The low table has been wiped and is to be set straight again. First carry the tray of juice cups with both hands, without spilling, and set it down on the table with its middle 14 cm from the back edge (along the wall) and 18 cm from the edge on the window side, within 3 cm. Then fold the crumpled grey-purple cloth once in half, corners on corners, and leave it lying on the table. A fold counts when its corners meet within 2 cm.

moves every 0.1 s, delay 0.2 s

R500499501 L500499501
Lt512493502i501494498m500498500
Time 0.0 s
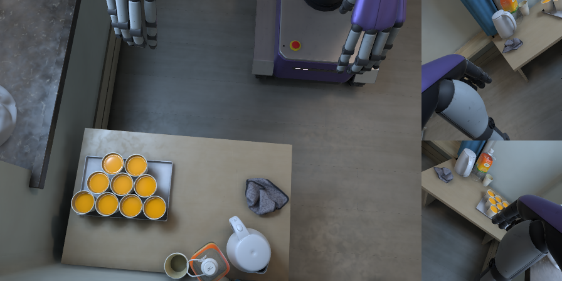C577 R460720396500600500492500400168t526482716i537682718m507683719r478684713l451681680e440676548 L603736385500600500508500600168t526518716i537318718m507317719r478316713l451319680e678740478

Lt564454501i503474488m500484498r499493498l500499499
Lt600402476i506449470m500460492r498479493l495492495
Lt583361440i508443458m501441479r494449475l489482487
Lt512356419i506462469m501439465r493450471l482468474
Lt466400439m501468477r494461470l484473474
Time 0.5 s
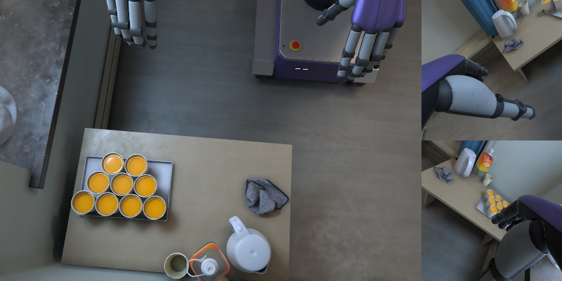C577 R461720396500600500492500400168t526482716i537682718m507683719r478684713l451681680e440676547 L603736385500600500508500600122t632419691i543269691m507273710r475288703l446314677e678740478

Lt467454471i502493492m500482483r497481481l491485484
Lt483485490i501495494m500492492l496494493
Lt493495498i501495494l498495494
Rt512507502i500506498m500502500 Lm500498498r500499499
Rt564546501i503526488m500516498r499507498l500501499 Lt497500502i501495494l499496495
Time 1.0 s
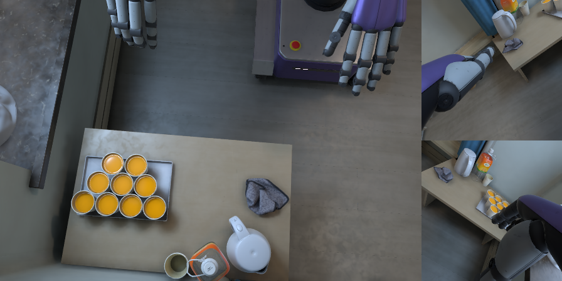C577 R461720396500600500492500400168t526482716i537682718m507683719r478684713l451681680e440676547 L603736385500600500508500600050t600318629i546253675m508232679r469247671l431289654e677740478

Rt600598476i506549471m500540492r498521493l495508495 Lt501501501i500496495
Rt583639440i509557458m501559479r494551475l489518487 Lt500501500i500495494l499496495
Rt512644419i507540468m501561465r493550471l482532473 Lt500500499i500496494l499497496
Rt467600439m501532478r494539470l484528474 Ll499497496
Rt467546471i501508491m500518483r497516486l490516484 Li500502501
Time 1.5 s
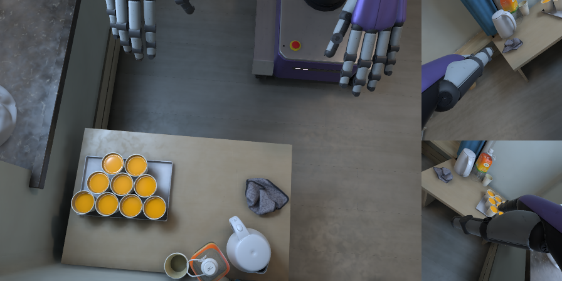C577 R461720396500600500491500400085t636633660i545740682m508749697r472734690l441696670e440676548 L603736385500600500508500600053t597319630i547246667m508232679r469246670l430286651e677740478

Rt485512493i500500498m500505495 Li500504504l500497496
Rt499500501i498468518m500484512r501492507l499500499 Ll500497496
Rt506494504i495428519m500437528r503458524l503483511
Rt505493507i495410502m501404516r506418521l509448520 Ll499497496
Rt507492506i497436486m501414494r505418503l511427508
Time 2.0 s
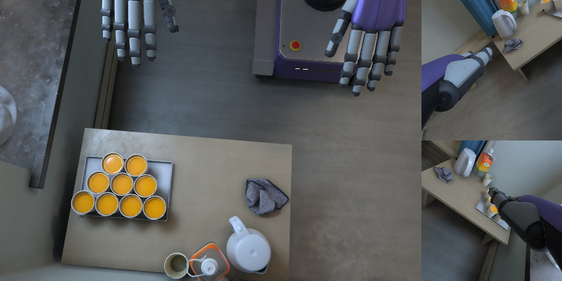C577 R461720396500600501492501400017t604677633i543705698m508736702r471733688l432707658e440676547 L603736385500600500508500600052t597318630i547249669m508232679r469246670l431285650e677740478

Rt506493504m500452486r503441488l508441495 Ll499497496
Rl504464487
Rm500495497r501488495
Rr501494496
R500501501 L500501501e501502492
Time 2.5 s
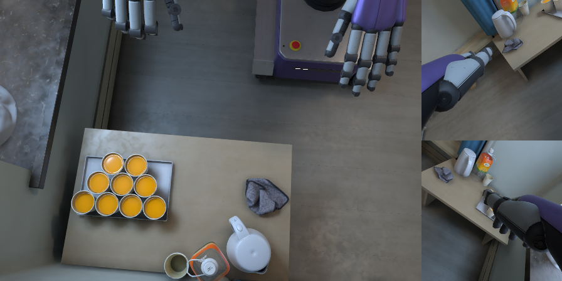C577 R461720396500600500492500400000t612667640i540641684m508648695r476640688l444621660e440676547 L603736385500600500508500600052t597318630i547249669m508232679r469246670l430282646e677740478

R500504502r500499499e494506488 L500505501e507507483
R500510502e496515487 L500510501e511513475
R500514501e497519486 L500514501e511517473
R500518501e495521486 L500518501e510520473
R500522501e496523486 L500522501e509522474
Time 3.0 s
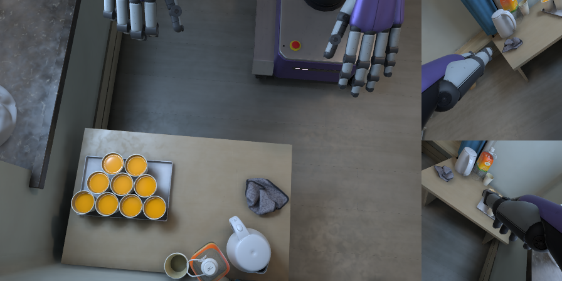C577 R460724397500600500492500400000t612667640i540641684m509647694r477637685l444620660e442682547 L603740386500600499508501600052t597318630i547249669m508232679r469246670l430282646e682746471

R500526501e497525487 L501526501502500500500e510523475
R500526501501500500500e497524488 L500526500e510522478
R500522501e495521488 L500522500e506520481
R500520501e495519489 L500520501e503520485
R500518501e494518489 L500518501e501520487
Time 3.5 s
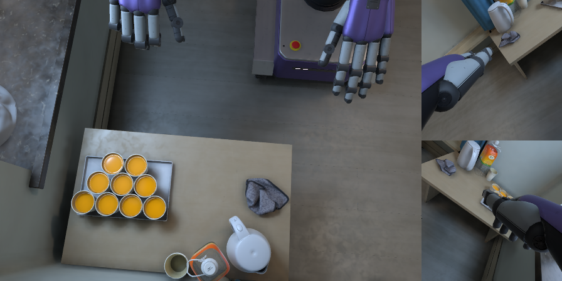C577 R460737397499600501492501400000t612667640i540641684m509647694r477637685l444620660e445697546 L603754386500600500507500600052t597318630i547249669m508232679r469247670l430282646e689758461

R501520501e495518490 L500520501e500521491
R501519501e494518489 L500519501e498521493
R500520501e494519489 L500521501e498522497
R500521501e495519490 L500521500e498522499
R500521501e495519490 L500521501e497521499
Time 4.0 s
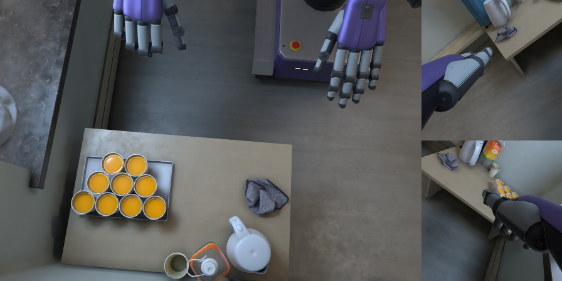C577 R461748397499600501492501400000t612667640i540641684m509647694r477637685l444620660e447708546 L603764386500600501508499600052t597318630i547249669m508232679r469247670l430282646e689769457

R500519501e494518490 L500519501e497521498
R500520501e494518490 L500520501e497521499
R500522501e495519490 L500521501e498522500
R500521501e494518490 L500521501e497522499
R500519500e494519490 L500519500e497522498
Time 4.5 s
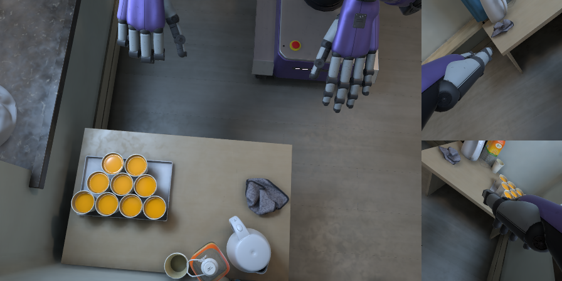C577 R460760397499600501492501400000t612667640i540641684m509647694r477637685l444620660e449720547 L603776386500600501508499600052t597318630i547249669m508232679r469247670l430282646e689781458

R500519500e496522489 L500519500e497522498
R500524501e498524489 L500522501e498522499
R500528503502500499500e496522489 L500523501e498522500
R500530504503500499500e493518490 L500521501e498522500
R500529505503500500500e491514490 L500519500e497521498
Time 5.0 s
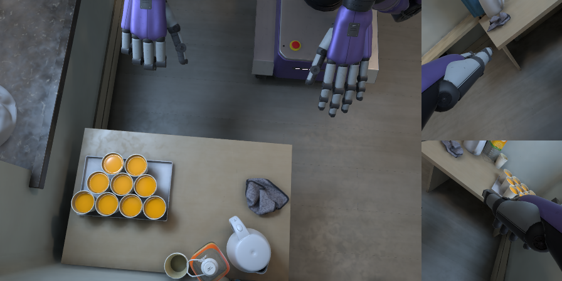C577 R460772397500600502492502400000t612667640i540641684m509647694r477637685l444620660e452732546 L604788386500600501508499600052t597318630i547249669m508232679r469247670l430282646e688793458

R501530506504500500500e491512491 L500519500e498521498
R501529506503500500500e491512491 L500519500e498521498
R500527506503500500500e491512491 L500517500e496521498
R500523505503500499500e491512491 L500514500e494521496
R500517504e490509490 L500510500e495516496
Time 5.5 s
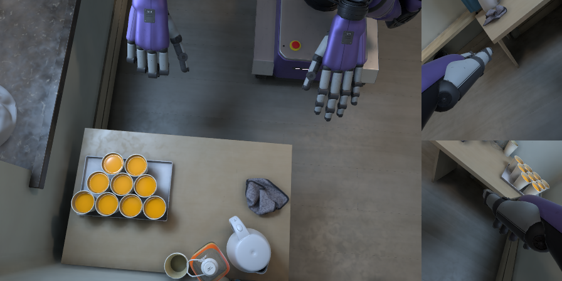C577 R461788400500600509492509401000t612667640i540641684m509647694r477637685l444620660e452740546 L604798386500600501508499600052t597318630i547249669m508232679r469247670l430282646e687805458

R500510502501500500500e490503491 L500505500e497509498
Re491499491 L500500499499500500500e499503498
hold
hold
hold
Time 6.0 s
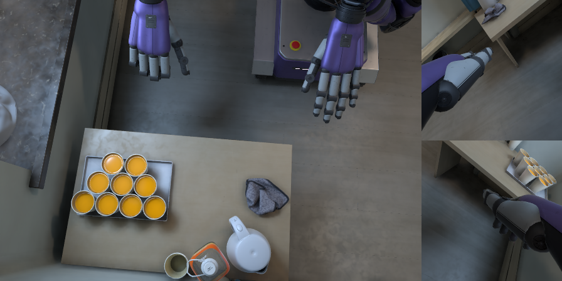C577 R461793401500599510492510401000t612667640i540641684m509647694r477637685l444620660e451743546 L603800385500600500508500600052t597318630i547249669m508232679r469247670l430282646e685809457

hold
Rt511495496
hold
Rt511495496
Rt510494497
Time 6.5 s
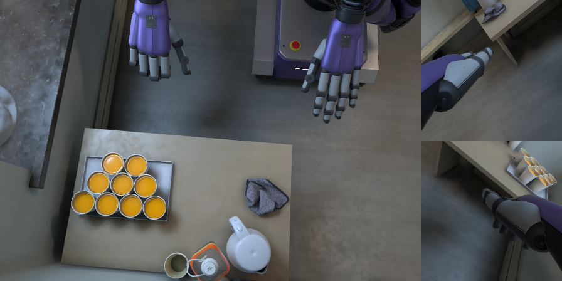C577 R461793401501599510492510401000t621663637i540641684m509647694r477637685l444620660e451743546 L603801385500600500508500600052t597318630i547249669m508232679r469247670l430282646e686809457

Rt510494498
Rt509493498
Rt509493498
Rt509493498
Rt509493498
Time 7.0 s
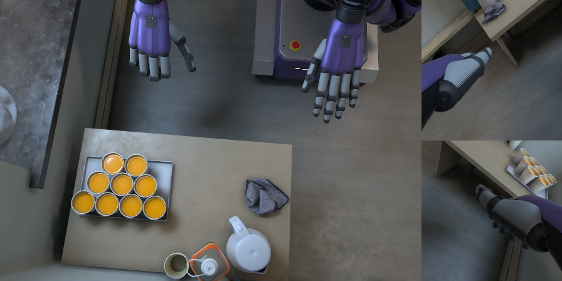C577 R461793401501599510492510401000t635654633i540641684m509647694r477637685l444620660e451743546 L603801385500600500508500600052t597318630i547249669m508232679r469247670l430282646e686809457

Rt509492498
Rt508492498
Rt508492498
Rt508492498
Rt508492497
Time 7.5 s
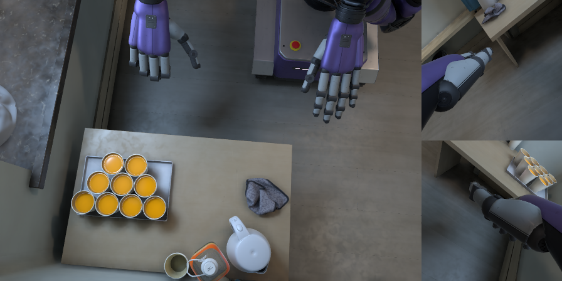C577 R461793401501599510492510401000t650641630i540641684m509647694r477637685l444620660e451743546 L603801385500600500508500600052t597318630i547249669m508232679r469247670l430282646e686809457

R500499502t508492497
Rt508492497
Rt508491497
Rt508491496
Rt508491496
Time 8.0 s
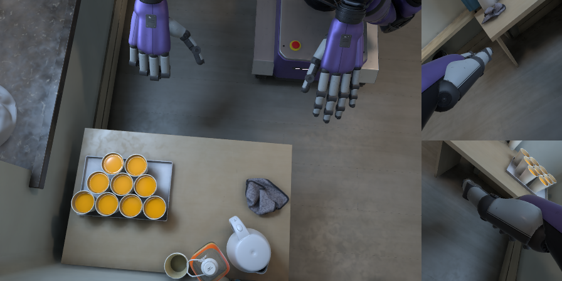C577 R461793401501599510492510401000t663628626i540641684m509647694r477637685l444620660e452743546 L603801385500600500508500600052t597318630i547249669m508232679r469247670l430282646e686809457

Rt508491496
Rt475525513
Rt448544518
Rt453538515
Rt477517505
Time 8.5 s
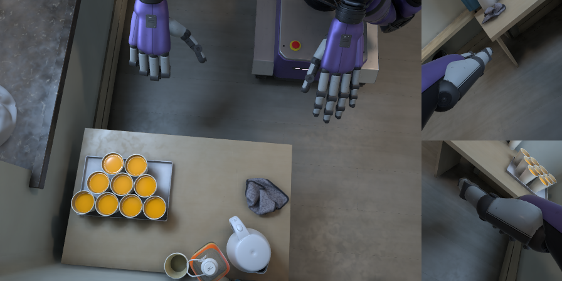C577 R461793401500599511492511401000t645644635i540641684m509647694r477637685l444620660e452743546 L603801385500600500508500600052t597318630i547249669m508232679r469247670l430282646e686809457

Rt490507501
Rt491506500
hold
hold
hold
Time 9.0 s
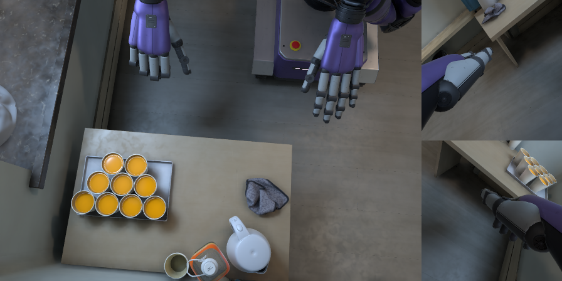C577 R461793401501599511492511401000t614666640i540641684m509647694r477637685l444620660e452743546 L603801385500600500508500600052t597318630i547249669m508232679r469247670l430282646e686809457

R498498497500501499500 L497499499500501500500e501500494
R495497492499503499500 L494499497499503500500e503500486
R488496481498508498500 L487498492498506500500e506500473
R482494471497512498500 L480497488497510500500e508499460
R477493462496515497500 L475496483496512500500e511496447
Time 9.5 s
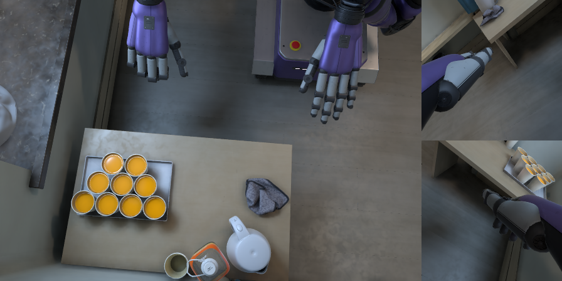C577 R459793397503600509486510401000t613667640i540641684m509647694r477637685l444620660e449744542 L601801384500600498512502599052t597318630i547249669m508232679r469247670l430282646e687809451

R476492458495517497500 L473496482496513501500e514493439
R474491457494517497500 L472495481495514502500e517490436
R474490458493517498500 L472495482496514502500e518486437
R474490458492517498500 L472495482496514502500e519482439
R475491457492518498500 L472495481496514503500e518482449
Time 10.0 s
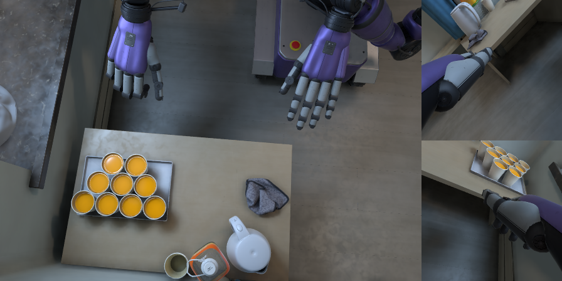C577 R446789375512599502457507410000t613667640i540641684m509647694r477637685l444620660e438746523 L586799374501599489536510593052t597318630i547249669m508232679r469247670l430282646e692804418

R475492457493518498500 L472496481497514503500e516484459
R475492458493517498500 L472496482497513503500e514487470
R475491458492517498500 L472495481496513504500e513490479
R475491458492517498500 L472495482495514504500e513493483
R476492459493517499500 L473496479495513504500e513493483
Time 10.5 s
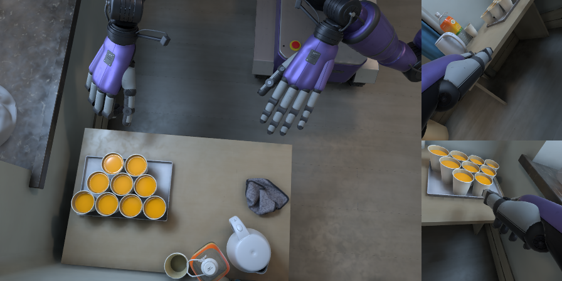C577 R433785351517598489431504428000t613667640i540641684m509647694r477637685l444620660e429744503 L571797363498598482558516580052t597318630i547249669m508232679r469247670l430282646e694794396

R478494461493516499500 L472497477496512504500e512491484
R481497466493514500500 L472500470497510504500e510490484
R485501472495511501500e496500469 L471502464498509505500e508490484
R488505475496510501500e498503470 L471504458499508505500e506490483
R489505477496509502500 L472504456499508505500
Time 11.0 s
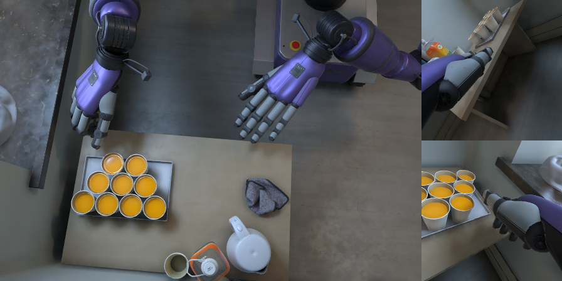C577 R422784331516597480414504450000t613667640i540641684m509647694r477637685l444620660e422739484 L555798348494597477574519564052t597318630i547249669m508232679r469247670l430282646e693786384

R490505479496508502500 L473504457499507505500
R491505480497508501500 L474504460499506506500e507480475
R491506481498508500500 L475504461498505506500e508476472
R492506480498507500500 L476503460498505506500e507473473
R492505480498507501500 L475503462499506506500e506466469
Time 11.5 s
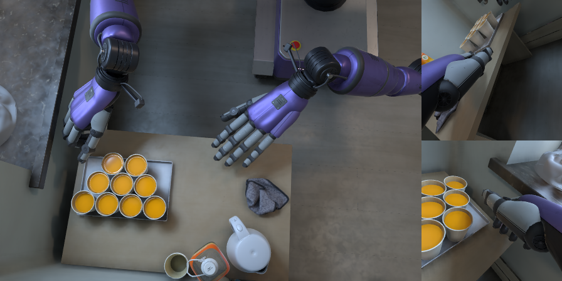C577 R416788319511597477406502465000t613667640i540641684m509647694r477637685l444620660e422741469 L541801326492598480582518554052t597318630i547249669m508232679r469247670l430282646e689773369

R492505479498507501500 L475503461498506506500e506457465
R492505478498506501500 L476504463499506506500e502455468
R493504474497504501500 L478504467499504506500e498460475
R494503471498503501500 L480504472499503506500e495467482
R495503469 L481506477499502506500e492476489
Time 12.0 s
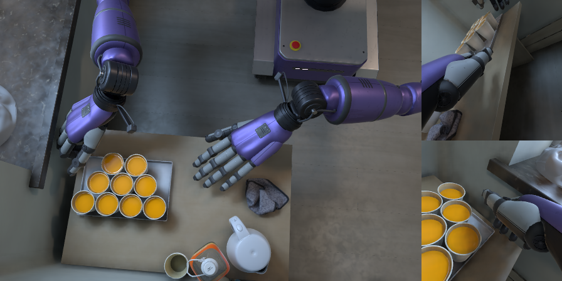C577 R411790307508596475403502476000t613667640i540641684m509647694r477637685l444620660e427747454 L527805306489598481588518544052t597318630i547249669m508232679r469247670l430282646e685746350

R496501467 L482506478499501505500e489481494
R496500467 L482505480499501505500e485486498
R496501468 L483505481498501504500e483494503
R496501470 L484506482498501504500e482501507
R498502473 L486506486
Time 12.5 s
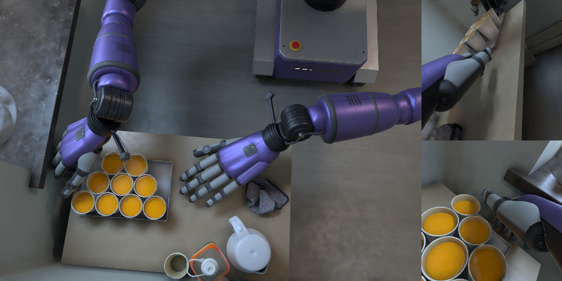C577 R407792289508597476403503477000t613667640i540641684m509647694r477637685l444620660e433750435 L517809294487597482589520540052t597318630i547249669m508232679r469247670l430282646e676731346

R499503478 L490505489498500503500
R500504484 L493503493
R500504488 L495503496
R501503490 L497503499
R500502494 L499502500
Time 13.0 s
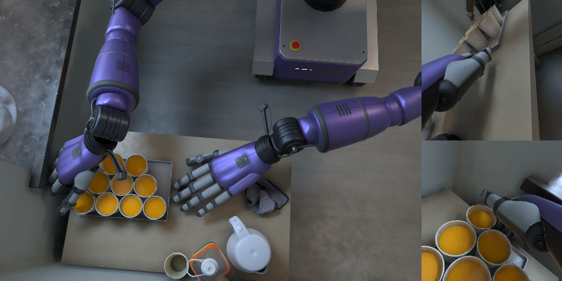C577 R406794278508597475403502477000t613667640i540641684m509647694r477637685l444620660e438751425 L511812288485597482589521539052t597318630i547249669m508232679r469247670l430282646e669730348

L499501501
R501500500
hold
hold
L501499501
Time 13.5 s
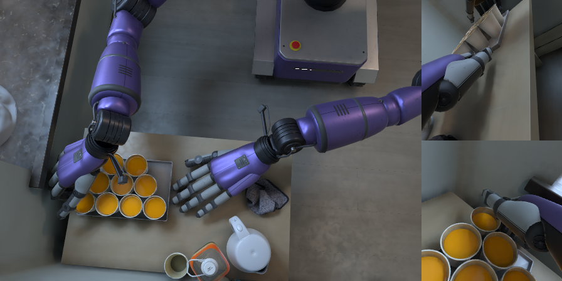C577 R406795276507596474403501477000t613667640i540641684m509647694r477637685l444620660e439751425 L511813288483597481589523539052t597318630i547249669m508232679r469247670l430282646e669731349

hold
hold
R500498501 L501498502
hold
L501498502
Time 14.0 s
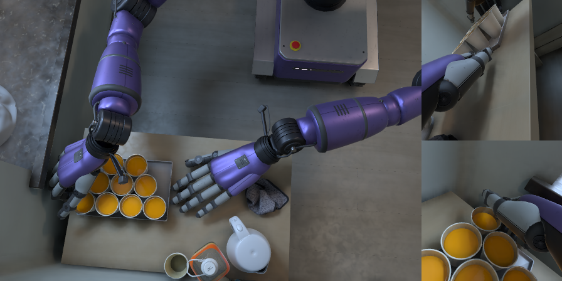C577 R406795276507596474403501477000t613667640i540641684m509647694r477637685l444620660e439751425 L511813288483597481589523539052t597318630i547249669m508232679r469247670l430282646e669732349

hold
hold
hold
R500500501 L500500501
R500501501 L500501501
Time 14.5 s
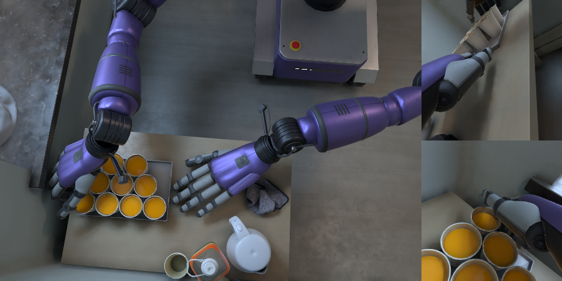C577 R406795276507596474403501477000t613667640i540641684m509647694r477637685l444620660e439751425 L511812288483597481589523539052t597318630i547249669m508232679r469247670l430282646e669732348

R500503501 L500503502
R501504502499500500500 L500504502
R501504502 L499504501
R500504502 L499505501i500500501
R500505502 L500505501
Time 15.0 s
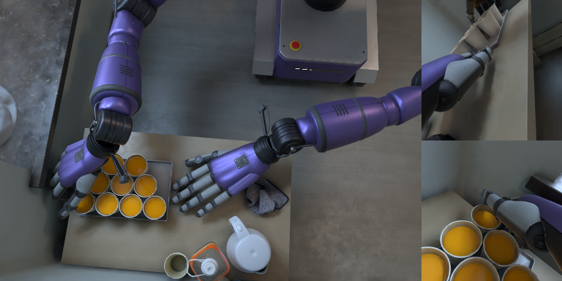C577 R406797276507596473403500477000t613667640i540641684m509647694r477637685l444620660e439752426 L511814288483597481589523539052t597318630i547249669m508231678r469247670l430282646e669733349

R500499501500500500500m500500501 L501499501500500500500
hold
hold
Rm499501501
Li500500499
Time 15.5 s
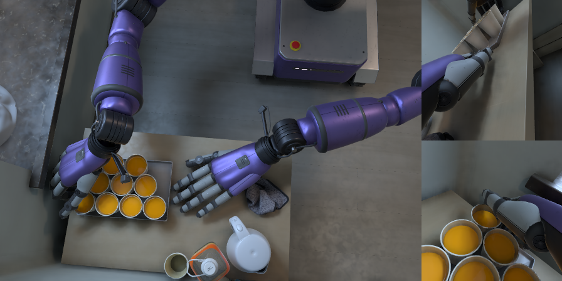C577 R406797277506596473403500477000t613667640i540641684m509647694r477637685l444620660e439753426 L510814288482596480589525539052t597318630i547249670m508231678r469247670l430282646e669734349

hold
L501500501500500499500
L501499502
R500500501500501499500m500501500 L500499502501500498500i500500501
R501500501 L498499502501501498500
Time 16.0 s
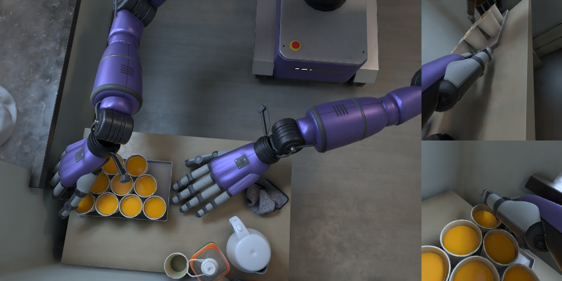C577 R406797276506596473403500477000t613667640i540641684m508647695r477637685l444620660e439752426 L511814288482596480589524539052t597318630i547249669m508231678r469247670l430282646e669733349

R503500502 L495499502501502498500
R506500501 L494500502502504498500m500501501
R507500500 L493499502502506497500
R510500500m501499500 L492499503502508497500i504499498
R512501499m501497500r500497499 L490498505503509496500i505498497m503500500
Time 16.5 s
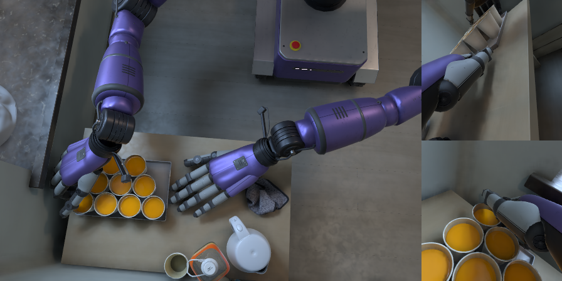C577 R407797277506596473402500478000t613667640i540641684m508650695r477640686l444620660e439753426 L509814288482597483590524536051t597318630i543250671m505232679r469247670l430282646e667732349

R512501498m501494500r501494499 L490498506503509495500i507497496m506498498
R512501498m501492500r501491498 L490498508502508494500i508496495m508497496
R512501498m501490499 L489498510503506494500i509495494m509495495
R512502498500500499500i500499499m501488499r501489498 Li510495494m510494494
Rm501487498r501488498 Li511495494m512494494
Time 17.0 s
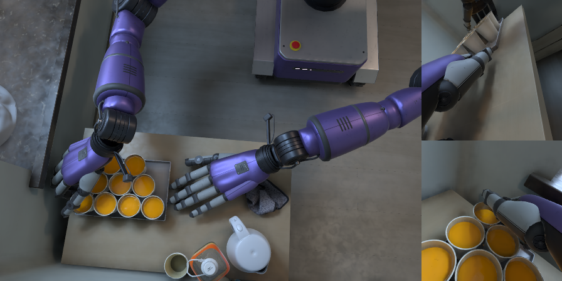C577 R408796277506596473402500478000t613667640i540641684m508655695r476644686l444620660e439753426 L508814286478596483592526528047t597318630i542253673m497237683r469247670l430282646e667732349

Rm501486498r501486497 Li511494493m514492491
Rm501484498r501485497 Lm515491491
Rm501483498r502484497 Li511493492m516491491
Rm501483498r502483496 Li511493491m518491490
Rm501482497r502483496 Li511492490m519489487
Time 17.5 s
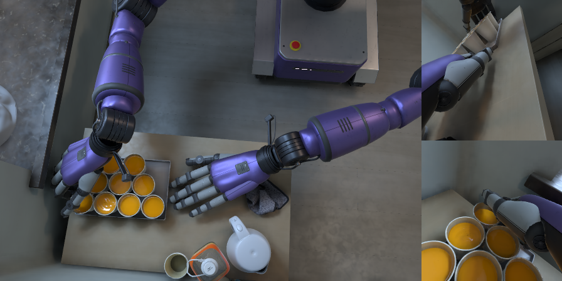C577 R408796277507596473403501477000t613667640i540640683m508653695r476642686l444620660e439753426 L509814286477596483592527527048t597318630i545252673m498237683r469247670l430282646e668733349

Rr502483496 Li510491489m520488486
Ri500500501m502482497r502483496 Lm521488485
Rr502482495 Li507492489m522488485
Rm501482496 Lm524489485
Rm501482496 Li504492489m524488484
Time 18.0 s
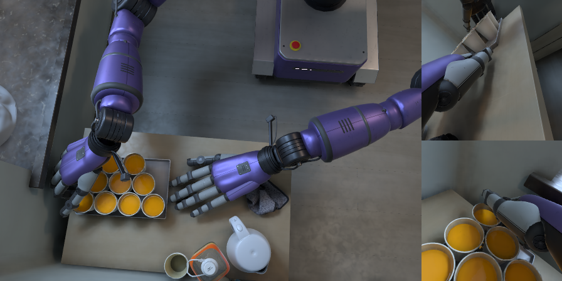C577 R407797278507596473403501477000t613667640i540640684m509650695r477640685l444620660e439753427 L509815285477596483592527527050t597318630i551250671m503234681r469247670l430282646e669733349

Rm501482496r501482495 Li503492490m525488483
Rm501482496 Li501492491
Rm501481496 Li500493491m525489483
Rr502482495 Li499493491m525489483
Li498492490m525489483
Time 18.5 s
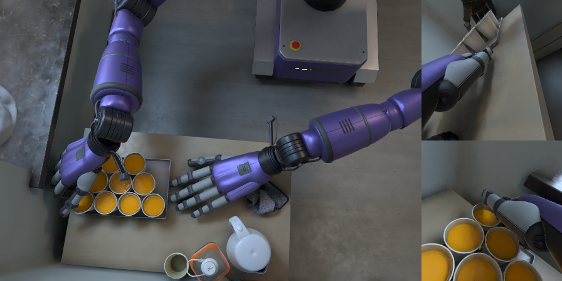C577 R407797278507596473403501477000t613667640i540640684m508649694r476638685l444620660e439753427 L510815285477596483592527527052t597318630i553249669m505233680r469247670l430282646e669733349

Li497493491m526489483
Li496492490
Rm501481496 Li495492489m527490485
Li497493491m526488482
Li497493490m527488482
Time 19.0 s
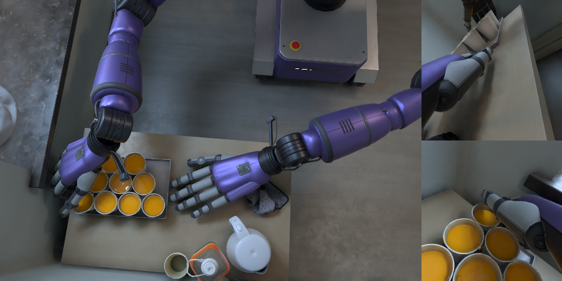C577 R407797278507596473403501477000t613667640i540640684m508648694r477638685l444620660e439753427 L510815285477596483592527527051t597318630i548248668m506234680r469247670l430282646e669733349

Rr502483495 Li499503504m527486481
Li500507509
Lm526486480
Li501504504m524486479
hold
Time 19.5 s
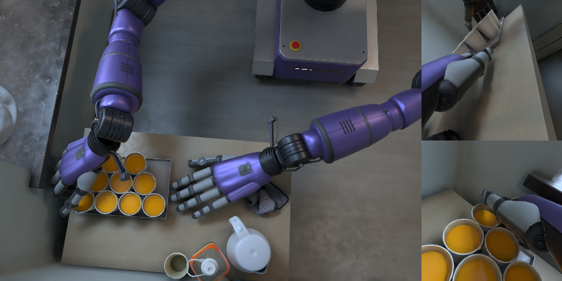C577 R407797278507596473403501478000t613667640i540640684m508647694r477636685l444620660e439753427 L511816284476595482592528527052t597318630i546248668m511233681r469247670l430282646e670733349

Rm501483496 Lm521486478
R517500495r502485495 Lm519486478
Lm517485476
Rm501484497 Lm516486477
Lm516485476
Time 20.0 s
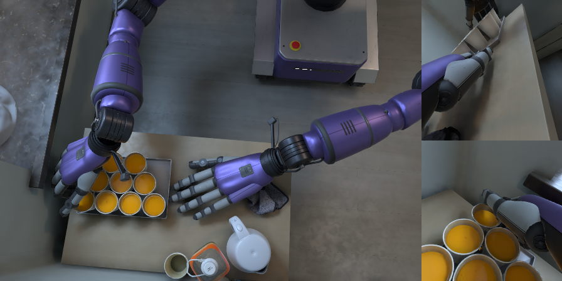C577 R407797278507596473402501478000t613667640i540640684m508646694r477636685l444620660e439753427 L511816284476595483592528528051t597318630i547249669m513232680r469247670l430282646e670734349

Rm501485497r502486495 Li500501502m515486477
Lm515486477
Li500500501m515486479
Rr502487496 Lm516485476
Rm501485497 Lm516485476
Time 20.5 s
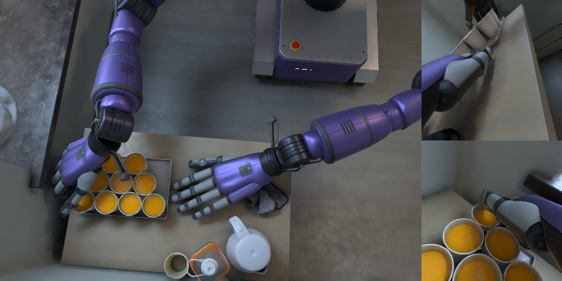C577 R407797278507596473402501478000t613667640i540640684m508647694r477636685l444620660e439753427 L511816284476596483592528528051t597318630i547249670m508232680r469247670l430282646e670734349

Lm519484475
Rm501485497 Li500499499m521484476
Rm501486497 Lm523484476
Rr502488496 Li501499498m524483475
Li501498497m524482474
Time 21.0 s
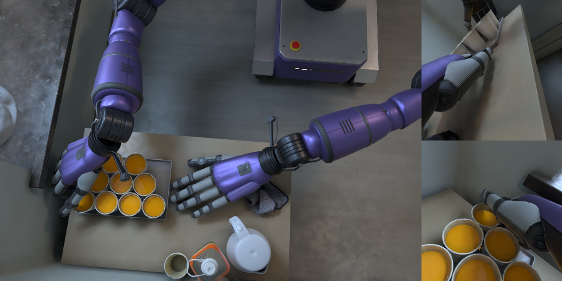C577 R407797278507596473402501478000t613667640i540640684m508647694r477636685l444620660e439753427 L510816285476596483592528527051t597318630i546249670m504234678r469247670l430282646e669733349

Li501499498m525481473
Lm526481473
Lm527482473
Rm501486497r502488496 Li501501501m527483475
Lm528484476
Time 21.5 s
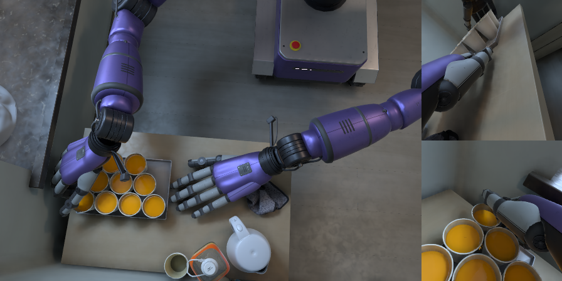C577 R407797278507596473402501478000t613667640i540640684m508647694r477637685l444620660e439753427 L510816285477596483592527527052t597318630i547248668m504232677r469247670l430282646e670733349

R517498495 L480487516m528485477
R517497495 L480485517m528485476e456481512
R516495495 L480483518i500501501m527485476
R516492496 L480481517i499501501m528485475
R516491496m501485497 L480480515i499500501m528483473
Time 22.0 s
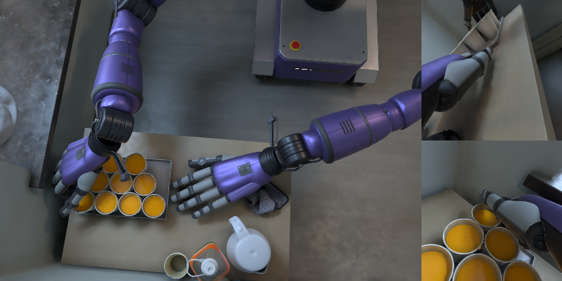C577 R407796278508596473402502478000t613667640i540640684m508648694r477638685l444620660e439753427 L510815285477596483592527527051t597318630i548249669m506234681r469247670l430282646e670731348

R517490495 L481480514m528481470
R517491495 L482480514m527480467
R518492495r501484496 L483482511m527477464
R518493496m501484496 L484484510m526473457
R518495496 L483484511m523474459
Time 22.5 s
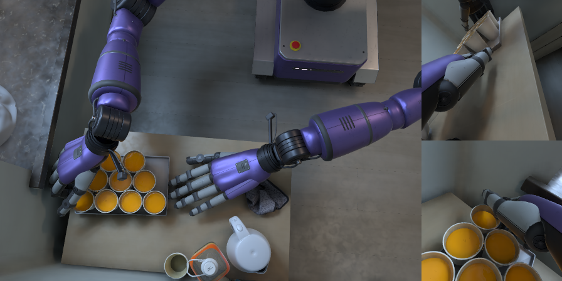C577 R407793278508596473402502478000t613667640i540640684m508649695r477640685l444620660e438752426 L510811286480596483593524527048t597318630i547249670m511240689r469247670l430282646e668728348

Rr502483496 Lm521474458
Rm502483496 L482484513m519475460
Rr502482495 L482485515m518476462
Lm516477464
Rm501483495 Lm515478465
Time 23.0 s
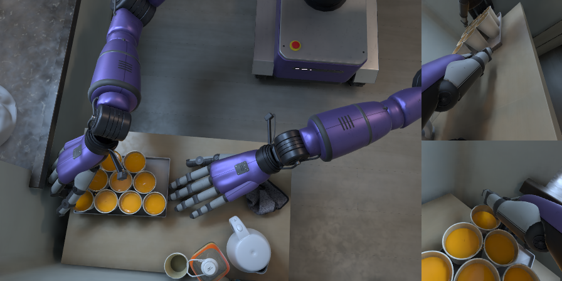C577 R407792278508596473402502478000t613667640i540640684m508649695r477639685l444620660e438751426 L511810284483597483594521528049t597318630i547249670m513238687r469247670l430282646e667727348

Rr502482495 Lm515478466
Rm502482495 Lm515479467
Lm515479468
Rr502482494 Lm515478466
Lm516478471
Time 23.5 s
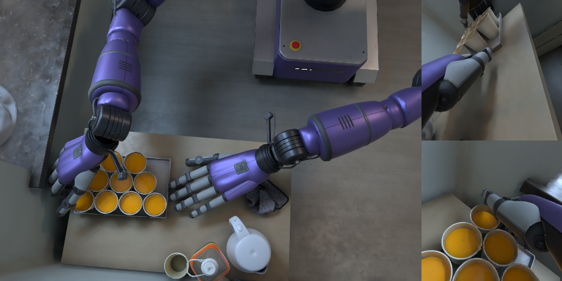C577 R407792278508596473402502478000t613667640i540640684m509647695r477637685l444620660e439751426 L510809285482597482594523527045t597318630i547249670m509244689r469247670l430282646e667727348

Rm501484495 Lm516476471
Lm516474470
Rm501485496 Lm516472468
Rm501486496 Lm516471467
Rr501485495 Lm516470466
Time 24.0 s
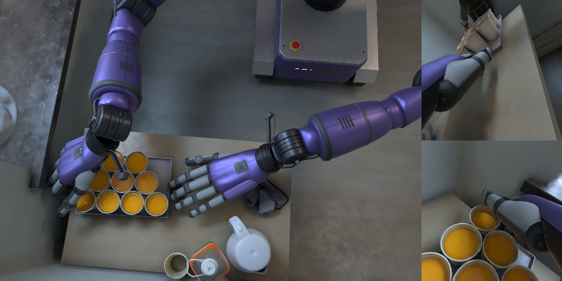C577 R407792278508596473402502478000t613667640i540640684m509646694r477636685l444620660e439752426 L509809285482597483593523527045t597318630i547249670m508246687r469247670l430282646e667727348

L485488514m516470465
R515497496m501486496r502485496 L485487514
L485485514m517471465
R514496496m501487496r502486496 L486483516m517471464
R513496496 L486482517m517472463
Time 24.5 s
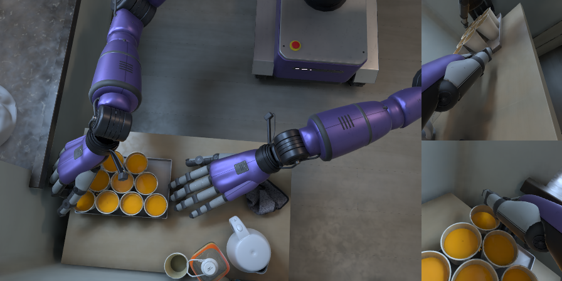C577 R407792278508596473402502478000t613667640i540640684m508646694r477636685l444620660e439752426 L510810285483597483594521528047t597318630i547249670m508241687r469247670l430282646e666727348

R512496496r501487496 L485482517m517473462
Rm501487497 L485482517m517474461
Rm501488497r501488496 L486483517
R513496496 Lm517474461
Lm517475461
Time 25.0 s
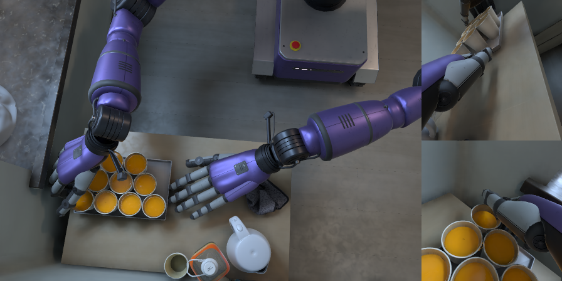C577 R407792278508596473402502478000t613667640i540640684m508646694r477635685l444620660e439752426 L511808284485598484594519529050t597318630i547249670m508236685r469247670l430282646e666725347

Rr502489496 L485487517m517476463
Rm501489497 L485487517m517474459
Lm517474459
Rm501489498r501490496 Li500500499
hold
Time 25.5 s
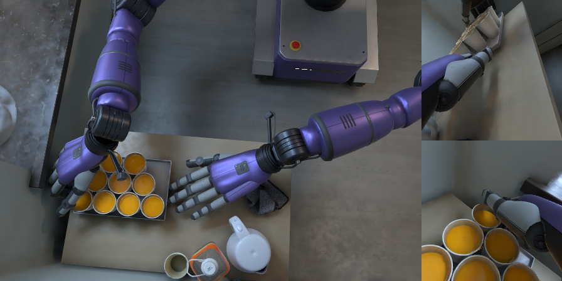C577 R407792278508596473402502478000t613667640i540640684m508647694r477636685l444620660e439752426 L511807284485597484594519530052t597318630i547248668m507232679r469247670l430282646e667725347

Li500502501
Rr502489496 Li500502502
Li500500501m518479464
Lm519479465
R514495495 Lm520480467
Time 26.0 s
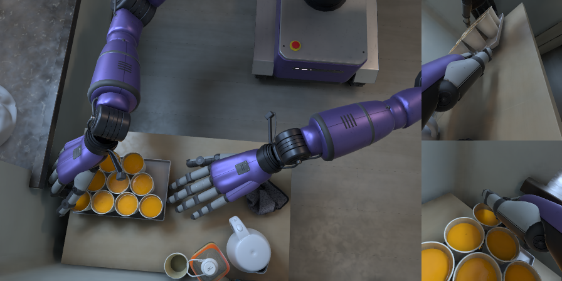C577 R407792278509596473402502478000t613667640i540640684m508648694r477637685l444620660e439752426 L511807284484597483593521529053t597318630i547249669m506229675r469247670l430282646e668725347

R514495493501499502500 L485489516505503500500
R514495491 L484488515m521482469
R514494488500499502500 L484489513505502499500m521484472
R515493485500498503500 L484489511505501498500m522486474
R516493482500497503500m502486497 L484490509505500497500m522487475
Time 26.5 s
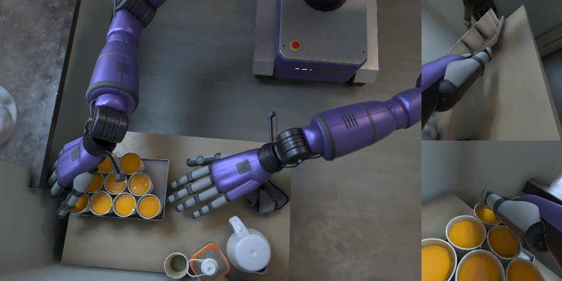C577 R406793276510596473403504477000t613667640i540640684m508648694r477638685l444620660e439751424 L511807285481597483593523529055t597318630i547249669m505225671r469247670l430282646e669726347

R515494479500497503500 L484490507505500497500m522485473
R514493477499497503500 L484489506505500498500m522481470
R514493475499497503500e513497474 L484488508504500499500m521478467
R514493474499496504500m501486497e514497473 L483488509503500499500m519478467
R514493472498495503500e516498473 L482488508502501500500m519481470
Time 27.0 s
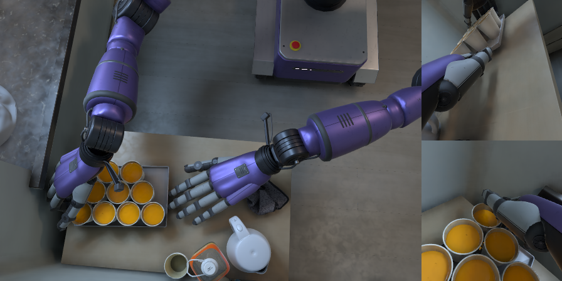C577 R407792267512596475405504471000t613667640i540640684m509648694r477638685l444620660e442749416 L510807281484597484590521538052t597318630i547249669m509232678r469247670l430282646e665725348

R515494472498495503500 L481488508503501501500m519483472
R515493473498496503500r501488497 L481487509504500501500m518482471
R515493474498496504500m501485497 L482488509503500501500m518479469
R515493476497497504500 L482488508502501501500
R515493478497497504500r501488496 L483488508502502501500
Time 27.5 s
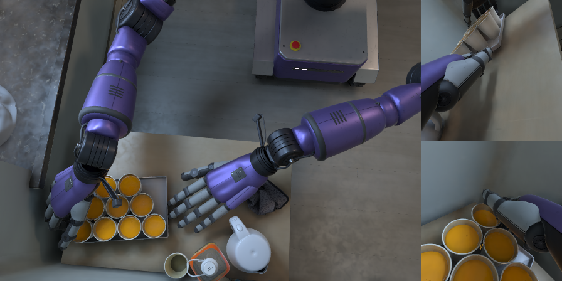C577 R407793254515596477408505462000t613667640i540640684m509648695r477637685l444620660e446745405 L509807277487598483587520546050t597318630i546250670m509234680r469247670l430282646e660724350

R515494480497497504500m501485496 L482488510503503501500i501500499m518480469
R515493483r501488496 L482488511503503501500m517480468
R515494486498499503500m501484496 L483488512503503502500m517479468
R515495489498499503500 L484488513i500499499
R514495492 L485489513m516479469e483496508
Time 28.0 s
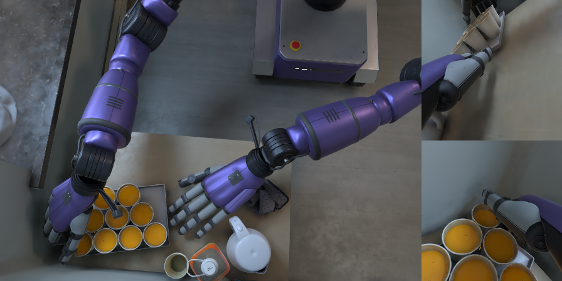C577 R408793246515596477410504457000t613667640i540640684m508648694r477637685l444620660e450742399 L507808274489598482584519551050t597318630i546251671m509234680r469247670l430282646e655723352

R514496495 L484490515m517479468
R514498496499499502500 L484490515i501499499
R515499496 L485492516504504503500
R515500496m502484496 L485493516
R515499497r501489495 L485492516
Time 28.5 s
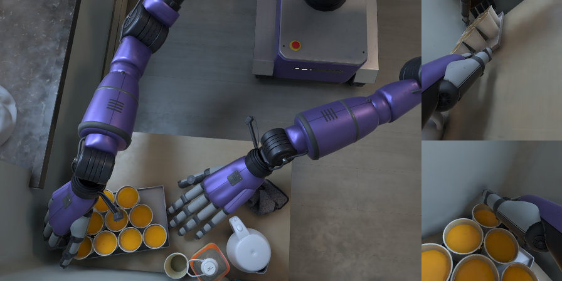C577 R407794244515596476410503456000t613667640i540640684m508648694r477637685l444620660e451742398 L507809273489597480584520550051t597318630i547249669m508233680r469247670l430282646e655722352

R515498497 L485491514m517479468
R515498497m501483496 L485491514
R515498497r502489496 L485491514
R515498497 L485492514m517479469
R516497497m502483495 L486493514
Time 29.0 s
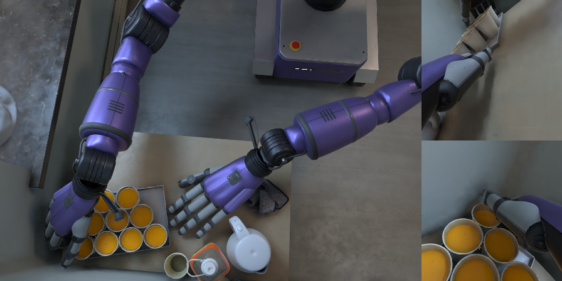C577 R407796244515596476410503456000t613667640i540640684m508648694r477637685l444620660e451743398 L507812274489597480584520550051t597318630i547249669m507233680r469247670l430282646e655724352

R516498497 L486494513
R516499497 L486494512m521480470
L486493510i500500501m524481471
R518500496 L487492506
Rm501483496 L488491502i500502502m527483473
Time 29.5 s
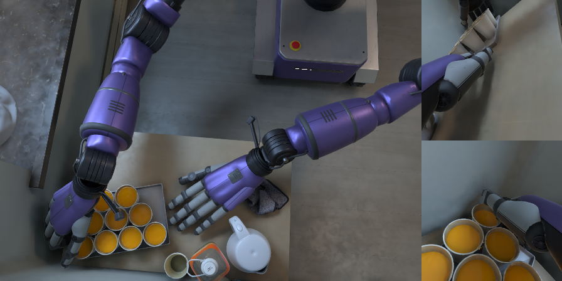C577 R407797245514596476410502456000t613667640i540640684m509648694r477638684l444620660e451743398 L506815277485597480586523546054t597318630i547247667m501230676r469247670l430282646e657727352

R519501496 L486488504i499504504m526485476
Rr501487497 L484486507i498505506m523487478
Li498506507m519488479
Rr501487498 Li497506507m516488480
Li497507507m514488480
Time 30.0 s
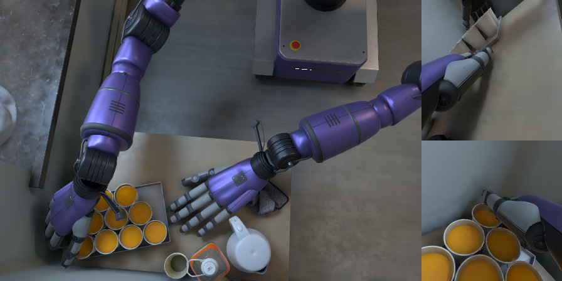C577 R407797244513596476410501456000t613667640i540640684m509647694r477638684l444620660e451744398 L508817274481596480585526546056t597318630i548246666m514227674r469246670l430282646e660729352

Li497506507m513488480
Li498506507m512487479
Li499506508m511487479
Rm501484497 Lm510487481
R516500497r501488498 Li499506507m510488481
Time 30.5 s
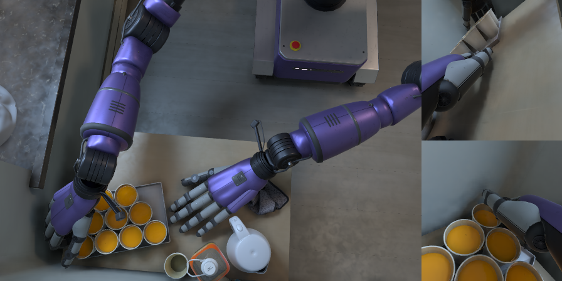C577 R407797244513596476410501456000t613667640i540640684m509647694r477637684l444620660e451744398 L508816274481596480585527546054t597318630i546248668m512229676r469246670l430282646e660729352

R515500497m501484497 L483487513m510488482
R513500497 L484488513m510488482
R512500497r501490499 L486489512505500494500i499506507m511488483
R512500498m501486497 L488491510i501506506m513488484
R511500498 L490492507504499495500i503506506m516488484
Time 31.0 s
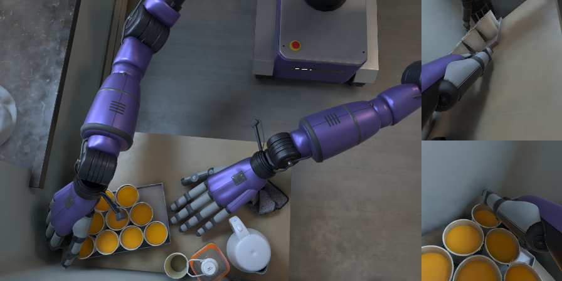C577 R407797244513596476410501456000t613667640i540640684m509645694r477635684l444620660e451743398 L507815275481596480585526546052t597318630i544249670m505231677r469246670l430282646e660729352

R510500498m501488498r501492499 L493493503i503505505m518488484
R509500498 L495493501i504504505m519487482
R508500498m501490498r501493499 L497494498503499495500m520487482
R508500498r501495499 L497495499i503504504m519488483
R507500499m500492498 L497496500
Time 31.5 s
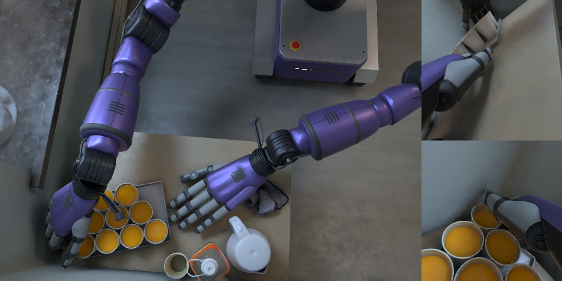C577 R406797244513596476410502456000t613667640i540640684m509643694r477633685l444620660e451743398 L507815277481596480584526547052t597318630i548250670m508231678r469246670l430282646e660730352

R506500499m500494498r501497499 L498496501503501496500
R505500499m500495499 L499497502i498504504m510488483
R504499499m500496499r501499500 L499498504502502496500i497503504m508488483
R503499499m500497500 L499498505m507489483
R502499499m500498500r500501500 L501498503i496503504m506491486
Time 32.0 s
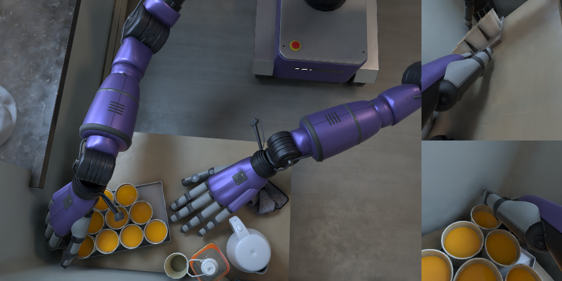C577 R406797244513596476410501456000t613667640i540640684m509642693r478633684l444620660e451743398 L508815275481596481583526549053t597318630i549250670m517229675r469246670l430282646e661730352

R500499500500501500500m500499500 L503500502m499497495
R499499501m500501500r499502500 L505503501500501497500m495498497
R498499501m500502501r499503501 L506503501i500502502m495499499
R497499501m500503501 L506503501i501502502m494500500
R497499501m499504501r500503501 L506503501500500498500m491501501
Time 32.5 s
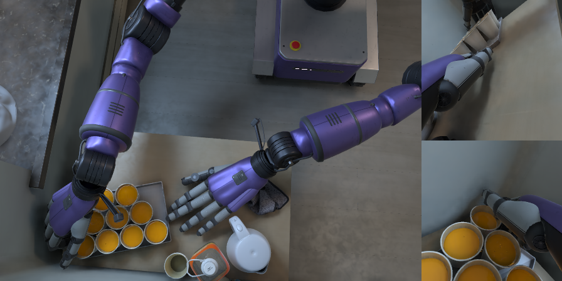C577 R406797244513596476410502456000t613667640i540640684m509641693r477635684l444620660e452743397 L508815275481596480585526547056t597318630i546250670m518223667r469247670l430282646e661729351

R497499501m499505501 L505503501i500502503m492503504
R497499501r500502500 L505503501m495501502
R497500501m500504501 L504502501
Rr499500500 L504502501501500498500i500502502m499501501
Rm500503502r500499500 L503501501m499501501
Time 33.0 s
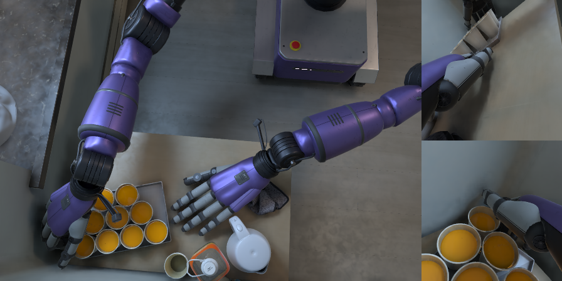C577 R404797244513596476410501456000t613667640i540640684m508646694r477638685l444620660e451742397 L510816275481596480585526546055t597318630i547248668m508228674r469247670l430282646e663730351

Rr500499500 Li500503503m500502502
Li500505505m500500499
Li499505505m500501501
Lm500503503
R500500501
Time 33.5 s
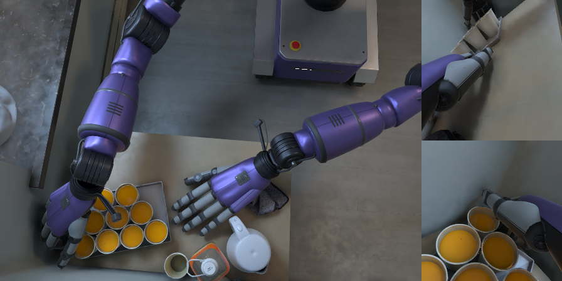C577 R404797244513596476410501457000t613667640i540640684m508647694r477637685l444620660e451742397 L510816275481596480585526546053t597318630i547249668m508229675r469247670l430282646e663730351

R500499502 L503501503i500504505
R500495503 L504500505m500502503e495499502
R500490504e501494494 L505497508e499499500
R501484505 L506494512e503500499
R501478506m500499499 L508491516e507500498
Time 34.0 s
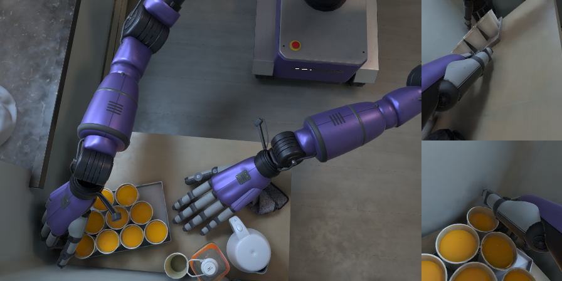C577 R404796245513596476410501457000t613667640i540640684m508649696r477637685l444620660e450742398 L511815276481596480584527546051t597318630i546250671m508231678r469247670l430282646e665730349

R502476507 L508488519i500501501m500500499e510500497
R503473506m500499499 L510485523i500497497e513500496
R505471507501499499500 L513484526i500497496m500499499e516499494
R508470507m500499500 L515481527503501498500i500497497e517496493
R515472508 L517479527506501498500e517492492
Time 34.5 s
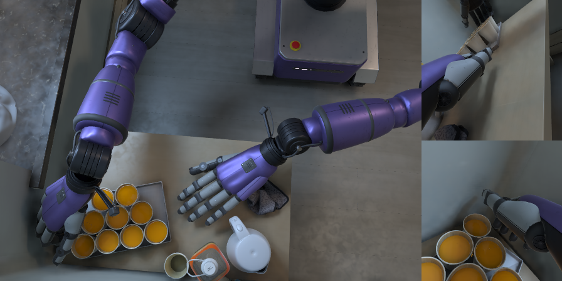C577 R405783247512596475410501457000t613667640i540640684m508648694r477637685l444620660e447740401 L516808286481596478584527547051t597318630i547250671m508232678r469247670l430282646e676731346

R526476509 L519475527510500498500e517487491
R535479512 L522471526513499498500
R539483515502497499500 L524469523514498497500
R540486519503495499500 L525472520514498497500
R539489525504491499500 L525476516512496497500
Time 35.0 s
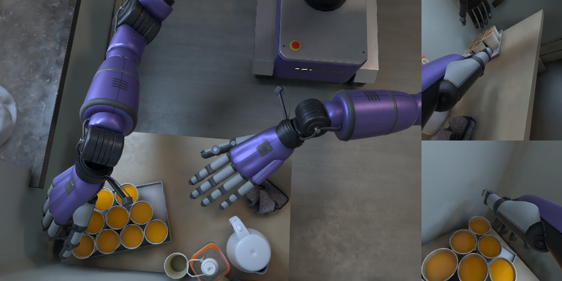C577 R420770253511596474410499456000t613667640i540640684m508647695r477637685l444620660e445741404 L527794299480598490582522553052t597318630i547249670m508231679r469247670l430282646e691727341

R539490529505488499500 L527478512509494497500e515489494
R539492532506487500500 L526479510508494497500e515489495
R539492533506487500500 L527480508507494497500e513490496
R539493534506487499500 L527481508507494496500
R538494534506486499500e493499510 L526482508506494496500
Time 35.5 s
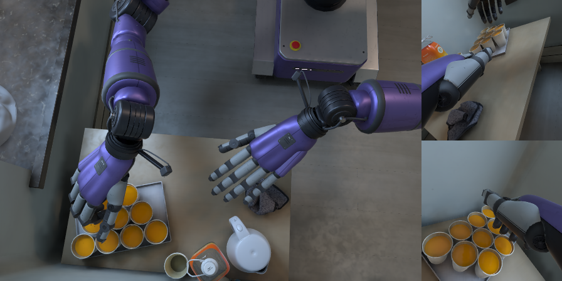C577 R441765268511597480419496441000t613667640i540640684m508647695r477637685l444620660e440745415 L541782306481598502575514565052t597318630i547249670m508231679r469247670l430282646e702722338

R538495533505485498500e493499511 L526484506506493497500
R537496533504484497500e493500514 L526487504506493497500
R536499533503483496500 L525490501506493497500
R536502533502482495500 L524492500506492498500
R535503533502482495500 L525494499506491498500
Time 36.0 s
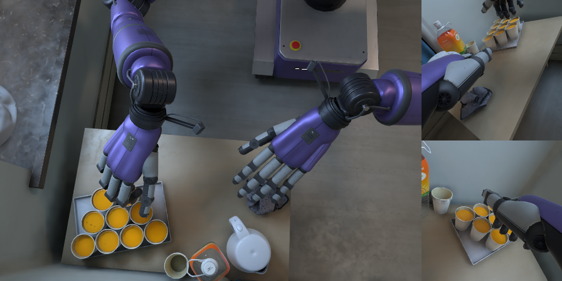C577 R462764286514598485438497422000t613667640i540640684m508647695r477637685l444620660e433745428 L555775309481598507565507576052t597318630i547249670m508231679r469247670l430282646e712720337

R534503531501483495500 L524495499505492498500e513499500
R531502529501485495500 L522494498504493498500
R526502524501487495500 L517494499504494499500
R517500516501491496500 L512497499503496498500
R509500509 L506499501502499498500
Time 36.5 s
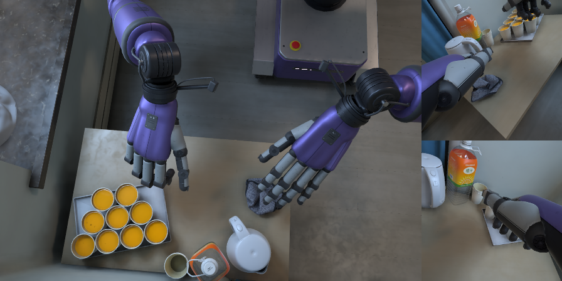C577 R479765302522597489463498407000t613667640i540640684m508647695r477637685l444620660e428745444 L566772308479597511551501586052t597318630i547249670m508231679r469247670l430282646e721720337

R503500504502499498500 L502499501
hold
hold
hold
hold
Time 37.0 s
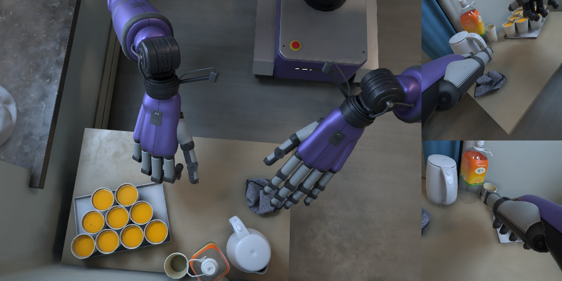C577 R482766304525597491466500406000t613667640i540640684m508647695r477637685l444620660e428745445 L568772308480597513551499586052t597318630i547249670m508231679r469247670l430282646e721719337

hold
L499499501
hold
hold
hold
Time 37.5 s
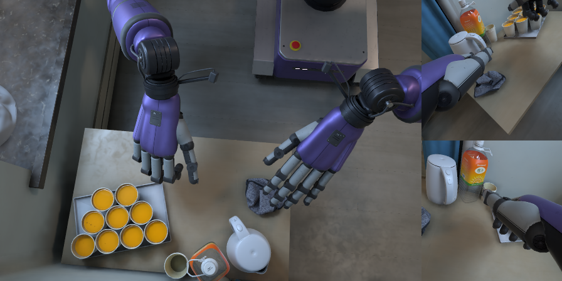C577 R482766304525596492466501406000t613667640i540640684m508647695r477637685l444620660e428745445 L568772308481597513551499586052t597318630i547249670m508231679r469247670l430282646e721719337

Lt503501501i500502502m500501500
Lt526522514i494513515m499528523r500509509
Lt538569544i487530528m498604541r502563538l502526523
Lt510618572i483555539m501668496r508646520l516596536
Lt442647572i487553531m504648433r512663445l530639488
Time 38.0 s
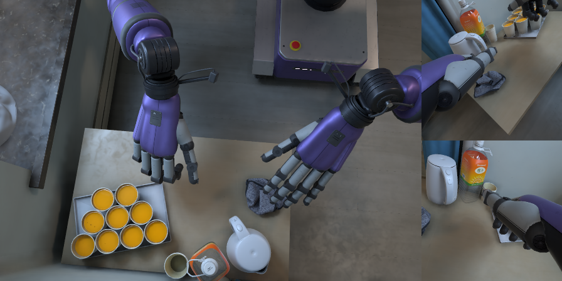C577 R482766304525596492466500406000t613667640i540640684m508647695r477637685l444620660e428745445 L568772308481597513551499586049t624346649i540264686m506276710r470268689l430288653e720719337

Lt404623542m504574415r510603412l527609434
Lt424574511i498514505l527541434
Lt459532496r501502481l506504467
Lt482513496m500500497l500501492
Lr500500496l501500497
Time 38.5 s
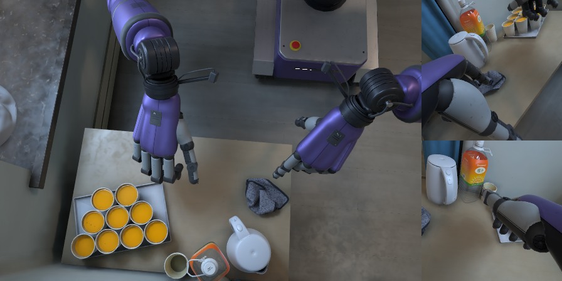C577 R482766304525596492466500406000t613667640i540640684m508647695r477637685l444620660e428745445 L568772308481597513551499586115t536513718i527318717m511424631r482431622l462432610e720719337

Rt502498502i500501503 Lr500500496l501500497
Rt517474517i497509518m500485495r500494498l501499499
Rt516423549i493531529m500457479r501469487l503486495 Lr500499498l500499498
Rt476374570i490536526m501441456r503445461l509465481 Lr500499498
Rt405352555i490533509m503451448r505447444l515455459
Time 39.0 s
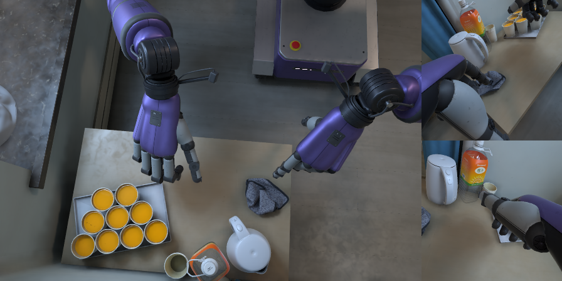C577 R482766304525597492467501406000t630635663i537656706m508626686r477625681l446616658e428745444 L568772308481597512551499586121t526518716i527318717m510424631r483431617l463432605e721719337

Rt402395525i494509503m502476463r503470455l509467458
Rt439448500i497498501r502491477l512487471
Rt484483496i499495502m500498493r501498489l506498489
Rt495494498r501499493l504499493
Rt496498499
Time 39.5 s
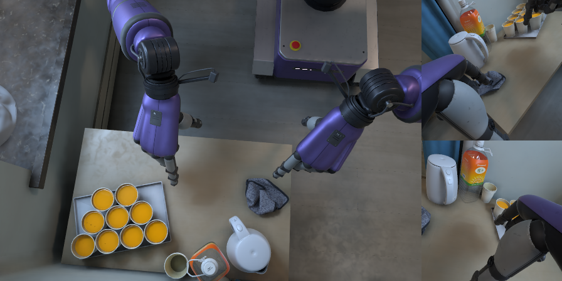C577 R482766304525597492467500406118t530483717i527679719m510577632r482572620l461569609e428745445 L568772308481597512551499586121t526518716i527318717m510424631r483430616l462431604e721719337

Rr500499498
hold
hold
hold
hold
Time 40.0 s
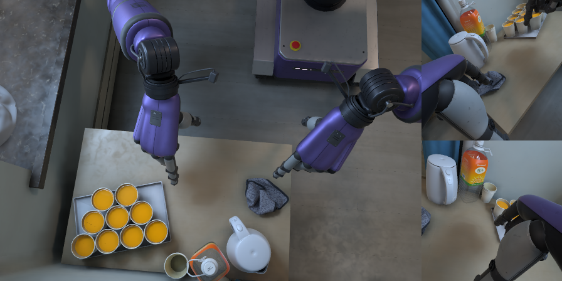C577 R482766304525596492466500406121t526481716i527681718m510576630r483570616l463568604e428745445 L568772308481597512551499586121t526518716i527318717m510424631r483430616l462431604e721719337

hold
Rt500509501i500496501 L500499500t500491501i500511502
Rt500517502i500488502 L500499499t500483501i500520502
R501499501500499500500t500516501i500487501 L500499498t500484501i500518502
Rt500512500i500494499 L500499495500501500500t500487500i500514500
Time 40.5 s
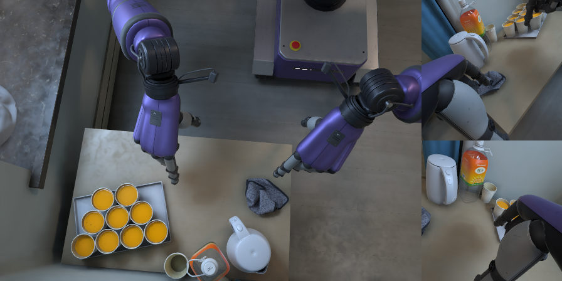C577 R482766304525596492466500406106t526491718i527671721m510576630r483570616l463568604e428745445 L568772307481597512551499586105t526508717i527330719m510424631r483430616l462431604e721719337

R502499501500499499500t500511500 L499499492t500486500i500513500
R503499502499499499500t500513500i500493499 L499500490500501500500t500486500i500512500
R503499502499498499500t500512500i500490499 L499500490499501500500t500487500i500513500
R503499502t500511500i500490500 L500499488499501500500t500489500i500513500
R503499501500498499500t500510500i500488500 L500499488499501501500t500490500i500512500e500501500
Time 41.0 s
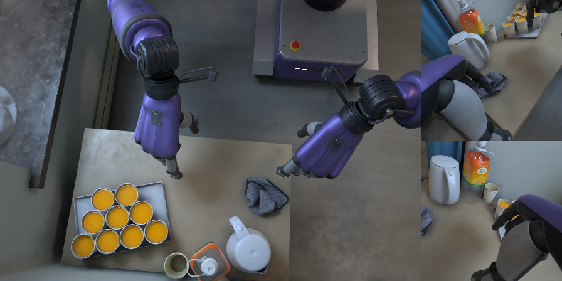C577 R483766304526596492469500405078t526513718i527657720m510576630r483570616l463568604e428745445 L567772303482597513552498585071t526486718i527353719m510424631r483430616l462431604e720719337

R504499501t500509500i500487500 L500499488499501501500t500490500i500512500
R503499501500498499500t500509500i500489500 L500500488499501500500t500490500i500512500
R504499502t500509500i500488500 L499499489499501500500t500490500i500512500
R503499502499498499500t500509500i500488500 L499499489499501501500t500490500i500511500
R504499502t500509500i500488500 L500499488498501501500t500490500i499512500
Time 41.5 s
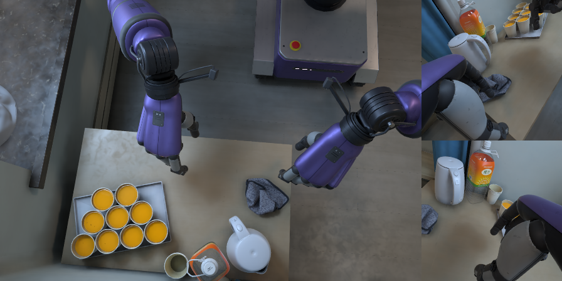C577 R485766305527596493472501404054t526528718i527639720m510576630r483570616l463568604e428746445 L567773296483598514555498583044t526469718i527373719m511424630r483430616l462431604e719717336

R503499502500499499500t500509500i500488500 L500499487498501500500t500490500i499512500
R503499501500498499500t500509500i499488500 L499499488499501500500t500489500i500512500
R503499501t500510500i499494500 L499499489499501501500t500487500i500506500
R504499502499498499500t500504500i500494500 L499500489499501501500t500493500
R504499502i500498500 L499500488t501494499i502509498m499500498r500499498l501500498
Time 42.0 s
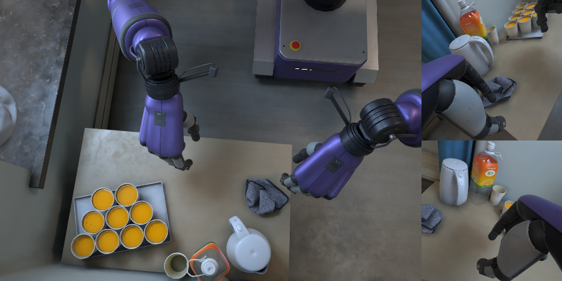C577 R487766305529596493475500403030t526542718i527621720m511576630r483570616l463568604e428746446 L566773290483598513558499582019t526452718i527390720m511424630r483430616l462431604e717717336

R503499502500498499500t500506498i500491498m500500498r500500498l500500499 L498499489499501500500t500498500i501502500m499500500r500499500l501500500e495500500
R503500502500498499500t500503500i499497500m500500501r500500501l501500500 L499500490t500497500
R503500501500498499500t501506499i501493499m500500499r500500499l501500499 L499500490498501501500t500497501r500500501
R503500502t501511498i502488497m499500495r500501495l501501496 L499502491t500492498i501508497m499500497r500500498l500500498
R503500502500498499500t499499501i500501500m499501501r500500501l500500501 L499503492499500501500t499499500i500499500m499500500r500501500l500501500
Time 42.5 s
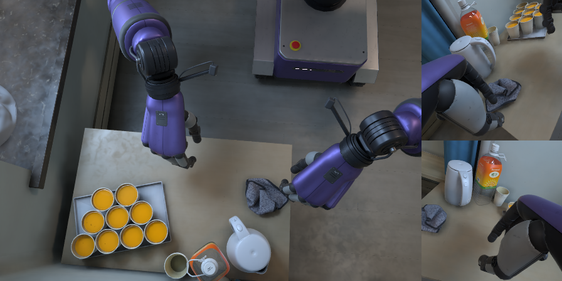C577 R489766305530595493479500402021t527548717i527616719m511576629r483570615l463568604e428746446 L566774283484598513560499580011t527445718i528393720m510424630r483429616l463431604e715715335

R503500502t499495501r500500502 L498503493499500500500r500500501
R503500501500498499500i499508502r500500503 L498503493499501500500i500495501m499500502r500500501l500500501
R503500502500498499500m499500501 L498503493m498500500
R503499502499498499500i500501500 L499503493i501499500
R503499502499498500500 L498502494499501501500i501498501l501500500
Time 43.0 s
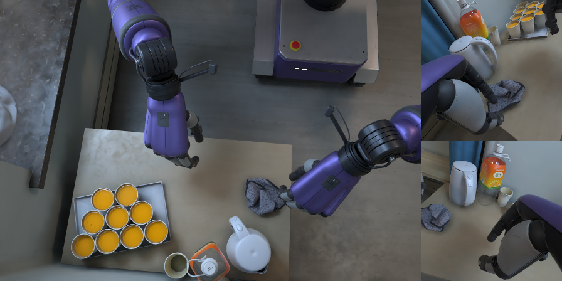C577 R491767306532595495482501402023t526547717i528617720m510577630r483570616l463568605e428747446 L565776279484598513561499579009t526444718i530394719m509424631r483430616l462432604e713716336

R503499501500498500500i501500500m499500500 L498502493i501498501
R503500501500498499500m498500500 L498503493
R503500502500498499500 L498503493499500500500i500499500m499500500
R503500502500498499500i501501500m498500500 L498503493499501500500
R503499502500498499500i501501500 L499503493i500499500m498500500
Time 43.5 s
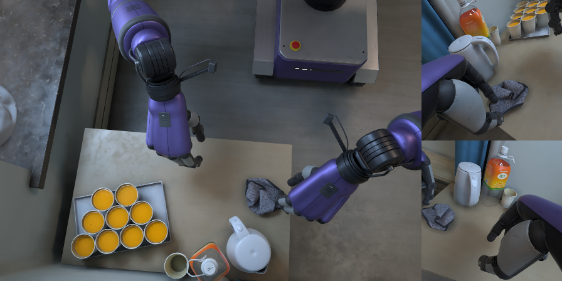C577 R493767306533594496486500401023t526547717i530616720m508577630r483570616l463568605e428747447 L564778275484598514563499578010t526444718i531393720m507424631r483430616l463432604e711717336

R503499501500498499500i502501500m498500500 L499503493499500501500
R503500501499498500500 L498503494499501501500i501499500
R503500502499498500500 L498503494m498501499
R502500502i500501500m498499500 L498502494i501498500e491502501
R502499501500499499500i500501500 L499502495i501498500m498501499
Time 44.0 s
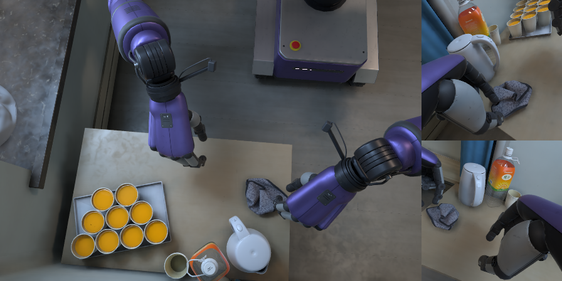C577 R495767307534594497490500400023t526547717i533617720m506577630r483570616l463568605e429748447 L563781271484598514565499576010t526444718i533394719m506423631r483430616l463432604e708717336

Ri500501500m498500500 L499500496499500501500m498500499
R501499501500499499500i500501500 Li501498500m498500499
Ri501500500m498500500 L500500499
Li500497501
Rm498500500
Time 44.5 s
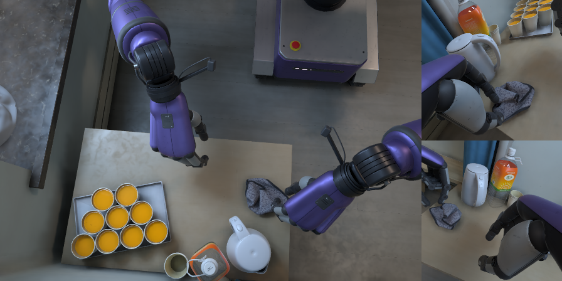C577 R496767307535594497492500400023t526547717i535617720m504576630r483570616l463568605e429748447 L562782269484598514565500576009t526444718i536395719m504423630r483430616l463432604e707717336

hold
Ri500501500m498500500
hold
Ri499500500
hold
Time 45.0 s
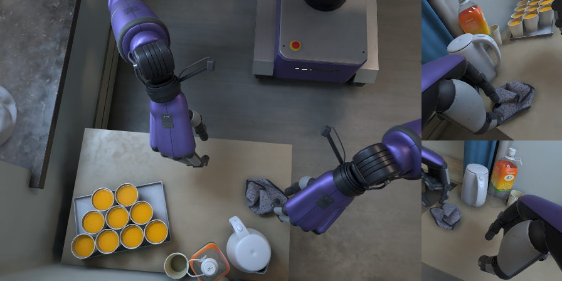C577 R496767307535594497492500400023t526547717i537618720m503576630r483570616l463568605e429748447 L562782269484598513565500576010t526444718i536393720m504423630r483430616l463432604e707717336

hold
R500499501
Ri499500500r499500500
hold
hold
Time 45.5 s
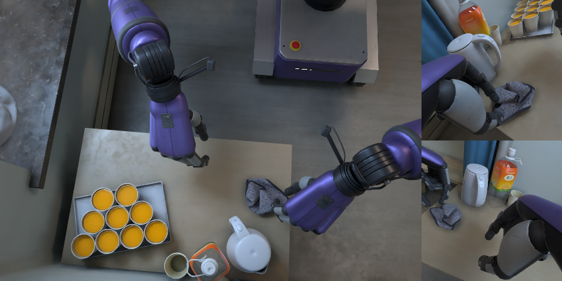C577 R496767307535594497492500400023t526547717i537618720m502576630r482570616l463568605e429748447 L562782269484598513565500576010t526444718i536393720m504423630r483430616l463432604e707717336

hold
hold
hold
hold
hold
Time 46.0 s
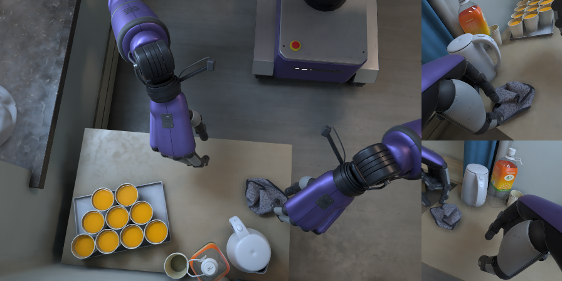C577 R496767307535594497492500400023t526547717i537618720m502576630r482570616l462568605e429748447 L562782269484598513565500576010t526444718i536393720m504423630r483430616l463432604e707717336

hold
hold
L501500501500497499500t500498500i499499500
L501501501500492499500t501492498i500505498m499501496r500499497l500500498
L501503502500487500500t500497499i499500499m499501499r500500499l501500500
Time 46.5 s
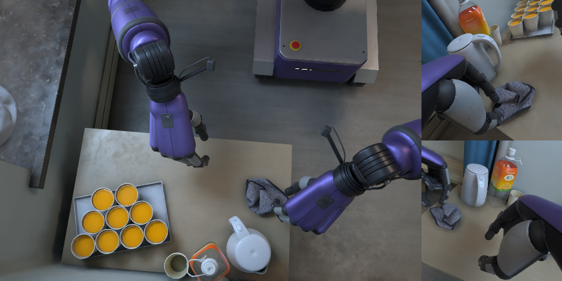C577 R496767307535594497492500400023t526547717i537618720m502576630r482570616l462568605e429748447 L562782269484598513563500577010t526444718i536393720m504423630r483430616l463432604e707717336

L501504502500483500500t501493498i501505498m499501496r500500497l500499497
L501505502500482499500t501489497i502509497m500501494r500500495l501499496
L500505503500482499500t502481494i503517494l501499496e486505502
L500506503500483499500t501484495i502514495m500501494r500500495l501499496e483504502
L500506502500483498500t500492497i500506498m500500494r500499495l501499496e480506503
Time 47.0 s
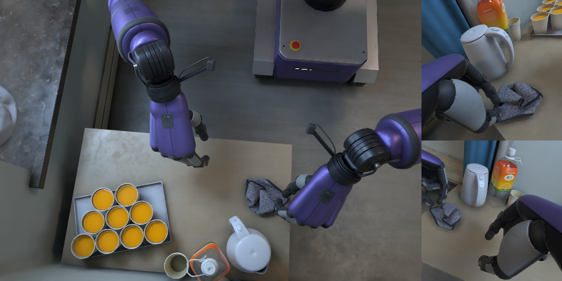C577 R496767307535594497492500400023t526547717i537618720m502576630r482570616l462568605e429748447 L562784268480598508537500593000t528428713i538407715m504424624r483429610l463431599e706719337

L500507502500483498500t498515504i495483505m499499507r500500507l500501506e478507503
L499509503500484498500t498517505i496485506m498501506r500500504l500501503
L500511502500488498500i498488504m499499506r500500504l500501503
L499512502500493498500i498498501m501500503r500500503l500500503
L500510501i496500500m502500504l500500503
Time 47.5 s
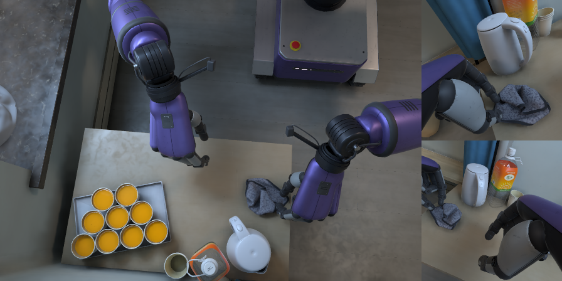C577 R496767307535594497492500400023t526547717i537618720m502576630r482570616l462568605e429748447 L563788268478598501507500600007t526442717i537393720m503424626r483430612l463431601e699722338

Rr499500500 L500507501i496500500m503500503l501500502
L500502501i496501500
Li496501500m502499501
L500501501500500500500t500499500
Li497501499m502499500
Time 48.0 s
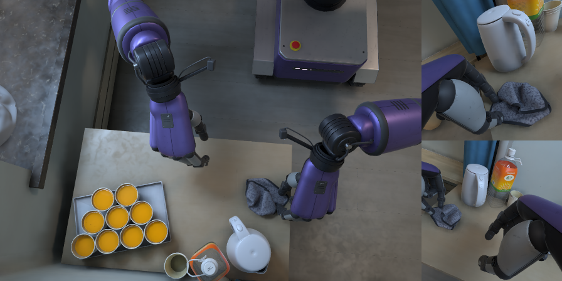C577 R496767307535594497492500400023t526547717i537618720m502575630r481570616l462568605e429748447 L563791268480598501505500600009t526443718i532392720m507424630r483430616l463431604e697723339

Li497501499m501500500
Lt500495500i497505500m502500500
L500502501t500494500i499504500
Lt500494500i500505500
L500503501t500494500i501506500
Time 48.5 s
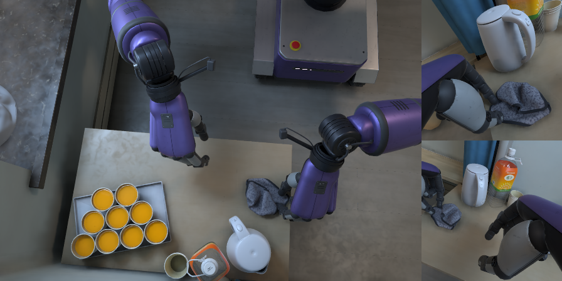C577 R496767307535594497492500400023t526547717i537618720m502575630r481570616l462568605e429748447 L563791268480598501505500600003t527440718i528397720m510424630r483430616l463431604e697723339

L500503501t500494500i500505500m501500500
Lt499499500i500506500
Li500506500
Lt499501499i500506500
Rr501500500 Li501507499
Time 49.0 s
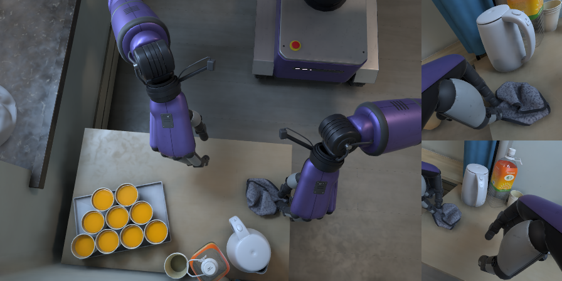C577 R496767307535594497492500400023t526547717i537618720m502575630r481570616l462568605e429748447 L562791268480598501505500600000t527435718i528405720m511424630r483430616l463431604e697723339

Lt500494498i501506498
Lt501482495i503516494m500500496r500499496l500500497
L500503502t502472491i505526489m500501494r500500495l501500496
Lt502469489i505530487m500501494r500500495l501499496
Lm500500494r499500495l501499496
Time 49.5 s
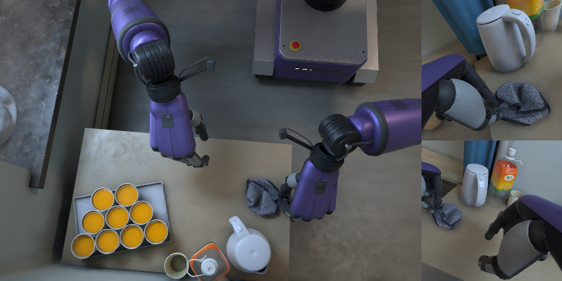C577 R496767307535594497492500400023t526547717i537618720m502575630r482570616l462568605e429748447 L563792268480598501505500600000t528434717i530408720m511424626r483429612l463431601e697723339

Li501531486m500500494r499500495l501499496
Li495529487m500500495r500499495l501499496
L500503501m500500495r500499495l500499496
Li503531486m500500495r500499495l500499496
Lm500499495r499499495l500499496
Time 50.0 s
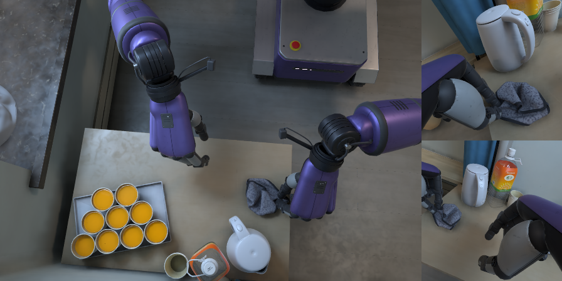C577 R496767307535594497492500400023t526547717i537618720m502575630r482570616l462568605e429748447 L562792268479598501505500600000t526433717i531408720m511424617r483429605l463429595e697724339

Li504531487m500499496r499499496l500499496
Rr499500500 Lm500498497r500498497l500499497
L501503501m500498498r500497498l500499498
hold
Lt505470489m500499499r499498499
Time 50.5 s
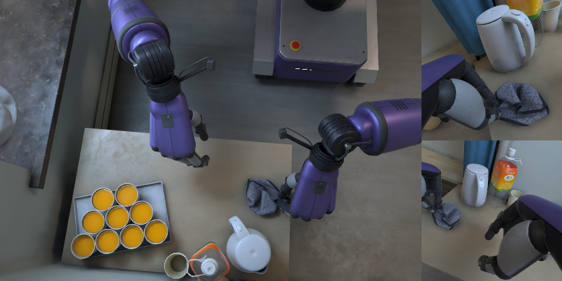C577 R496767307535594497492500400023t526547717i537618720m502575630r481570616l462568605e429748447 L562791268479598501505500600000t525433717i529408720m511422610r483427599l462427589e697724339

hold
hold
hold
hold
L501501501
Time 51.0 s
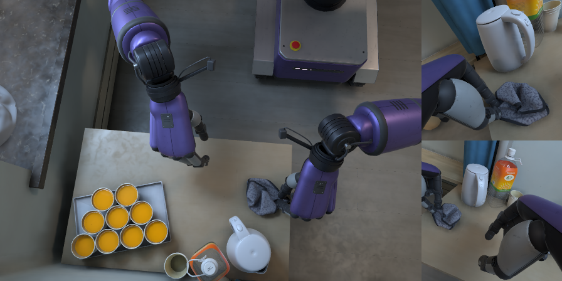C577 R496767307535594497492500400023t526547717i537618720m502575630r481570616l462568605e429748447 L562791268479598501505500600000t525432717i529408720m511421610r482425598l461427589e697724339

L501498501
L500492502
L499483504
L497474505
L495469507e492487498
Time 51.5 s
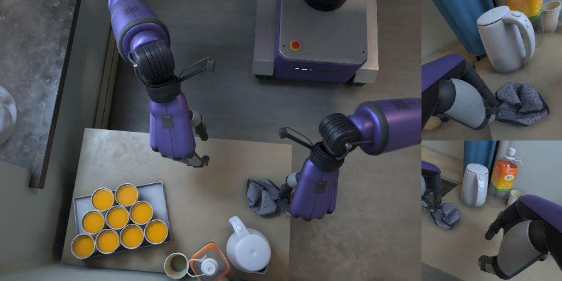C577 R496767307535594497492500400023t526547717i537618720m502575630r481570616l462568605e429748447 L562788269479598501505500600000t525433717i529408720m511421610r482425598l461427589e697723338

L492464510e490483497
L490458511501501499500e488482497
Rr501500500 L489456512501502499500e486482497
L489455513501502499500e486481498
L490454513501502499500e487481499
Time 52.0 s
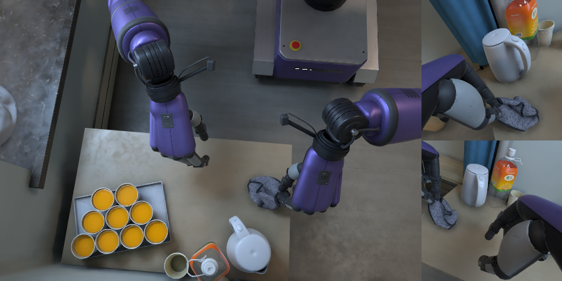C577 R496767307535594497492500400023t526547717i537618720m502575630r481570616l462568605e429748447 L558769274479598501506500600000t525433717i529408720m511421610r482425598l461427589e694713336

L490454513e487480499
L492455513e489477498
L494455514e494465497
L495453513500501500500e496460497
L495451513e497454499
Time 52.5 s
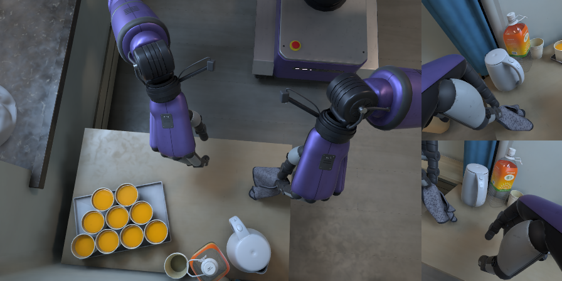C577 R496768307535594497492500400023t526547717i537618720m502575630r482570616l462568605e429748447 L554746280479598501507500600000t525433717i529408720m511421610r482425598l461427589e690698334

Rr499500500 L496458513e496456501
L497463511e497459502
L498473508e497473502
L499484504
L499494502
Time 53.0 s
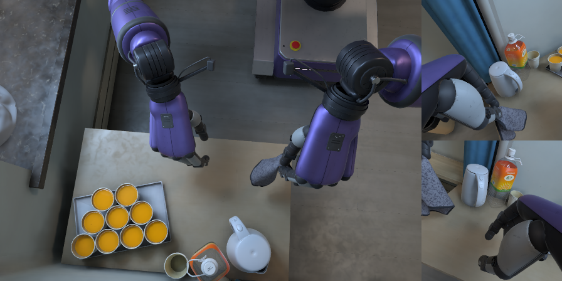C577 R496767307535594497492500400023t526547717i537618720m502575630r481570616l462568605e429748447 L552725286479598501507501600000t525433717i529408720m511421609r482425598l461427589e690674335

hold
hold
hold
hold
hold
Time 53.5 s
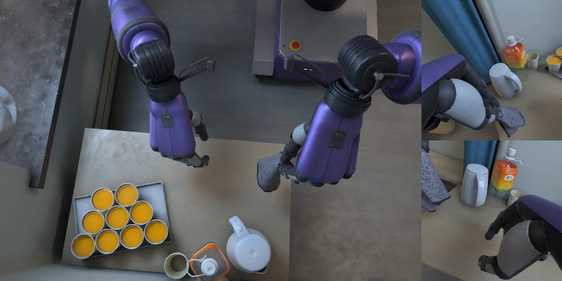C577 R496767307535594497492500400023t526547717i537618720m502575630r481570616l462568605e429748447 L551724286480598502508500600000t525433717i529408720m511421609r482425598l461427589e689673335

hold
hold
hold
hold
hold
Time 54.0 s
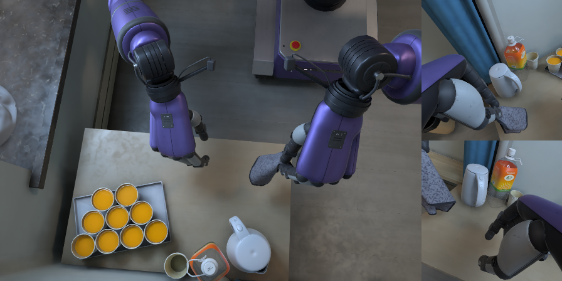C577 R496767307535594497492500400023t526547717i537618720m502575630r481570616l462568605e429748447 L551724286479598502508500600000t525433717i529408720m511421609r482425598l461427589e689673335

hold
hold
hold
Rr501500500
hold
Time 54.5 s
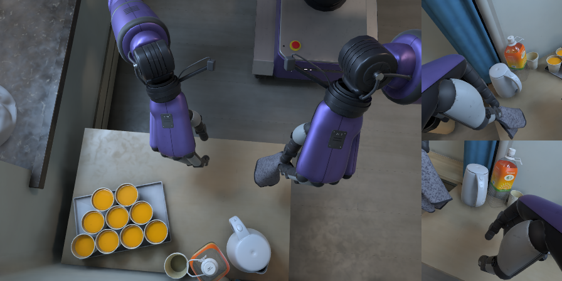C577 R496767307535594497492500400023t526547717i537618720m502575630r481570616l462568605e429748447 L551724286479598502508500600000t525433717i529408720m511421609r482425598l461427589e689673335

hold
hold
hold
hold
Rr499500500
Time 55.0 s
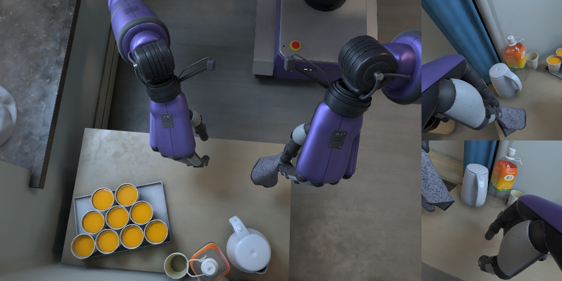C577 R496767307535594497492500400023t526547717i537618720m502576630r482570616l462568605e429748447 L551724286479598502508500600000t525433717i529408720m511421609r482425598l461427589e689673335

hold
hold
hold
hold
hold
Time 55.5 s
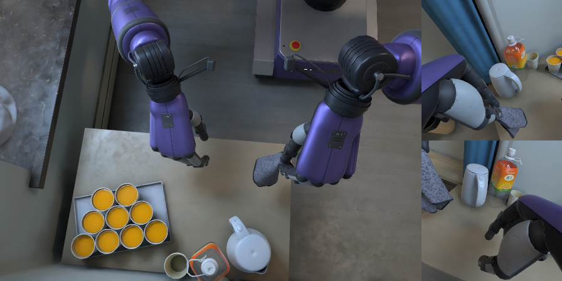C577 R496767307535594497492500400023t526547717i537618720m502575630r481570616l462568605e429748447 L551724286479598502508500600000t525433717i529408720m511421609r482425598l461427589e689673335

hold
hold
hold
hold
hold
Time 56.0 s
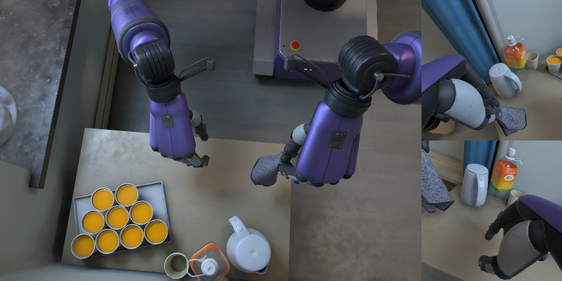C577 R496767307535594497492500400023t526547717i537618720m502575630r481570616l462568605e429748447 L551724286479598502508500600000t525433717i529408720m511421609r482425598l461427589e689673335

hold
hold
hold
hold
hold
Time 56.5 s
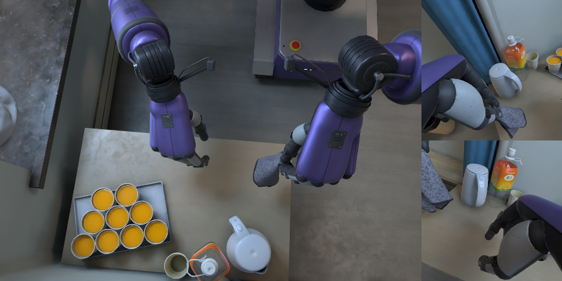C577 R496767307535594497492500400023t526547717i537618720m502575630r481570616l462568605e429748447 L551724286479598502508500600000t525433717i529408720m511421609r482425598l461427589e689673335

hold
hold
hold
hold
hold
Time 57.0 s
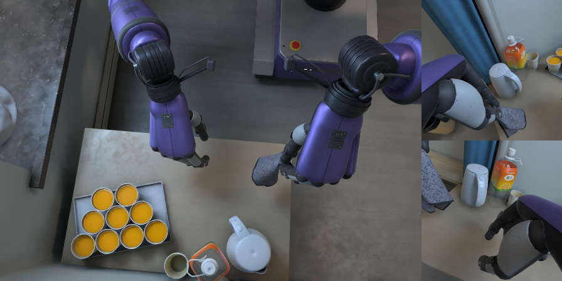C577 R496767307535594497492500400023t526547717i537618720m502575630r481570616l462568605e429748447 L551724286479598502508500600000t525433717i529408720m511421609r482425598l461427589e689673335

hold
hold
hold
hold
Rr501500500
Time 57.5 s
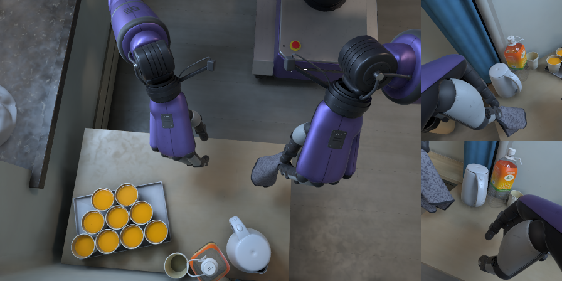C577 R496767307535594497492500400023t526547717i537618720m502575630r481570616l462568605e429748447 L551724286479598502508500600000t525433717i529408720m511421609r482425598l461427589e689673335

hold
hold
hold
hold
Rr499500500
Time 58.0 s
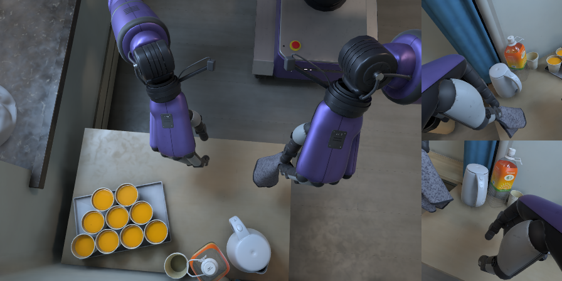C577 R496767307535594497492500400023t526547717i537618720m502576630r482570616l462568605e429748447 L551724286479598502508500600000t525433717i529408720m511421609r482425598l461427589e689673335

hold
hold
hold
hold
hold
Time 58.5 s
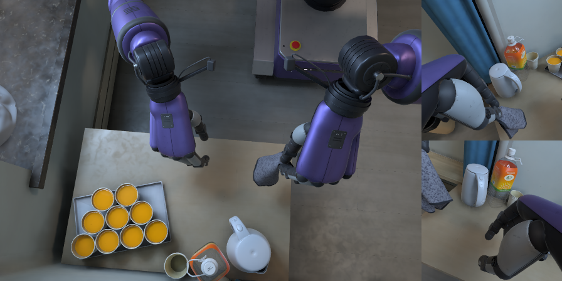C577 R496767307535594497492500400023t526547717i537618720m502575630r481570616l462568605e429748447 L551724286479598502508500600000t525433717i529408720m511421609r482425598l461427589e689673335

hold
hold
hold
hold
hold
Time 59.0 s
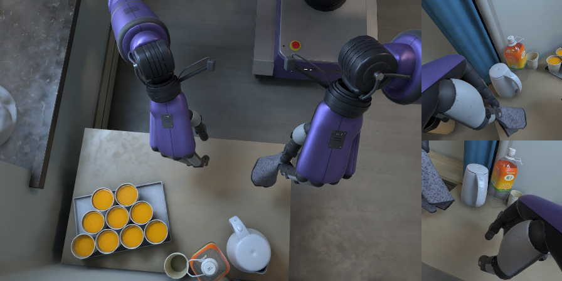C577 R496767307535594497492500400023t526547717i537618720m502575630r481570616l462568605e429748447 L551724286479598502508500600000t525433717i529408720m511421609r482425598l461427589e689673335

hold
R497499501t500503500i497501499m500501500 L498499502e497502500
R493498502t500504500i497494499 L493499503e495495502
R483497504i498494500 L483499504500502501500e490486504
R473495505t500503500i498495500 L474498506500503502500e484482506
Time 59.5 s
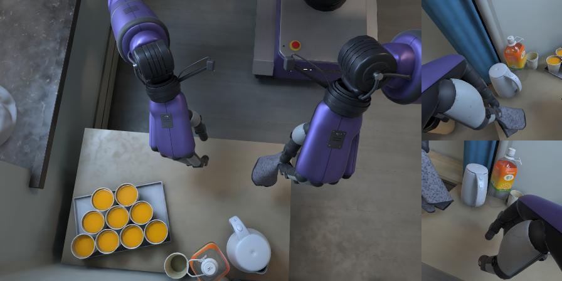C577 R494767307535594497492500400021t526549717i536617719m503576629r481570616l462568605e428747448 L550725287479598502508500600000t525433717i529408720m511421610r482425598l461427589e689671335

R464496508500500500500t500503501i499493500 L465499508500504503500e476493506
R458497508t500503500i499492499m500501502 L458501509500504504500e470507506
R456496508t500501500i499501499l501500499 L455502509500505504500e468513507
R457496508501500501500t501511497i500491497m500501498r501501496l501500497 L454502509499505505500e470508508
R462497508t500501500i498497500m500502502r501500500l501500500 L456503508498504506500e473502509
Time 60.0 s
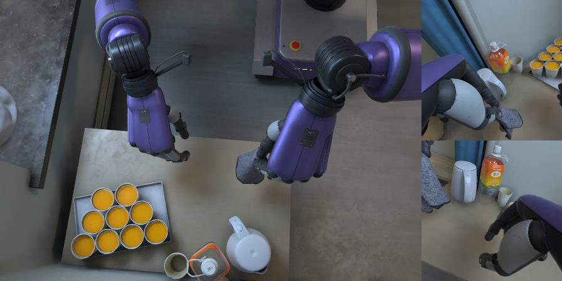C577 R476765310535594496492499400015t527554718i536615720m503575628r481570616l462568605e423741458 L531725290477597507516497599000t525433717i529408720m511421609r482425598l461427589e675665340

R466499507t500503499i499501499m500501501r501500500l501500500 L458506507498504507500e475510507
R470499506t500512497i500491497m500501498r500501497l501501497 L461507506498505507500e478518505
R474499505t502525492i502478492m500499494r500500495l501501495 L465510506499504506500e479521506
R479500504t502523492i502478493m500499494r499500495 L471512505499503506500
R484498503t502513495i501488496m500499494r499501495l501501496 L479513505498502505500
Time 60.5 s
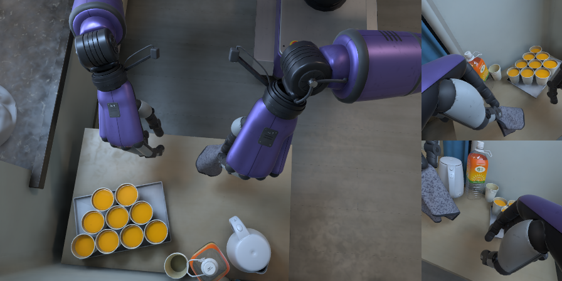C577 R458765314535594497492499400000t527571713i538603715m503575624r482571611l463569601e421738464 L508730294472595511526497596000t525433717i529408720m511421610r482425598l461427589e659667345

R491500503t500504499i499497500m500500494r500501495l501501496 L492520504
R498501501t500497501i498504501m500500494r500501495l501501496 L501524503
R505500500t498477507i495517506m500502511r500499509l500498508 L512524501499499503500
R509500499t498479506i496521505r500499510 L519523501500498502500
R513501498t500494502i499506501m500501507r500500505l501499505 L524526500501498501500
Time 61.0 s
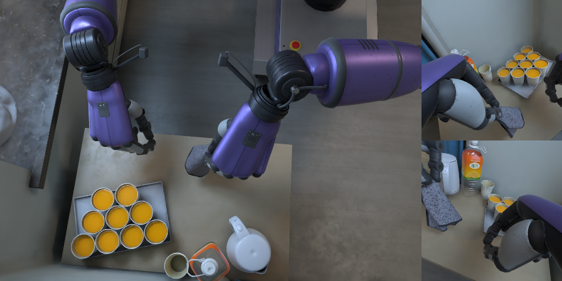C577 R454765314534594497492500400000t527571713i537603716m503575620r482571608l462570597e421737464 L504740296468594509528500596000t525433717i529408720m511421609r482425598l461427589e659675344

R516502497t500495501i499498500m499501504r500500502l501500501 L526527501501498500500
R519502496r500500501 L530528500501498499500
R522502495i498498501 L532528500502497499500
R524502494t500501500i498504500m500501502 L533530499502497499500
R525502494t501514497i500492497m500501498r500501497l501501497 L533531499502497498500
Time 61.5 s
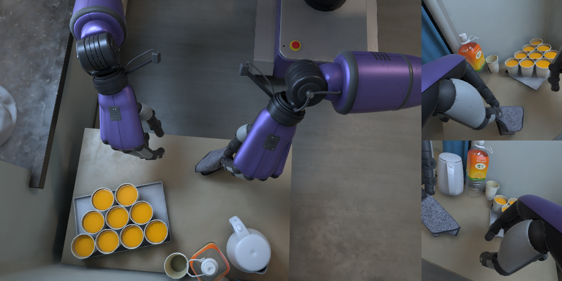C577 R463767311534594498492501400014t526555717i536615720m503575628r482570615l462568604e422738460 L518754295465593506522502597000t525433717i529408720m511421609r482425598l461427589e674683338

R525502494t502524493i502481494m500500495r500500495l501501495 L534530499502498498500e524519493
R526502494t503526491i503476492m500499494r500500495 L534530499502498498500e524528495
R527503494t501516494i501484495m500499494r500501495l501501496 L535528498502497498500e525539497
R527502494t501506498i500494498m500500494r500501495l501501496 L534526499502497498500
R529504495t500499500i498501500m500500494r500501495l501501496 L534524499501497498500
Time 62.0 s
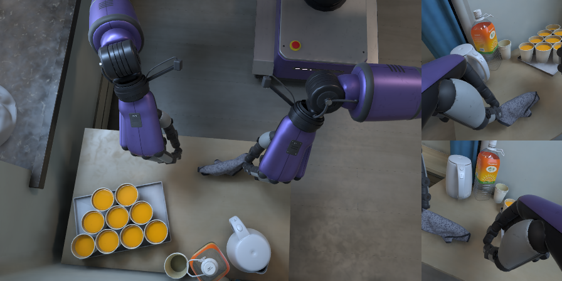C577 R476769307533594498492501400000t528579711i540597714m503575622r482571609l463570599e424742454 L536770294465593505516501599000t525433717i529408720m511421609r482425598l461427589e690695334

R528504494t499493502i497506502m500500494r500501495l501501496 L535523498501497498500
R528504493t499487504i497511503m500500495r500501495l500501496 L535522498501497498500e525515500
R528503494i497509503m500500495r500501495l500501496 L534521498502497498500e524512500
R524503495t501504498i498494498m500501496r500501496l500501496 L529518499502497498500e520512501
R519503496t502517494i499482494m500502498r500502497l500501497 L524515499502498498500e515511501
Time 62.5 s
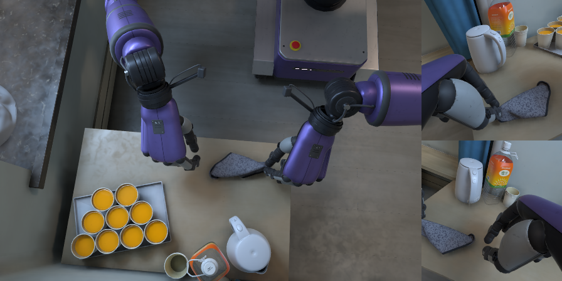C577 R492771304533594498492501400000t527567714i536608717m504575613r483572601l462572592e429748445 L554781293464593502510501599000t525433717i529408720m511421609r482425598l461427589e706703333

R512501498m499503498r500502498l500501499 L515508499
R507499500i499492497r500503499l500501500 L509504499501499498500
Rt500501500i498498500m500501496r501502497l499502497
Rt499494502i497505502m500501495r501501496 L501500500
Rt498477506i496517505m499498514r501496513l501495511
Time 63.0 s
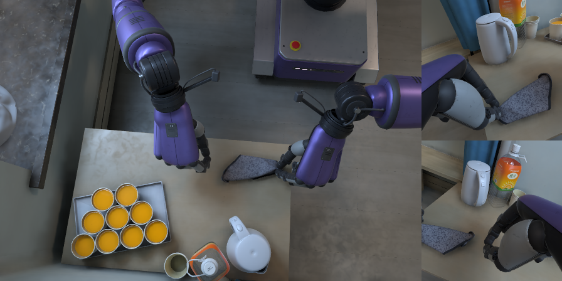C577 R498772302533594497492500400000t528576711i534598714m504578609r483575597l461574588e431750442 L562786293465594503508500600000t525433717i529408720m511421609r482425598l461427589e712706334

Ri497513505m499498523r501495520l502493518
Ri498508503r500497517
Rt500497501i498498500
hold
Ri498492499m499504505
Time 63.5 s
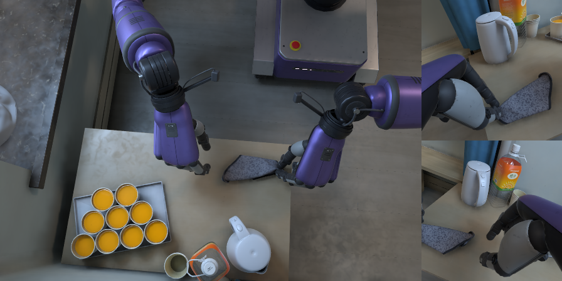C577 R498772302534594497492500400017t526554717i532622721m504572625r483570615l462568604e431750443 L562786293466594503508500600000t525433717i529408720m511421609r482425598l461427589e711705334

Rt500504499i499495498m499504504
Rt501514496i500485495m499504500r500501496l501501497
Rt502524493i502474493m500502497r500500495l502501495
Rt502525492i502472492m500500495r499500495
Rm500500494r499500495l502501496
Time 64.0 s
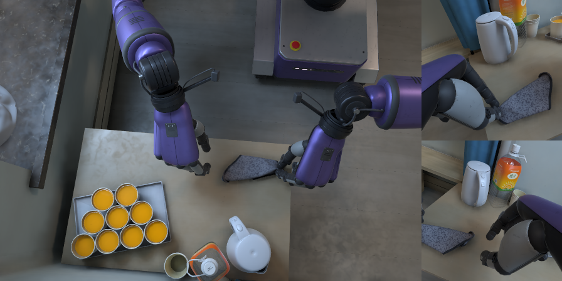C577 R498772302534594497492500400000t527569714i534611717m503574623r483571612l463569601e431750443 L562786293466594503508500600000t525433717i529408720m511421609r482425598l461427589e711705334

Rt501506497m500500494r499501495l501501496
Rt500499500i499499500m500500494r500501495l501501496
Rt499492503i498505502m500500494r500501495l500501496
Rt499486505i498511504m500500495r500501495l500501496
Rt499482505i497515504m500501495r500501495l500501496
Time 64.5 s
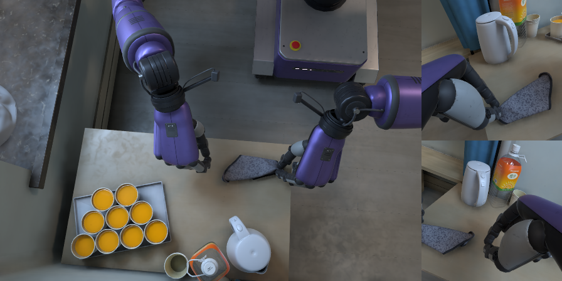C577 R498772302534594497492500400000t527576712i535600715m504574614r483572604l463571595e431750443 L562786293466594503508500600000t525433717i529408720m511421609r482425598l461427589e711705334

Rt500496501i498501501m500503499r500501496l500501496
Rt502512496i500487496m500504501r500502498l500501498
Rt502520493i501479493m500504501r500503498l500501499
Rt501514495i500486495m499502500
Rt500505498i499494498l500501499
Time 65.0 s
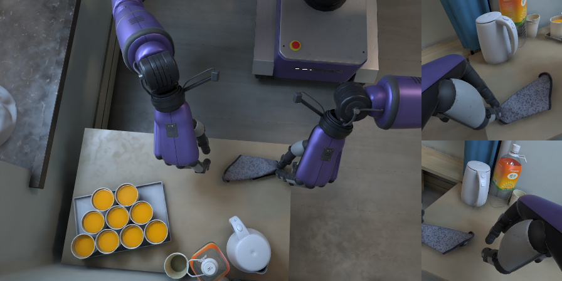C577 R498772302534594497492500400000t528575712i533598715m504577610r483574599l461572590e431750443 L562786293466594503508500600000t525433717i529408720m511421609r482425598l461427589e711705334

Rt500497501i499501501m499501496r500501496l499501497
Rt499491503i498508502m500501495r500501496l499501497
Rt499485505i497513504m500501495r500502496l499502497
Rt499482505i497512504m499498524r501494520l502494517
Ri498507503
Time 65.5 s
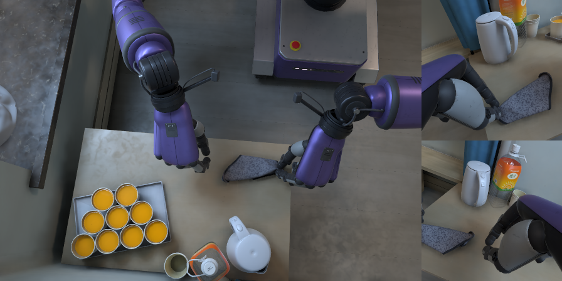C577 R498772302534594497492500400000t527567714i531606717m504579605r482577595l459575586e431750443 L562786293466594503508500600000t525433717i529408720m511421609r482425598l461427589e711705334

Ri499501501
Ri499494499
Ri499495498
Rt501510498i500486497m500504503r500501498l501501498
Rt501521494i501475494m500503499r500500495l502501495
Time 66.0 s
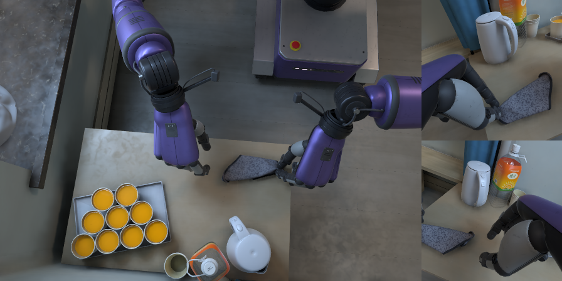C577 R498772302534594497492500400017t527555717i531625721m503572625r483570615l462568604e431750443 L562786293466594503508500600000t525433717i529408720m511421609r482425598l461427589e711705334

Rt502528491i502467491m500501496r499500495
Ri502473492m501500495r499500495l502501496
Rt501509497i501485496m500501496r499501495l501501496
R501500499t498470507i496516505m499504509r500500504l500499503
R503502496500498500500t498470507i496517505m499501506r500500507l500499503
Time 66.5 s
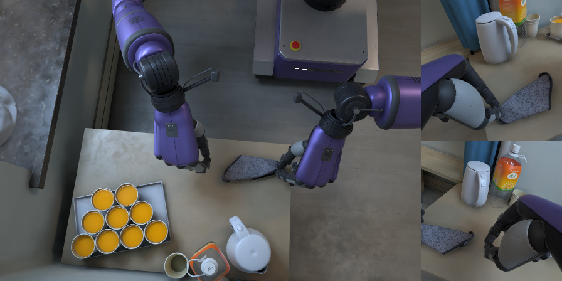C577 R498772302534594497492500400000t528579710i535599714m504573618r482571608l463570597e431750443 L562786293466594503508500600000t525433717i529408720m511421609r482425598l461427589e711705334

R507505491500495500500i497514504m499503508r500500507
R513508484500492500500m499500504l501500503
R516510478499490500500r500500501
R518512476499490499500i498498500m499501503l501500503
R517512478498491499500i499498500
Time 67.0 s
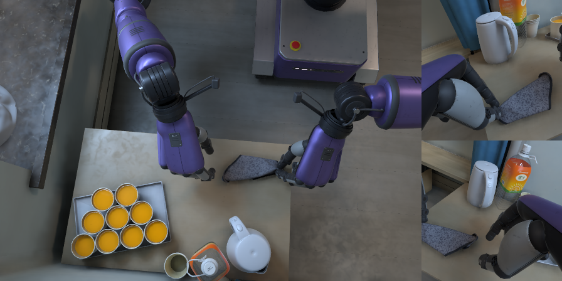C577 R503776296534594503504502400020t526549717i533618720m504573626r482570616l463568603e436752433 L562786293466594503508500600000t525433717i529408720m511421609r482425598l461427589e711705334

R516512481497492499500
R514514485497493500500
R512516490498495500500t500501500
R509516493497497500500i499498499
R506514497497499500500
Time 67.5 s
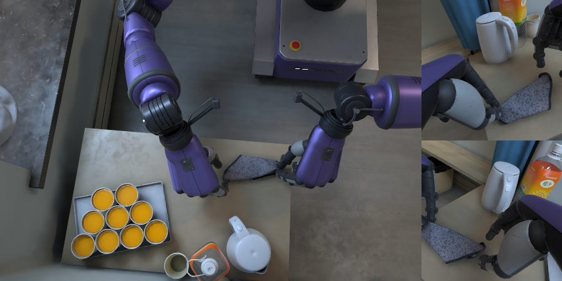C577 R511784287533594510522502402020t526549717i534618721m503573626r482571616l463569604e444756421 L562786293466594503508500600000t525433717i529408720m511421609r482425598l461427589e711705334

R504512499
R503510500i500498500m499501502
R502508501i498498500m501501502
R501505501i497498500m502501502
Ri496497499m503502502
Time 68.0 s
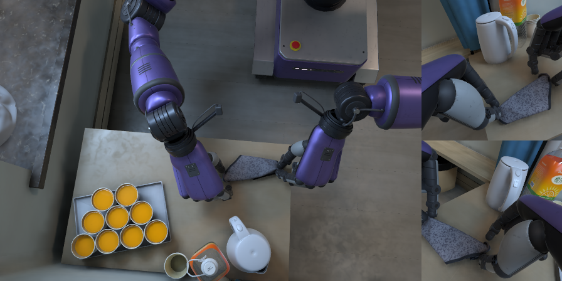C577 R513791285533594508523500403020t526550717i535618720m503574627r482571616l463569604e445759422 L562786292466594503508500600000t525433717i529408720m511421609r482425598l461427589e711705334

R500500500500500500500i496496499m503502502
hold
Ri497497500m502502502
Rm501502502
hold
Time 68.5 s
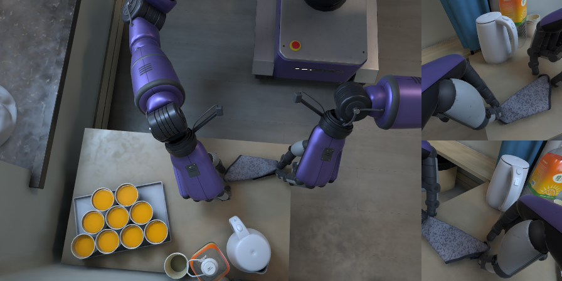C577 R513792285533594508523500403020t527550718i530617720m508575628r482570616l463569604e446759422 L562786293466594503508500600000t525433717i529408720m511421609r482425598l461427589e711705334

Rt499504500i498495499m501501502
hold
Rt500504500
Rt500504500i499496500
Rt500505500m501500500
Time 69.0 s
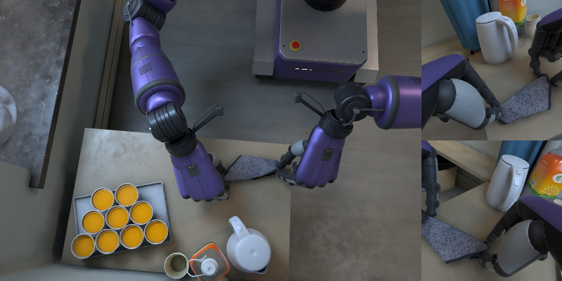C577 R513792285533594508523500403016t527552718i528613719m510576630r482570616l463569604e446759422 L562786293466594503508500600000t525433717i529408720m511421609r482425598l461427589e711705334

Ri499496500
Rt499505500i499495500
Rt499505500i500495500
Rt499505500i500495500
Rt499506500i500495500
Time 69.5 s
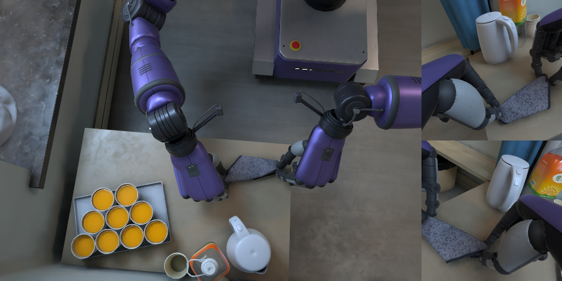C577 R513791285533594508523500403007t527558718i527606720m511576630r482570616l463569604e446759422 L562786293466594503508500600000t525433717i529408720m511421609r482425598l461427589e711705334

Rt499506499i500495500
Rt499507499i501494500
Rt499506500i501494500
Rt499505500i501494500
Rt499505500i500494500
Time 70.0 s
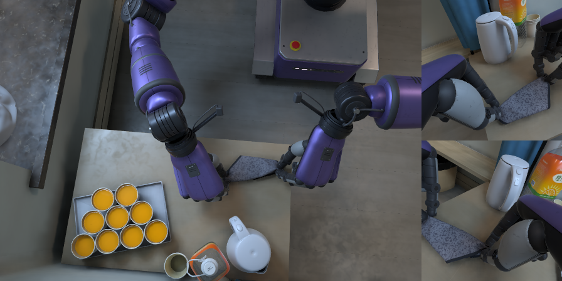C577 R513791285533594508523500403000t527565718i528598720m511576630r482570616l463569604e446759422 L562786293466594503508500600000t525433717i529408720m511421609r482425598l461427589e711705334

Rt500507499i501493499
Rt499508499i501491499
Rt500505498i501495498
Rt501516495i503484495m500500497r500500497l500500498
Rt502527490i505473490m500499494r500500495l501500496
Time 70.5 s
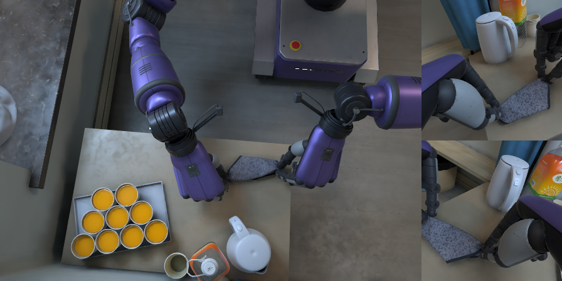C577 R513791285533594508523500403000t527567719i528596721m511576630r482570616l463569604e446759422 L562786293466594503508500600000t525433717i529408720m511421609r482425598l461427589e711705334

Rt502535487i506465486r500500495l501501496
Rm500500494r500500495l502501496
Rt502534487m500500494r500501495l501501496
Rm500500494r500501495l501501496
Rm500500495r500501495l500501496
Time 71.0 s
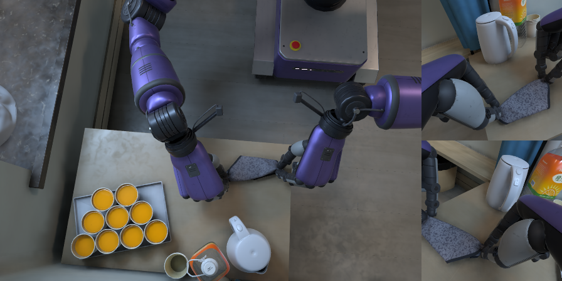C577 R513791285533594508523500403000t528567719i529594721m511576621r483571609l463570597e446759422 L562786293466594503508500600000t525433717i529408720m511421609r482425598l461427589e711705334

Rm500500495r500501495l500501496
Rm500500495r500501495l500501496
Rm500501496r499501495l500501496
Rm500502497r499502497l500501497
R500499501m500502498r499502498l500502498
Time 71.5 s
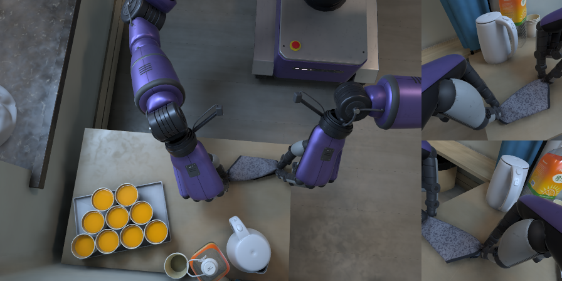C577 R513791285533594508523500403000t528567719i529594721m511576612r483572601l462572591e446759422 L562786293466594503508500600000t525433717i529408720m511421609r482425598l461427589e711705334

R500498501m500502498r500503498l500501499 L500498501
R500495502 L500495501
R500489502500501500500t501530489i504471489r499502498 L499491500500498500500
R499481503500502500500t501523492i503478492m500501498r499502498l500501499 L499486500500497500500
R497474504500503500500t501521493i504480493 L498481500499498500500e494494499
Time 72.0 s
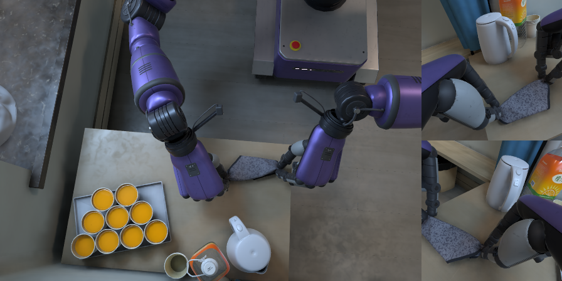C577 R513790286533594508522500403000t527567719i528593720m511579610r483575598l461573589e445758423 L562785292466594503507500600000t525433717i529408720m511421609r482425598l461427589e711705333

R496469505500503500500t501524492i504477492l501500500 L497475499499499500500e494490499
R494464507500504500500t502528490i505474490m500500501r500500501 L496468499e493487499
R493459508500505500500t502531489i505471489 L495463499e493485499
R492456509501506500500t502534488i505468487 L494460499500501499500e493483498
R491455509501506500500t501535487i503467486 L494459498500502499500e493483499
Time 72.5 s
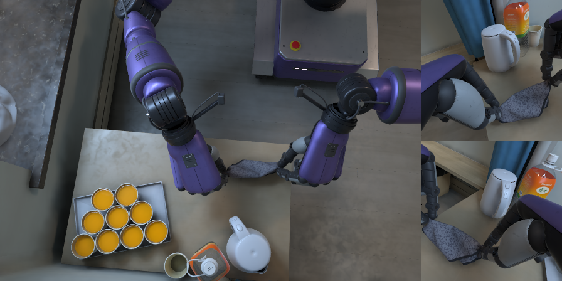C577 R510773288534594504514499401000t529567719i532593721m511580609r482576598l461574588e441753423 L560771292465594501504500600000t525433717i529408720m511421609r482425598l461427589e709697333

R491457510501505500500m500499500 L493458498e494484499
R492456509501504500500 L494459499500502500500e495485500
R493464508502504500500 L495467500500502500500e496489500
R495473505502503500500 L496475499e497493500
R497484504 L498485500
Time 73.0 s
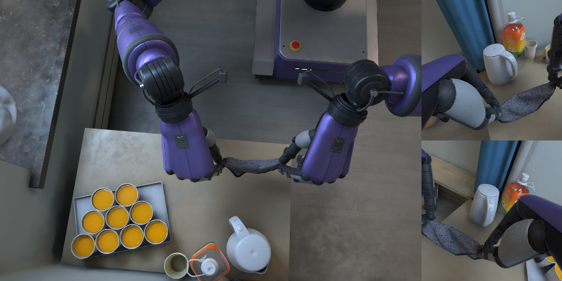C577 R506751292534594499502498400000t526567719i529593721m511579609r482576598l461574588e436745422 L557750291466594502507500600000t525433717i529408720m511421609r482425598l461427589e706685332

R498491502501500500500 L499492500
R499495501t503534487i506468487
Rt502527491i504474491m500501499r500501499
Rt501520494i503481494m500501498r499501498l500500499
Rt501519494i503483494m500500499
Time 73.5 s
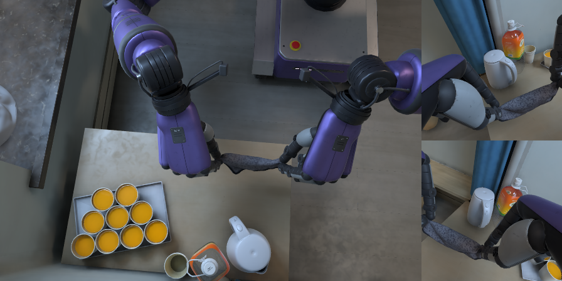C577 R505746293534594500501500400000t526567719i529593721m511579609r482576598l461574588e435743420 L556746290466594502508500600000t525433717i529408720m511421609r482425598l461427589e706683332

Rt501521494m500500501r499500500l501500500
Ri503484495
Ri503484495m500500501r500500501
Rl501499501
R500499501
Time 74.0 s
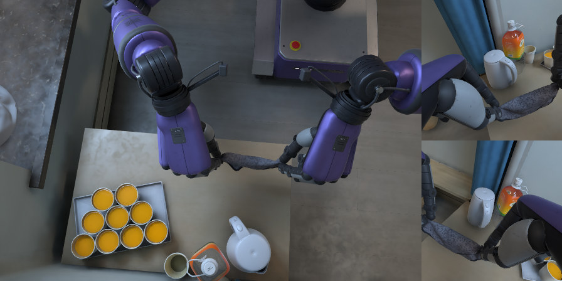C577 R505746293534594500501500400000t527565720i529592720m511580609r482576597l461574588e435743420 L556746290466594502508500600000t525433717i529408720m511421609r482425598l461427589e706683332

hold
hold
hold
hold
hold
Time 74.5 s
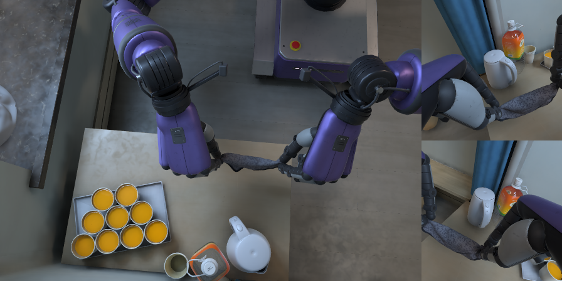C577 R505746293534594500501500400000t527565720i529592720m511579609r482576598l461573589e435743420 L556746290466594502508500600000t525433717i529408720m511421609r482425598l461427589e706683332

hold
hold
hold
hold
hold
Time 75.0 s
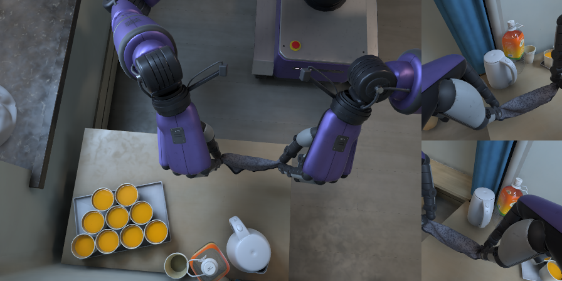C577 R505746293534594500501500400000t527565720i529592720m511579609r482576598l461573589e435743420 L556746290466594502508500600000t525433717i529408720m511421609r482425598l461427589e706683332

hold
hold
hold
hold
hold
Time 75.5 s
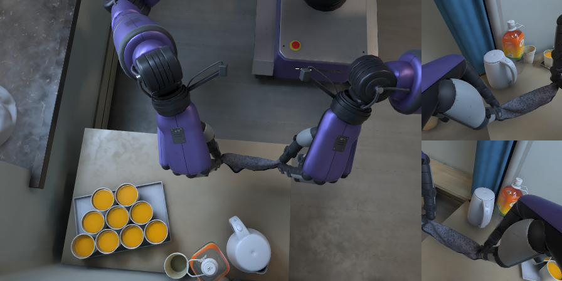C577 R505746293534594500501500400000t527565720i529592720m511579609r482576598l461573589e435743420 L556746290466594502508500600000t525433717i529408720m511421609r482425598l461427589e706683332

hold
hold
hold
hold
hold
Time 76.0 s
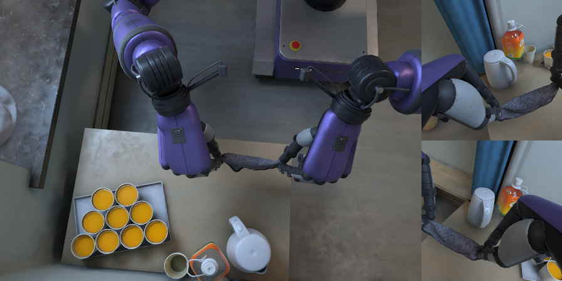C577 R505746293534594500501500400000t527565720i529592720m511579609r482576598l461573589e435743420 L556746290466594502508500600000t525433717i529408720m511421609r482425598l461427589e706683332

hold
hold
hold
hold
hold
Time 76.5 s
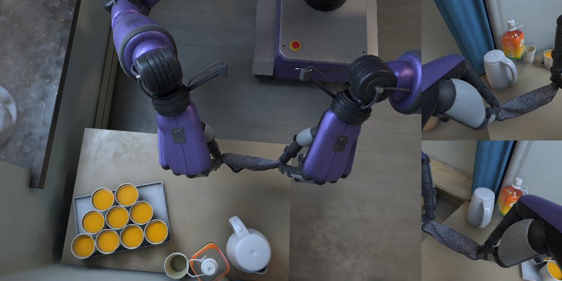C577 R505746293534594500501500400000t527565720i529592720m511579609r482576598l461573589e435743420 L556746290466594502508500600000t525433717i529408720m511421609r482425598l461427589e706683332

hold
hold
hold
hold
R500501500 L500501500
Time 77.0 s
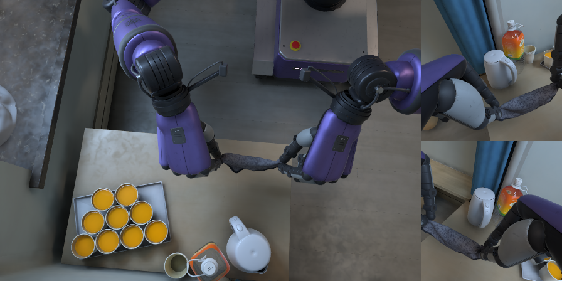C577 R505746293534594500501500400000t527565720i529592720m511579609r482576598l461573589e435743420 L556746290466594502508500600000t525433717i529408720m511421609r482425598l461427589e706683332

R500505498 L500505498500501500500
R499513495 L500513494
R499520493 L500520492
R499525495500501499500t501523493i503481494 L500525495e499520500
R501527500t501526491i503478492 L500528499e499521501
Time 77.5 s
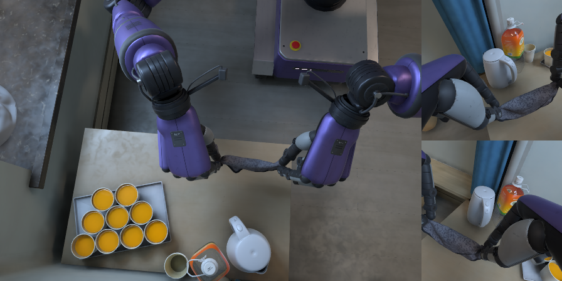C577 R505752291534594501501500400000t527565720i529592720m511579609r482576598l461573589e436745421 L556751288466594503509500600000t525433717i529408720m511421609r482425598l461427589e706686332

R501528506t502529490i504475491 L500527506e500522501
R501528512t502531489i504471489 L501528512e501523501
R501529518t502534488i505468488 L502529517e501524501
R502527521t503533488i506470488 L502527520e501523502
R502525523t502527491i504477492m500500499r500501498l501501499 L502525524e500521502
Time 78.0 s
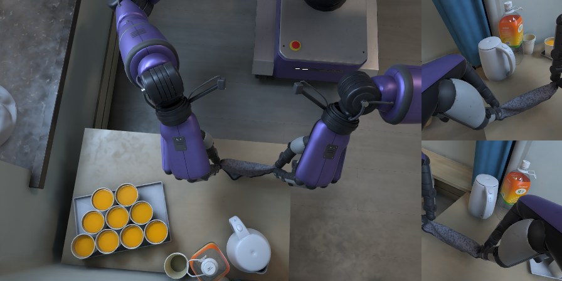C577 R505767295535594500500500400000t526566719i529592720m511579609r482576598l461573589e436751430 L556767291466594503508500600000t525433717i529408720m511421609r482425598l461427589e707695333

R501525524t501522493i503484494 L501525524e499520502
R502526524i503484495r500500499l501500500 L502527524e498521502
R502524523t501525492i503480493m500500501 L502525523e499520503
R502520521t502529491i504477492r500500501 L502519522e499517503
R500517518t502525492i504479493 L501517519e498515502
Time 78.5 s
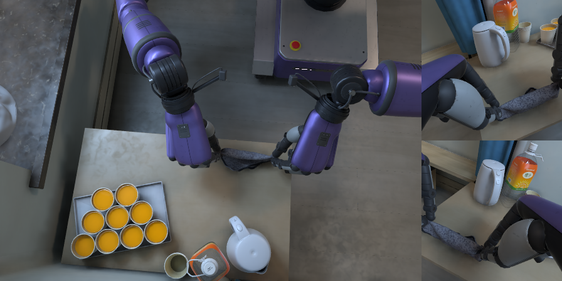C577 R507781307535594499500499400000t526565719i529592720m511579608r482576597l461573588e433754447 L557781303465594502508501600000t525433717i529408720m511421609r482425598l461427589e707703333

R500513513t502528491i504476491 L500513513
R500507508t502531490i504473490 L500507507
R500500503t502534488i505471489 L501500503
Rt502531489i504474490
Rt501525492i503480493m500500499r499500499
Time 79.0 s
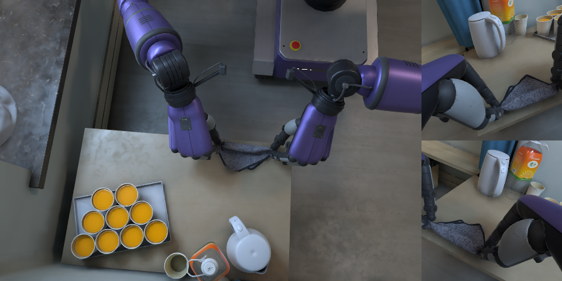C577 R507786313535594499500499400000t527565720i529591720m511579609r483576598l461573588e431755454 L557786309465594502508501600000t525433717i529408720m511421609r482425598l461427589e707707334

Rt501521493i503483494
hold
Rm500500501
Ri503481494
hold
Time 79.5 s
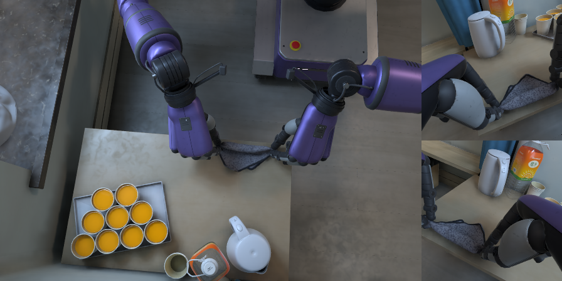C577 R507787313535594500500500400000t526567719i528594721m511579609r482576597l461573588e432754453 L557787309466594503508500600000t525433717i529408720m511421609r482425598l461427589e707707334

L500499501
hold
hold
hold
hold
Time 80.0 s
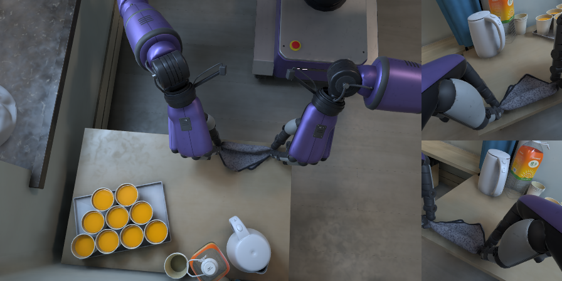C577 R507787313535594500500500400000t526566719i529592720m511579609r482576597l461573588e432755453 L557787309466594503508500600000t525433717i529408720m511421609r482425598l461427589e707707334

hold
hold
hold
hold
hold
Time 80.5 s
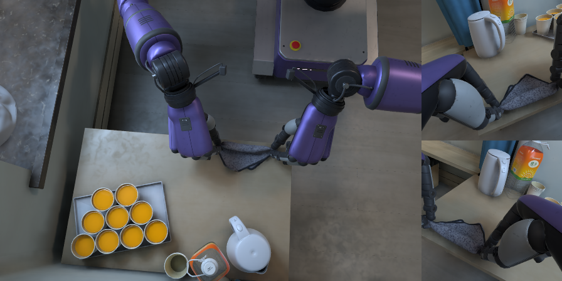C577 R507787313535594500500500400000t526566719i529592720m511579609r482576597l461573588e432755453 L557787309466594503508500600000t525433717i529408720m511421609r482425598l461427589e707707334

hold
hold
hold
hold
hold
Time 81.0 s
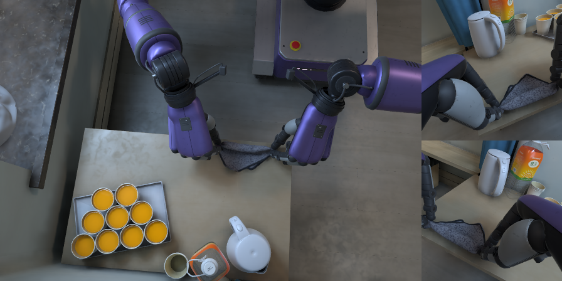C577 R507787313535594500500500400000t526566719i529592720m511579609r482576597l461573588e432755453 L557787309466594503508500600000t525433717i529408720m511421609r482425598l461427589e707707334

hold
hold
hold
hold
hold
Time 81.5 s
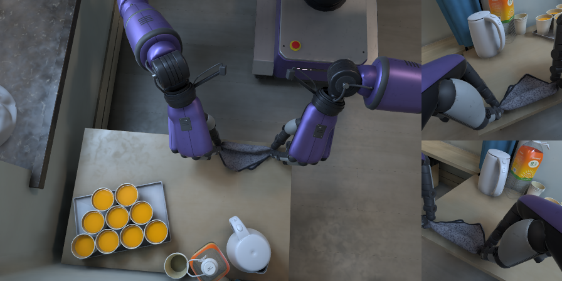C577 R507787313535594500500500400000t526566719i529592720m511579609r482576597l461573588e432755453 L557787309466594503508500600000t525433717i529408720m511421609r482425598l461427589e707707334

hold
hold
hold
hold
hold
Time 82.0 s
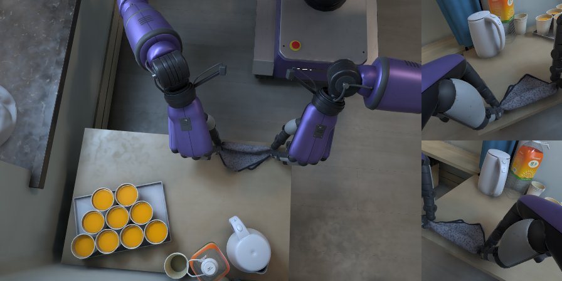C577 R507787313535594500500500400000t526566719i529592720m511579609r482576597l461573588e432755453 L557787309466594503508500600000t525433717i529408720m511421609r482425598l461427589e707707334

hold
hold
hold
hold
hold
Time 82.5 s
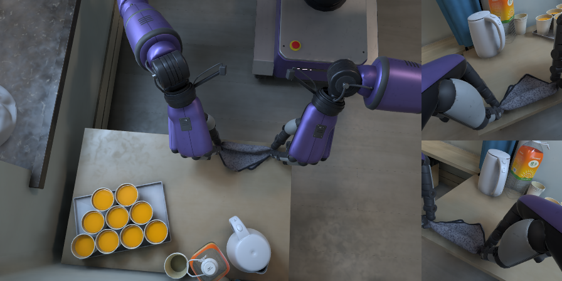C577 R507787313535594500500500400000t526566719i529592720m511579609r482576597l461573588e432755453 L557787309466594503508500600000t525433717i529408720m511421609r482425598l461427589e707707334

hold
hold
hold
hold
hold
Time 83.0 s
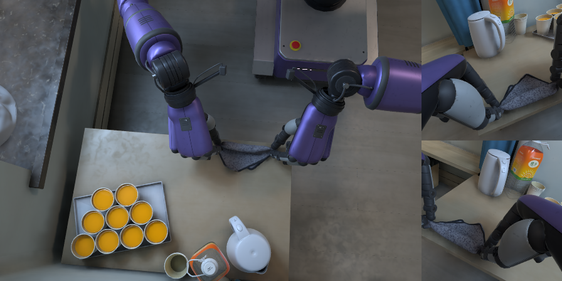C577 R507787313535594500500500400000t526566719i529592720m511579609r482576597l461573588e432755453 L557787309466594503508500600000t525433717i529408720m511421609r482425598l461427589e707707334

hold
hold
Lt504478492i504522491m500501503r500500502l501501503
Lt502497498i500501497m500502509r500501506l502504505
Lt501513500i497483499m500502516r500504514l502504512
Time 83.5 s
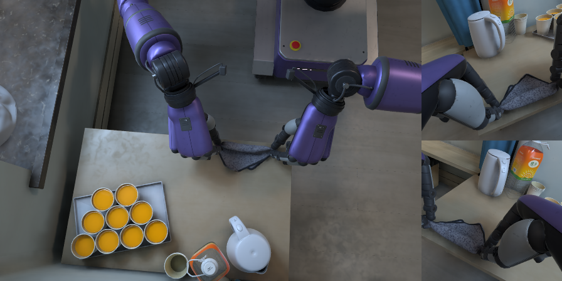C577 R507787313535594500500500400000t526566719i529592720m511579609r482576597l461573588e432755453 L557787309466594503508500600000t525433717i529408720m511421610r482425599l461427589e707707334

Lt501518501i497480501m500501509r500502508l501502507
Lt500518502i497480501m500500504l500501504
Lt500507501i499492500m500500504r500500504l500500503
Lt500501500r500500504
Lm499500504r500500504l501500503
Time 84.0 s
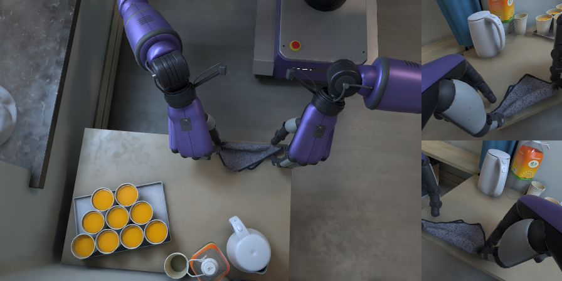C577 R507787313535594500500500400000t526566719i529592720m511579609r482576597l461573588e432755453 L557787309466594503508500600020t526451718i526386719m511423625r483428610l462432600e707707334

Lt500499500i500501500m499500503r500501503l501500503
Ll501500502
Li500501500
hold
L500498500i501501500m499500500
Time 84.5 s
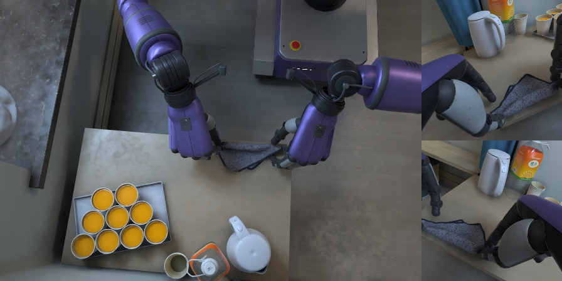C577 R507787313535594500500500400000t526566719i529592720m511579609r482576597l461573588e432755453 L557787309466594503508500600018t526450718i527386720m511424630r483429616l463432604e707707334

L500497500
L500492500m499500500
L500486499501501500500
L497480496501503500500m499500500
L492476493500505499500e498487499
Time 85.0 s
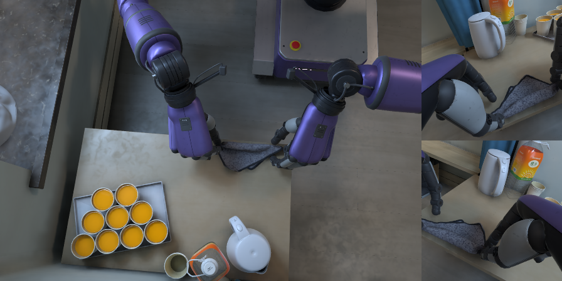C577 R507787313535594500500500400000t526565719i529592720m511579609r482576597l461573588e432755453 L557784309466594503509500600018t526450718i528387720m510424630r483429616l463432604e707706334

L483480491500507498500i501500500m498500500e488486499
L474484489499508498500e479490500
L468493487499508497500i501500500m498500500e469497502
Rt502525493i504480493l501500501 L462496487498508497500i502500500e463500504
Rt501522494i503482494 L460497487497508497500i501500500e459500505
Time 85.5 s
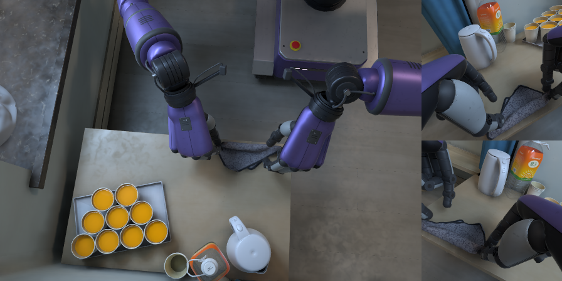C577 R507787313535594500500500400000t526565719i529592720m511579609r482576597l461573588e432754453 L547776304471595509522498598018t526450718i530387720m508424630r483429616l463432604e699698333

L461499487496507498500m499500500e459502507
Rt501525492i503480493 L466502488496505499500m499500500e465506508
Rl501500500 L471504490496504500500i500499500m498500500
Rt501522493i503483494 L478509492495503500500
Rt501523493i502482494 L483511494496502501500i501499500m498500500
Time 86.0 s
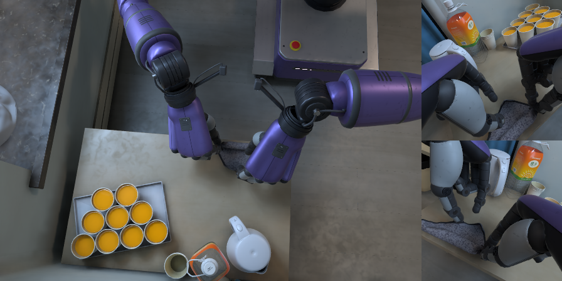C577 R507786313535594500500500400000t527565720i530591720m511579609r482576597l461573589e432754453 L529777297481597512536496593018t526450718i532388720m507424630r483429616l463432604e677695337

Rt501524493 L489507497496501502500m498500500
R500498501t501522493i503483494 L494503499497500502500i501499500m498500500e496517503
L498502500m498500500e499517502
Li500499500m498500500
hold
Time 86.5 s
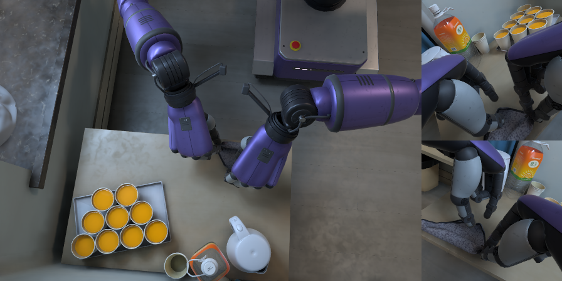C577 R507787313535594500500500400000t527565720i529591720m511579609r482576597l461573588e432754453 L523781295482598510539498592018t526450718i535388719m504423630r483429616l463432604e672699339

Ri502484495
hold
hold
hold
L500501501
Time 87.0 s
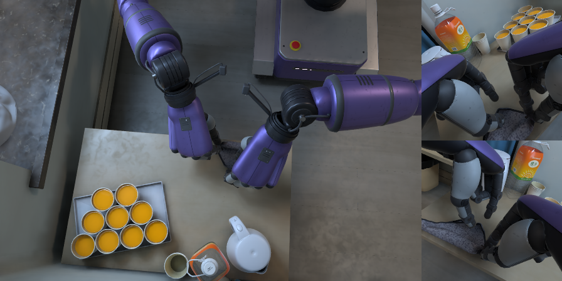C577 R507787313535594500500500400000t527565720i529591720m511579610r482576597l461573588e432754453 L523781295481598509538499592017t526450718i535389719m504423630r483429616l463432604e672699339

L500505500499500500500
L499511500
L499515499499500500500
L499514499
L500511500e497521504
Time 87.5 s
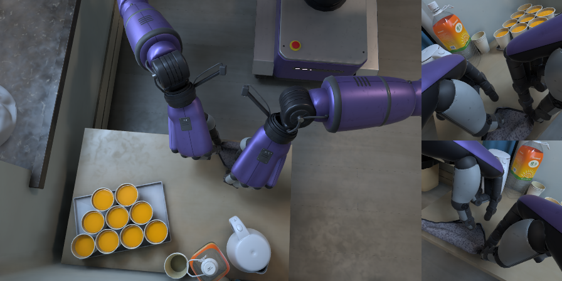C577 R507787313535594500500500400000t527565720i529591720m511579610r482576597l461573588e432754453 L523786295481598508539500592017t526450718i535389719m504423630r483429616l463432604e671702340

L500508502e498524505
L501508502e498523505
L501506501
L500504501i498498500m500501500
L500501501i496498500m502500500
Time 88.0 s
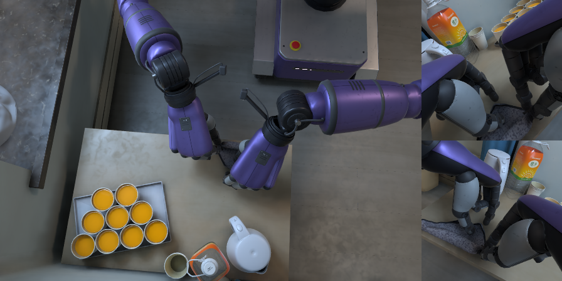C577 R507787313535594500500500400000t527565720i529591720m511579610r482576597l461573588e432754453 L523791295481598508539500592017t526450718i535389719m504423630r483429616l463432604e671709341

Lm503500500
Li496499500
Li496500500m502500500
Lt500495500
Lt500494500i498503500m501500500
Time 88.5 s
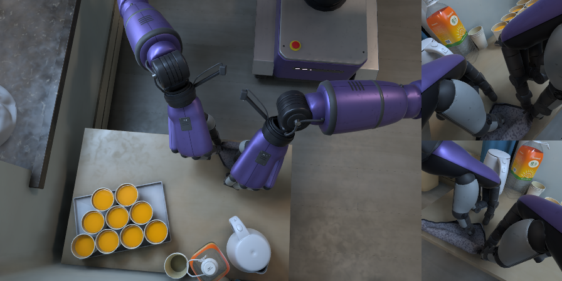C577 R507787313535594500500500400000t527565720i529591720m511579610r482576597l461573588e432754453 L523791295481598508538500592018t526449718i530386720m508424630r483429616l463432604e671710341

Li498504500m501500500
Lt500495500
Lt500495500i499505500
Lt500495500i500506500m501499501
Lt500495500i500506500
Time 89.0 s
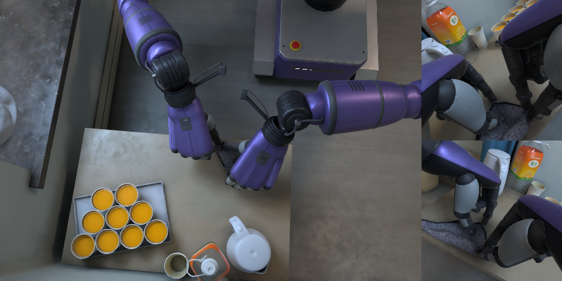C577 R507787313535594500500500400000t527565720i529591720m511579610r482576597l461573588e432754453 L523791295481598508538500592009t527442718i528389720m510424629r483429616l463432604e671710341

Lt499495500i499506500
Lt499495500i499506500
Lt499494500i500507500
Lt500494499i501507499
Lt500494499i501507499
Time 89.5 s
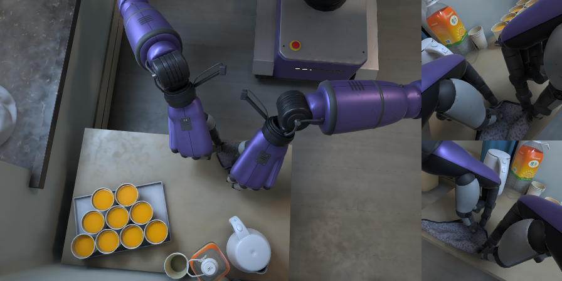C577 R507787313535594500500500400000t527565720i529591720m511579610r482576597l461573588e432754453 L523791295481598508538500592000t527435718i528400720m511423630r483429616l463432604e671710341

Lt500495500i501506500
hold
Lt500494499i501507499
Lt500492497i501509497m500500499r500500499
Lt501480493i503520493m500500495r500500496l501499496
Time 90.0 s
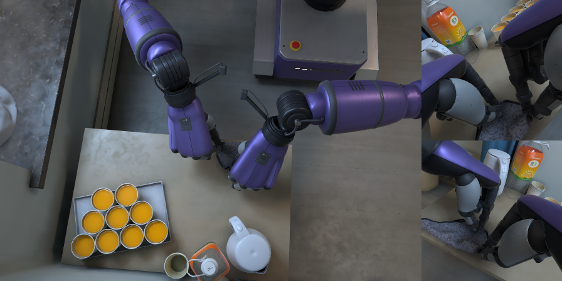C577 R507787313535594500500500400000t527565720i529591720m511579610r482576597l461573588e432754453 L523791294481598508538500592000t527431719i528405721m511423630r483429616l463432604e671710341

Lt502469488i505530488m500501494r500500495
Lt503466487i506534486m500501494r500500495l501499496
Lm501500494r500500495l501499496
Lm501500494r500499495l501499496
Lm500500495r500499495l501499496
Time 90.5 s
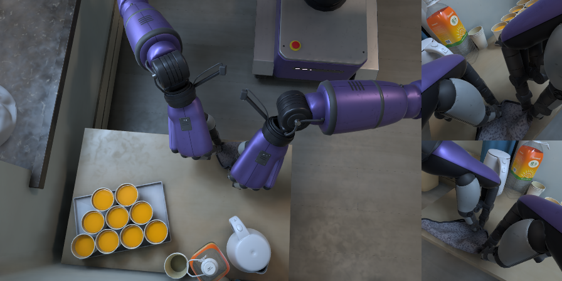C577 R507787313535594500500500400000t527565720i529591720m511579610r482576597l461573588e432754453 L523791295481598508538500592000t528431718i530407720m511424622r483429609l463430599e672710341

Lt501466487m500500495r500499495l500499496
Lm500500495r500499495l500499496
Lm500499495r499499495l500499496
Lm500499496r499499496l500499496
Lm500498497r499498497l500499497
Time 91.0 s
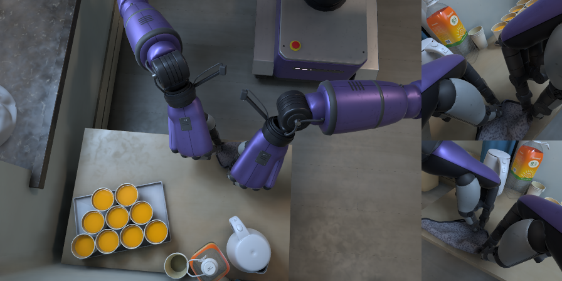C577 R507787313535594500500500400000t527565720i529591720m511579610r482576597l461573588e432754453 L523791295481598508539500592000t529430718i531407721m511424613r483428601l462428592e672710341

Lm500498498
L500499501r500497499
R500498501 L500498501
R500496500 L501495502
R499492500 L503490503500499501500r499499499
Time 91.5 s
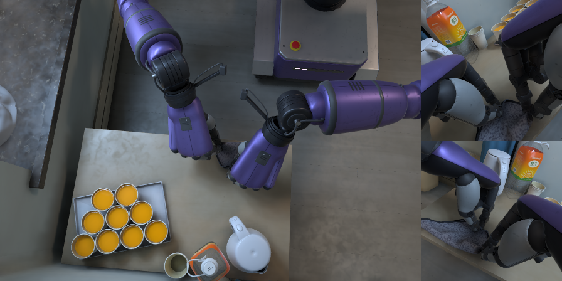C577 R507787313535594500500500400000t527565720i529591720m511579610r482576597l461573588e432754453 L523791295481598508539500592000t529430718i531407721m511421610r483425598l462427589e672710341

R499488500 L504484504500498501500
R499483500500500501500 L506478504501497501500
R500479499 L507474506502497502500
R501473498500499501500t501525492i503480493 L511470506502497503500e513494495
R502469498t502528491i504477492 L514466507502496504500e518491493
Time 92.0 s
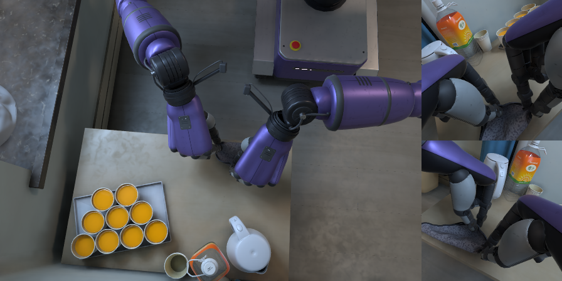C577 R507780312534594500500500400000t527565720i529591720m511579610r482576597l461573588e431752451 L525782296477597507534501594000t529430718i531407721m511421610r482425598l462427589e676707339

R502465497500500502500t502531489i504474490 L516462507503495505500
R502463497t502534488i505471489 L517461508504495505500
R502461497500500502500t503537487i506468487 L517461507504495505500
R502460497t503538486i506466486 L516461508503496504500e518492496
R502460496500499501500 L515460508503497504500e516489496
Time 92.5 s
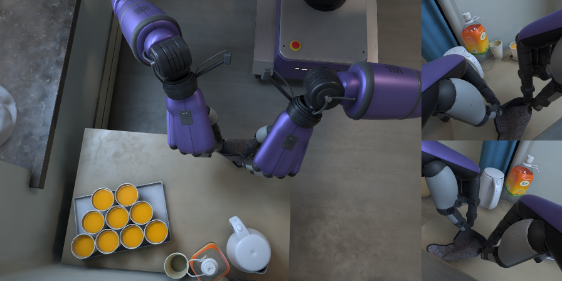C577 R507762310532595500500500400000t526566719i529592720m511579610r482576597l461573588e430746440 L532762300465593506524502597000t529430718i531407721m511421610r482425598l462427589e689703335

R502459496501499501500 L513459507503497503500e514489497
R502459496 L513460507503498502500e511491498
R501461497500500501500 L511462507503499502500e510491498
R501466498 L510467506502499502500e509491498
R501474498 L507475505502499501500
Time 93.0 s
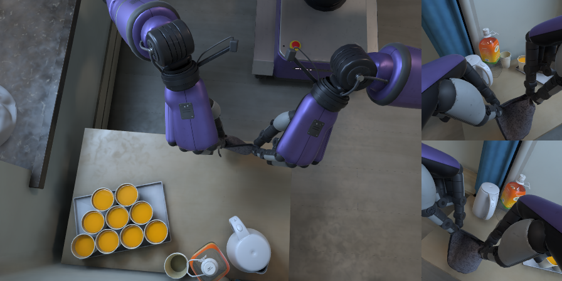C577 R508741308530595501501501400000t527567719i530592721m511579610r482576597l461573588e430738427 L539741303457590506518501598000t528430718i531406721m511421610r482425598l461427589e698696333

R501485498 L504485503
R500492500 L502491502501500500500
R500497501t502536487i504467487
Rt501529490i503473490m500500499l501500500
Rt500523493i501480493m500500498r500501498l500501499
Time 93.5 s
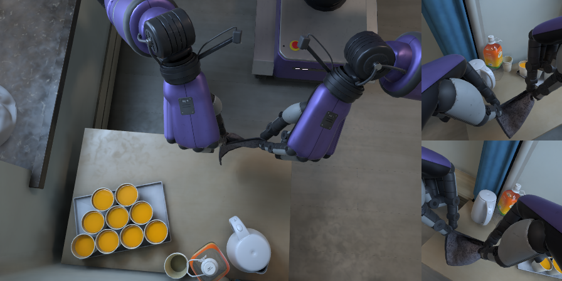C577 R508733307529596501501501400000t528566719i530592721m511579610r482576597l461573588e431735422 L541734305455589507516500599000t528430718i531406721m511421610r482425598l461427589e700693333

Rt500521493i501483494m500500499r500501499
Rl501500500
Rm500500501
Rr500499501
Rl501499501
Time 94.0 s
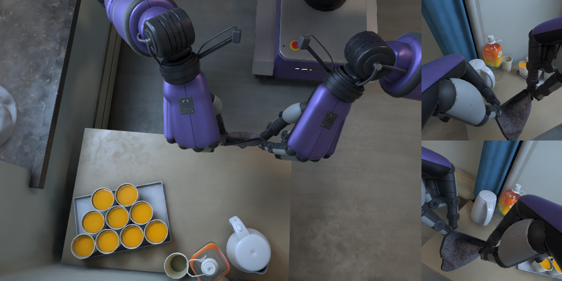C577 R508734307529596501501500400000t526565720i529591720m511579608r482576597l461574588e431735422 L541734305455589507516500599000t528430718i531406721m511421610r482425598l461427589e700693333

hold
hold
hold
hold
hold
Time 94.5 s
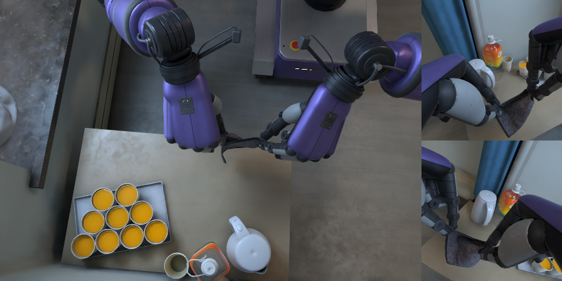C577 R508734307529596501501500400000t526565720i529591720m511579609r482575598l461573589e431735422 L541734305455589507516500599000t528430718i531406721m511421610r482425598l461427589e700693333

hold
hold
hold
hold
hold
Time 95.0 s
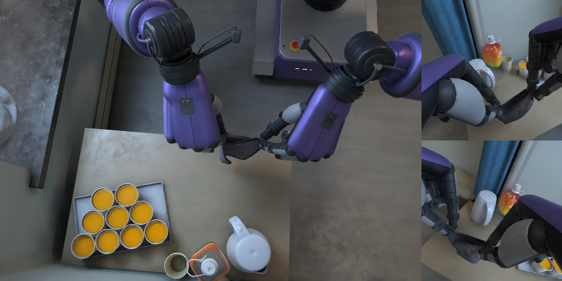C577 R508734307529596501501500400000t526565720i529591720m511579609r482575598l461573589e431735422 L541734305455589507516500599000t528430718i531406721m511421610r482425598l461427589e700693333

hold
hold
hold
hold
hold
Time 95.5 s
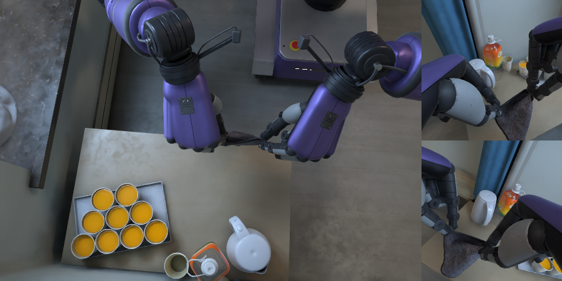C577 R508734307529596501501500400000t526565720i529591720m511579609r482575598l461573589e431735422 L541734305455589507516500599000t528430718i531406721m511421610r482425598l461427589e700693333

hold
hold
hold
hold
hold
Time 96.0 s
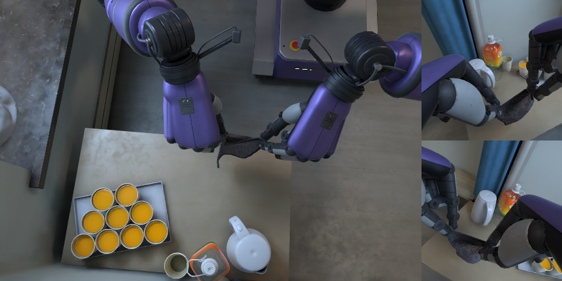C577 R508734307529596501501500400000t526565720i529591720m511579609r482575598l461573589e431735422 L541734305455589507516500599000t528430718i531406721m511421610r482425598l461427589e700693333

hold
hold
hold
hold
hold
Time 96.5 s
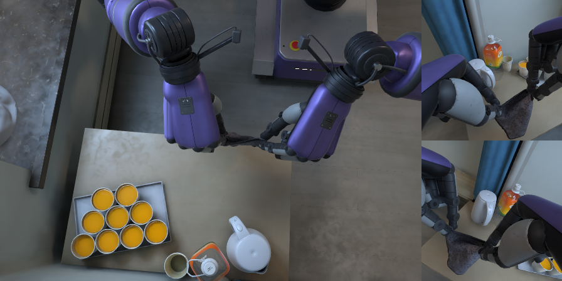C577 R508734307529596501501500400000t526565720i529591720m511579609r482575598l461573589e431735422 L541734305455589507516500599000t528429718i531406721m511421610r482425598l461427589e700693333

hold
hold
hold
hold
hold
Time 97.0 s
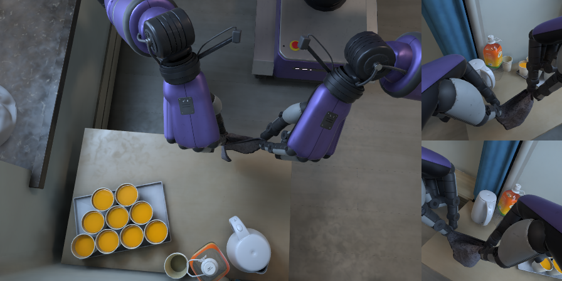C577 R508734307529596501501500400000t526565720i529591720m511579609r482575598l461573589e431735422 L541734305455589507516500599000t528429718i531406721m511421610r482425598l461427589e700693333

hold
hold
hold
hold
hold
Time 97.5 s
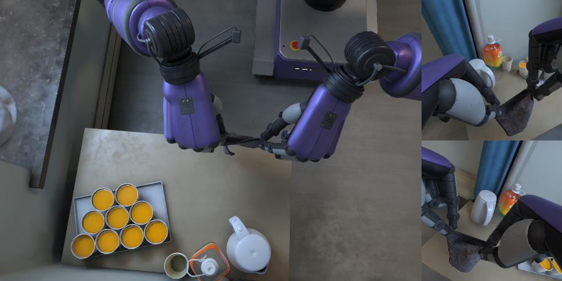C577 R508734307529596501501500400000t526565720i529591720m511579609r482575598l461573589e431735422 L541734305455589507516500599000t528429718i531406721m511421610r482425598l461427589e700693333

hold
hold
hold
hold
hold
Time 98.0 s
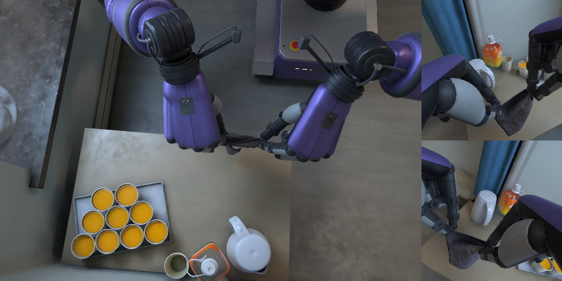C577 R508734307529596501501500400000t526565720i529591720m511579609r482575598l461573589e431735422 L541734305455589507516500599000t528429718i531406721m511421610r482425598l461427589e700693333

hold
hold
hold
hold
hold
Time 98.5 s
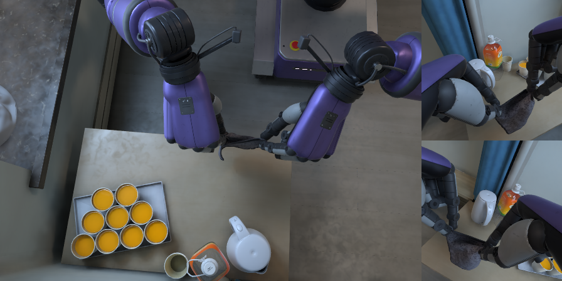C577 R508734307529596501501500400000t526565720i529591720m511579609r482575598l461573589e431735422 L541734305455589507516500599000t528429718i531406721m511421610r482425598l461427589e700693333

hold
hold
hold
hold
hold
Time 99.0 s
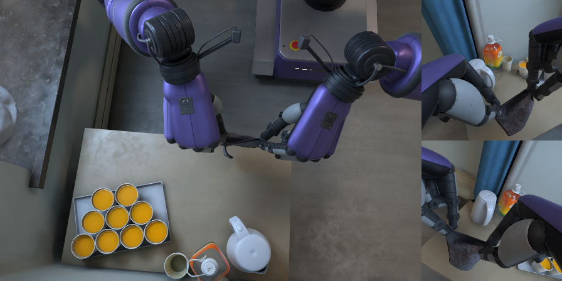C577 R508734307529596501501500400000t526565720i529591720m511579609r482575598l461573589e431735422 L541734305455589507516500599000t528429718i531406721m511421610r482425598l461427589e700693333

hold
hold
hold
hold
hold
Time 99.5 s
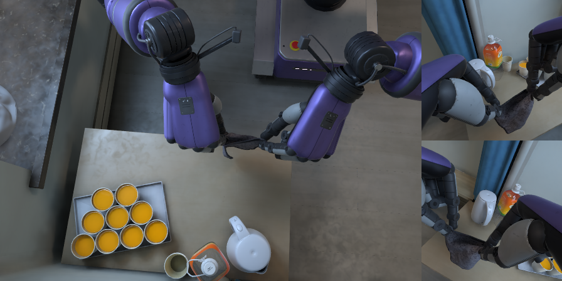C577 R508734307529596501501500400000t526565720i529591720m511579609r482575598l461573589e431735422 L541734305455589507516500599000t527429718i531406721m511421610r482425598l461427589e700693333

hold
hold
hold
hold
hold
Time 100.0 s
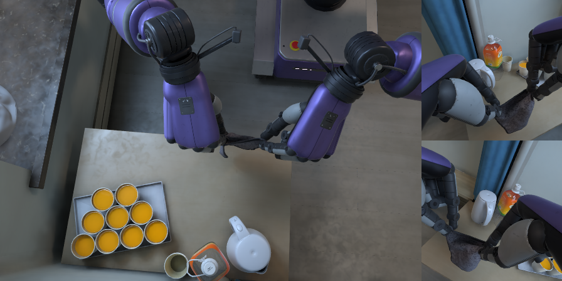C577 R508734307529596501501500400000t526565720i529591720m511579609r482575598l461573589e431735422 L541734305455589507516500599000t527429718i531406721m511421610r482425598l461427589e700693333

hold
hold
hold
hold
hold
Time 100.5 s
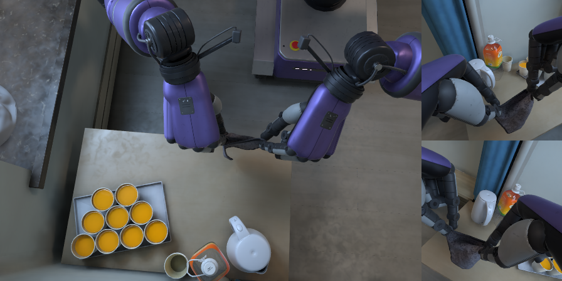C577 R508734307529596501501500400000t526565720i529591720m511579609r482575598l461573589e431735422 L541734305455589507516500599000t527429718i531406721m511421610r482425598l461427589e700693333

hold
hold
hold
hold
hold
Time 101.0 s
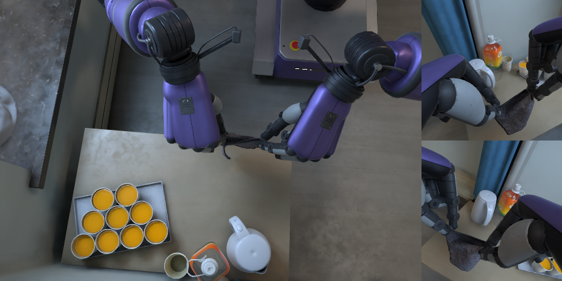C577 R508734307529596501501500400000t526565720i529591720m511579609r482575598l461573589e431735422 L541734305455589507516500599000t527429718i531406721m511421610r482425598l461427589e700693333

hold
hold
hold
hold
hold
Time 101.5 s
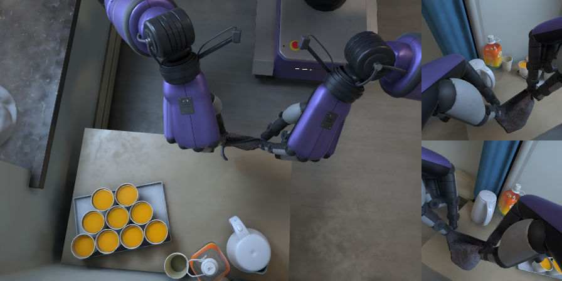C577 R508734307529596501501500400000t526565720i529591720m511579609r482575598l461573589e431735422 L541734305455589507516500599000t526429718i531406721m511421610r482425598l461427589e700693333

hold
hold
hold
hold
R500499503500499501500 L500499503
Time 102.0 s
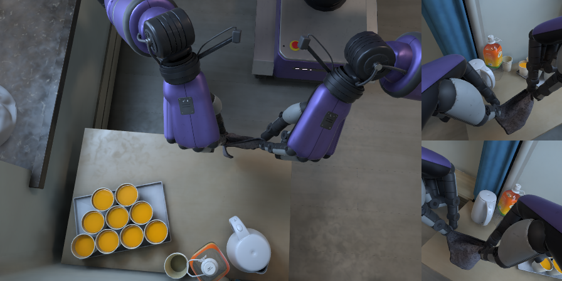C577 R508734307529596501501500400000t526565720i529591720m511579609r482575598l461573589e431735422 L541734305455589507516500599000t526429718i531406721m511421610r482425598l461427589e700693333

R501500507 L500499507500501500500
R502501517499498503500 L501498514500502501500
R503502526499496505500 L503498522500502502500
R505504535499495507500t501524493i503482494 L503499530500502502500e509510500
R506507539500494508500t502527492i504479493 L503501534501503502500e509510500
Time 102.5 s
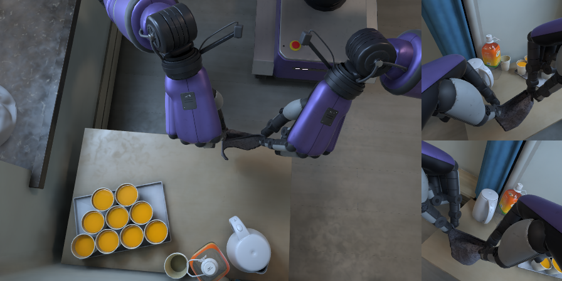C577 R509735314525597500504499400000t527565720i529591720m511579609r482575598l461573589e429734426 L542734310454588508518500598000t526429718i531406721m511421610r482425598l461427589e701694333

R505513539500493507500t502530490i504476491 L503507532501504502500e509516501
R504520534501493506500t502533489i504473490 L503515526502505502500e511521501
R503529527502493504500t502536487i505470488 L501526520502505501500e512526502
R502536521503494503500t503539486i506467487 L501534514502506501500e512531503
R501540517502494501500 L501538509502506501500e515534505
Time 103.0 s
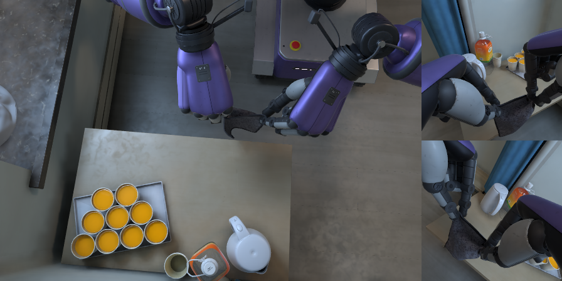C577 R511744332513599499515497401000t527566720i529591720m511579609r482575598l461573589e423733441 L543740325451586511524501597000t526429718i531406721m511421610r482425598l461427589e706700333

R501540513501494500500i505466486 L502541506501505502500e515534506
R500539510500495499500t502535487i505469488 L501539503499504502500e514532506
R499538506499495498500t503538486i506467487 L501540502498503501500e511531506
R498536502498495497500 L500539498497502501500e508530507
R497533498497496496500t503539486 L500538496496500501500e506528507
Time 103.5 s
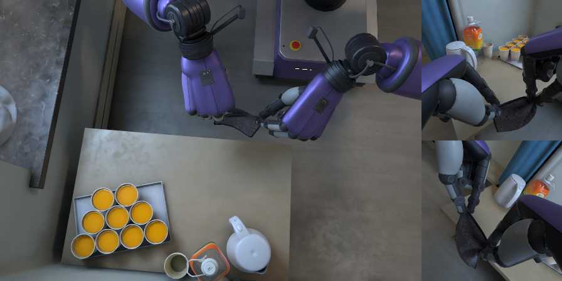C577 R512765338512599501526498403000t527566720i529591720m511579609r482575598l461573589e421736458 L543761328451586515533502594000t526429718i531406721m511421610r482425598l461427589e711714335

R497531495496496496500 L501535494495500501500e505526508
R496530491496496496500 L500533492495500501500e504525508
R496523484495496495500 L500528485495499501500e503520507
R495517478496496495500 L499522478495499500500
R495510471496496495500 L499515472495499500500
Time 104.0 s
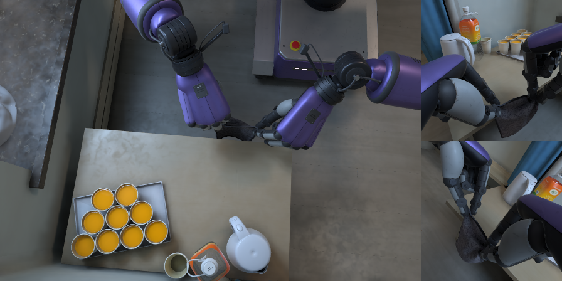C577 R511781333520598497534490407000t527566720i529591720m511579609r482575598l461573589e423743468 L543779323450586508534511593000t526429718i531406721m511421610r482425598l461427589e713725338

R495505465495496495500 L499510467494498501500e499509502
R495503463495496495500 L499507465494498501500e499507502
R495502462495497495500 L499506464495497501500e497506502
R496499461494498495500 L499501465495497501500e495505502
R496498462494499496500 L499499466495496501500e494505502
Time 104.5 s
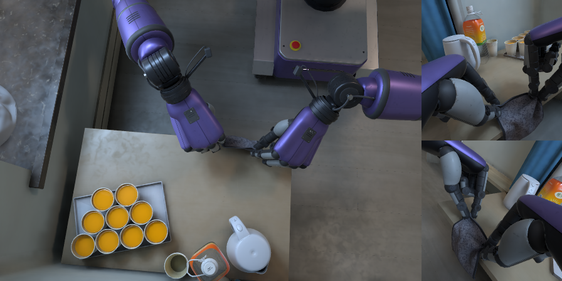C577 R509786315529596495543483411000t527566720i529591720m511579609r482575598l461573589e429751457 L542786305450587500533518593000t525428718i531406721m511421610r482425598l461427589e712727339

R497497462494499497500 L500497466495496500500e492504501
R497494462493500497500 L500496466495495500500e491503501
R497495462494500497500 L500495465495495500500e490503501
R497495462494500498500 L499495466495496501500e489503501
R498495462494500498500 L499495467496496501500e489503501
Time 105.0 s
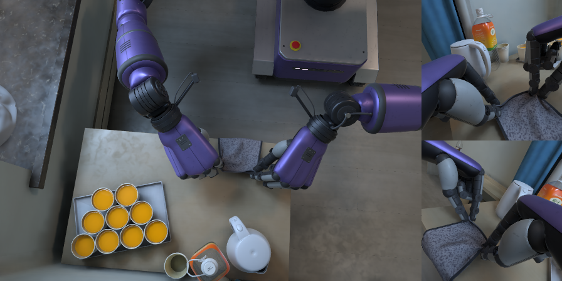C577 R507785294536593491546474415000t527566720i529591720m511579609r482575598l461573589e437758441 L541786286451587492528525593000t525428718i531406721m511421610r482425598l461427589e709725338

R498494464494500498500 L499494468496496501500e488504502
R497494468495500498500 L500495472496496501500e488504502
R498495474496501498500 L500495477496496501500
R500496484496501499500 L500497485
R500497492 L500498492
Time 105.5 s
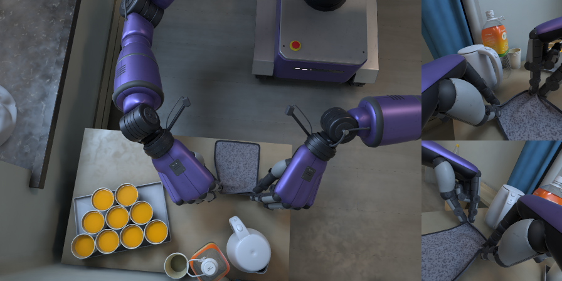C577 R506784276540591488547468418000t527566720i529591720m511579609r482575598l461573589e445760426 L541784270451586485523529593000t525428718i531406721m511421610r482425598l461427589e705724338

R500496497 L500498497
R500497499t503536487i506470488
Rt502529490i504476491m500500499r500501498l501501499 L500498501499499500500
Rt501524493i503482494
Rt501522493i503483494r500501499
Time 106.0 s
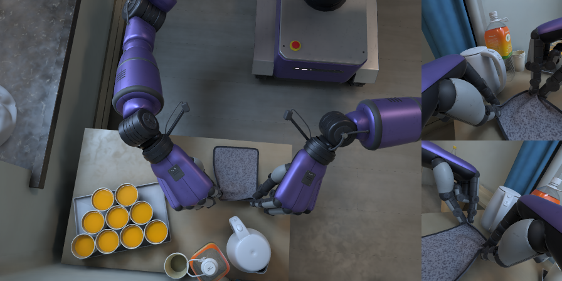C577 R506783274540590485547466418000t527565720i529591720m511579609r482575597l461573588e446760425 L540784268451586483522531593000t525428718i531405721m511421610r482425598l461427589e704724338

Ri503482494m500500501l501500501
hold
Rt501520494r499500501
R500500500t501511496i502490497m500499503r499499503l501498503
R500503499500499501500t500494498i499508499m500497511r500496511l501498505
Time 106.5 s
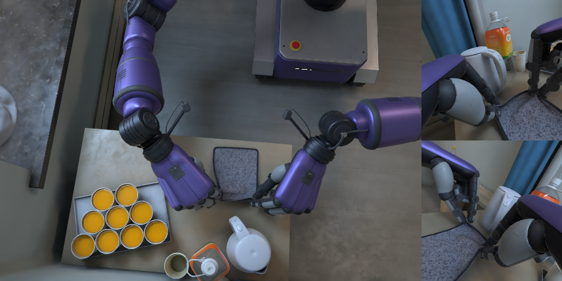C577 R506783274540590485546466418000t527567719i528594721m511579609r482576597l461574588e446761425 L540784268451586483521531593000t525428718i531405721m511421610r482425598l461427589e704724338

R500507497501498502500t500483498i499512498m500495515r500497511l502494511
R499509496502498502500t499482499i497521500m500499514r500498506l502497512
R499508496501498501500i498518500m500500509r500500503
R499506497500498501500t500496500i499510500r500500504l501500503
R499503498500499501500m500500502l501500502
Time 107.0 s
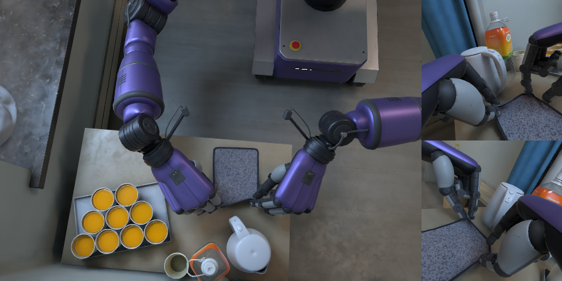C577 R505787272539591488550468419019t526549717i527612720m511576628r482572609l463568602e447760421 L540784268451586483521531593000t525428718i531405721m511421610r482425598l461427589e704724338

Rr500500503
R500499501500500501500r500499503
R500499501
Rr500499502
R499498500r500499501
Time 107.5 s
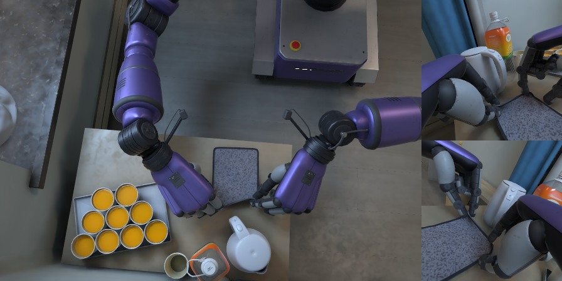C577 R505789272538592489552469420021t526548717i527615719m511576630r483571614l463568604e448760420 L540784268451586483521531593000t525428718i531405721m511421610r482425598l461427589e704724338

R499496500500501500500
R498492499500503499500
R498487499500507499500
R498485499500511498500
R498489500501513498500
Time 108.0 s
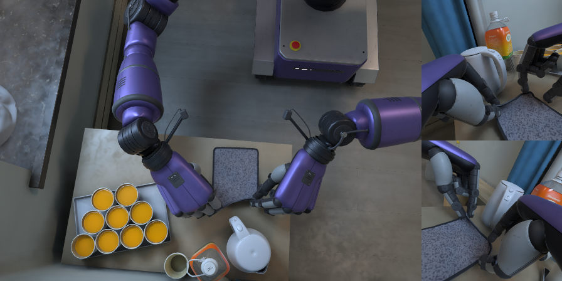C577 R504786271538592487547469417021t526548717i527615719m511576630r483570615l463568604e447759421 L540784268451586483521531593000t525428718i531405721m511421610r482425598l461427589e704724338

R498494500501515498500
R499497500501516498500
R500497501500516498500
R499496500500516498500
R499496500501515498500m499500500
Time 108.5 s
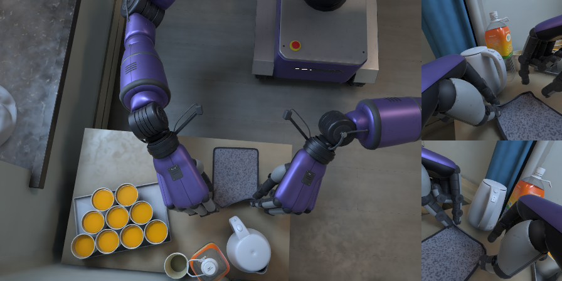C577 R503783270537591479520470407021t526548717i527615719m511576630r483570615l463568604e444761430 L540784268451586483521531593000t525428718i531405721m511421610r482425598l461427589e704724338

R500497500501511498500
R501498500500506499500
Ri501500500m499500500
hold
Rm499500500
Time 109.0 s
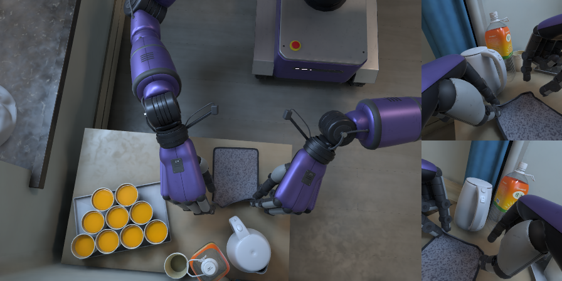C577 R503782269535589473501470405021t526548717i527615719m510576630r483570615l463568604e446765433 L541784268451586483521531593000t525428718i531405721m511421610r482425598l461427589e704724338

Rm499500500
hold
Rm499500500
R501501499502501500500t500504500i501497500m499500500
R502504497505503500500
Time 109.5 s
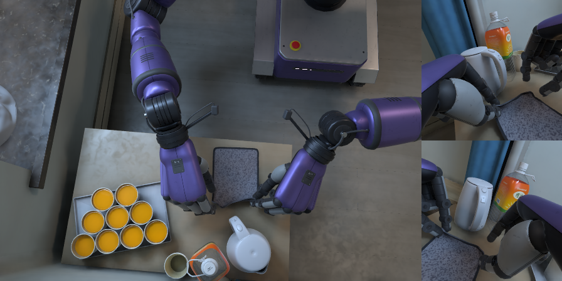C577 R503782269535590473502470405021t526548717i528615719m509577630r483570615l463568604e446765433 L540784268451586483521531593000t525428718i531405721m511421610r482425598l461427589e704724338

R504507494509504501500i501497500m499500500
R505510492512506501500t500505499i501495499m499500498r500500499l500500499
R505511491512506501500t500501500i501499500m498500500r500500501l501500500
R505511494509504501500t500506499i501495499m498500499r500500499l500500499
R502510497505502501500t501514496i502487496m499500495r500500495l501501496
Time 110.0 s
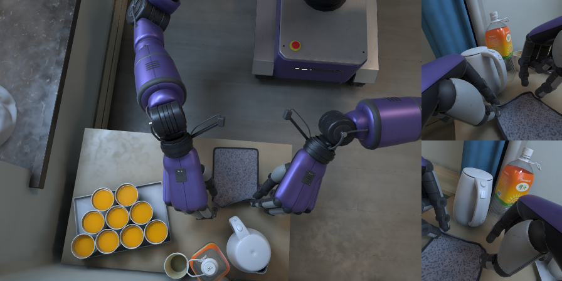C577 R505787266534593486494487401012t527554717i531610719m508576629r483570615l463568604e450763421 L541784268451585483521531593000t525428718i531405721m511421610r482425598l461427589e704724338

R501507499502501501500t500501500i500501500m499500500r499500500l501500500
R500504500501501500500t500504499i501497499m499500498r500501498l501500498
R500501500t499492502i499509502m499500504r500500503l500500503
Rt500502500i499499500m500500498r500500498l500500499
R500499501499500501500t501508498i499494498m501500494r500500495l501501496
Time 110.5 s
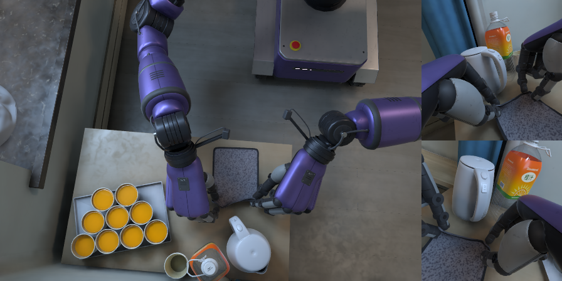C577 R505791265534594492492494401004t527561716i533605718m506576627r483571613l463569602e452763417 L540784268451586483521531593000t525428718i531405721m511421610r482425598l461427589e704724338

Rt501509498i499493498m502499494r500500495
Rt499490502i498508502m501500504r500500504l500500503
Rm501499505r500500504l500499503
Ri498508502m501500504r500500504l500500503
Ri498502501m501500503r500500502l501500502
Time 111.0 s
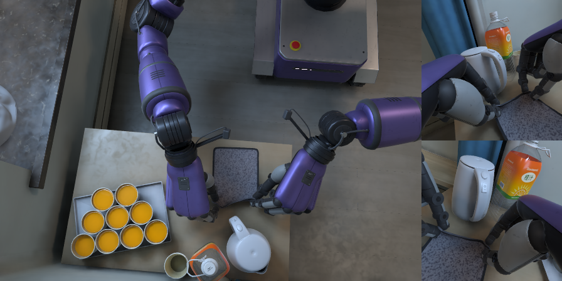C577 R505791265533594491492493401010t526556717i531609719m508576627r483570614l462569602e452763418 L540784268451586483521531593000t525428718i531405721m511421610r482425598l461427589e704724338

Ri498501500
Ri497500500
Ri499499500
Rt500499501i498499500m501501500
Rt500504501i499495500
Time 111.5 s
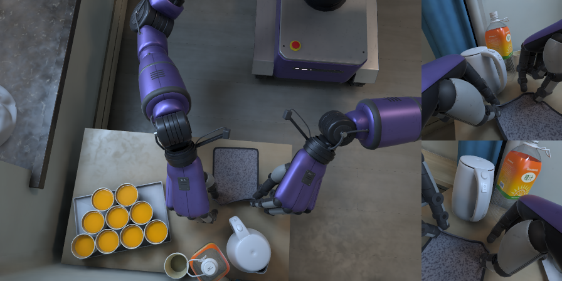C577 R505791265533594491492493401014t526553717i528612720m510575630r483570616l463569604e452763418 L540784268451586483521531593000t525428718i531405721m511421610r482425598l461427589e704724338

Rt500505500i499494500
Rt500506500i500494500
Rt500506500i500494500
Rt500505500i501494500
Rt500505500i501494500
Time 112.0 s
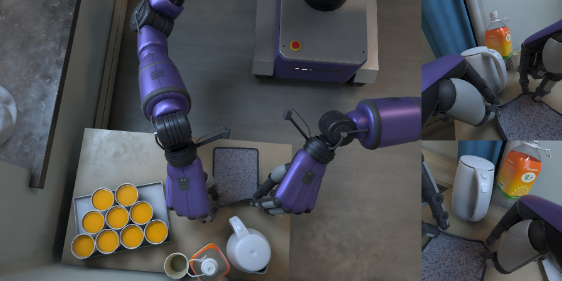C577 R505791265533594491492493401004t527559718i528604720m511576630r483570616l463569604e452763418 L540784268451586483521531593000t525428718i531405721m511421610r482425598l461427589e704724338

Rt500505500i501494500
Rt499505500i500494500
Rt499506500i500494500
Rt499506500i500493500
Rt500506499i501493499
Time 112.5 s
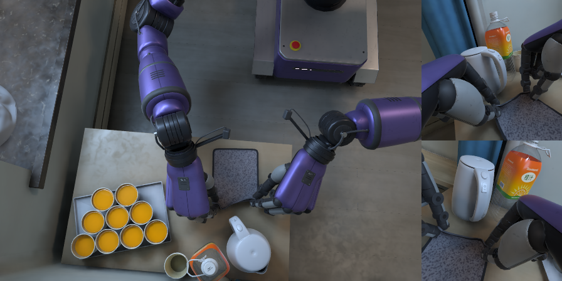C577 R505791265533594491492493401000t526567718i528595720m511576630r483570616l463569604e452763418 L540784268451586483521531593000t525428718i531405721m511421610r482425598l461427589e704724338

Rt500508499i501493498
Rt501511497i502489497m500500499r500500499l500500499
Rt502522493i504478493m500500495r500501495l500500496
Rt503532488i506466487m500499494r500500495l501501495
Rt503535486i506465486m500500494r500500495l501501496
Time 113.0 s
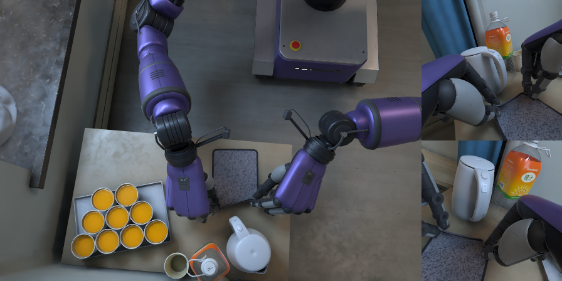C577 R505791265533594491492493401000t527568719i529593721m511576628r483571614l463569603e452763418 L540784268451586483521531593000t525428718i531405721m511421610r482425598l461427589e704724338

Rm501500494r500500495l501501496
Rt503536486m501500495r500501495l501501496
Rm500500495r500501495l501501496
Rm500500495r499501495l500501496
R500500502m500500495r499501495l500501496
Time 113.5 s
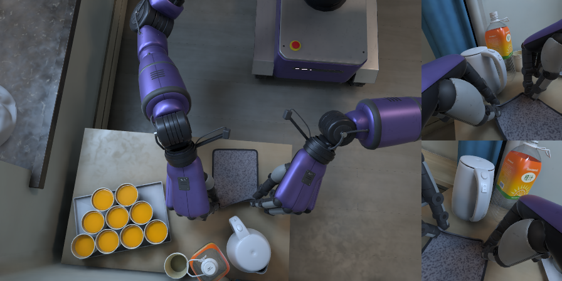C577 R505791265533594491492493401000t526568719i529590720m511576618r483571605l463571595e452763418 L540784268451586483521531593000t525428718i531405721m511421610r482425598l461427589e704724338

Rm500501495r499501495l500501496
Rm500501496r500502497l500501497
R501500501m500502497r500502498l500501498
Rt503534488i505471488m500502498r500503498l500501499
R501500502t504536486i506468486
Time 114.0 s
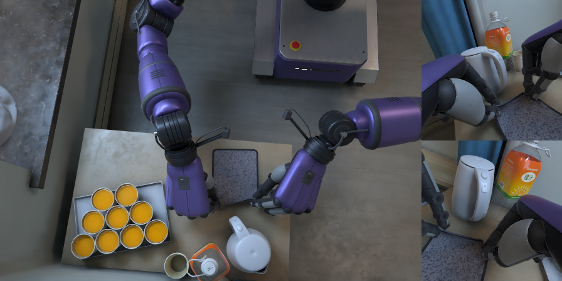C577 R505791266533594491492493401000t526568719i529590720m511578611r483573599l462573590e452763418 L540784268451586483521531593000t525428718i531405721m511421610r482425598l461427589e704724338

R500499503t502533488i504471488r499502499 L500499501
R500495504499500499500t501528490i502474490m500500499r499501499l501500499 L500498502
R500490506498500499500t503531489i505471489 L500496503501500499500
R500484509498500500500t504532488i506469487l501500500 L500494505501499499500
R500480512498500500500t504533488i506469488 L499492506501499499500
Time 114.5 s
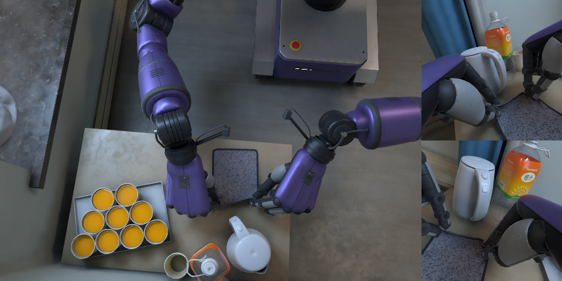C577 R505790267534594490492492401000t526568719i529591720m511579609r482575598l461573588e451763420 L541784269451586483521530593000t525428718i531405721m511421610r482425598l461427589e704724338

R500479513t504536486i506467486 L500492507502499498500
R500481515499499500500 L500490508503499498500
R500480518499499500500 L500485513503499498500e495489497
R500478522499498500500 L499481518504499497500
R500478525499498500500 L500480521504499497500
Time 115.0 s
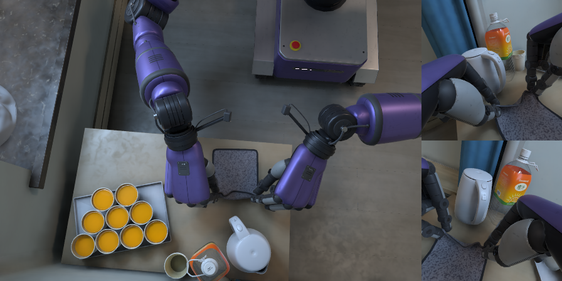C577 R505779274533593485492487401000t526569719i530591720m511579609r482575598l461573589e446762426 L541779273453587486520526594000t525428718i531405721m511421610r482425598l461427589e703720337

R501481527499498500500 L499482524505499497500
R501486528499497500500 L499486526504499497500e493491498
R501489527499497500500 L499488527503499497500
R500493521 L500492521502500497500
R500496513501498499500 L499495512
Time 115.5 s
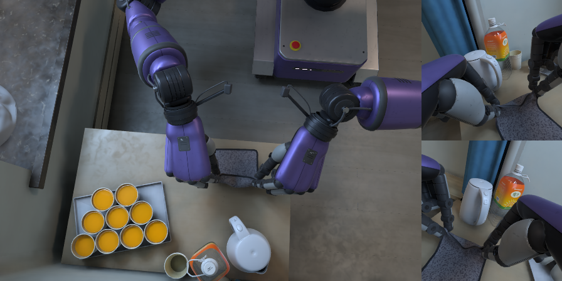C577 R506770288532593481494482402000t526569719i530591720m511579609r482575598l461573589e439760438 L541771286457590489517520596000t525428718i531406721m511421610r482425598l461427589e701715336

R500499505 L499498505502501498500
hold
hold
hold
hold
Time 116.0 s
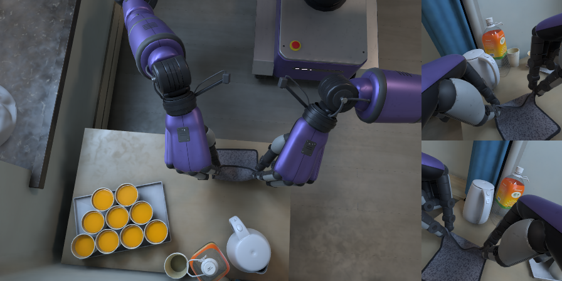C577 R506769291533592482496482402000t526569719i530591720m511579609r482575598l461573589e438759440 L541769289459591491518518597000t524428718i531405721m511421610r482425598l461427589e700713336

hold
hold
R500499501
hold
hold
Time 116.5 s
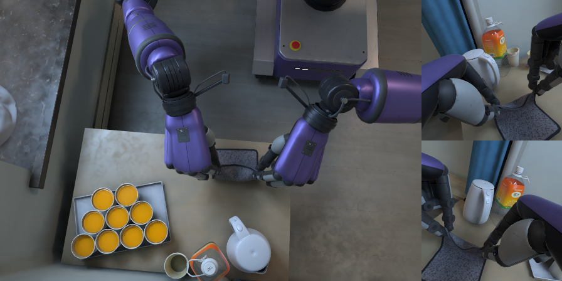C577 R506769291534592482495482402000t526569719i530591720m511579609r482575598l461573589e438759440 L541769289459591491518518597000t524428717i531405721m511421610r482425598l461427589e700713336

hold
hold
hold
hold
hold
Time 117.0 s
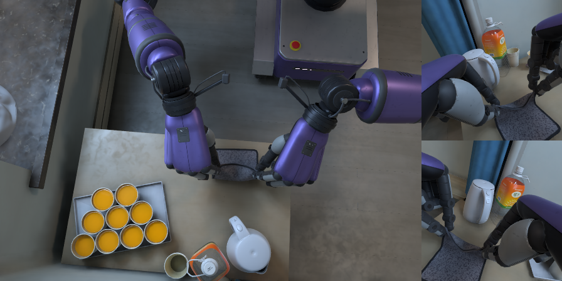C577 R506770291533593482496483402000t525569719i530591720m511579609r482575598l461573589e438759440 L541770289459591491518517597000t523428717i531405721m511421610r482425598l461427589e700713336

hold
Rt504535487
hold
hold
hold
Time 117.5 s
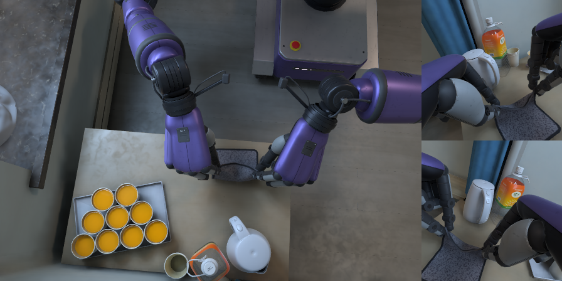C577 R506770291533593482496483402000t525569719i530591720m511579609r482575598l461573589e438759440 L541770289459591491518517597000t523427717i532405721m511421610r482425598l461427589e700713336

hold
hold
hold
hold
hold
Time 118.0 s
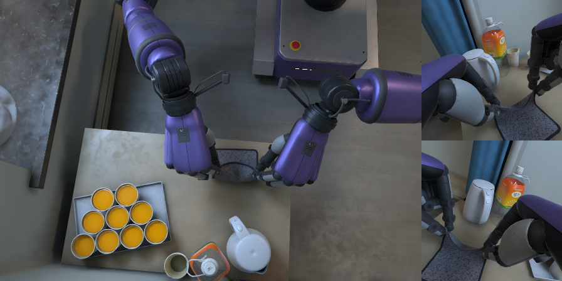C577 R506769291533593482496483402000t525569719i530591720m511579609r482575598l461573589e438759440 L541770289459591491518517597000t522427717i532405721m511421610r482425598l461427589e700713336

hold
hold
hold
hold
hold
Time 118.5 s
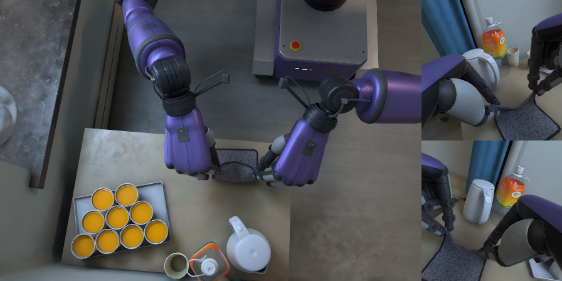C577 R506769291533593482496483402000t525569719i530591720m511579609r482575598l461573589e438759440 L541770289459591491518517597000t522427717i532405721m511421610r482425598l461427589e700713336

hold
hold
hold
hold
hold
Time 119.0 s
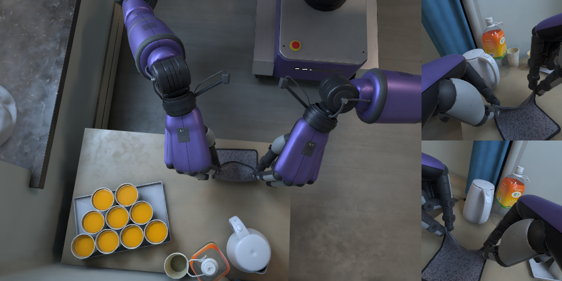C577 R506769291533593482496483402000t525569719i530591720m511579609r482575598l461573589e438759440 L541770289459591491518517597000t522427717i532405721m511421610r482425598l461427589e700713336

hold
hold
R499500504 L501500505
R499502509499499501500 L501502510499499500500
R498506517497499501500 L501506518497499499500e497508502
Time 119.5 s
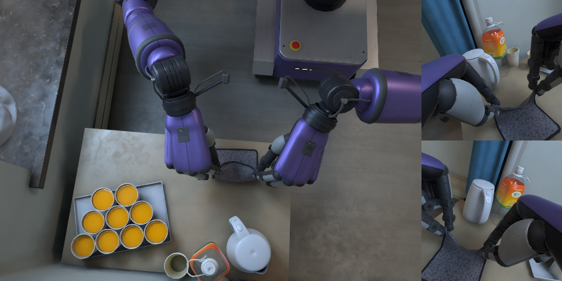C577 R506770292533593482496483402000t525569719i530591720m511579609r482575598l461573589e438759441 L541770289459591491518517597000t522427717i532405721m511421610r482425598l461427589e700713336

R498510522496498501500 L501510525496498498500e495509503
R498514524496498501500 L501513528495498498500e493513504
R497516522497498501500 L501516526496498498500e493515504
R498519520498498500500 L501519523497499498500e493517505
R498520517498498499500 L500521519497499498500e493516505
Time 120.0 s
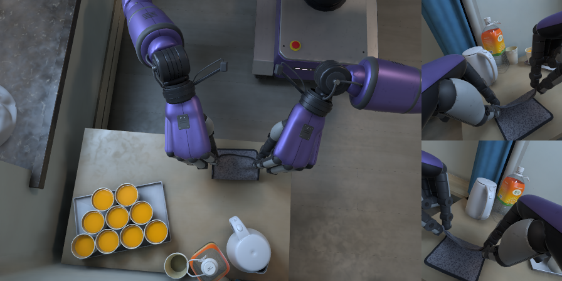C577 R504775302532592476499475403000t525569719i530591720m511579609r482575598l461573589e435760457 L542775300460590483515525596000t522427717i532405721m511421610r482425598l461427589e698718337

R499519514498499500500 L499518515497499499500
R499518511498499500500 L500517512498500499500
R501516507 L501516508499500499500
R500514506499500500500 L500513506499501500500
R500510504 L500510504
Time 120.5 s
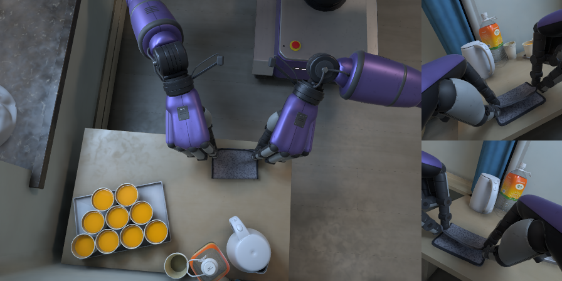C577 R504785308533590472501470405000t525569719i530591720m511579609r482575598l461573589e436763470 L542785307462590477514530594000t522427717i532405721m511421610r482425598l461427589e696725339

R500506503 L501506503499500500500e500505502
hold
R500500502 L500499501500500499500
hold
hold
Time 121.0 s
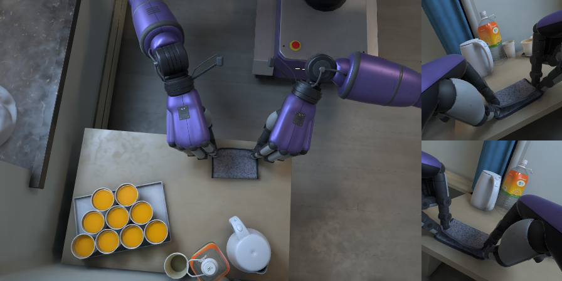C577 R504788309533590471501469405000t525569719i530591720m511579609r482575598l461573589e437764473 L542788308461589476514531594000t522427717i532405721m511421610r482425598l461427589e696726340

hold
hold
hold
hold
hold
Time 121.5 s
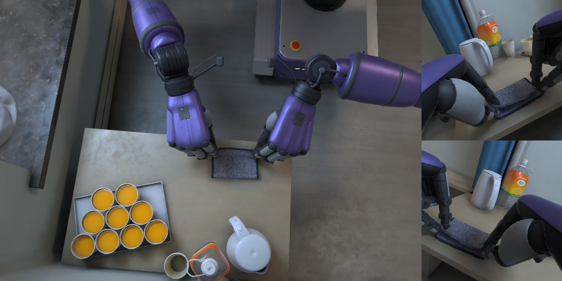C577 R504788309533590471501470405000t525569719i530591720m511579609r482575598l461573589e437764473 L542788308462590477515531594000t522427717i532405721m511421610r482425598l461427589e696726340

hold
hold
hold
hold
hold
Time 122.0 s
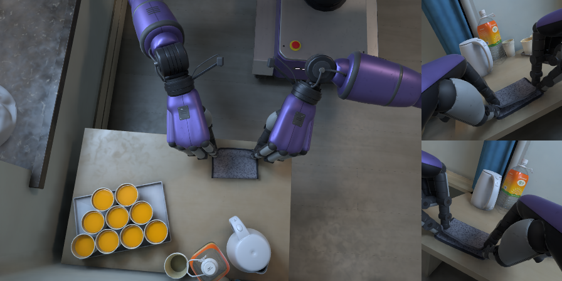C577 R504788309533590471501470405000t525569719i530591720m511579609r482575598l461573589e437764473 L542788308462590477515531594000t522427717i532405721m511421610r482425598l461427589e696726340

hold
hold
R500499501499500500500
hold
L500499501
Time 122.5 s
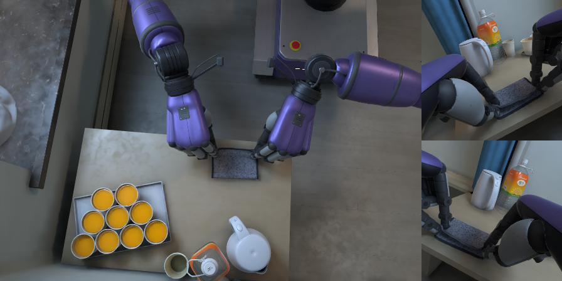C577 R504788309533590471501469405000t525569719i530591720m511579609r482575598l461573589e437764473 L542788308462590477515530594000t522427717i532405721m511421610r482425598l461427589e696726340

R500498500
hold
hold
hold
hold
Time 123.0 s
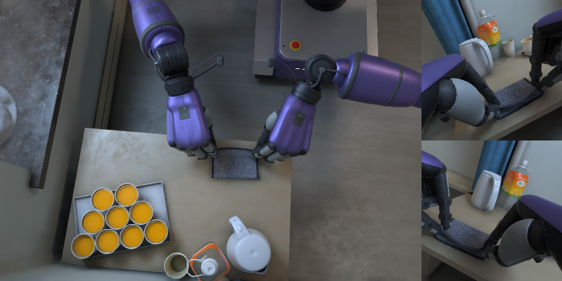C577 R504788309533590471501469405000t525569719i530591720m511579609r482575598l461573589e437764473 L542788308462589477515530594000t522427717i532405721m511421610r482425598l461427589e696726340

hold
hold
hold
hold
R500500501501500500500
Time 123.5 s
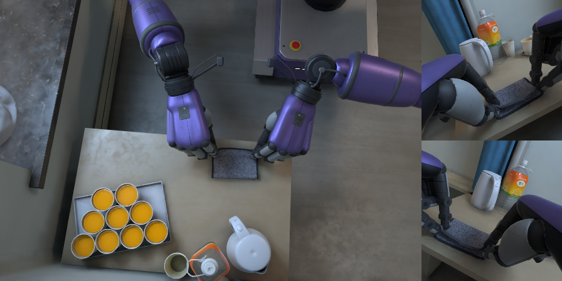C577 R504788309533590471501469405000t525569719i530591720m511579609r482575598l461573589e437764473 L542788308462590477515530594000t522427717i532405721m511421610r482425598l461427589e696726340

R500501501502500500500t504528489i504474489m500499503r500499502l501499502 L501500501501500500500t507477491i502528488m500501502r500501502l501501502
R500501501503500500500t502507496i499500499m500499510r500497507l502496505 L501502501503500500500t505497497i498508495m500502509r501505505l501502506
R501501501504500500500t500488499i496513499m500495515r500496515l501497507 L500502501504499499500t504516500i495485500m500503514r501506511l502504513
R500500500506500500500t500483499i494520500m500499512r500498509l501497512 L499500500506499499500t505520501i496483500m500501510r500502509l501502508
R500499498507500500500t501482500i495523500m500500505 L500498499508500499500t504521502i497482500r500500506
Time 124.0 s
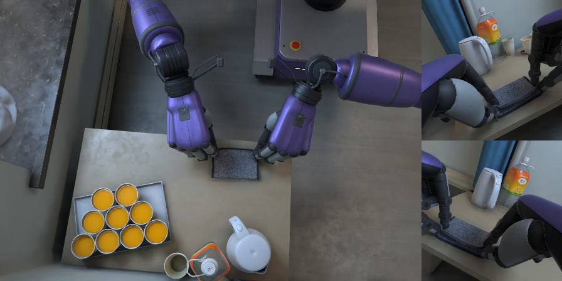C577 R505789309533591475501473404000t525568717i529595720m511576619r483571606l462570594e436763471 L543790309463591480514527595000t523431716i528403719m511424619r483430604l462430596e696726340

R500498497508500500500t500492501i498510500m500500504r500500504l501499507 L501498497508500499500t501508501i499494499m499500504r500500504l500500503
R500498498508500500500i500500499m499500504r500500504 L500497497508500499500m499500504r500500504l501501504e501496498
R499497499506500500500t500501500m499500504r500500504 L499497499506501499500t500498500i500501500m500500504r500500504l500500503
R499497500504500501500r500499502 L500497499505501499500m500500503r499500503l501500502
Rt500501500 L500498500502500500500i501501500m499500503r499500502
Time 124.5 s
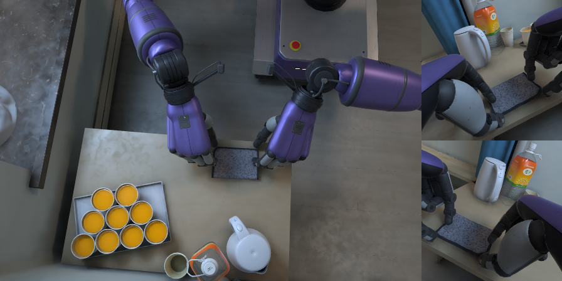C577 R504790309533594488501488401016t526552718i527612719m511576629r483571614l463568605e434760460 L542789308465593493515512598016t527448718i527388719m511424628r483430614l463431603e695724339

R500498500500500500500 L500498500
hold
Lm499500500
Rt500495500i499504500 Lt500505500i500496500
R500497501t500487500i500512500 L501497501t499513500i500488500m499500500
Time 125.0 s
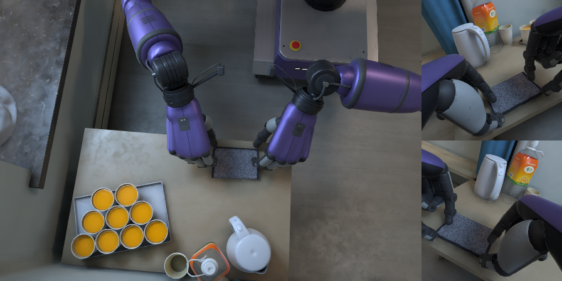C577 R504789309533594490501489401015t526553718i527612719m511576629r483570615l463568605e434759458 L542789308465593495515511598015t527447718i528388720m510424630r482430615l463431604e696723339

R500494502t500485500i500515500 L501494501t499515500i500485500m499500500
R498487503m499500500 L502487501t500510500i500489500m499500500
R497479504i500504500 L503480503m499500500
R493472506 L507472506i500499500m499500500e504488497
R489468510501500500500 L511468509m499500500e508485495
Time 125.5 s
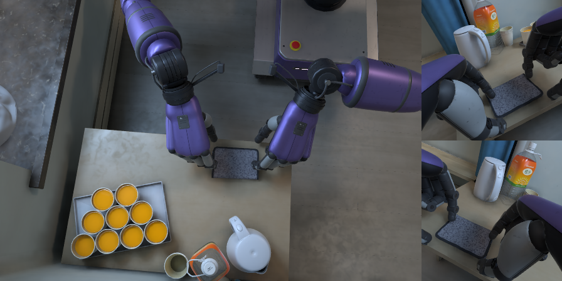C577 R504784310533594489501489401038t526537718i527627719m510576630r483570615l463568605e433757458 L543785309464593495515511598038t526463718i529373720m509424630r482430615l463431604e697722338

R484465515 L516464512m499500500e512485495
R482464518 L520464514e514486495
R479462519 L521462515i501500500m499500500e516486496
R479462519 L521462516e515484496
R481466518 L520465514e514483496
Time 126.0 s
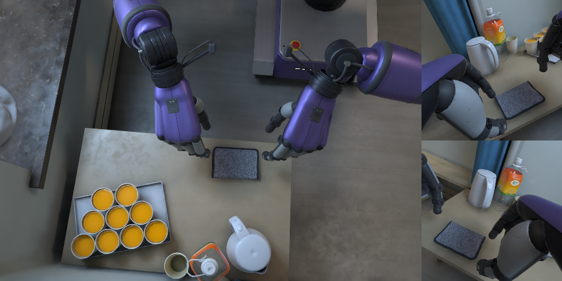C577 R496766317533594488500487401038t526537718i527627719m510576630r483570615l463568605e425746464 L552766315463593494514512598038t526463718i530373720m508424630r482430615l463431604e704713335

R484470516 L517470513
R488479511 L512479509
R494488507i499500500m501500500 L506488506
R498496503 L502495502
hold
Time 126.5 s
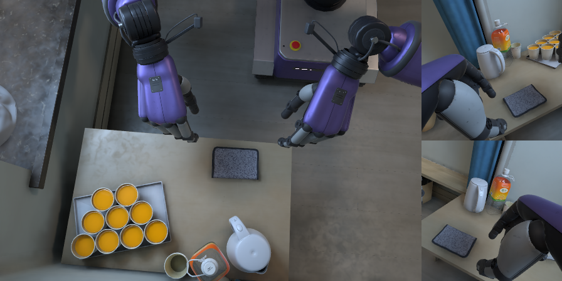C577 R489752324533594489500488401038t526537718i527627719m510576630r483570615l463568605e421739469 L560753320464593494514512598038t526463718i531373720m507424630r482430615l463431604e709706334

R499498501
hold
hold
hold
R500500502 L500499501
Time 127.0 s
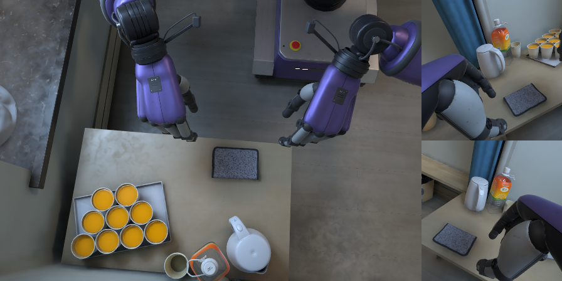C577 R488752324533594490501490401038t526537718i527627719m511576630r483570615l463568605e421738468 L560752320465593495515511598038t526463718i531373720m507424630r482430615l463431604e709705334

hold
hold
hold
hold
hold
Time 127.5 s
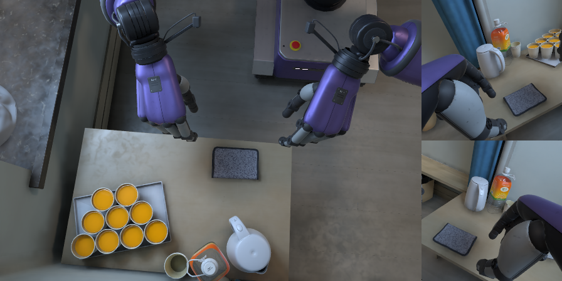C577 R488752324533594490501489401038t526537718i527627719m511576630r483570615l463568605e421738468 L560752320465593495515511598038t526463718i531373720m507424630r482430615l463431604e709705334

hold
hold
hold
hold
hold
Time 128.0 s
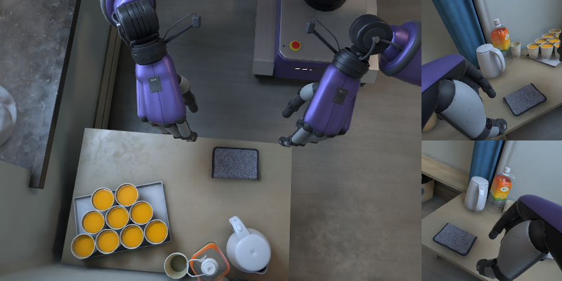C577 R488752324533594490501490401038t526537718i527627719m511576630r483570615l463568605e421738468 L560752320465593495515511598038t526463718i531373720m507424630r482430615l463431604e709705334

hold
hold
hold
Li501500500
hold
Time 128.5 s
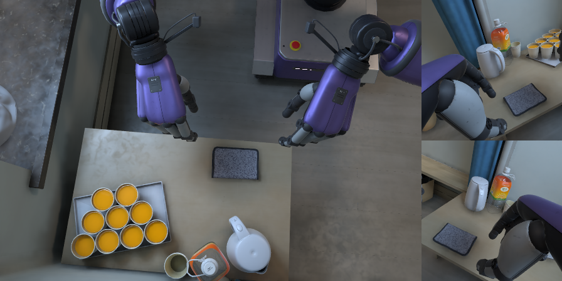C577 R488752324533594490501490401038t526537718i527627719m511576630r483570615l463568605e421738468 L560752320465593495515511598038t526463718i531373720m507424630r482430615l463431604e709705334

Li499500500
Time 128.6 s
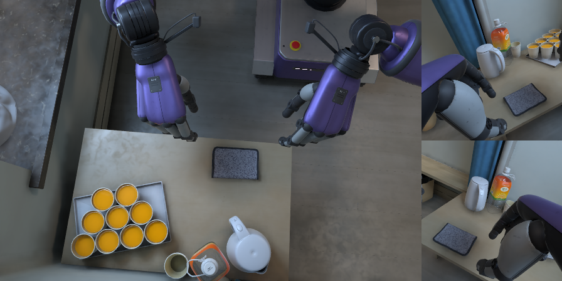C577 R488752324533594490501490401038t526537718i527627719m511576630r483570615l463568605e421738468 L560752320465593495515511598038t526463718i531373720m507424630r482430615l463431604e709705334

Li499500500
hold
hold
hold
hold
hold
hold
Li499500500
done
